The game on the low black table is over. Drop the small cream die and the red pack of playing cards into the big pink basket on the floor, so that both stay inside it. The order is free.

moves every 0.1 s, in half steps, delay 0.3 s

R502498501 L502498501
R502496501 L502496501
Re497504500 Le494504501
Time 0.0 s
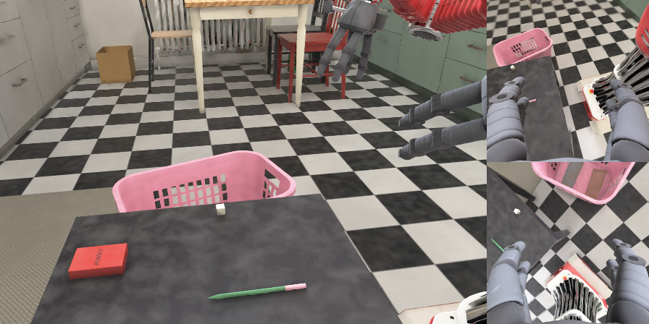C527 R555552461475597497558518579126t518426647i518574647m482574647r482426647e625530512 L565544345507568573599505486126t518574647i518426647m482426647r482574647e598554249

Re493510500 L501494498e488508499
R501496498e488516499 Le483512500
Re486518500 Le477514501
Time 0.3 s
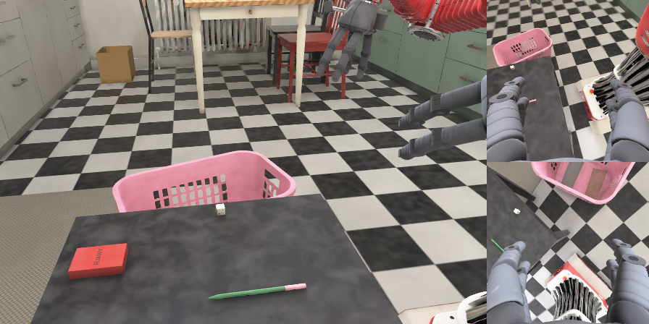C527 R555552461475597497558518579126t518426647i518574647m482574647r482426647e625530512 L565544345508568573599504486126t518574647i518426647m482426647r482574647e598554249

Re484522501 Le473518500
R502496501e482524502 Le467520501
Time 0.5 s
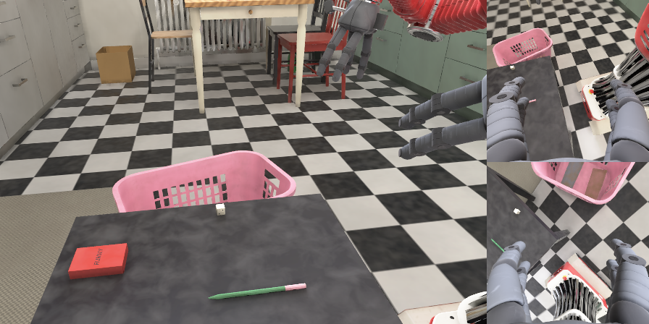C527 R555552461475597497558518579126t518426647i518574647m482574647r482426647e624531512 L565544345508568573599504486126t518574647i518426647m482426647r482574647e596555249

Re480526501 L502494501e463522503
Re477526501 Le462522505
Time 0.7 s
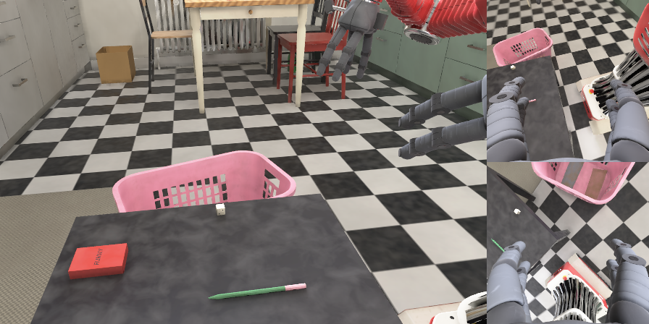C527 R555552461475597497558518579126t518426647i518574647m482574647r482426647e623532512 L565544345507568573599504486126t518574647i518426647m482426647r482574647e595556249

R500496500e476524500 Le463520503
Re476524500 Le463520503
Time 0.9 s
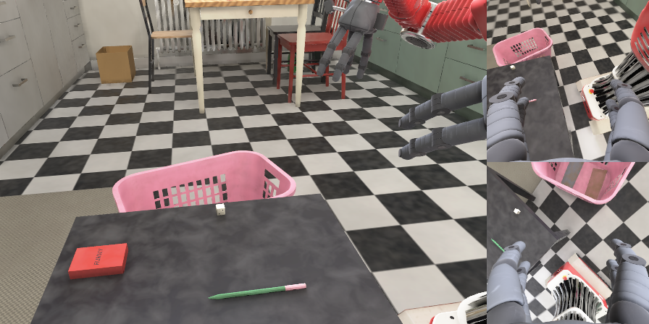C527 R556552461475597497558518579126t518426647i518574647m482574647r482426647e621535512 L565544345507568573599504486126t518574647i518426647m482426647r482574647e591558249

Re477522501 Le463518503
Re477520501 L502498501e463518503
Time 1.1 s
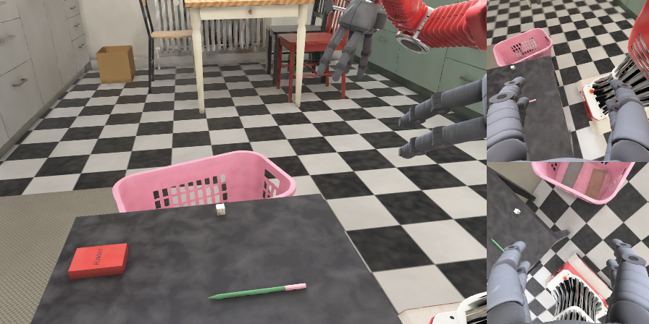C527 R556551461475597497558518579126t518426647i518574647m482574647r482426647e618539512 L565544345507568573599504486126t518574647i518426647m482426647r482574647e585562250

Re477520501 Le462518505
Re482516502 Le465516505
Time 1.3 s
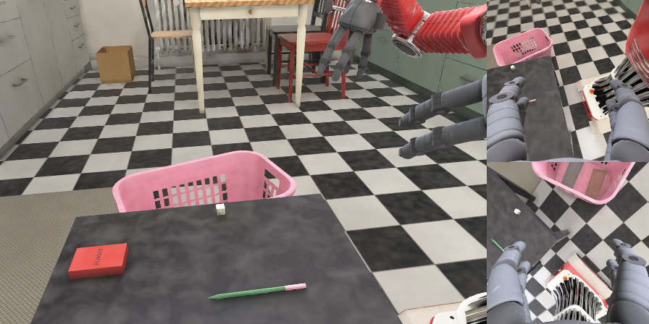C527 R555551461475597497558518579126t518426647i518574647m482574647r482426647e616540512 L565544345507568573599505486126t518574647i518426647m482426647r482574647e583562250

R502498501e489508502 Le469514505
R500500500e496504502 L503498500e478510504
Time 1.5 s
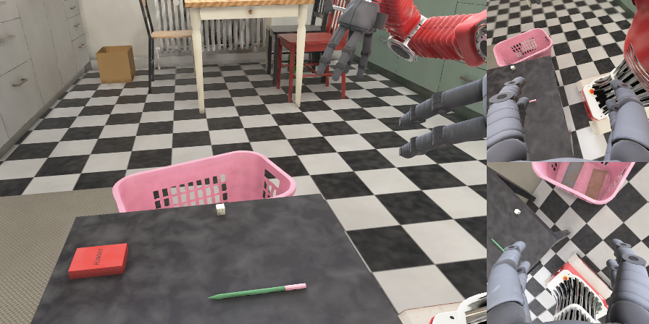C527 R555551461475597497558518579126t518426647i518574647m482574647r482426647e614542513 L565544345507568573599505486126t518574647i518426647m482426647r482574647e579564251

Re497502500 Le483510503
L500500500
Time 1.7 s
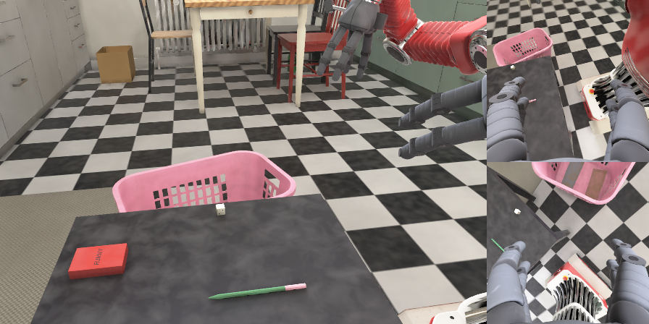C527 R555551461475597497558518579126t518426647i518574647m482574647r482426647e612544513 L565544345507568573599505486126t518574647i518426647m482426647r482574647e576566251

hold
hold
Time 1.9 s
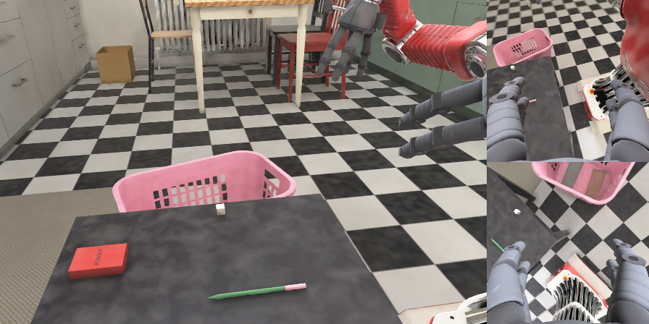C527 R555552461475597497558518579126t518426647i518574647m482574647r482426647e611545513 L565544345507568573599505486126t518574647i518426647m482426647r482574647e573567252

hold
hold
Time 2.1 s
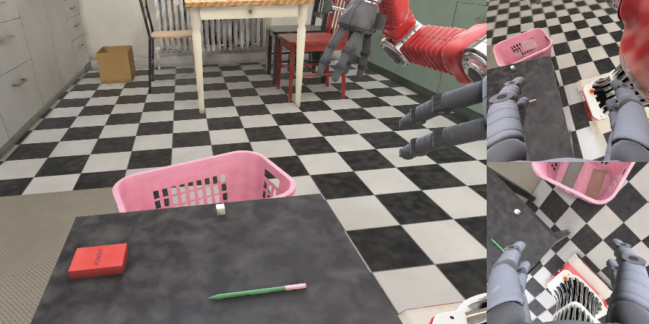C527 R555552461475597497558518579126t518426647i518574647m482574647r482426647e611545513 L565544345507568573599505486126t518574647i518426647m482426647r482574647e572567252

hold
R484510488502494501500t500502500i500498500m500498500r500502500
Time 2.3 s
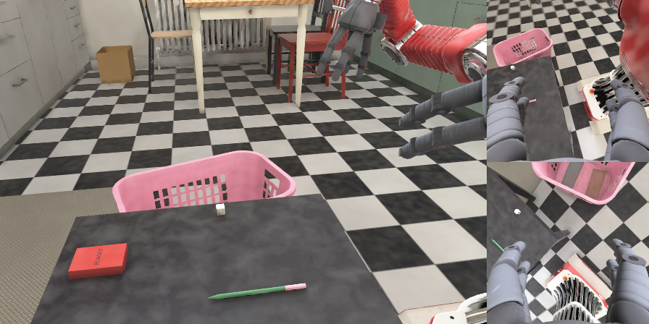C527 R555551461475597497558518579126t518426647i518574647m482574647r482426647e611545513 L565544345507568573599505486126t518574647i518426647m482426647r482574647e572567252

R463522476503488502500t500505500i500495500m500495500r500505500
R442534464507482505500t500509500i500492500m500492500r500508500
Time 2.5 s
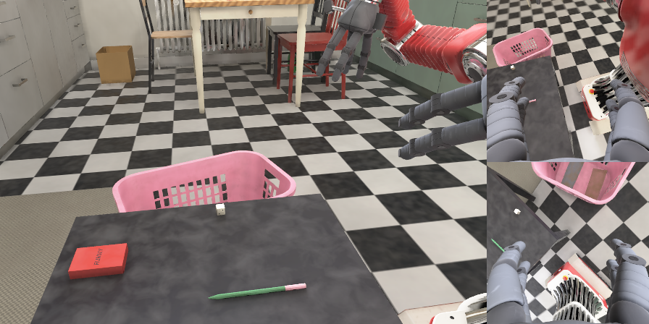C527 R555552461475597497558518579126t518426647i518574647m482574647r482426647e611545513 L565544345507568573599505486126t518574647i518426647m482426647r482574647e572568252

R430542458507476507500t500510500i500490500m500490500r500510500
R423548453507474507500t500510500i500489500m500489500r500511500
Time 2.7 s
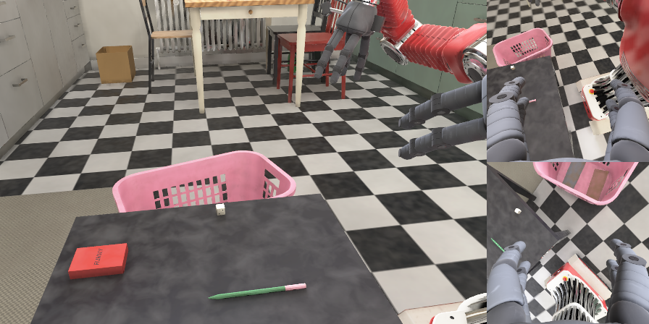C527 R553553459474597497556518581126t518427647i518572647m482572647r482428647e610544513 L565544345507568573599505486126t518574647i518426647m482426647r482574647e572568252

R421548452507474507500t500507500i500489500m500489500r500511500
R421548452506472509500t500506500i500489500m500489500r500511500
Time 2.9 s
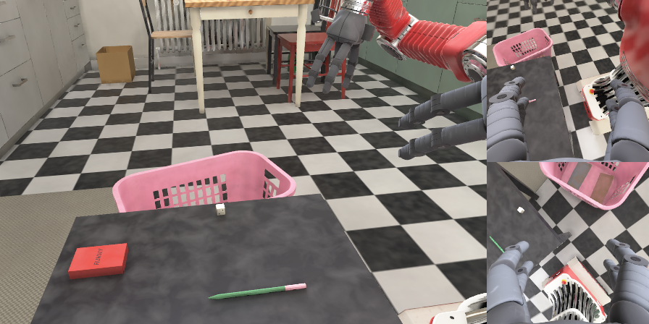C527 R546557455473596497550516585117t518433647i518567647m482567647r482433647e607541513 L565544345507568573599505486126t518574647i518426647m482426647r482574647e572568252

R420550451506472509500t500505500i500489500m500489500r500511500e438466483
R423548453504474508500t500506500i500489500m500489500r500511500e436472477
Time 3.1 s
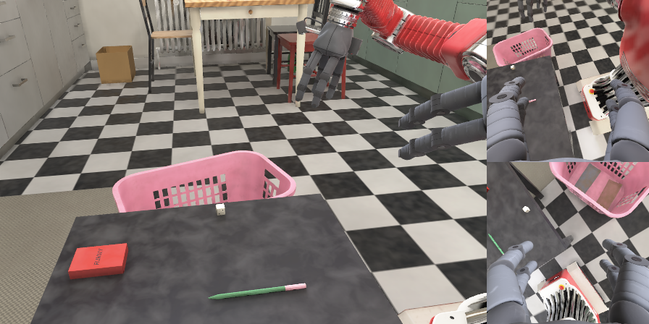C527 R536564449472596498539514591101t518441647i518558647m482558647r482442647e600534512 L565544345507568573599505486126t518574647i518426647m482426647r482574647e572568252

R423550450507474507500t500507500i500489500m500489500r500511500e431472473
R423548453506474509500t500508500i500490500m500490500r500510500
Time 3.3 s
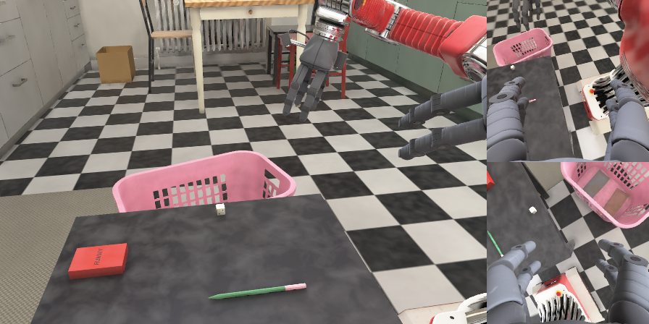C527 R527569444469595497530513595092t518444647i518552647m482552647r482448647e594530510 L565544345507568573599505486126t518574647i518426647m482426647r482574647e572568252

R421552452506472509500t500508500i500496500m500496500r500504500
R421552452506472509500t500509500i500496500m500496500r500504500
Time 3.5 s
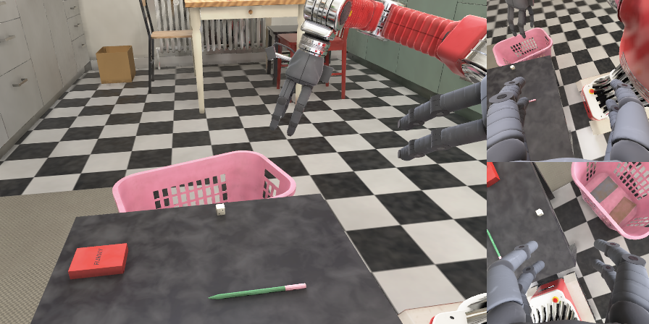C527 R521574440469595496523511597084t518447647i518547647m482547647r482453647e590528508 L564544345507568573599504486126t518574647i518426647m482426647r482574647e571568252

R423550453507474507500t500504500i500499500m500499500r500501500
R423552453507474507500t500506499i500484497m500484497r500516497
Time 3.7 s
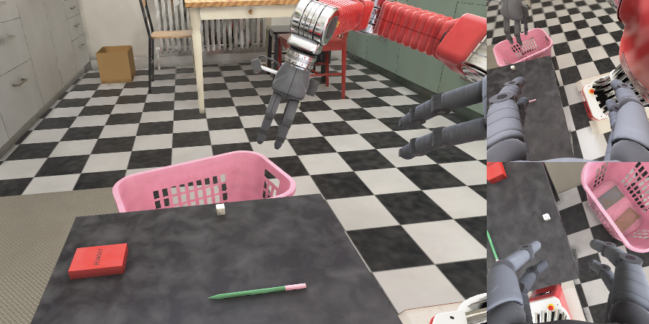C527 R510581434466594496511508599071t518453647i518541647m482541647r482459647e579524503 L565544345507568573599505486126t518574647i518426647m482426647r482574647e571568252

R425552454506474509500t500501500i500499500m500499500r500501500e434504451 Le501502498
R436544459504478508500t500503500e445508456
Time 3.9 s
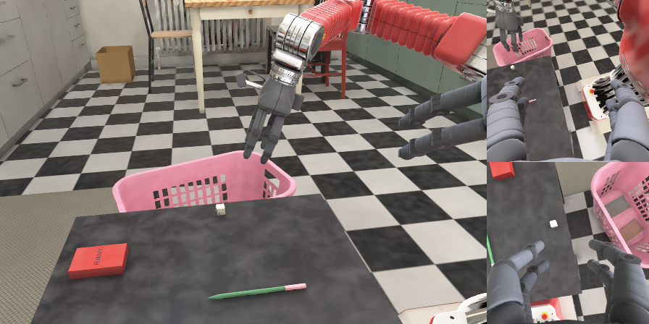C527 R502586429465593495501506600066t518458647i518540647m482540647r482460647e571522498 L565544345507568573599505486126t518574647i518426647m482426647r482574647e571568252

R447534467503482507500e458510466
R462522478504486505500i500503500m500503500r500497500
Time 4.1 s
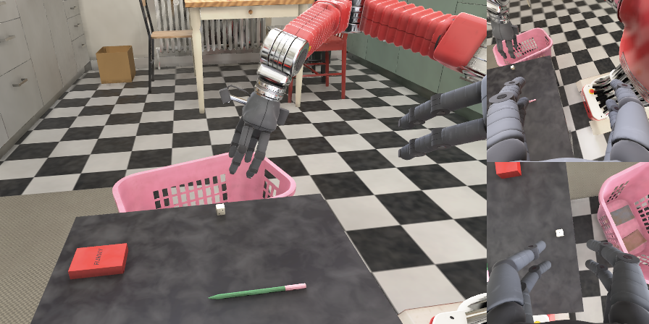C527 R496591425464593494494504600058t518459647i518533646m482533646r482467646e567521495 L565544345507568573599505486126t518574647i518426647m482426647r482574647e571568252

R474518484502490504500
R487506491
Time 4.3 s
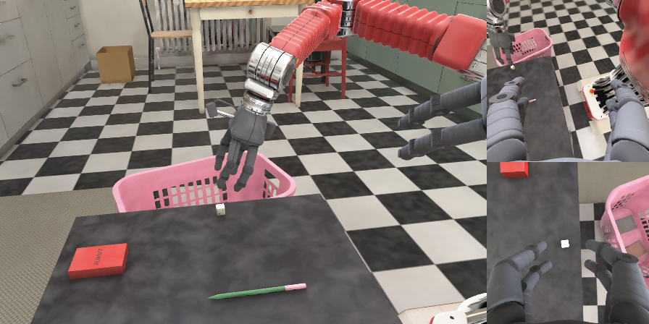C527 R488596421462592493485501599061t518461647i518537647m482537647r482463647e559522489 L565544345507568573599505486126t518574647i518426647m482426647r482574647e571567252

R497498498
hold
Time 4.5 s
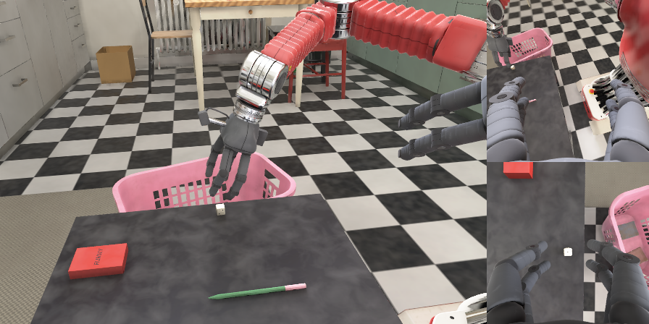C527 R486598419462592493481500598061t518461647i518538647m482538647r482462647e557523487 L565544345507568573599504486126t518574647i518426647m482426647r482574647e571568252

hold
hold
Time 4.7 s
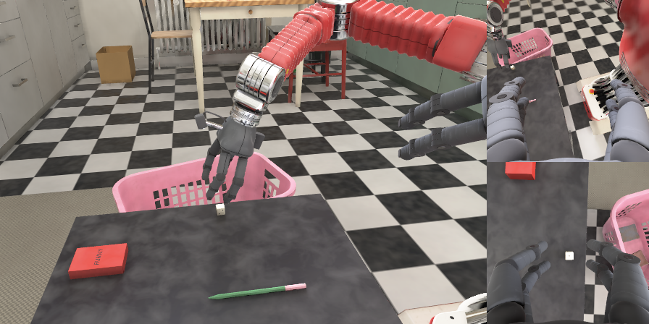C527 R485599419461592492480500598061t518461647i518538647m482538647r482462647e556523486 L565544345507568573599505486126t518574647i518426647m482426647r482574647e571568252

hold
R502494501
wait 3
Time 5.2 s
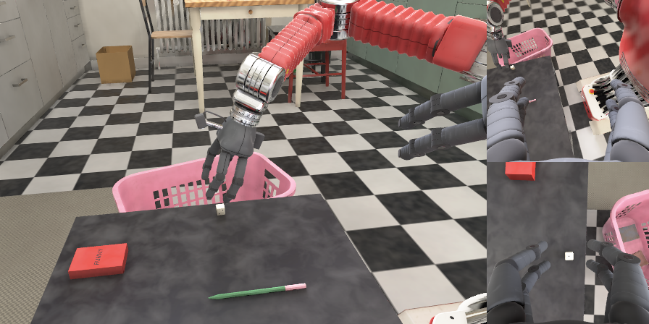C527 R485599419461592492480500598061t518461647i518538647m482538647r482462647e556523486 L565544345507568573599504486126t518574647i518426647m482426647r482574647e571568252

R497516500t500502500i500498500m500498500r500502500
R493534500t500505500i500495500m500495500r500505500
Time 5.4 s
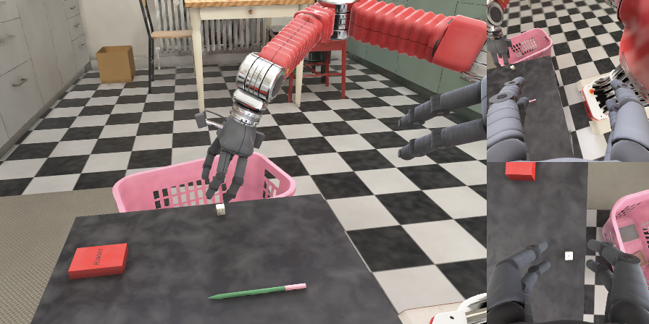C527 R485599419461592492480500598061t518461647i518538647m482538647r482462647e556523486 L565544345507568573599504486126t518574647i518426647m482426647r482574647e571568252

R493546500t500509500i500491500m500491500r500509500
R494542498t500511500i500489500m500489500r500511500
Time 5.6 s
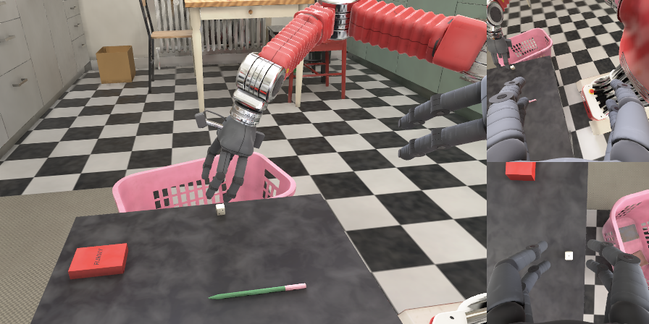C527 R485599419461592492480500598061t518461647i518538647m482538647r482462647e556523486 L565544345508568573599504486126t518574647i518426647m482426647r482574647e571568252

R497532500t500511500i500488500m500488500r500512500
R499522502t500511500i500488500m500488500r500512500
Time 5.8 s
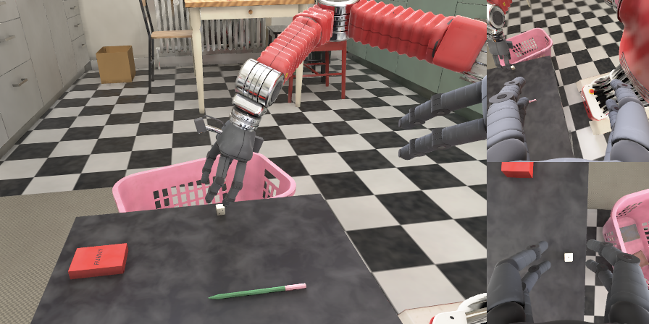C527 R484604419461592492480500598055t518464647i518536647m482536647r482464647e555525485 L565544345508568573599504486126t518574647i518426647m482426647r482574647e571568252

R500510500t500511500i500488500m500488500r500512500
Rt500504499i500495499m500495499r500505499
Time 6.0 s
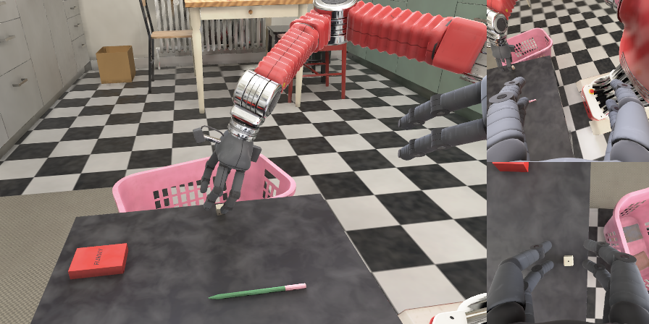C527 R483607419461592492480500598045t518470647i518531647m482531647r482469647e554526484 L565544345507568573599505486126t518574647i518426647m482426647r482574647e571568252

Rt500516494i500478491m500478491r500522491
Rt500503500i500498500m500498500r500502500
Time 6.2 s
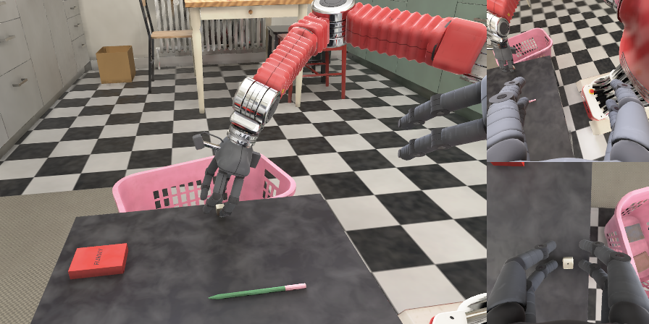C527 R483610419461592492480500598031t518476647i518524647m482524647r482476647e553527484 L565544345507568573599505486126t518574647i518426647m482426647r482574647e571568252

Rt500503499i500496499m500495499r500505499
Rt500509495i500485493m500477489r500523489
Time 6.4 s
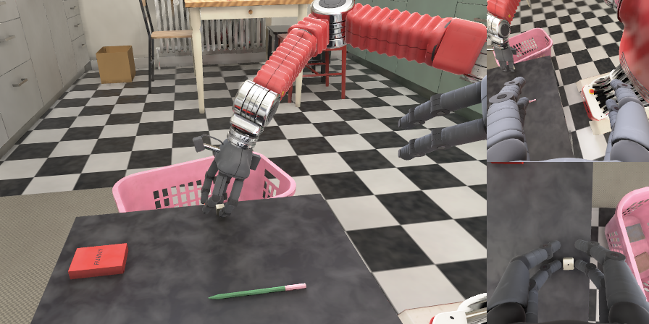C527 R483611419461592492480500598020t518482647i518518647m482518647r482482647e553527484 L565544345507568573599505486126t518574647i518426647m482426647r482574647e571568252

R502488501t500523486i500467478m500462476r500538476
R502478501t500520488i500471481m500464477r500536477e505500506
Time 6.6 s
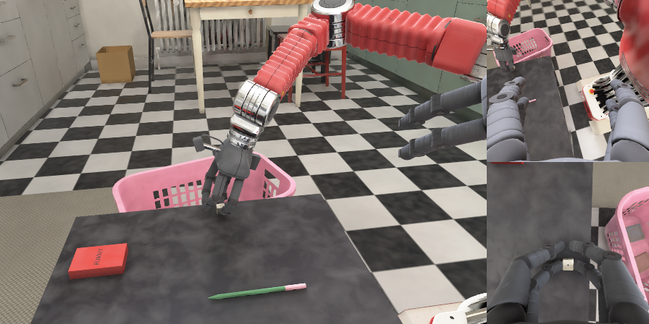C527 R483611419461592492480500598002t518490644i518508643m482515645r482485645e553527484 L565544345507568573599505486126t518574647i518426647m482426647r482574647e571568252

R500460500t500513493i500482489m500470483r500530483
R500444500t500505497i500492496m500478490r500522490
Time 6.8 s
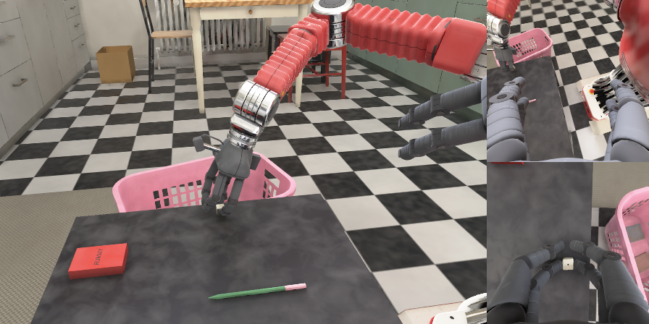C527 R483611419461592492480500598002t518490644i518508643m482515646r482485646e553527484 L565544345507568573599504486126t518574647i518426647m482426647r482574647e571568252

R500436500t500498500i500501500m500487495r500513495
R503442500t500491503i500511504m500497500r500503500
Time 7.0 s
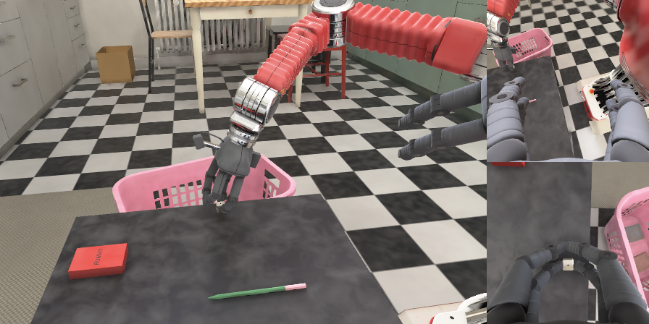C527 R483608419461592492480500598000t518493642i518503640m482514645r482486645e554526485 L565544345508568573599504486126t518574647i518426647m482426647r482574647e571568252

R503462500t500491503i500512504m500499500r500501500
R501480498t500495502i500508503m500496499r500503499
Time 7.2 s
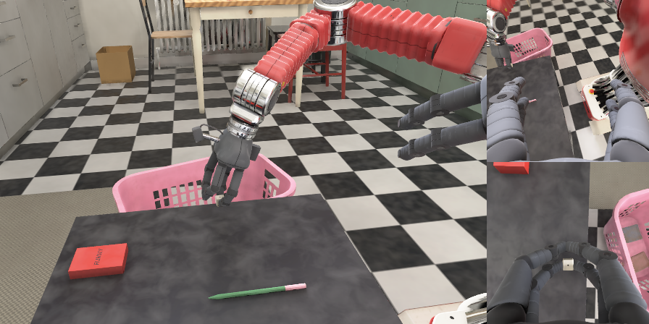C527 R483604419461592492480500598000t518493642i518503641m482514645r482486645e555525485 L565544345508568573599504486126t518574647i518426647m482426647r482574647e571568252

Rt500512495i500485492m500478489r500522489
Rt500526486i500466478m500462475r500538475
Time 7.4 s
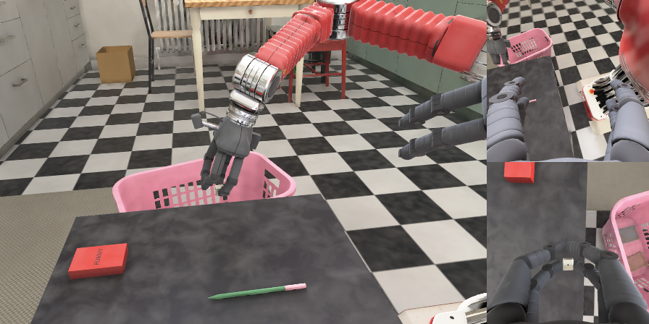C527 R483598419461592492480500598000t518490643i518505642m482515646r482485646e556522485 L565544345508568573599504486126t518574647i518426647m482426647r482574647e571568252

Rt500528482i500462472m500456468r500544468
Rt500521486i500472479m500457469r500543469
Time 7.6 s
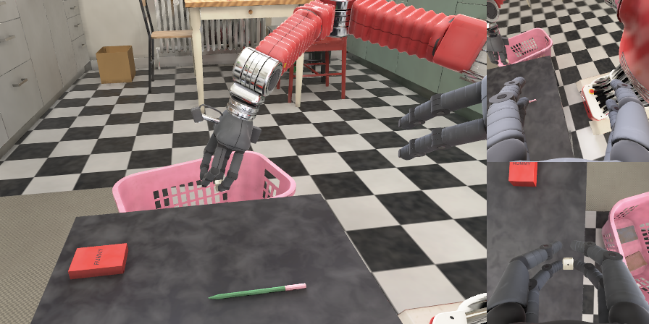C527 R483596419461592492480500598013t518484645i518513644m482515646r482485646e556521485 L565544345508568573599504486126t518574647i518426647m482426647r482574647e571568252

Rt500519487i500474481m500458471r500542471
Rt500513491i500482488m500465479r500535479
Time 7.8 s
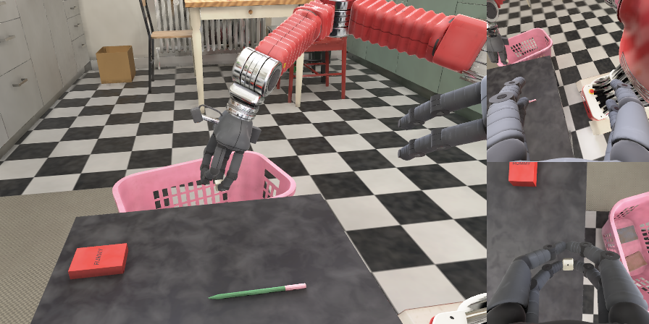C527 R483596419461592492480500598000t518493642i518503640m482514645r482486645e556521485 L565544345508568573599504486126t518574647i518426647m482426647r482574647e571568252

Rt500507496i500490494m500473486r500528486
Rt500500499i500498499m500481492r500519492
Rt500494502i500508504m500490497r500510497
Rt500488504i500516506m500499500r500501500
Rt500490504
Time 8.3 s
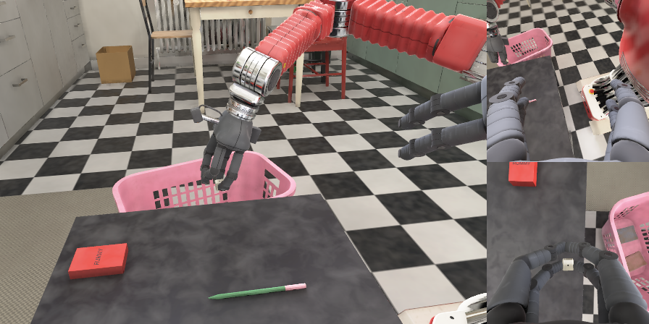C527 R483596419461592492480500598000t518492641i518502639m482514645r482486645e556521485 L565544345507568573599504486126t518574647i518426647m482426647r482574647e571568252

Rt500508497i500490495m500479490r500521490
Rt500526486i500467479m500462476r500538476
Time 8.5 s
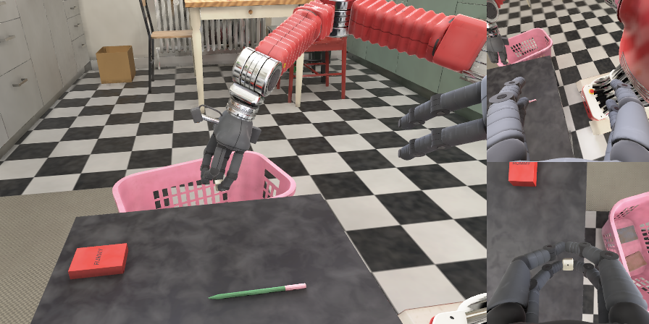C527 R483596419461592492480500598001t518489642i518506641m482514646r482485646e556521485 L565544345507568573599504486126t518574647i518426647m482426647r482574647e571568252

Rt500531481i500460471m500456468r500544468
Rt500520487i500473480m500457469r500543469
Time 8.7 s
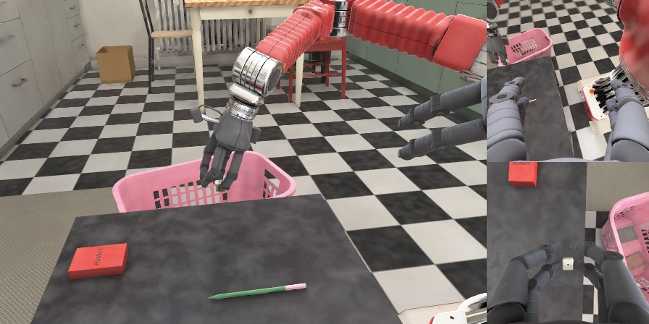C527 R483596419461592492480500598017t518482645i518515644m482515646r482484646e556521485 L565544345507568573599504486126t518574647i518426647m482426647r482574647e571568252

Rt500514492i500481488m500463477r500537477
Rt500507496i500489494m500471484r500529484
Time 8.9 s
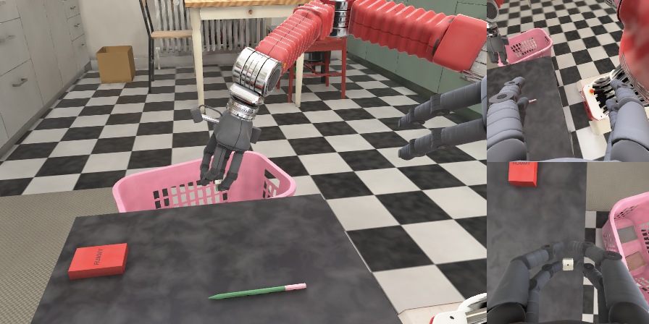C527 R483596419461592492480500598000t518493640i518503638m482514645r482486645e556521485 L565544345507568573599504486126t518574647i518426647m482426647r482574647e571568252

Rt500501499i500498499m500479490r500521490
Rt500494502i500506504m500488496r500512496
Rt500488504i500516507m500498500r500502500
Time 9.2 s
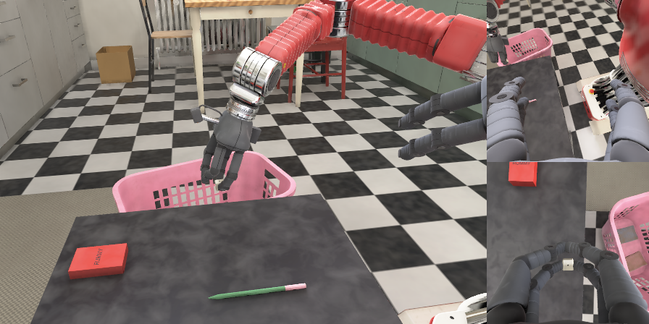C527 R483596419461592492480500598000t518492640i518502638m482514645r482486645e556521485 L565544345507568573599504486126t518574647i518426647m482426647r482574647e571568252

Rt500489504m500499500r500501500
Rt500506498i500493496m500481491r500519491
Rt500524488i500469481m500464478r500537478
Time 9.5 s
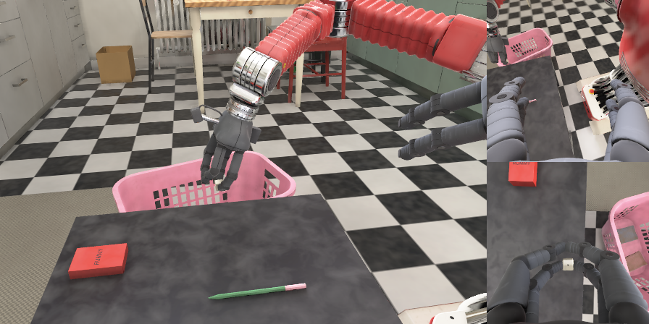C527 R483596419461592492480500598000t518489641i518505640m482514646r482485645e556521485 L565544345507568573599504486126t518574647i518426647m482426647r482574647e571568252

Rt500531482i500460471m500456468r500544468
Rt500520487i500473480m500457469r500543469
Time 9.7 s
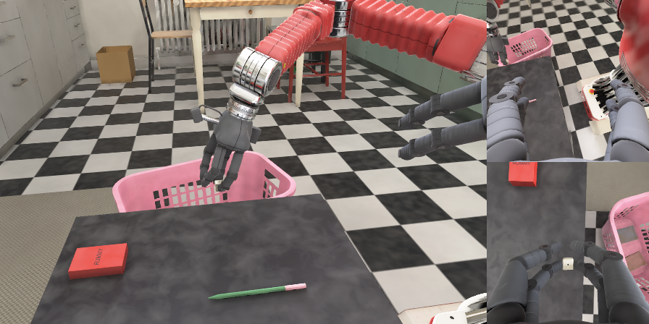C527 R483596419461592492480500598019t518481644i518516645m482515646r482484646e556521485 L565544345507568573599504486126t518574647i518426647m482426647r482574647e571568252

Rt500518489i500477484m500458471r500541471
Rt500511493i500485491m500465479r500534479
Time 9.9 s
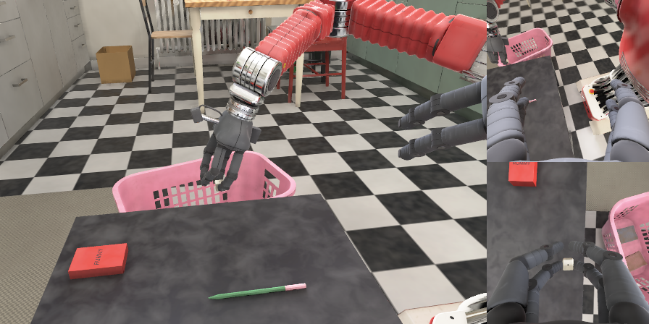C527 R483596419461592492480500598000t518492640i518502638m482514645r482486645e556521485 L565544345507568573599504486126t518574647i518426647m482426647r482574647e571568252

Rt500505497i500493496m500473486r500527486
Rt500499500i500501501m500481492r500518492
Rt500492503i500510505m500491497r500509497
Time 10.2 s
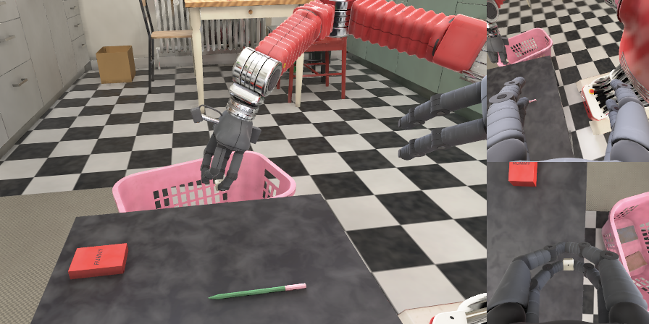C527 R483596419461592492480500598000t518492640i518502638m482514645r482487645e556521485 L565544345507568573599504486126t518574647i518426647m482426647r482574647e571568252

Rt500487505i500517507m500499500r500501500
Rt500490504i500514506
Rt500510497i500489495m500478490r500521490
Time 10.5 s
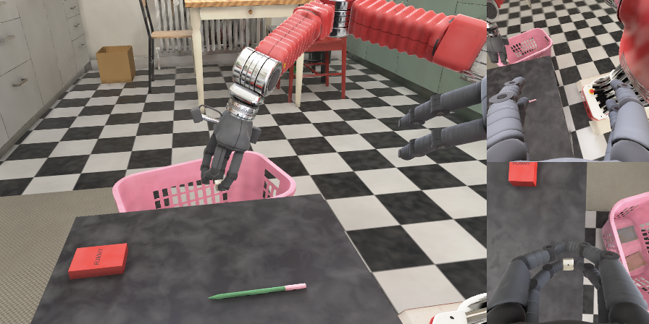C527 R483596419461592492480500598000t518490641i518503639m482514645r482486645e556521485 L565544345507568573599504486126t518574647i518426647m482426647r482574647e571568252

Rt500527486i500466478m500462476r500538476
Rt500531482i500459471m500456468r500544468
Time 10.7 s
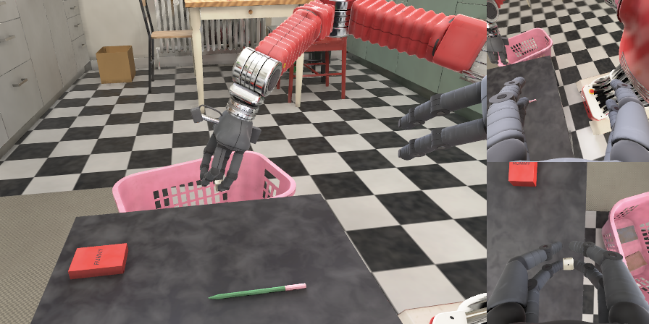C527 R483596419461592492480500598019t518480645i518516645m482516646r482485646e556521485 L565544345507568573599504486126t518574647i518426647m482426647r482574647e571568252

Rt500520487i500473480r500543469
Rt500513492i500481488m500463476r500537476
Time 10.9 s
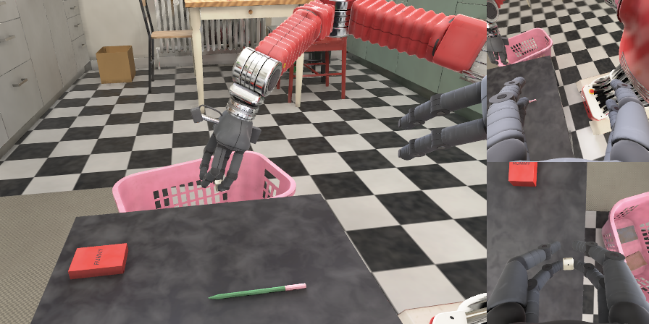C527 R483596419461592492480500598000t518492641i518503639m482514645r482486645e556521485 L565544345507568573599504486126t518574647i518426647m482426647r482574647e571568252

Rt500507496i500490495m500471484r500529484
Rt500501499i500498499m500479490r500521490
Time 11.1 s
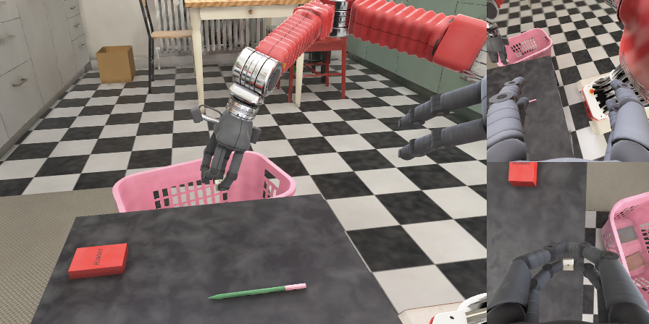C527 R483596419461592492480500598000t518493640i518502638m482514645r482487645e556521485 L565544345507568573599504486126t518574647i518426647m482426647r482574647e571568252

Rt500494502i500507503m500488495r500512495
Rt500488505i500516507m500498500r500502500
Ri500515507m500499500r500501500
Rt500502500i500498500m500486495r500513495
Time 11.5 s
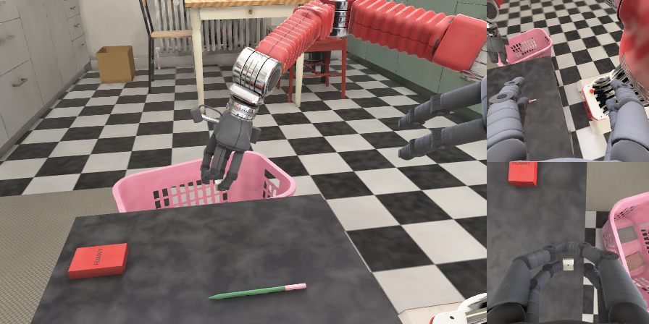C527 R483596419461592492480500598000t518492640i518503639m482514645r482486645e556521485 L565544345507568573599504486126t518574647i518426647m482426647r482574647e571568252

Rt500521490i500473485m500468482r500532482
Rt500532481i500459470m500456468r500544468
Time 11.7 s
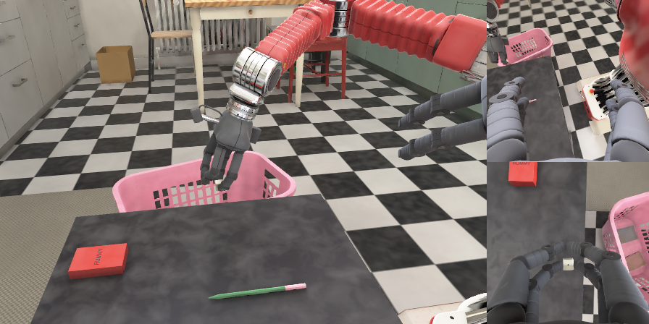C527 R483596419461592492480500598006t518487642i518508641m482515646r482485645e556521485 L565544345507568573599504486126t518574647i518426647m482426647r482574647e571568252

Rt500524485i500468476
Rt500516491i500479486m500462475r500538475
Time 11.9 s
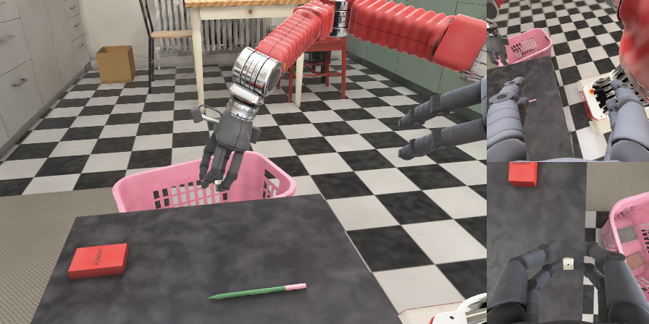C527 R483596419461592492480500598012t518485644i518512644m482515646r482485646e556521485 L565544345507568573599504486126t518574647i518426647m482426647r482574647e571568252

Rt500509495i500487493m500469482r500531482
R499496504t500503498i500495498m500477489r500523489
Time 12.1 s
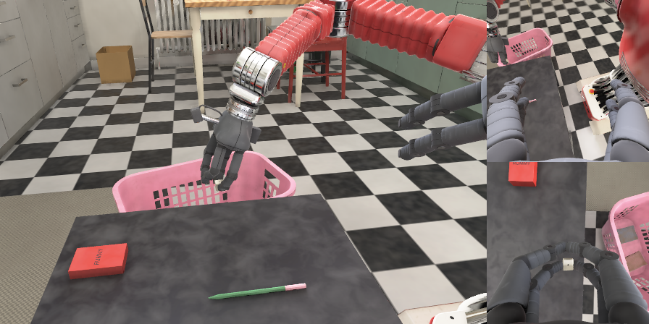C527 R483596419461592492480500598000t518493640i518502638m482514645r482486645e556521485 L565544345507568573599504486126t518574647i518426647m482426647r482574647e571568252

R497498525500504500500t500496502i500504503m500486495r500514495
R497500549500508500500t500490504i500513506m500496499r500504499e522514525
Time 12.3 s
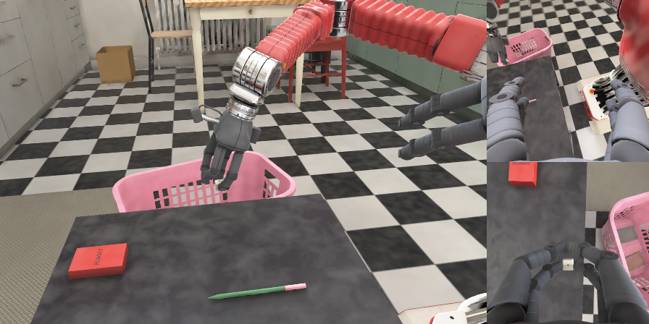C527 R483596419461592492480500598000t518493640i518503638m482514645r482486645e556521485 L565544345507568573599504486126t518574647i518426647m482426647r482574647e571568252

R495504577502512501500t500489504i500516506m500499499r500501499e532518535
R491510596502514501500t500498501i500504502m500490496r500510496e540522541
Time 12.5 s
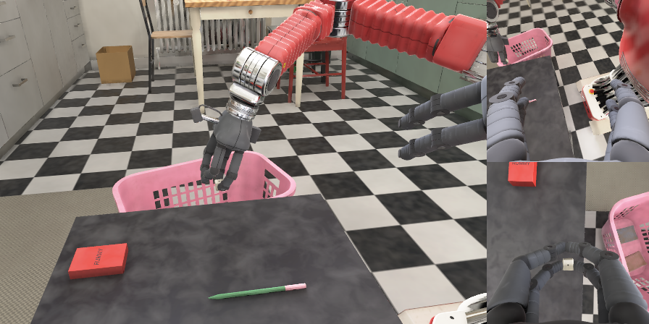C527 R483596419461592492481500598000t518491641i518503639m482514645r482486645e556521485 L565544345507568573599504486126t518574647i518426647m482426647r482574647e571568252

R489516602500514503500t500517492i500479488m500471485r500529485
R490522604500516503500t500530483i500461473m500457471r500542471
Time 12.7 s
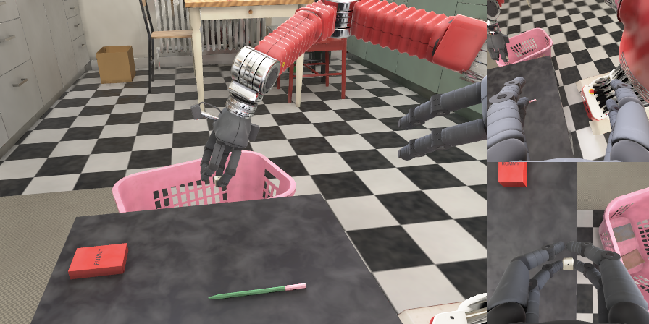C527 R482596426460592494484500599007t518486643i518509643m482515646r482485646e558522488 L565544345508568573599504486126t518574647i518426647m482426647r482574647e571568252

R490528604500516503500t500526485i500465475m500457469r500543469
R490530601500516503500t500517490i500476484m500460473r500540473
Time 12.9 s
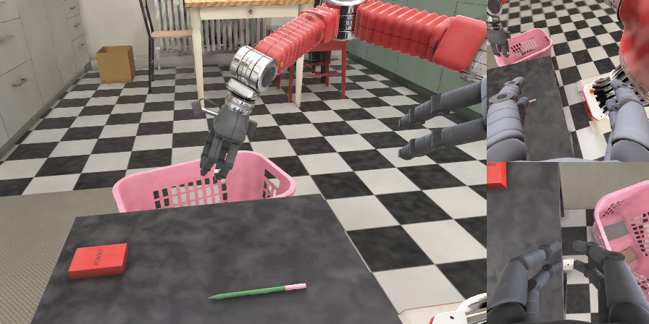C527 R481599439459591496490500600006t518488643i518509642m482514645r482486645e565526494 L565544345507568573599505486126t518574647i518426647m482426647r482574647e571568252

R491534596502516501500t500511494i500484491m500467480r500533480
R491536596502516501500t500504497i500492496m500475487r500525487
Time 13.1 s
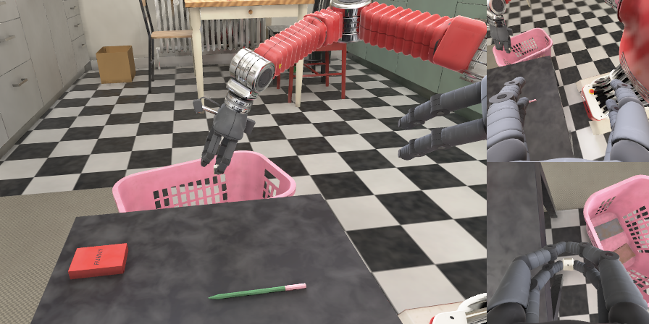C527 R480602450458591499497499600000t518493640i518502638m482513645r482486645e569528497 L565544345508568573599504486126t518574647i518426647m482426647r482574647e571568252

R491540596500516503500t500498500i500501501m500484493r500517493e521524515
R491544596500516503500t500491503i500510505m500493498r500507498e518528513
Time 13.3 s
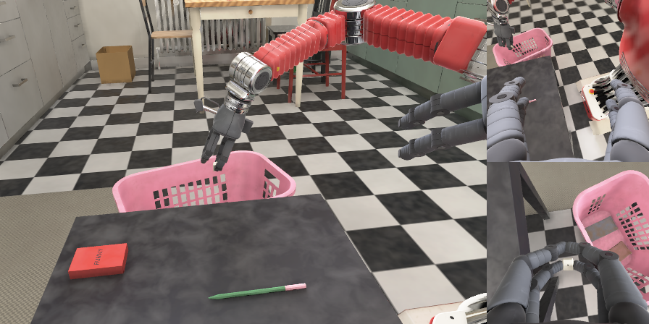C527 R479605458458591501501499600000t518493641i518503639m482513645r482486645e570528499 L565544345508568573599504486126t518574647i518426647m482426647r482574647e571568252

R491548592500516503500t500488504i500516506m500499500r500501500e510520507
R491548589500516503500t500497502i500505503m500490497r500509497e503516502
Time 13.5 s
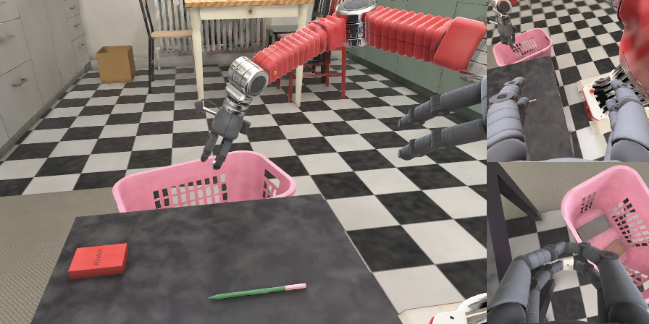C527 R478609468458591504506499600000t518492641i518503639m482514645r482486645e572530500 L565544345507568573599505486126t518574647i518426647m482426647r482574647e571568252

R493554590500516503500t500515493i500481489m500472485r500528485
R492558585500516503500t500530483i500462473m500457470r500543470
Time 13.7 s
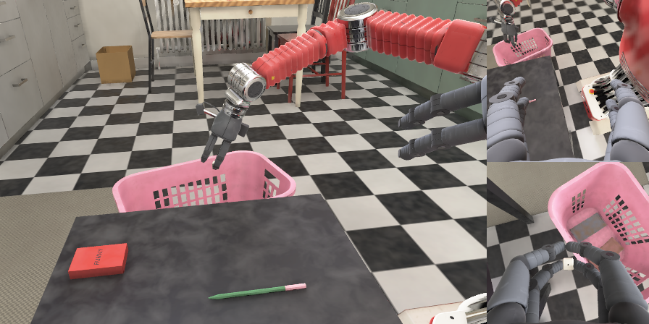C527 R477614478458590506512499599004t518487642i518507642m482515646r482485646e574533502 L565544345507568573599505486126t518574647i518426647m482426647r482574647e571568252

R492562580500516503500t500526484i500466474m500457468r500544468
R493566579502516501500t500517490i500477484m500460473r500540473e469516481
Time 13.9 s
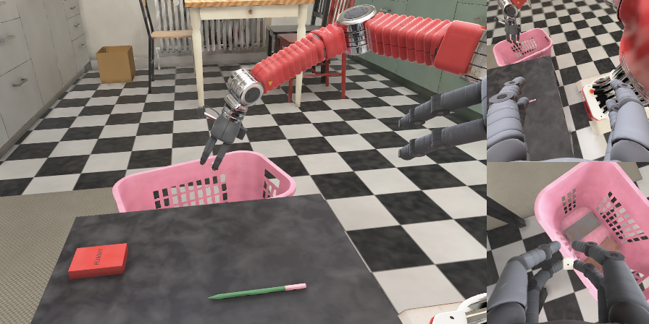C527 R476622491457590509520499598005t518487643i518509642m482514646r482485646e574536502 L565544345507568573599505486126t518574647i518426647m482426647r482574647e571568252

R493572576502514501500t500511494i500485491m500467480r500533480e456518472
R492574573500510503500t500504498i500493497m500475487r500525487e453526467
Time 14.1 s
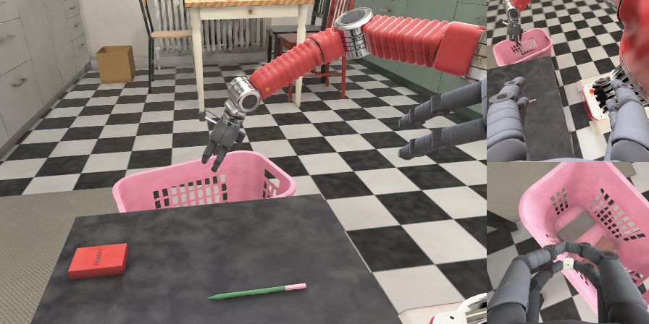C527 R475627497457590511524500597000t518493640i518502638m482514645r482486645e574537501 L565544345507568573599505486126t518574647i518426647m482426647r482574647e571568252

R496580568499506502500t500498501i500501502m500484493r500516493e453542462
R496580558t500491503i500510505m500493498r500507498e459560461
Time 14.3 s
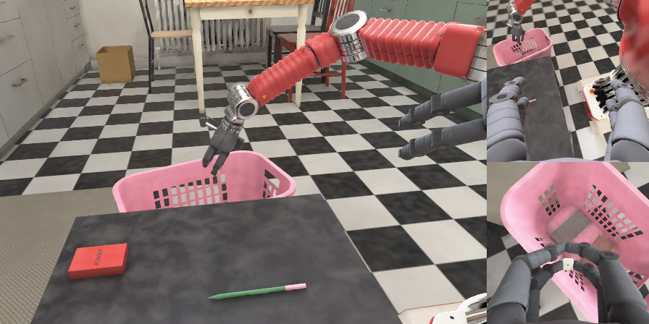C527 R474634505458590514529499596000t518493640i518502638m482514645r482486645e571539499 L565544345507568573599505486126t518574647i518426647m482426647r482574647e571568252

R495558538t500488504i500516506m500499500r500501500e473556469
R498534520502500501500t500497501i500505502m500491496r500509496e483536478
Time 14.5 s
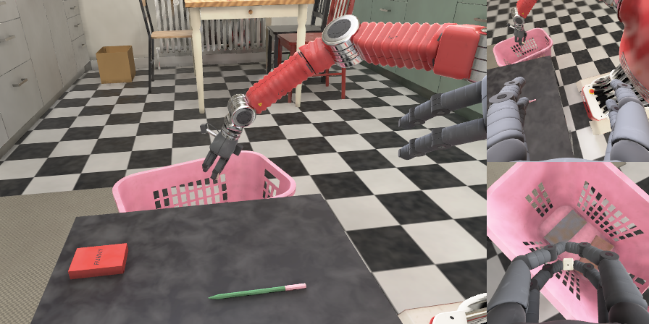C527 R474645515458590514533500595000t518491641i518503639m482514645r482486645e563544494 L565544345507568573599505486126t518574647i518426647m482426647r482574647e571568252

R499520512t500515493i500481489m500472485r500528485e483520478
R501526508t500530483i500462473m500457470r500543470e475516473
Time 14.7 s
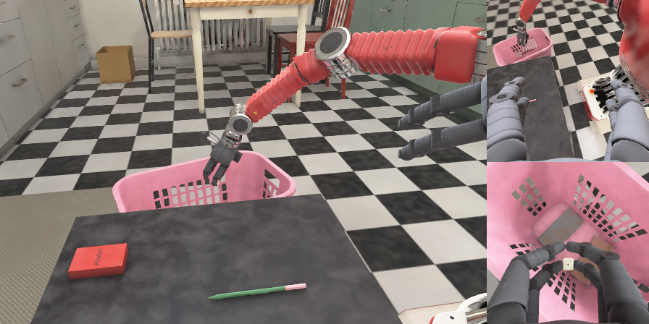C527 R473651519458590514533500594004t518487642i518507642m482515646r482485646e561547492 L565544345507568573599504486126t518574647i518426647m482426647r482574647e571568252

R500520510t500526485i500466475m500457469r500543469e475512470
R500512507t500516490i500478485m500461474r500539474e478510475
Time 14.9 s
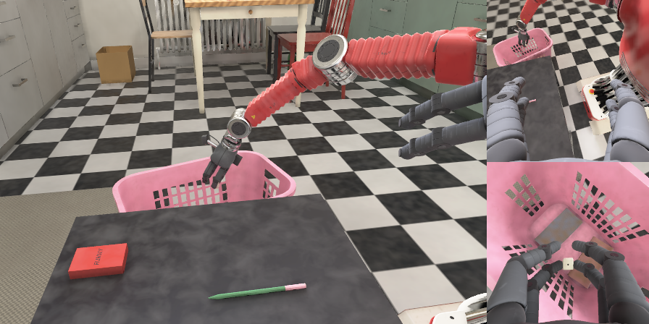C527 R473654520458589515533500594013t518484644i518513644m482515645r482485645e560551490 L565544345507568573599505486126t518574647i518426647m482426647r482574647e571568252

R499506504t500510495i500486492m500468482r500532482e483508478
R500504503t500503498i500494498m500477489r500523489e485506480
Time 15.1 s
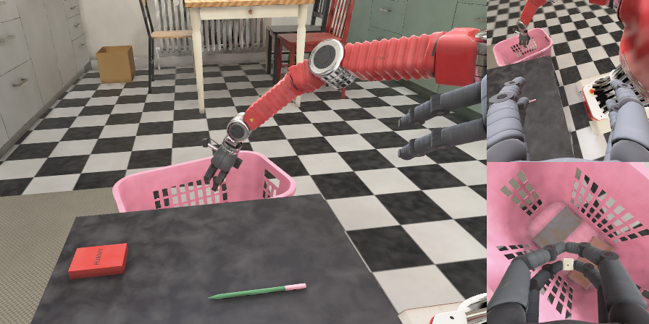C527 R473657521458589515533500595000t518493640i518502638m482514645r482486645e557553487 L565544345507568573599505486126t518574647i518426647m482426647r482574647e571568252

R506510502500502497500t500497501i500503502m500485494r500515494e482508477
R506512502t500490504i500512506m500495499r500505499e478510472
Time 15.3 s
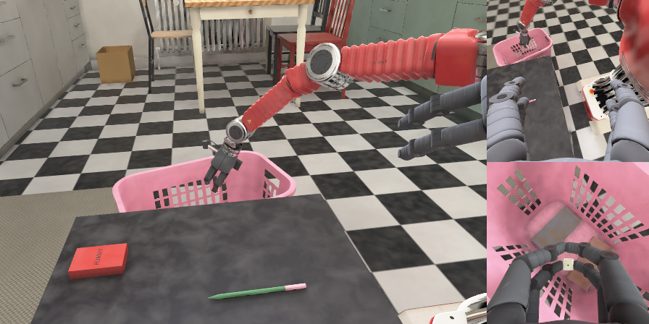C527 R473659522458589515533500595000t518493640i518502638m482514645r482486645e555554484 L565544345507568573599504486126t518574647i518426647m482426647r482574647e571568252

R500504503500500500500t500489504i500515506m500499500r500501500e478510469
R494496505500500503500t500499501i500502501m500488495r500512495e486508475
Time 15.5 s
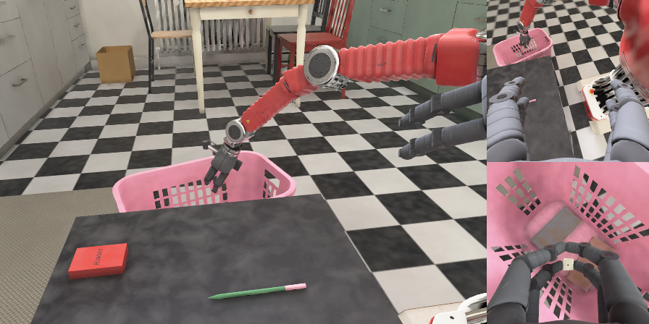C527 R473660522458589515533499595000t518492641i518503639m482514645r482486645e554555482 L565544345507568573599505486126t518574647i518426647m482426647r482574647e571568252

R496494502500500503500t500517492i500478487m500470484r500530484e491504489
R500498500t500531482i500460471m500456468r500544468e498502496
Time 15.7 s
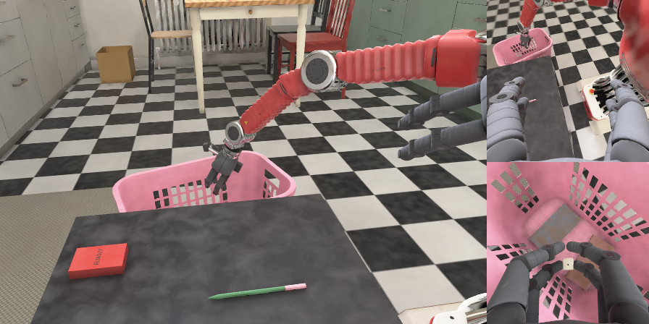C527 R473661523459590515533499594006t518486643i518509642m482515646r482485646e551555480 L565544345508568573599504486126t518574647i518426647m482426647r482574647e571568252

Rt500525485i500467476
Rt500517490i500477485m500460473r500540473
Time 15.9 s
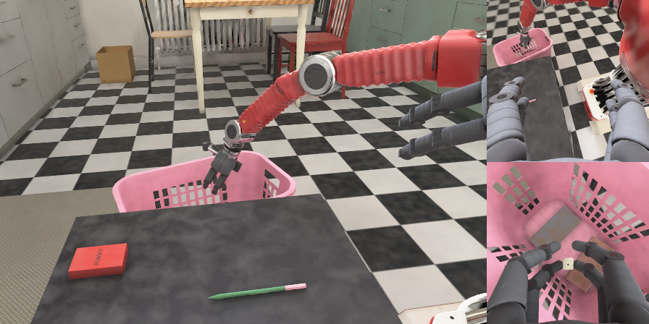C527 R473661523458589515533499594011t518485644i518512643m482515646r482485646e550556477 L565544345507568573599505486126t518574647i518426647m482426647r482574647e571568252

Rt500513492i500482489m500464478r500536478
R500492500t500505497i500492496m500474486r500526486
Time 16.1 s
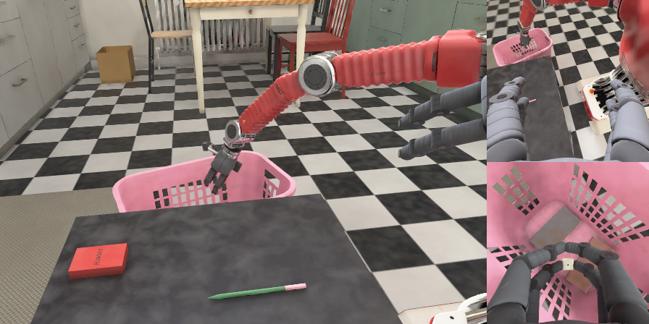C527 R472661523458589515533499595000t518493640i518502638m482514645r482486645e549556477 L565544345507568573599505486126t518574647i518426647m482426647r482574647e571568252

Rt500491503i500510505m500493497r500507497
R502492501t500483505i500523508m500506501r500494501
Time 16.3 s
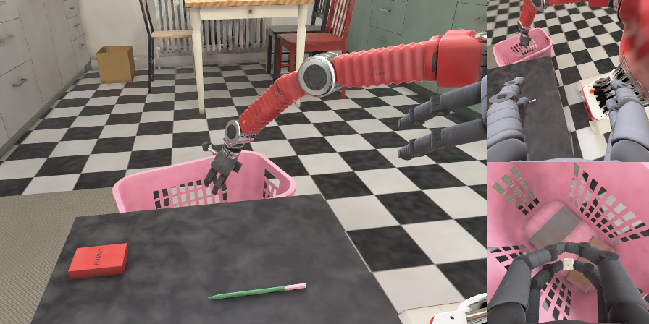C527 R472661523458589515533499595000t518493641i518502639m482514645r482486645e549556477 L565544345508568573599504486126t518574647i518426647m482426647r482574647e571568252

Rt500483505i500523508m500508502r500492502
Rt500490503i500515504m500508501r500492501
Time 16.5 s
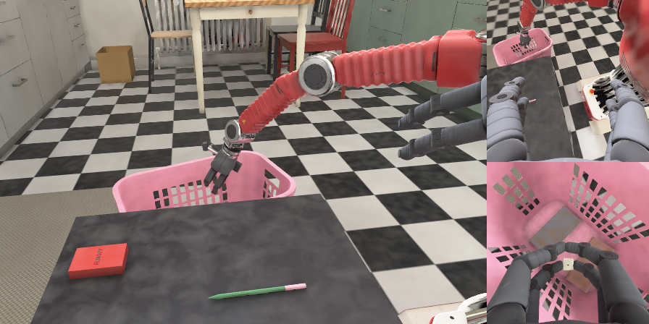C527 R472660523458589515533499594000t518491641i518503639m482514645r482486645e549556477 L565544345507568573599504486126t518574647i518426647m482426647r482574647e571568252

Rt500498501i500505501m500505501r500495501
Rm500501500r500499500
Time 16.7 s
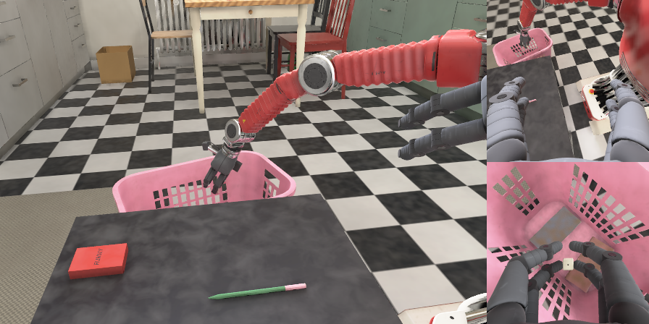C527 R472660523458589515533499594025t518478645i518519646m482518646r482482646e549555477 L565544345508568573599504486126t518574647i518426647m482426647r482574647e571568252

Rt500502500i500499500m500499500r500501500
Ri500498500
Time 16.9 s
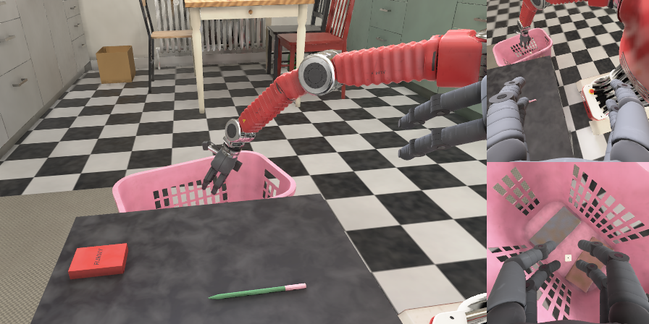C527 R472660523458589515533499594033t518475646i518524647m482521647r482479646e549555477 L565544345508568573599504486126t518574647i518426647m482426647r482574647e571568252

Rt500502500
hold
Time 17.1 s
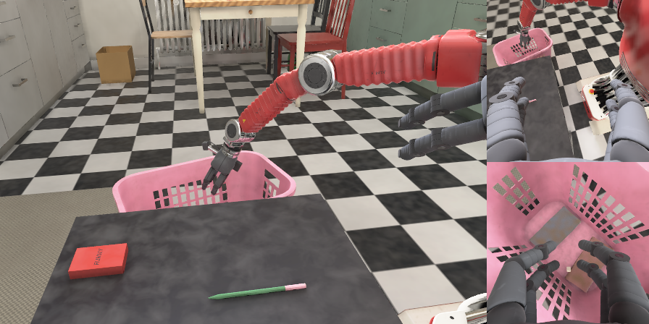C527 R472660523458589515533499594033t518476646i518524647m482522647r482478647e549555477 L565544345508568573599504486126t518574647i518426647m482426647r482574647e571568252

Ri500499500
hold
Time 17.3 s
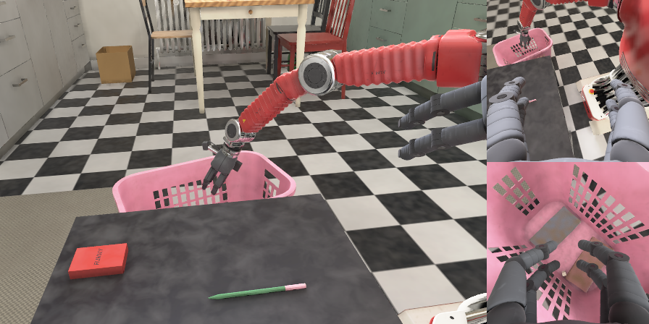C527 R472660523458589515533499594030t518477646i518523647m482521647r482479646e549555477 L565544345507568573599504486126t518574647i518426647m482426647r482574647e571568252

R502484497t500496500i500504500m500505500r500495500
R505462493500496500500t500493500i500507500m500508500r500492500
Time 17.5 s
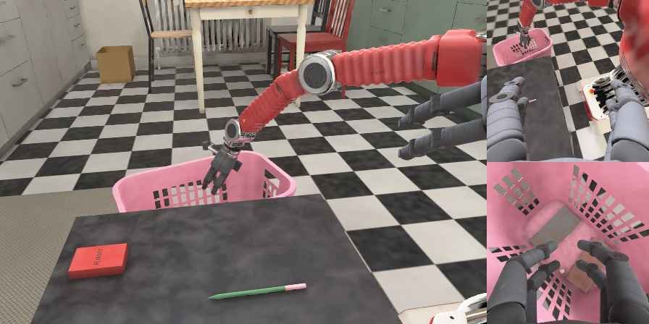C527 R472660523458589515533499594029t518478646i518523647m482521647r482479646e549555477 L565544345507568573599504486126t518574647i518426647m482426647r482574647e571568252

R505434489500494500500t500490500i500510500m500511500r500489500
R510412483498492499500t500489500i500511500m500512500r500488500
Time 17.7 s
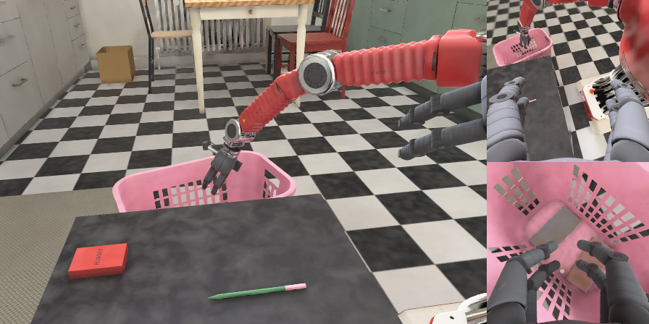C527 R473660523458589515533499594028t518478646i518522647m482521647r482479646e549555477 L565544345508568573599504486126t518574647i518426647m482426647r482574647e571568252

R514400473498490499500t500489500i500512500m500512500r500488500
R519398469500488497500t500489500i500512500m500512500r500488500
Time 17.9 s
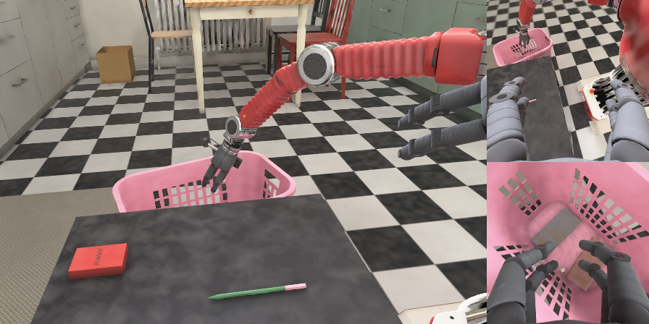C527 R473654522457589514531499595041t518471646i518528647m482528647r482472647e549546479 L565544345508568573599504486126t518574647i518426647m482426647r482574647e571568252

R520404465500488497500t500489500i500512500m500512500r500488500
R521404461501490498500t500488500i500512500m500512500r500488500
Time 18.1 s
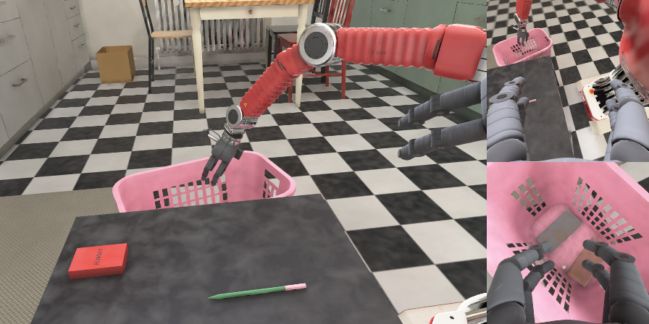C527 R474646520457589513528500596051t518466646i518533647m482533647r482467647e549540480 L565544345508568573599504486126t518574647i518426647m482426647r482574647e571568252

R524404456501490498500t500488500i500512500m500512500r500488500
R525408451500490497500t500488501i500512500m500512500r500488500
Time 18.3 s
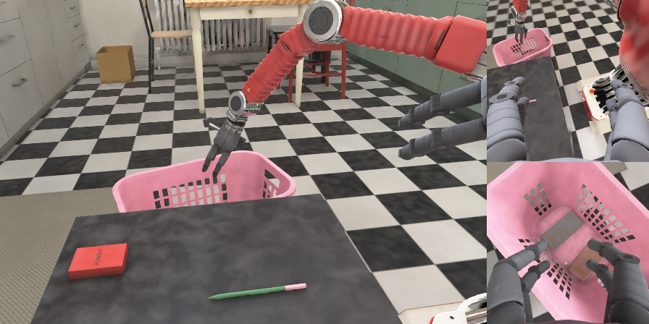C527 R476636516457590511524500597065t518459646i518540647m482540647r482460647e551527481 L565544345508568573599504486126t518574647i518426647m482426647r482574647e571568252

R526414450498490499500t500490501i500511500m500511500r500489500e523414475
R529416445498488499500t500493500
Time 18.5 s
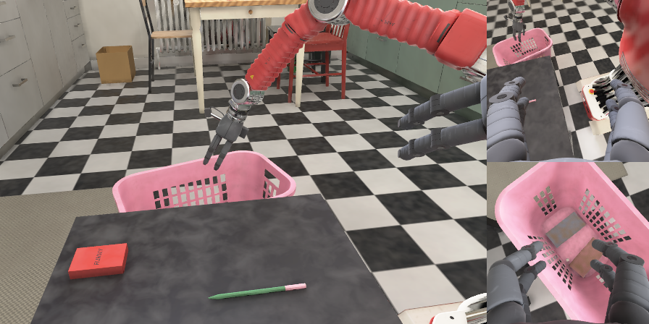C527 R478626512457590510520499598079t518452646i518547647m482547647r482453647e554516481 L565544345508568573599504486126t518574647i518426647m482426647r482574647e571568252

R532418441500488497500
R532422437500490497500
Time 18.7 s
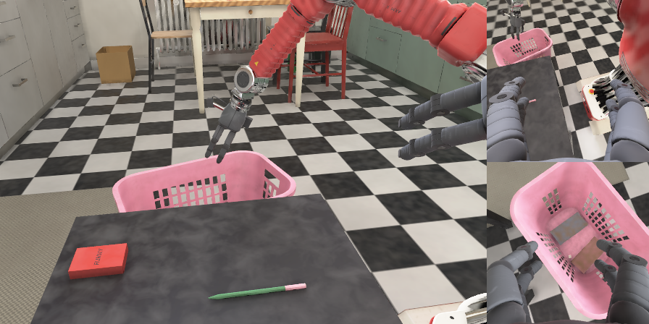C527 R481617506457590508517499599094t518444647i518554647m482555647r482446647e556506479 L565544345508568573599504486126t518574647i518426647m482426647r482574647e571568252

R532428437500490497500
R532434437500490497500e538438473
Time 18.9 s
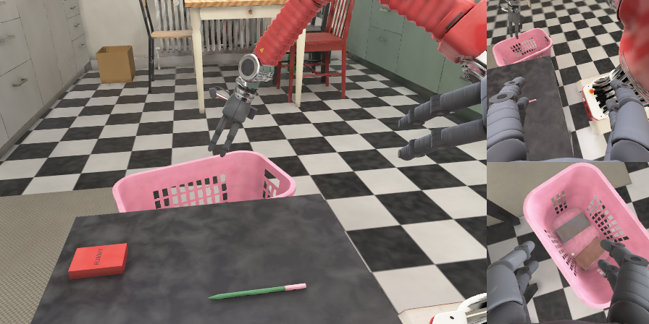C527 R485606499457590505511500599103t518440647i518559647m482560647r482441647e562492475 L565544345508568573599504486126t518574647i518426647m482426647r482574647e571568252

R530440440498490499500e545450488
R525450447498492499500e544464500
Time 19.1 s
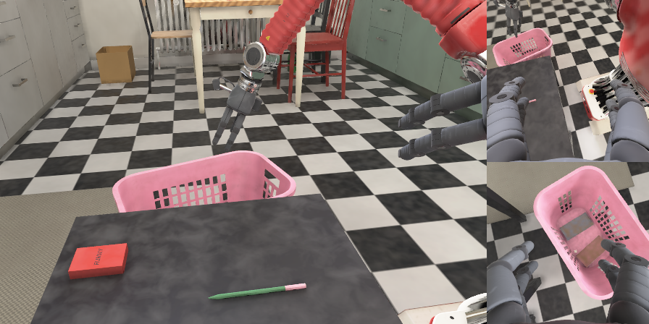C527 R487601494457590504509500600104t518439647i518560647m482560647r482440647e563488473 L565544345508568573599504486126t518574647i518426647m482426647r482574647e571568252

R521460456500494497500e538474505
R519468467500496500500e530482506
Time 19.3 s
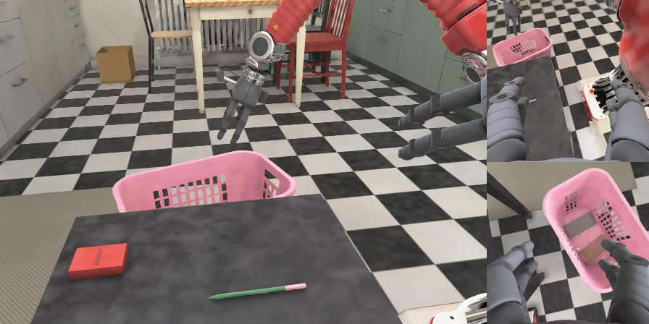C527 R491594487457590503505500600104t518439647i518560647m482560647r482440647e568481470 L565544345508568573599504486126t518574647i518426647m482426647r482574647e571568252

R513478478500496500500e521490505
R506490487e509498504
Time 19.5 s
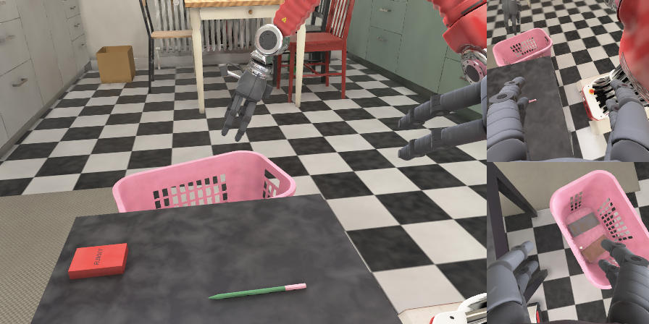C527 R493590481458591501502500600104t518439647i518560647m482560647r482440647e572477469 L565544345508568573599504486126t518574647i518426647m482426647r482574647e571568252

Re500502503
hold
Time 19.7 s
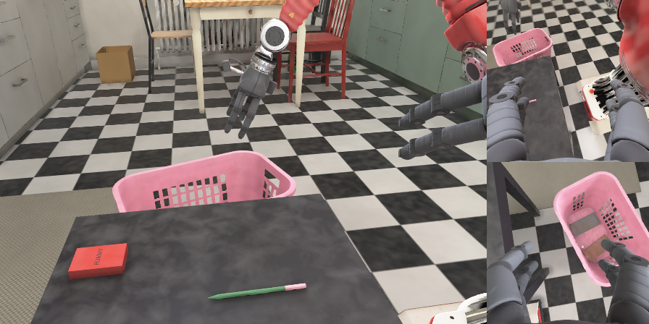C527 R495587478457590501501500600104t518439647i518560647m482560647r482440647e576474470 L565544345508568573599505486126t518574647i518426647m482426647r482574647e571568252

hold
hold
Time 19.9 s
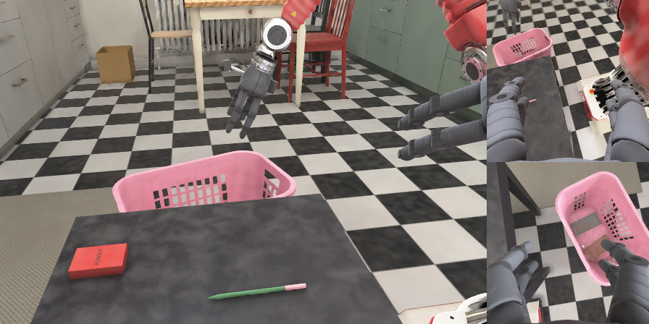C527 R495586477458591500500500600104t518439647i518560647m482560647r482440647e578474470 L565544345508568573599504486126t518574647i518426647m482426647r482574647e571568252

R502496501
R504494505497500500500
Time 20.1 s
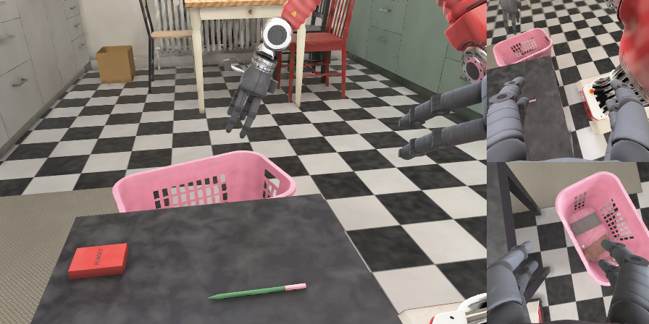C527 R495586477458591500500500600104t518439647i518560647m482560647r482440647e577474470 L565544345507568573599505486126t518574647i518426647m482426647r482574647e571568252

R505494506
R509492509496500499500
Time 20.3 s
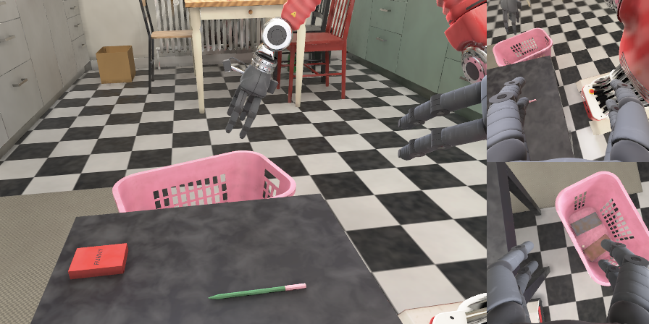C527 R495586477458591500500500600104t518439647i518560647m482560647r482440647e577474470 L565544345508568573599504486126t518574647i518426647m482426647r482574647e571568252

R511492508494500498500
R514490512494500498500e525512535
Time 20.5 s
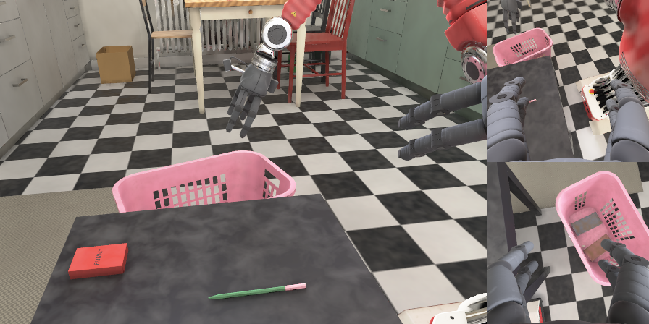C527 R495586478458591499500501600104t518439647i518560647m482560647r482440647e578474471 L565544345508568573599504486126t518574647i518426647m482426647r482574647e571568252

R514490512494500498500e530516541
R514490515493498500500e535520544
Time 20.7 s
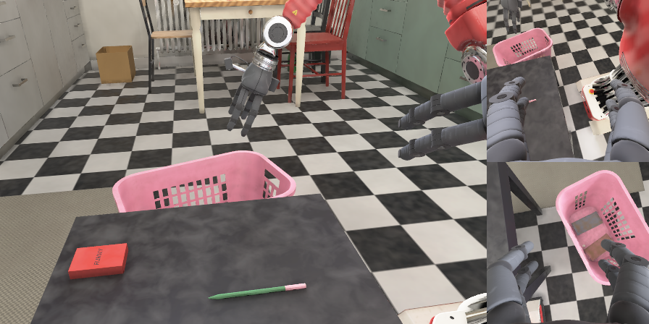C527 R496585479458591498500502600104t518439647i518560647m482560647r482440647e579474473 L565544345508568573599504486126t518574647i518426647m482426647r482574647e571568252

R518494515491498499500e536524545
R520494517491498499500e539530549
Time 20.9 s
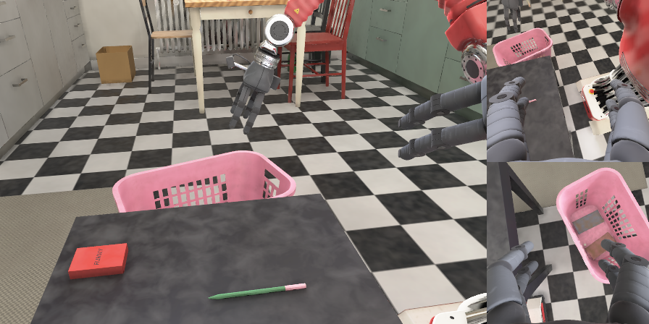C527 R498585480459591495500505600104t518439647i518560647m482560647r482440647e584476479 L565544345508568573599504486126t518574647i518426647m482426647r482574647e571568252

R518496515492498497500e539536552
R520500514491498496500e538544554
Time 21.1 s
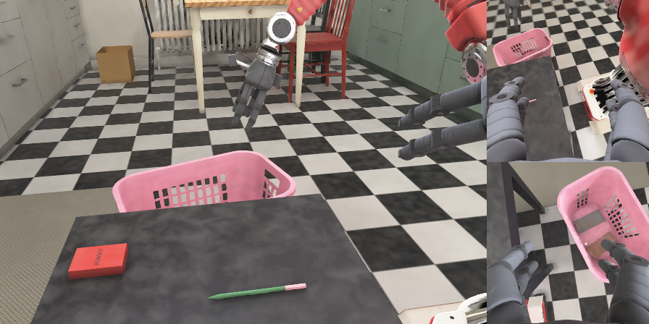C527 R499584481459591493499508600104t518439647i518560647m482560647r482440647e586477481 L565544345508568573599504486126t518574647i518426647m482426647r482574647e571568252

R518504513490498497500e540552555
R517506510491496499500e540560555
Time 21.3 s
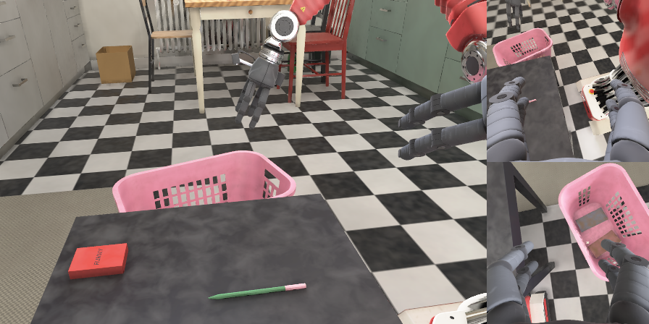C527 R502584483460591489498512599104t518439647i518560647m482560647r482440647e593482489 L565544345508568573599505486126t518574647i518426647m482426647r482574647e571568252

R514508508492494497500e533568550
R511512505492494497500e530576548
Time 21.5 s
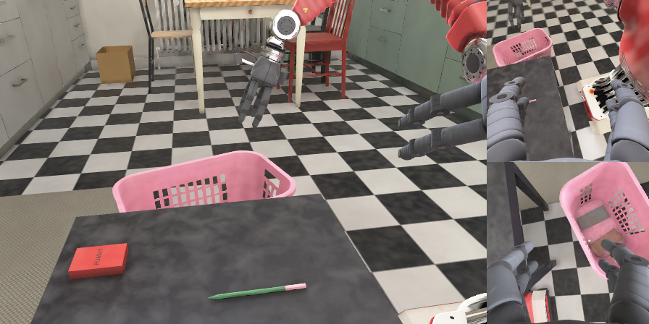C527 R504585484461591485498515599104t518439647i518560647m482560647r482440647e597488495 L565544345508568573599504486126t518574647i518426647m482426647r482574647e571568252

R506516502494496498500e523582543
R501516496496494499500e517584539
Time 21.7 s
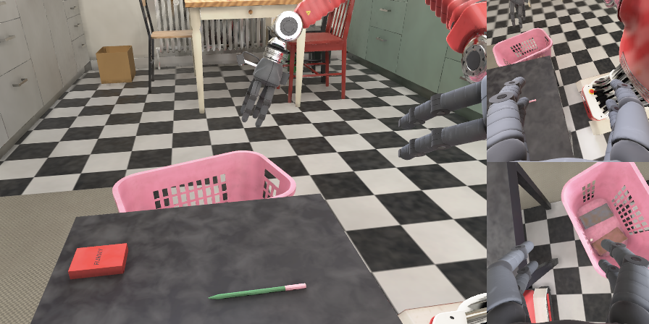C527 R505585485462591482496517598104t518439647i518560647m482560647r482440647e599491498 L565544345508568573599504486126t518574647i518426647m482426647r482574647e571568252

R497516490497494498500e507592535
R490516486498494499500e500594527
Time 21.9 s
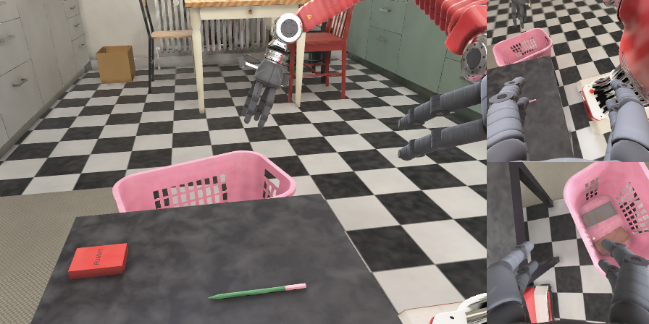C527 R506588485463590479494521598104t518439647i518560647m482560647r482440647e604503505 L565544345508568573599504486126t518574647i518426647m482426647r482574647e571568252

R484518481498494499500e489596519
R477516477500494500500e482594512
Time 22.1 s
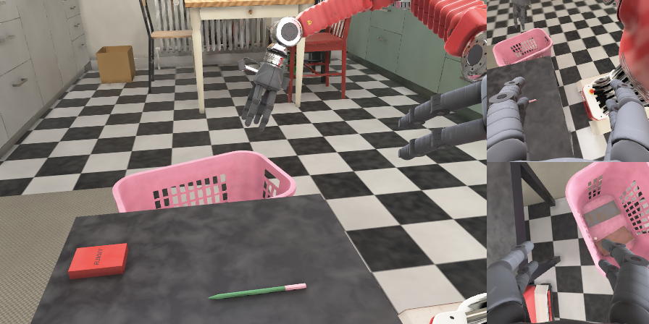C527 R506589485464590477492522597104t518439647i518560647m482560647r482440647e605508507 L565544345508568573599505486126t518574647i518426647m482426647r482574647e571568252

R471510472502494501500e472592505
R465504466503494502500
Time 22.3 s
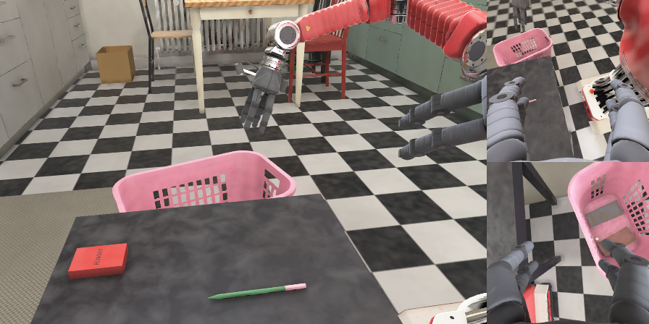C527 R504592482465590475490523597104t518439647i518560647m482560647r482440647e604523511 L565544345508568573599504486126t518574647i518426647m482426647r482574647e571568252

R461500462505496503500e454584489
R458494458505496503500e447574482
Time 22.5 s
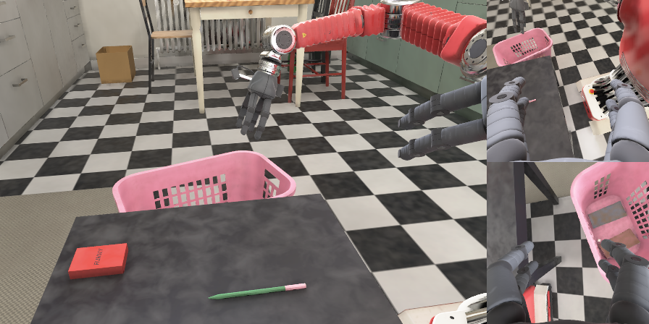C527 R502593480465590475488523597104t518439647i518560647m482560647r482440647e603528512 L565544345507568573599504486126t518574647i518426647m482426647r482574647e571568252

R455486456507496505500e441564476
R453484452508498506500
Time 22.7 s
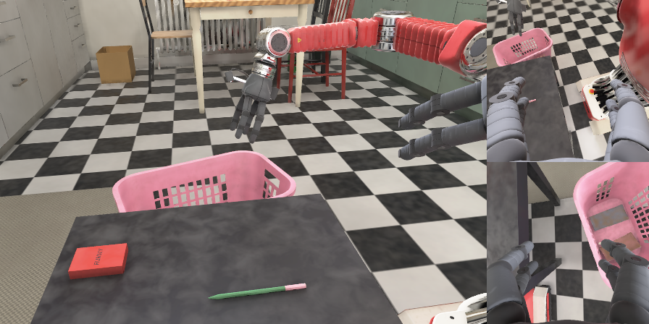C527 R497594475465590475486521597104t518439647i518560647m482560647r482440647e597542511 L565544345507568573599505486126t518574647i518426647m482426647r482574647e571568252

R451478451508498506500
R454468450508500506500
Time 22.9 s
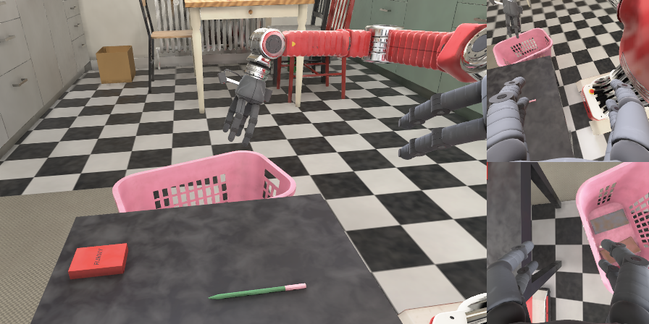C527 R493593472465590476484519597104t518439647i518560647m482560647r482440647e594545510 L565544345507568573599505486126t518574647i518426647m482426647r482574647e571568252

R456464452508500506500
R460460452508502506500e440526460
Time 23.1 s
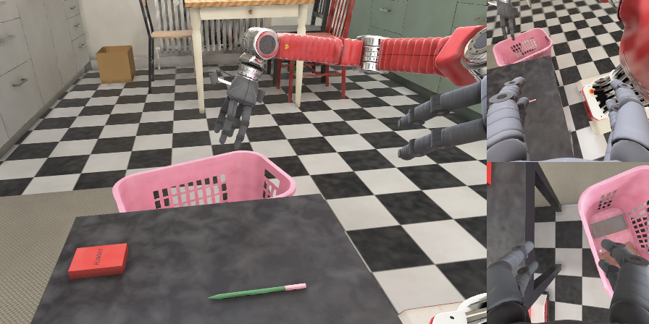C527 R488592467463591479483516597104t518439647i518560647m482560647r482440647e588552507 L565544345507568573599504486126t518574647i518426647m482426647r482574647e571568252

R464458455508502506500e444522458
R466456454509502509500e446514459
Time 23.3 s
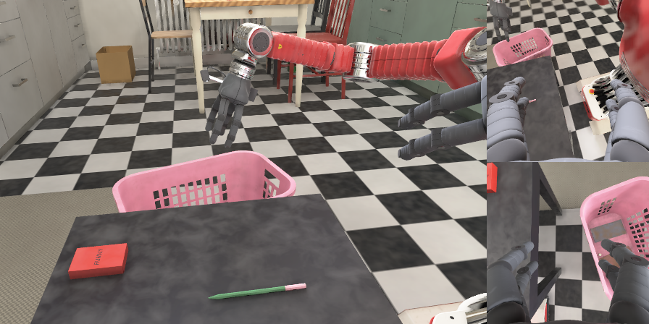C527 R481587461461590482483512598104t518439647i518560647m482560647r482440647e577558501 L565544345507568573599505486126t518574647i518426647m482426647r482574647e571568252

R471456458507502507500e453508462
R476460461505502506500e457506464
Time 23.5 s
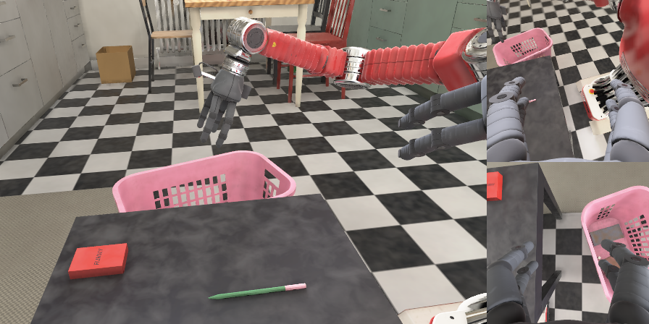C527 R478584457460590484483510598104t518439647i518560647m482560647r482440647e574559499 L565544345507568573599505486126t518574647i518426647m482426647r482574647e571568252

R480458466505502506500e463502466
R484464471505502506500e468500470
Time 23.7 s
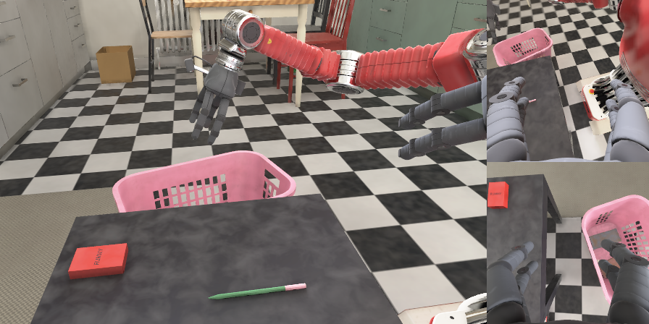C527 R475580452457589487484506598104t518439647i518560647m482560647r482440647e568560494 L565544345507568573599505486126t518574647i518426647m482426647r482574647e571568252

R486468475504502505500e473498476
R489474480504502505500e479498481
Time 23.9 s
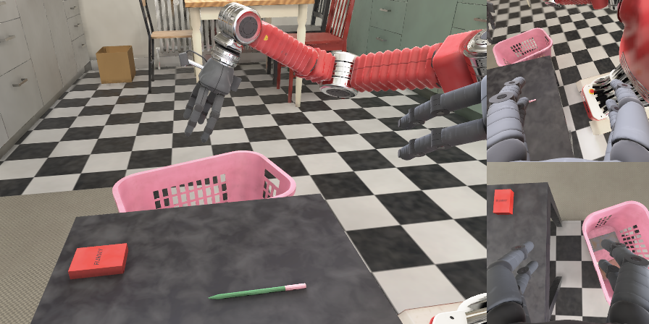C527 R472576448455589489484504599104t518439647i518560647m482560647r482440647e564561490 L565544345507568573599505486126t518574647i518426647m482426647r482574647e571568252

R493480485
R499482492502502501500
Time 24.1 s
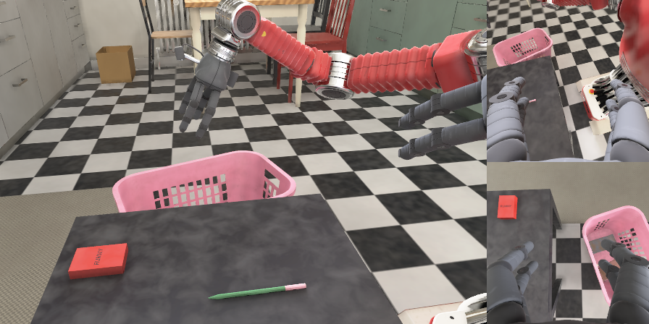C527 R470572446454588491485502599104t518439647i518560647m482560647r482440647e560561487 L565544345507568573599505486126t518574647i518426647m482426647r482574647e571568252

hold
hold
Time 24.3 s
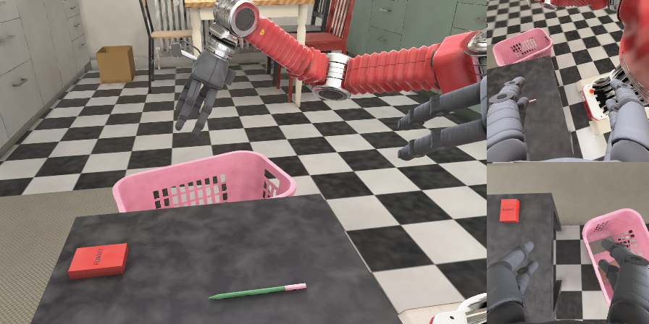C527 R469570444452588492485501599104t518439647i518560647m482560647r482440647e558561485 L565544345508568573599504486126t518574647i518426647m482426647r482574647e571568252

hold
R489504477
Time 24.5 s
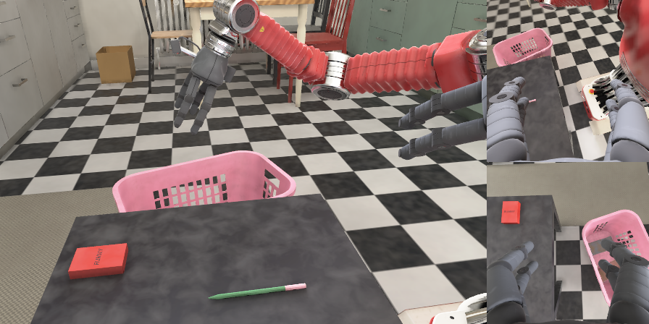C527 R469569443453588493486500599104t518439647i518560647m482560647r482440647e556560484 L565544345508568573599504486126t518574647i518426647m482426647r482574647e571568252

R474514454
R461524431
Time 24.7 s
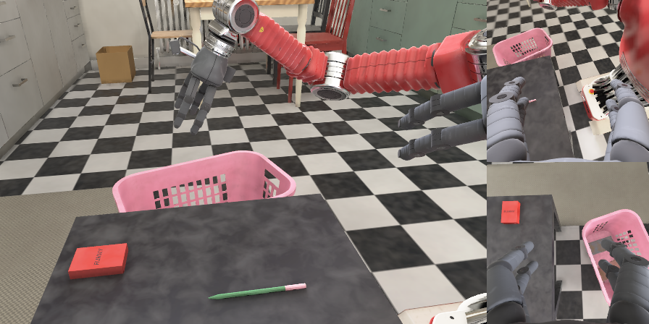C527 R469569443453588493486500599104t518439647i518560647m482560647r482440647e556560484 L565544345508568573599504486126t518574647i518426647m482426647r482574647e571568252

R454528416500500503500
R450532408
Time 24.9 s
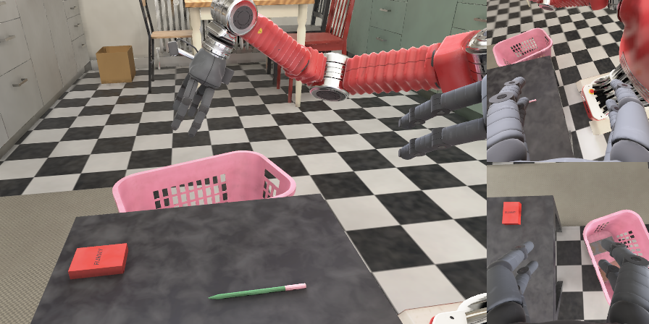C527 R466571438453588493486500599104t518439647i518560647m482560647r482440647e554561480 L565544345507568573599504486126t518574647i518426647m482426647r482574647e571568252

R448534407
R448536407
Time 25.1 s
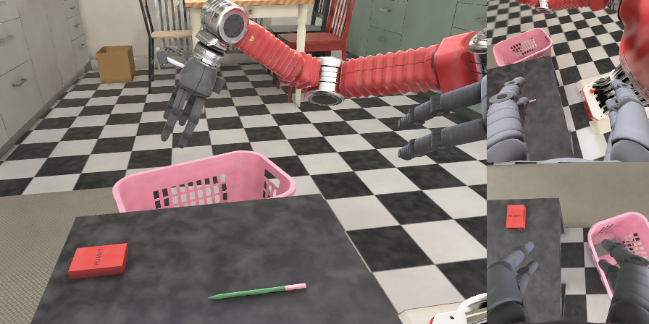C527 R461574430452588493486500599104t518439647i518560647m482560647r482440647e549562474 L565544345507568573599505486126t518574647i518426647m482426647r482574647e571568252

R448536407
R450536408
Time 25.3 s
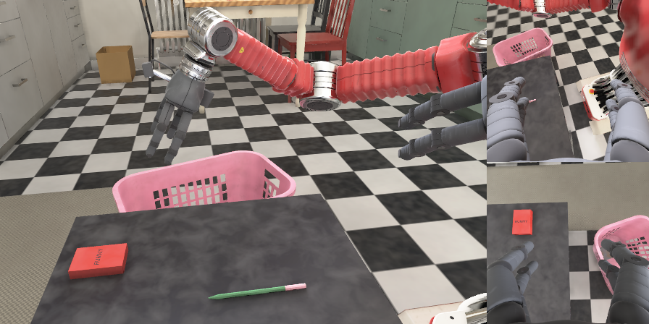C527 R457577422452588493486500599104t518439647i518560647m482560647r482440647e546562470 L565544345507568573599505486126t518574647i518426647m482426647r482574647e571568252

R449538405
R448540407e474498401
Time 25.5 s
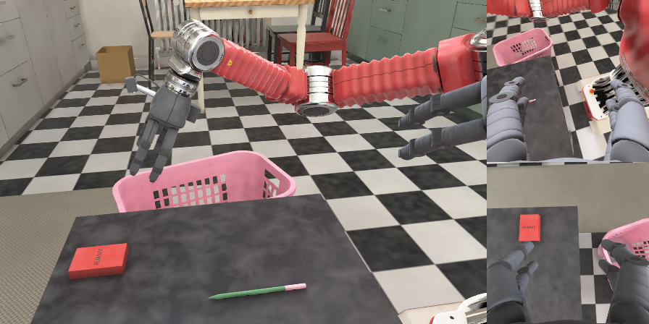C527 R451581412452588493486500599104t518439647i518560647m482560647r482440647e542563461 L565544345507568573599505486126t518574647i518426647m482426647r482574647e571568252

R451538414e480494400
R460532425e485490414
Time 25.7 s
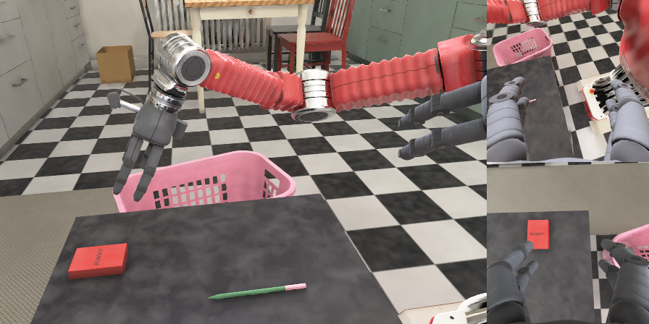C527 R445586403452588494486500599104t518439647i518560647m482560647r482440647e538563452 L565544345507568573599505486126t518574647i518426647m482426647r482574647e571568252

R467524440
R474518457
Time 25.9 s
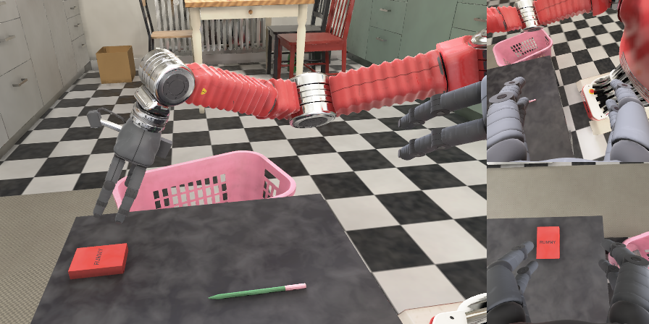C527 R439592391452588494486500599104t518439647i518560647m482560647r482440647e534561436 L565544345507568573599505486126t518574647i518426647m482426647r482574647e571568252

R482512470
R493504485
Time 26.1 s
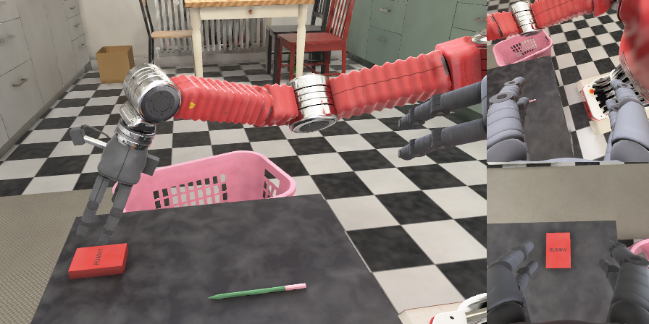C527 R436594385452588494486500599104t518439647i518560647m482560647r482440647e533561432 L565544345507568573599505486126t518574647i518426647m482426647r482574647e571568252

R498500496
hold
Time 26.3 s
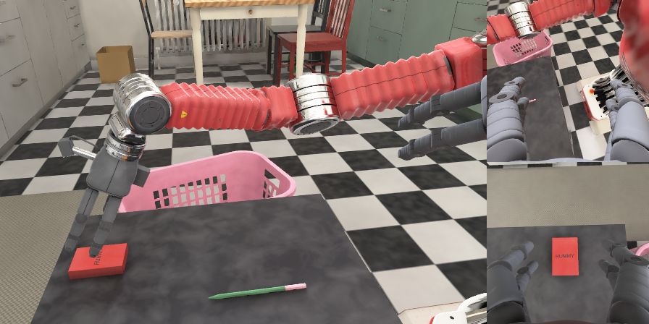C527 R433596381452588494486500599104t518439647i518560647m482560647r482440647e532559425 L565544345507568573599505486126t518574647i518426647m482426647r482574647e571568252

hold
R498518499t500503500m500499500r500501500
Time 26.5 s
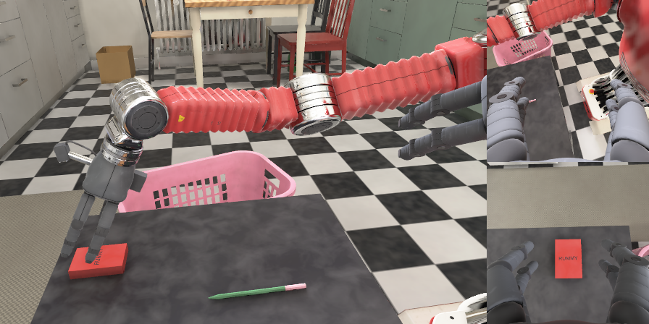C527 R432597380452587494486500599104t518439647i518560647m482560647r482440647e532558422 L565544345507568573599505486126t518574647i518426647m482426647r482574647e571568252

R496542499500502497500t500507500i500496500m500496500r500504500
R494554501t500510500i500493500m500492500r500508500
R496548499t500511500i500490500m500490500r500510500
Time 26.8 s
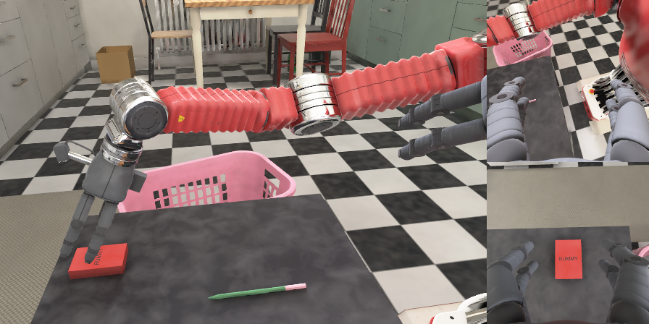C527 R432597380452587493486500599104t518439647i518560647m482560647r482440647e532558422 L565544345507568573599505486126t518574647i518426647m482426647r482574647e571568252

R498538499i500489500m500489500r500511500
R500528500t500505500i500489500m500489500r500511500
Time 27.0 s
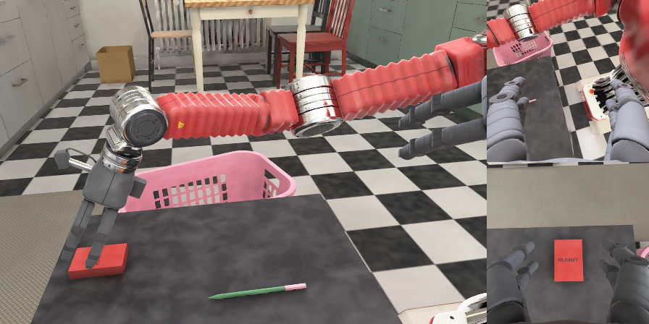C527 R431603380453588494487500599098t518444647i518558647m482558647r482442647e533559420 L565544345508568573599504486126t518574647i518426647m482426647r482574647e571568252

R500510500t500503500i500489500m500489500r500511500
Rt500505500i500489500m500488500r500512500
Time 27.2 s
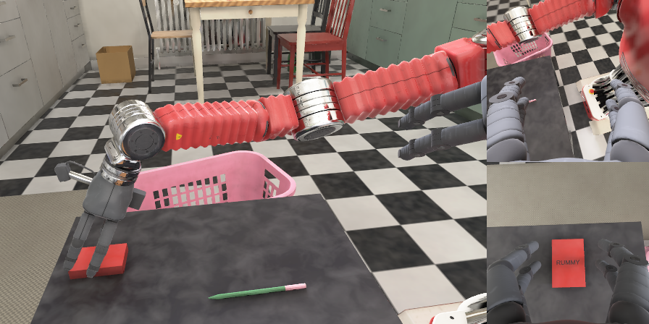C527 R431607380453588494487500599088t518449647i518554647m482553647r482447647e533560419 L565544345507568573599504486126t518574647i518426647m482426647r482574647e571568252

Rt500506500i500490500m500490500r500510500
R502496501t500508500i500495500m500495500r500505500
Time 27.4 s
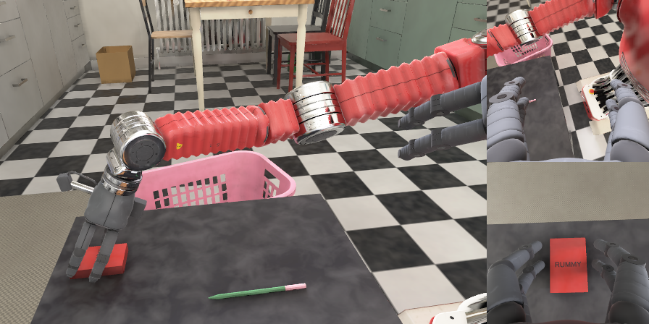C527 R431611380453588494487500599076t518453647i518545647m482545647r482455647e533561418 L565544345507568573599504486126t518574647i518426647m482426647r482574647e571568252

Rt500508500i500496500m500500499r500500499
Rt500505500
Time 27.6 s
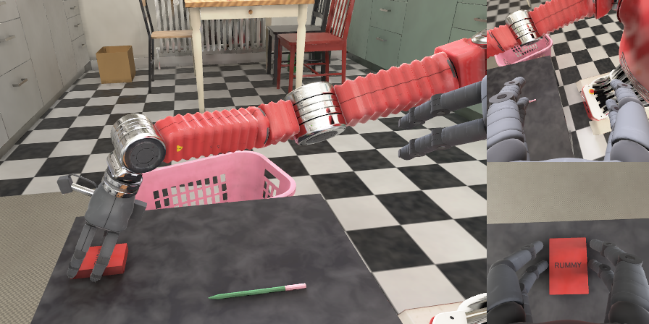C527 R431611380453588494487500599070t518455647i518541647m482540647r482460647e533561418 L565544345507568573599505486126t518574647i518426647m482426647r482574647e571568252

R502488501t500501500m500499500r500501500
R502476501t500509499i500485497m500484498r500516498
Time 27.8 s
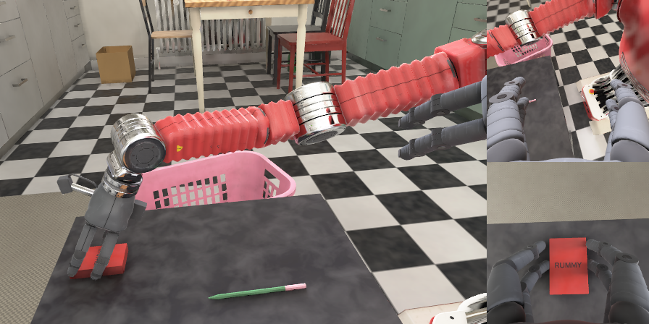C527 R431611380453588494487500599059t518461647i518536647m482538647r482462647e533561418 L565544345507568573599505486126t518574647i518426647m482426647r482574647e571568252

R504456505t500521494i500468489m500466491r500534491
R506438512t500531489i500456480m500453481r500547481
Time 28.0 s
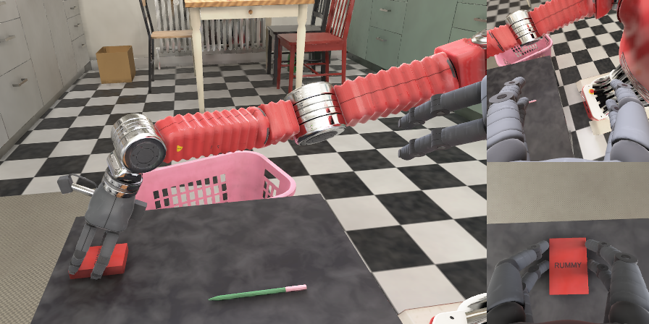C527 R431611380453588494487500599054t518464647i518534647m482539646r482462646e533561418 L565544345508568573599504486126t518574647i518426647m482426647r482574647e571568252

R511434523t500494501i500512502m500497500r500503500
R514444529m500497500r500503500
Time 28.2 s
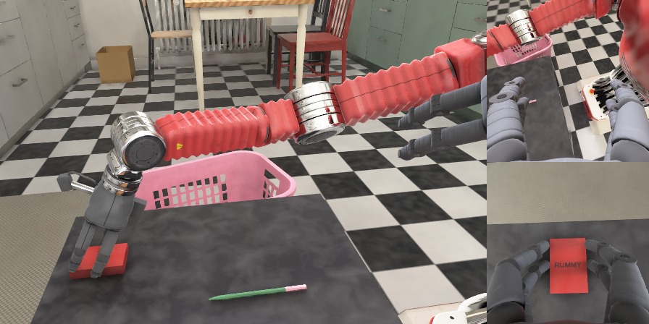C527 R431609380453588494487500599050t518465647i518532647m482537647r482463647e533560418 L565544345508568573599504486126t518574647i518426647m482426647r482574647e571568252

R510464527t500480506m500496500
Rr500505500
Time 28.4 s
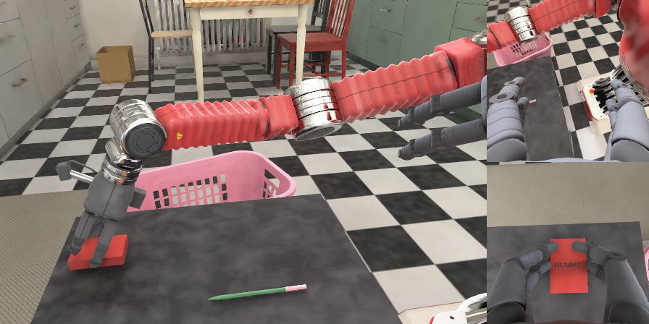C527 R431604381453588494487500599006t518484641i518506638m482536646r482464646e533559421 L565544345508568573599504486126t518574647i518426647m482426647r482574647e571568252

R503494502i500505501m500493500r500506500
Rr500507499
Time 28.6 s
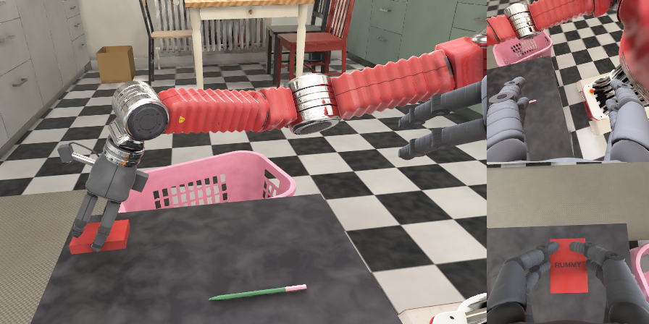C527 R433598384453588494487500599029t518474645i518519644m482537647r482463647e532558426 L565544345508568573599504486126t518574647i518426647m482426647r482574647e571568252

R502496501m500492499r500508499
Rm500492499r500509499
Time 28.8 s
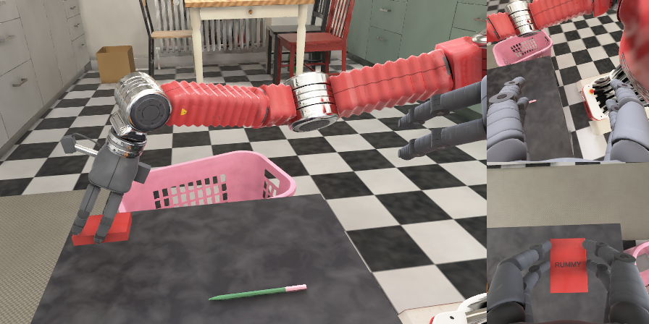C527 R433596385453588494487500599048t518467646i518531646m482537647r482463647e532558428 L565544345508568573599504486126t518574647i518426647m482426647r482574647e571568252

R507494515500502500500m500491499
R516496536500504500500m500490498r500510498e507520535
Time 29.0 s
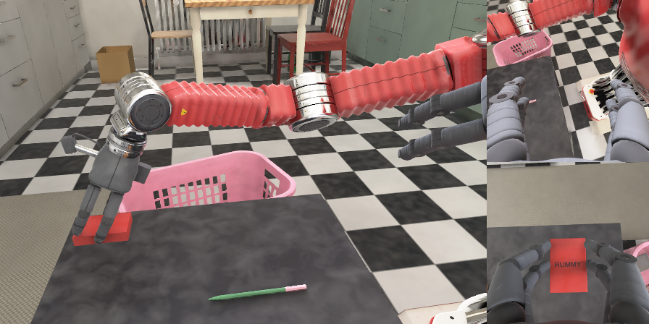C527 R433596385453588494487500599050t518467646i518533647m482537647r482463647e532558428 L565544345508568573599504486126t518574647i518426647m482426647r482574647e571568252

R527498566500508500500e515532562
R536500587500510497500m500489498r500511498e521534581
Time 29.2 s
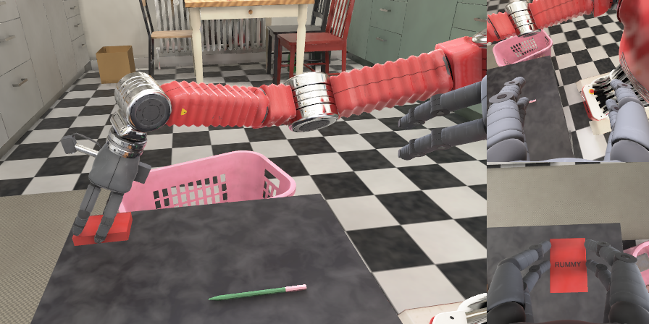C527 R433596385453588494487500599051t518467647i518533647m482537647r482463647e533559429 L565544345508568573599504486126t518574647i518426647m482426647r482574647e571568252

R543502602500512497500m500489498r500512498
R543504602501512498500m500488498
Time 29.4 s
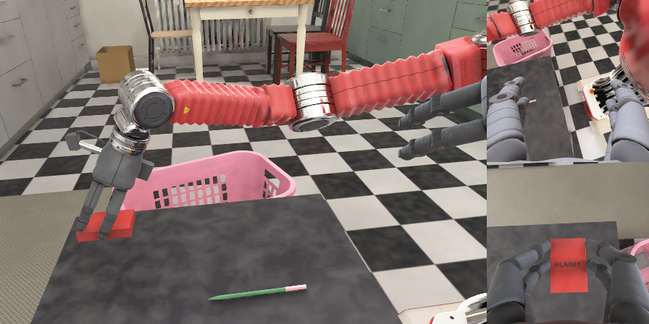C527 R435596389453588494488500599051t518467647i518533647m482537647r482463647e533560431 L565544345508568573599504486126t518574647i518426647m482426647r482574647e571568252

R543504599500512500500r500513498
R543506602498512499500m500487498
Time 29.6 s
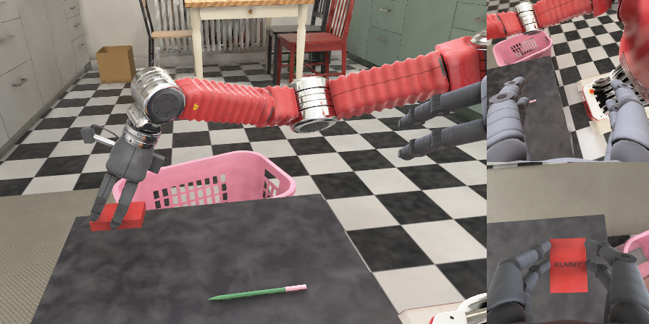C527 R440597401453588496493500600051t518467647i518533647m482537647r482463647e537566445 L565544345508568573599504486126t518574647i518426647m482426647r482574647e571568252

R544510604500512497500r500514498
R543512602500512497500m500486498r500515498
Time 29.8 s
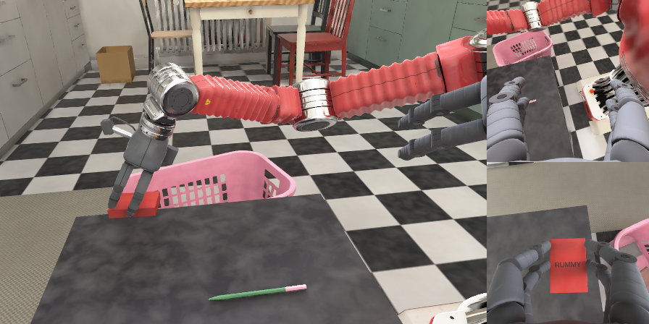C527 R443597409453588498496500600051t518467647i518533647m482537647r482463647e539567450 L565544345508568573599504486126t518574647i518426647m482426647r482574647e571568252

R543516599500512497500m500485497e548516568
R542520603501514498500r500516497
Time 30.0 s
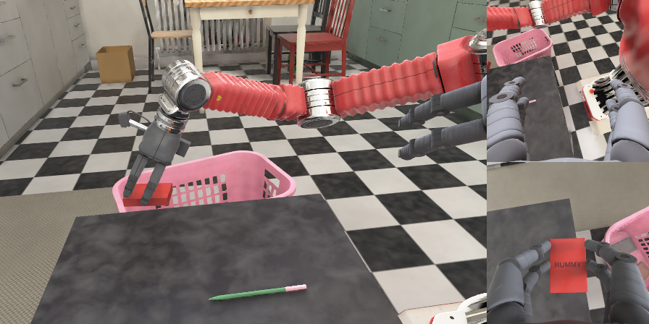C527 R447598419453588500501501600051t518467647i518533647m482537647r482463647e543569459 L565544345508568573599504486126t518574647i518426647m482426647r482574647e571568252

R542522600501514498500m500484497
R541522598501512498500r500517497
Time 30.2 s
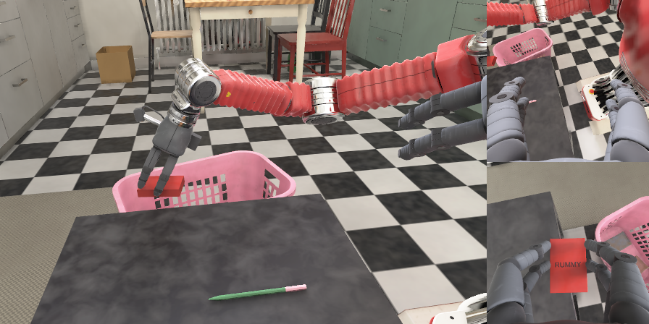C527 R452600430454589502505501600051t518467647i518533647m482537647r482463647e548570468 L565544345508568573599504486126t518574647i518426647m482426647r482574647e571568252

R541526598498512499500m500483497
R541532598498512499500r500518497
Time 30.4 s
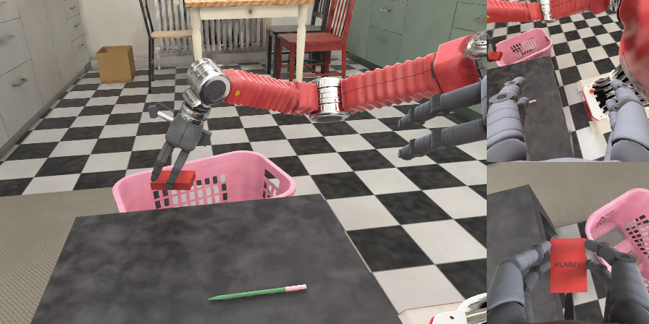C527 R456602441454589504510500599051t518467647i518533647m482536647r482463647e554572475 L565544345508568573599504486126t518574647i518426647m482426647r482574647e571568252

R540532597501512498500m500482496r500518496
R539536594501512498500r500519496
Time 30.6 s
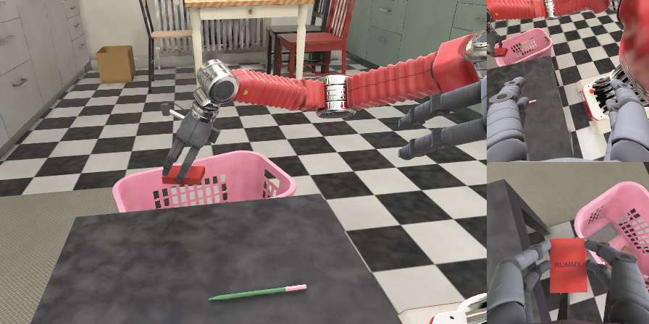C527 R462606454455589507516500599051t518467647i518533647m482536647r482464647e563572485 L565544345508568573599504486126t518574647i518426647m482426647r482574647e571568252

R539540594500514500500m500481496
R542546593498514499500r500520496
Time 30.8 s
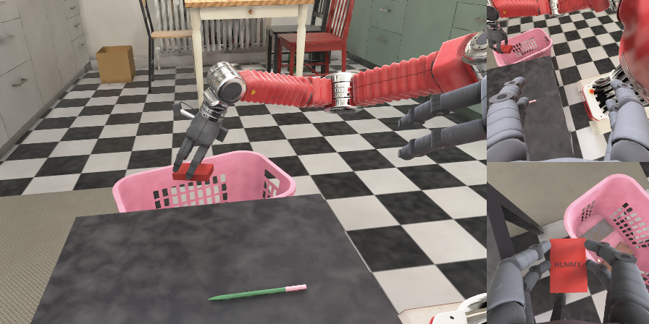C527 R465609462455589508519501598051t518467647i518533647m482536647r482464647e566572488 L565544345508568573599504486126t518574647i518426647m482426647r482574647e571568252

R538548588500512497500m500480496
R538554588501512498500r500521496
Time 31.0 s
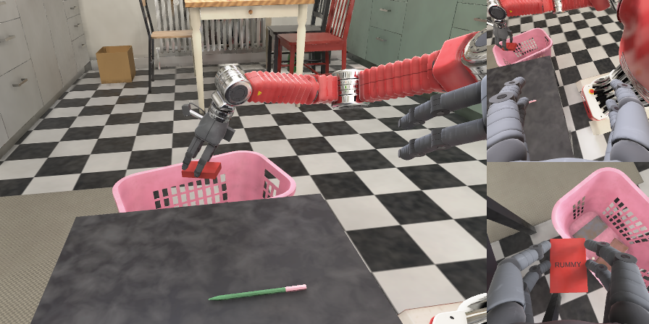C527 R470614474456589511525500597051t518467647i518533647m482536647r482464647e575570495 L565544345508568573599504486126t518574647i518426647m482426647r482574647e571568252

R536556584500512500500m500479495r500521495
R536560584500512500500r500522495
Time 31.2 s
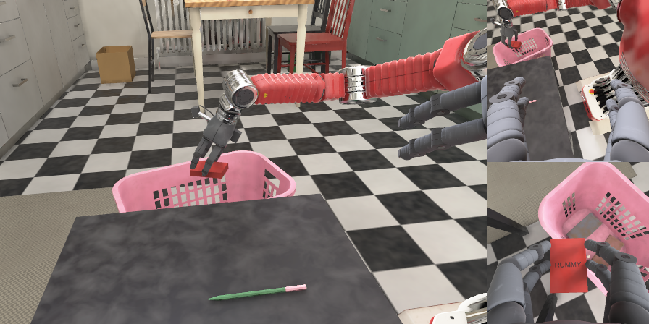C527 R473618482457589512528501596051t518467647i518533647m482536647r482464647e578569497 L565544345508568573599504486126t518574647i518426647m482426647r482574647e571568252

R533564582501512498500m500478495
R533568577501512498500r500523495
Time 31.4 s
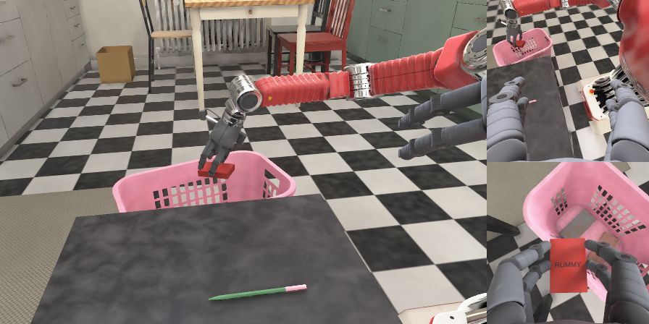C527 R477624491458590514532500595051t518467647i518533647m482536647r482464647e582568500 L565544345508568573599504486126t518574647i518426647m482426647r482574647e571568252

R532572572500512500500
R531576571500510500500m500477495r500524495
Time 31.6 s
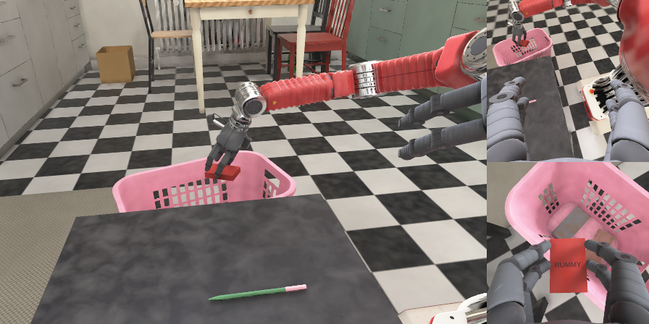C527 R482633502459590516538500593051t518467647i518533647m482536647r482464647e587567503 L565544345508568573599504486126t518574647i518426647m482426647r482574647e571568252

R527580566500506500500r500524494
R527584563m500476494r500525494
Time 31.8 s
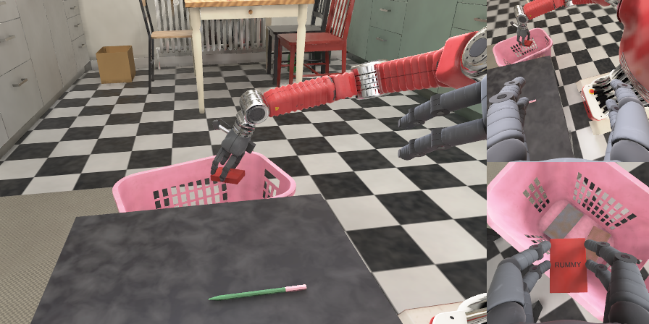C527 R484639508460590518541500591051t518467647i518533647m482536647r482464647e588567503 L565544345508568573599504486126t518574647i518426647m482426647r482574647e571568252

R526590557
R523592553m500475494
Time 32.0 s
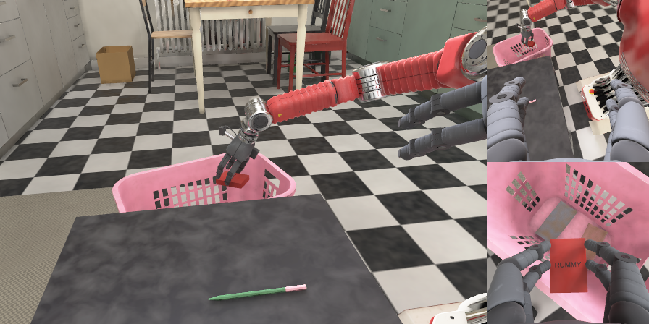C527 R488649518461590519545500589051t518467647i518533647m482536647r482464647e589571502 L565544345507568573599504486126t518574647i518426647m482426647r482574647e571568252

R519582543r500526494
R514566532m500474494r500526493
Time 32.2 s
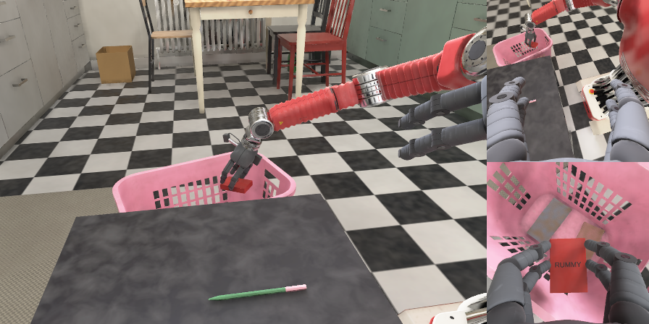C527 R491659524461590519545500589051t518467647i518533647m482536647r482464647e589576499 L565544345507568573599505486126t518574647i518426647m482426647r482574647e571568252

R511550523r500527493
R506536516
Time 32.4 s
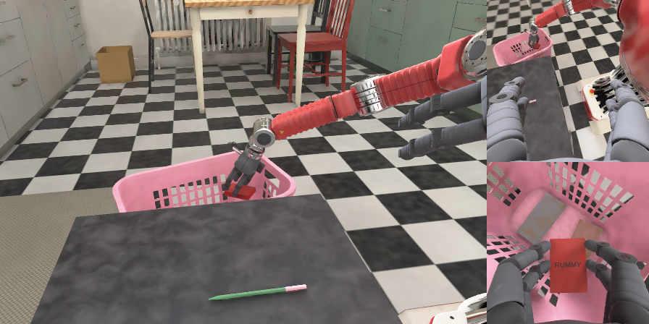C527 R493667529461590519545501589051t518467647i518533647m482536647r482464647e588578498 L565544345507568573599505486126t518574647i518426647m482426647r482574647e571568252

R503520510m500473493r500528493
R500506503
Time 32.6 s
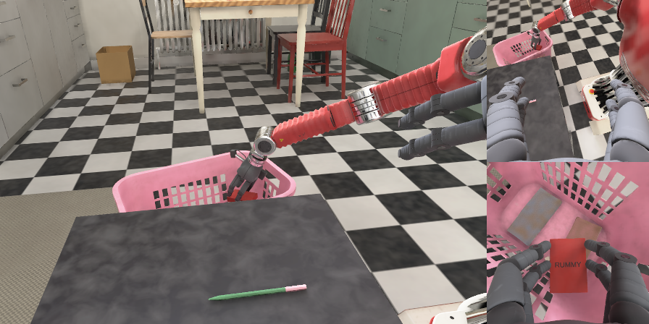C527 R495676533461590519545500589051t518467647i518533647m482536647r482464647e584584492 L565544345507568573599505486126t518574647i518426647m482426647r482574647e571568252

Rm500472493
Rr500529492
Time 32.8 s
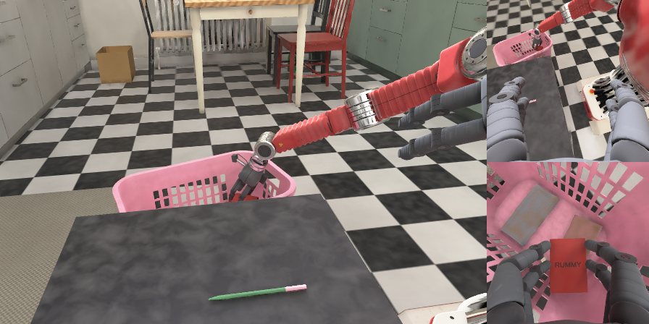C527 R495679534461590519545500589051t518467647i518533647m482536647r482464647e582585491 L565544345507568573599505486126t518574647i518426647m482426647r482574647e571568252

Rm500471493
Rm500471492
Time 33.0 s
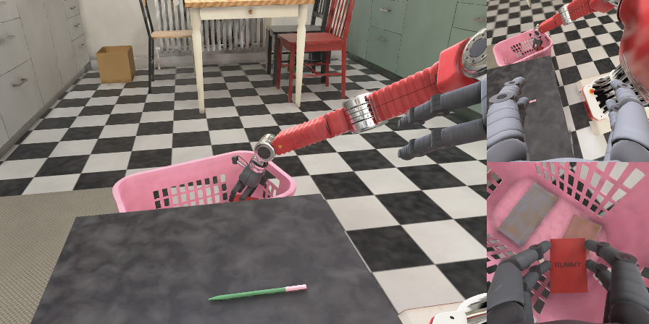C527 R495680534461590519545500589051t518467647i518533647m482536647r482464647e581586489 L565544345507568573599505486126t518574647i518426647m482426647r482574647e571568252

Rm500470492r500530492
hold
Rr500531492
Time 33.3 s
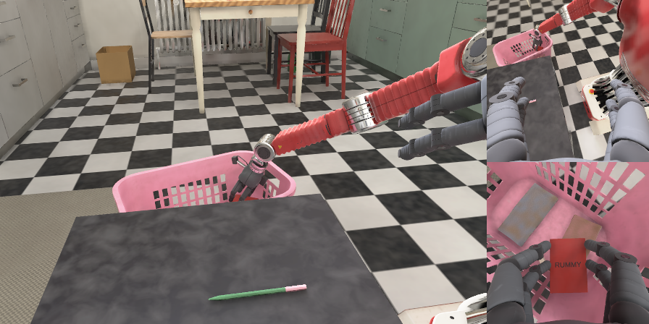C527 R495680534461590520545500589051t518467647i518533647m482536647r482464647e581586489 L565544345508568573599504486126t518574647i518426647m482426647r482574647e571568252

Rm500469492r500531491
hold
Rm500468491r500532491
Rt500497500i500503500m500471492r500530492
R500494500t500494500i500506500m500474493r500526493
R500490500t500491500i500509500m500478495r500522494
R500484500t500489500i500511500m500483496r500517496
R500474500t500488500i500512500m500489498r500512498
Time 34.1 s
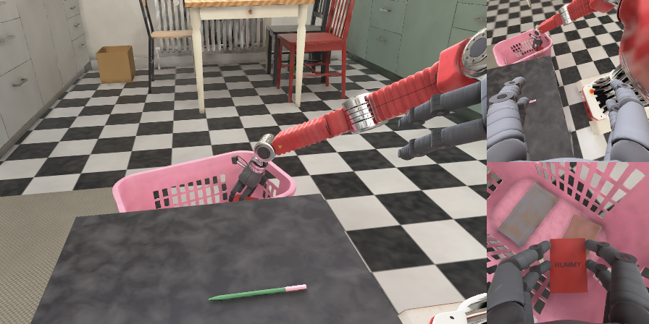C527 R495680534461590520545500589051t518466647i518534647m482536647r482464647e581586489 L565544345508568573599504486126t518574647i518426647m482426647r482574647e571568252

R502458501t500488500i500512500m500495499r500505499
R503442500502500501500t500489500i500512500m500501501r500498501
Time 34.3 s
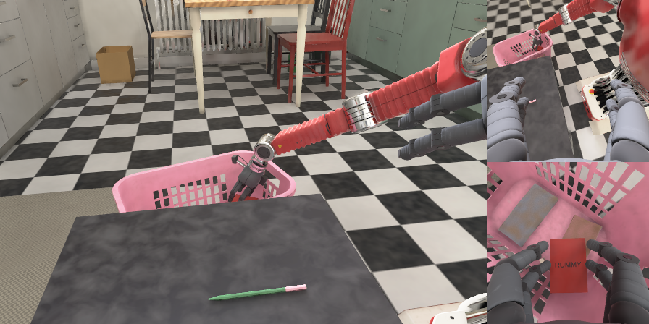C527 R495680534461590520545500589061t518461647i518538647m482536647r482464647e582586490 L565544345508568573599504486126t518574647i518426647m482426647r482574647e571568252

R502422501t500489500i500512500m500509502r500491502e537458541
R501412498500500503500t500489500i500512500m500517502r500483502e537452541
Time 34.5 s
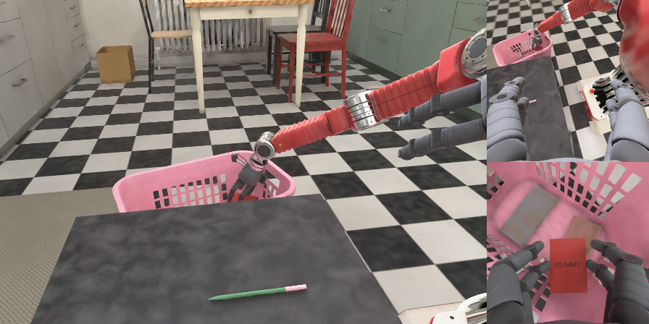C527 R495677534461590520545500589075t518454647i518545647m482537647r482464647e583585491 L565544345508568573599504486126t518574647i518426647m482426647r482574647e571568252

R501406498t500488500i500512500m500524501r500475501
R501410498500500503500t500487500i500511500m500525499r500474499
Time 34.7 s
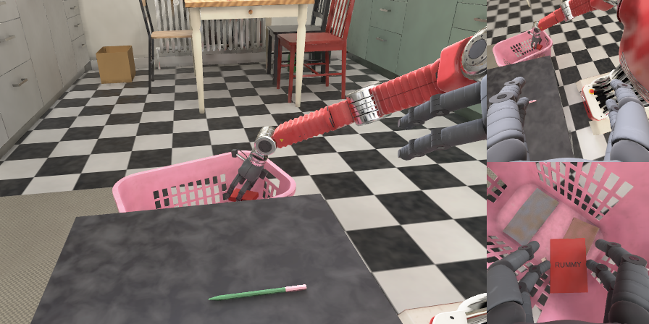C527 R495670534461590521545499589093t518445647i518554647m482538647r482462647e588579497 L565544345508568573599504486126t518574647i518426647m482426647r482574647e571568252

R500422500t500492500i500509499m500520497r500480497
R500440500t500494500m500512498r500489498
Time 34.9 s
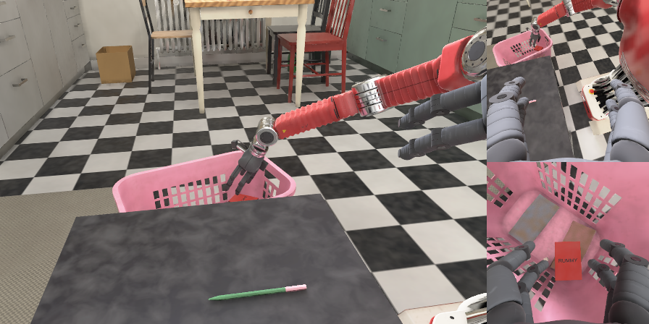C527 R495661534460589521545500589108t518438647i518562647m482549649r482452649e592573502 L565544345508568573599504486126t518574647i518426647m482426647r482574647e571568252

R500454500t500498500
R503468500t500499500
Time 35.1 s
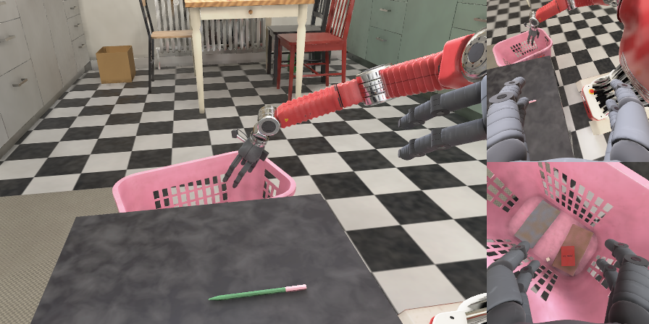C527 R495652534459589522545499589124t518429647i518569647m482565649r482435649e594567505 L565544345508568573599504486126t518574647i518426647m482426647r482574647e571568252

R501482498t500501500i500501500
hold
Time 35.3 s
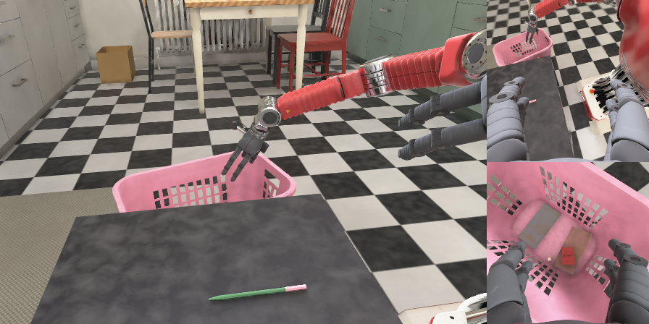C527 R495647534459589521545500589126t518427647i518572647m482571647r482429647e594565506 L565544345508568573599504486126t518574647i518426647m482426647r482574647e571568252

R500498500
R502498501502498501500
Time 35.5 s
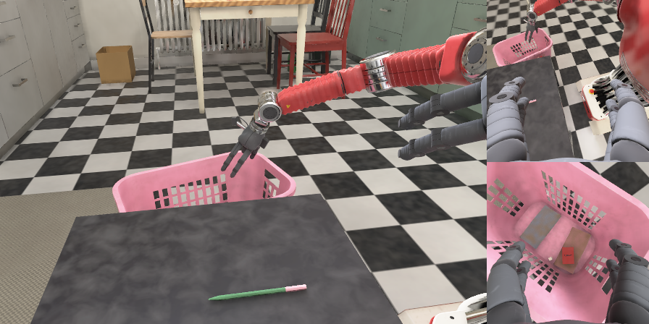C527 R495644534459589521545500589126t518426647i518572646m482573647r482427647e595562507 L565544345508568573599504486126t518574647i518426647m482426647r482574647e571568252

hold
hold
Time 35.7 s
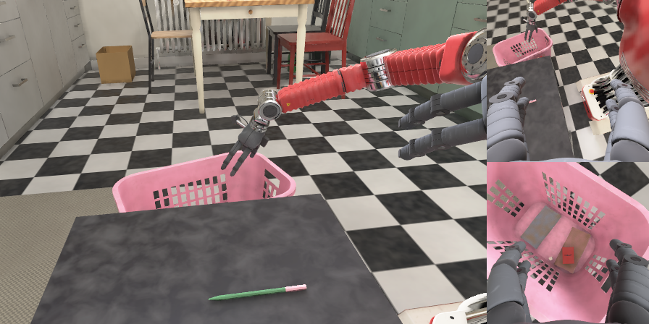C527 R495643534459589521545500589126t518427647i518573646m482573647r482427647e595562507 L565544345508568573599504486126t518574647i518426647m482426647r482574647e571568252

R500496500
hold
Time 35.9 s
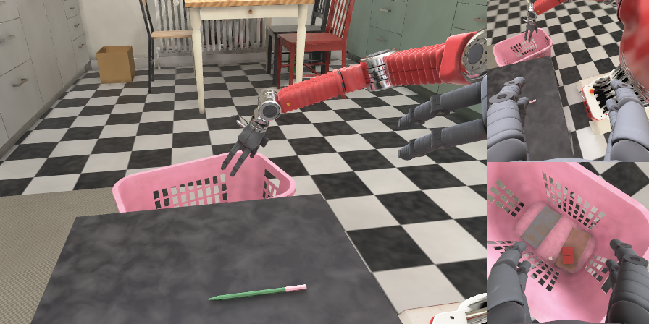C527 R495643534458588521545499589126t518427647i518573646m482573647r482427647e595562507 L565544345507568573599504486126t518574647i518426647m482426647r482574647e571568252

hold
hold
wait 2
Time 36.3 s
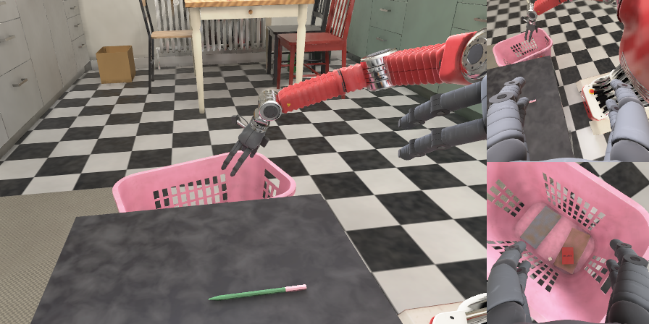C527 R495643534458588521545499589126t518427647i518573646m482573647r482427647e595562507 L565544345507568573599504486126t518574647i518426647m482426647r482574647e571568252

hold
hold
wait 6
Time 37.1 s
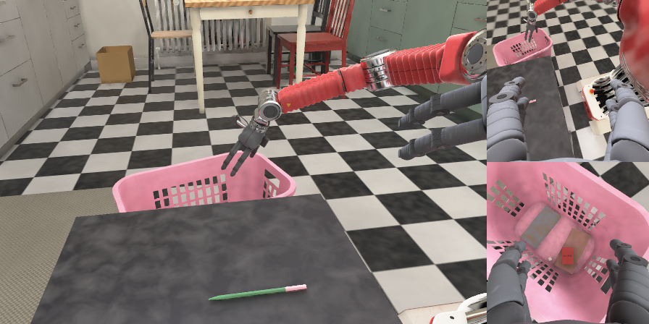C527 R495643534458588521545499589126t518427647i518573646m482573647r482427647e595562507 L565544345508568573599504486126t518574647i518426647m482426647r482574647e571568252

hold
hold
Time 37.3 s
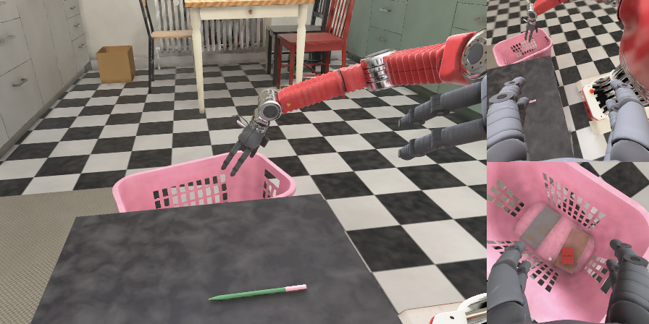C527 R495643534458588521545499589126t518427647i518573646m482573647r482427647e595562507 L565544345507568573599504486126t518574647i518426647m482426647r482574647e571568252

done
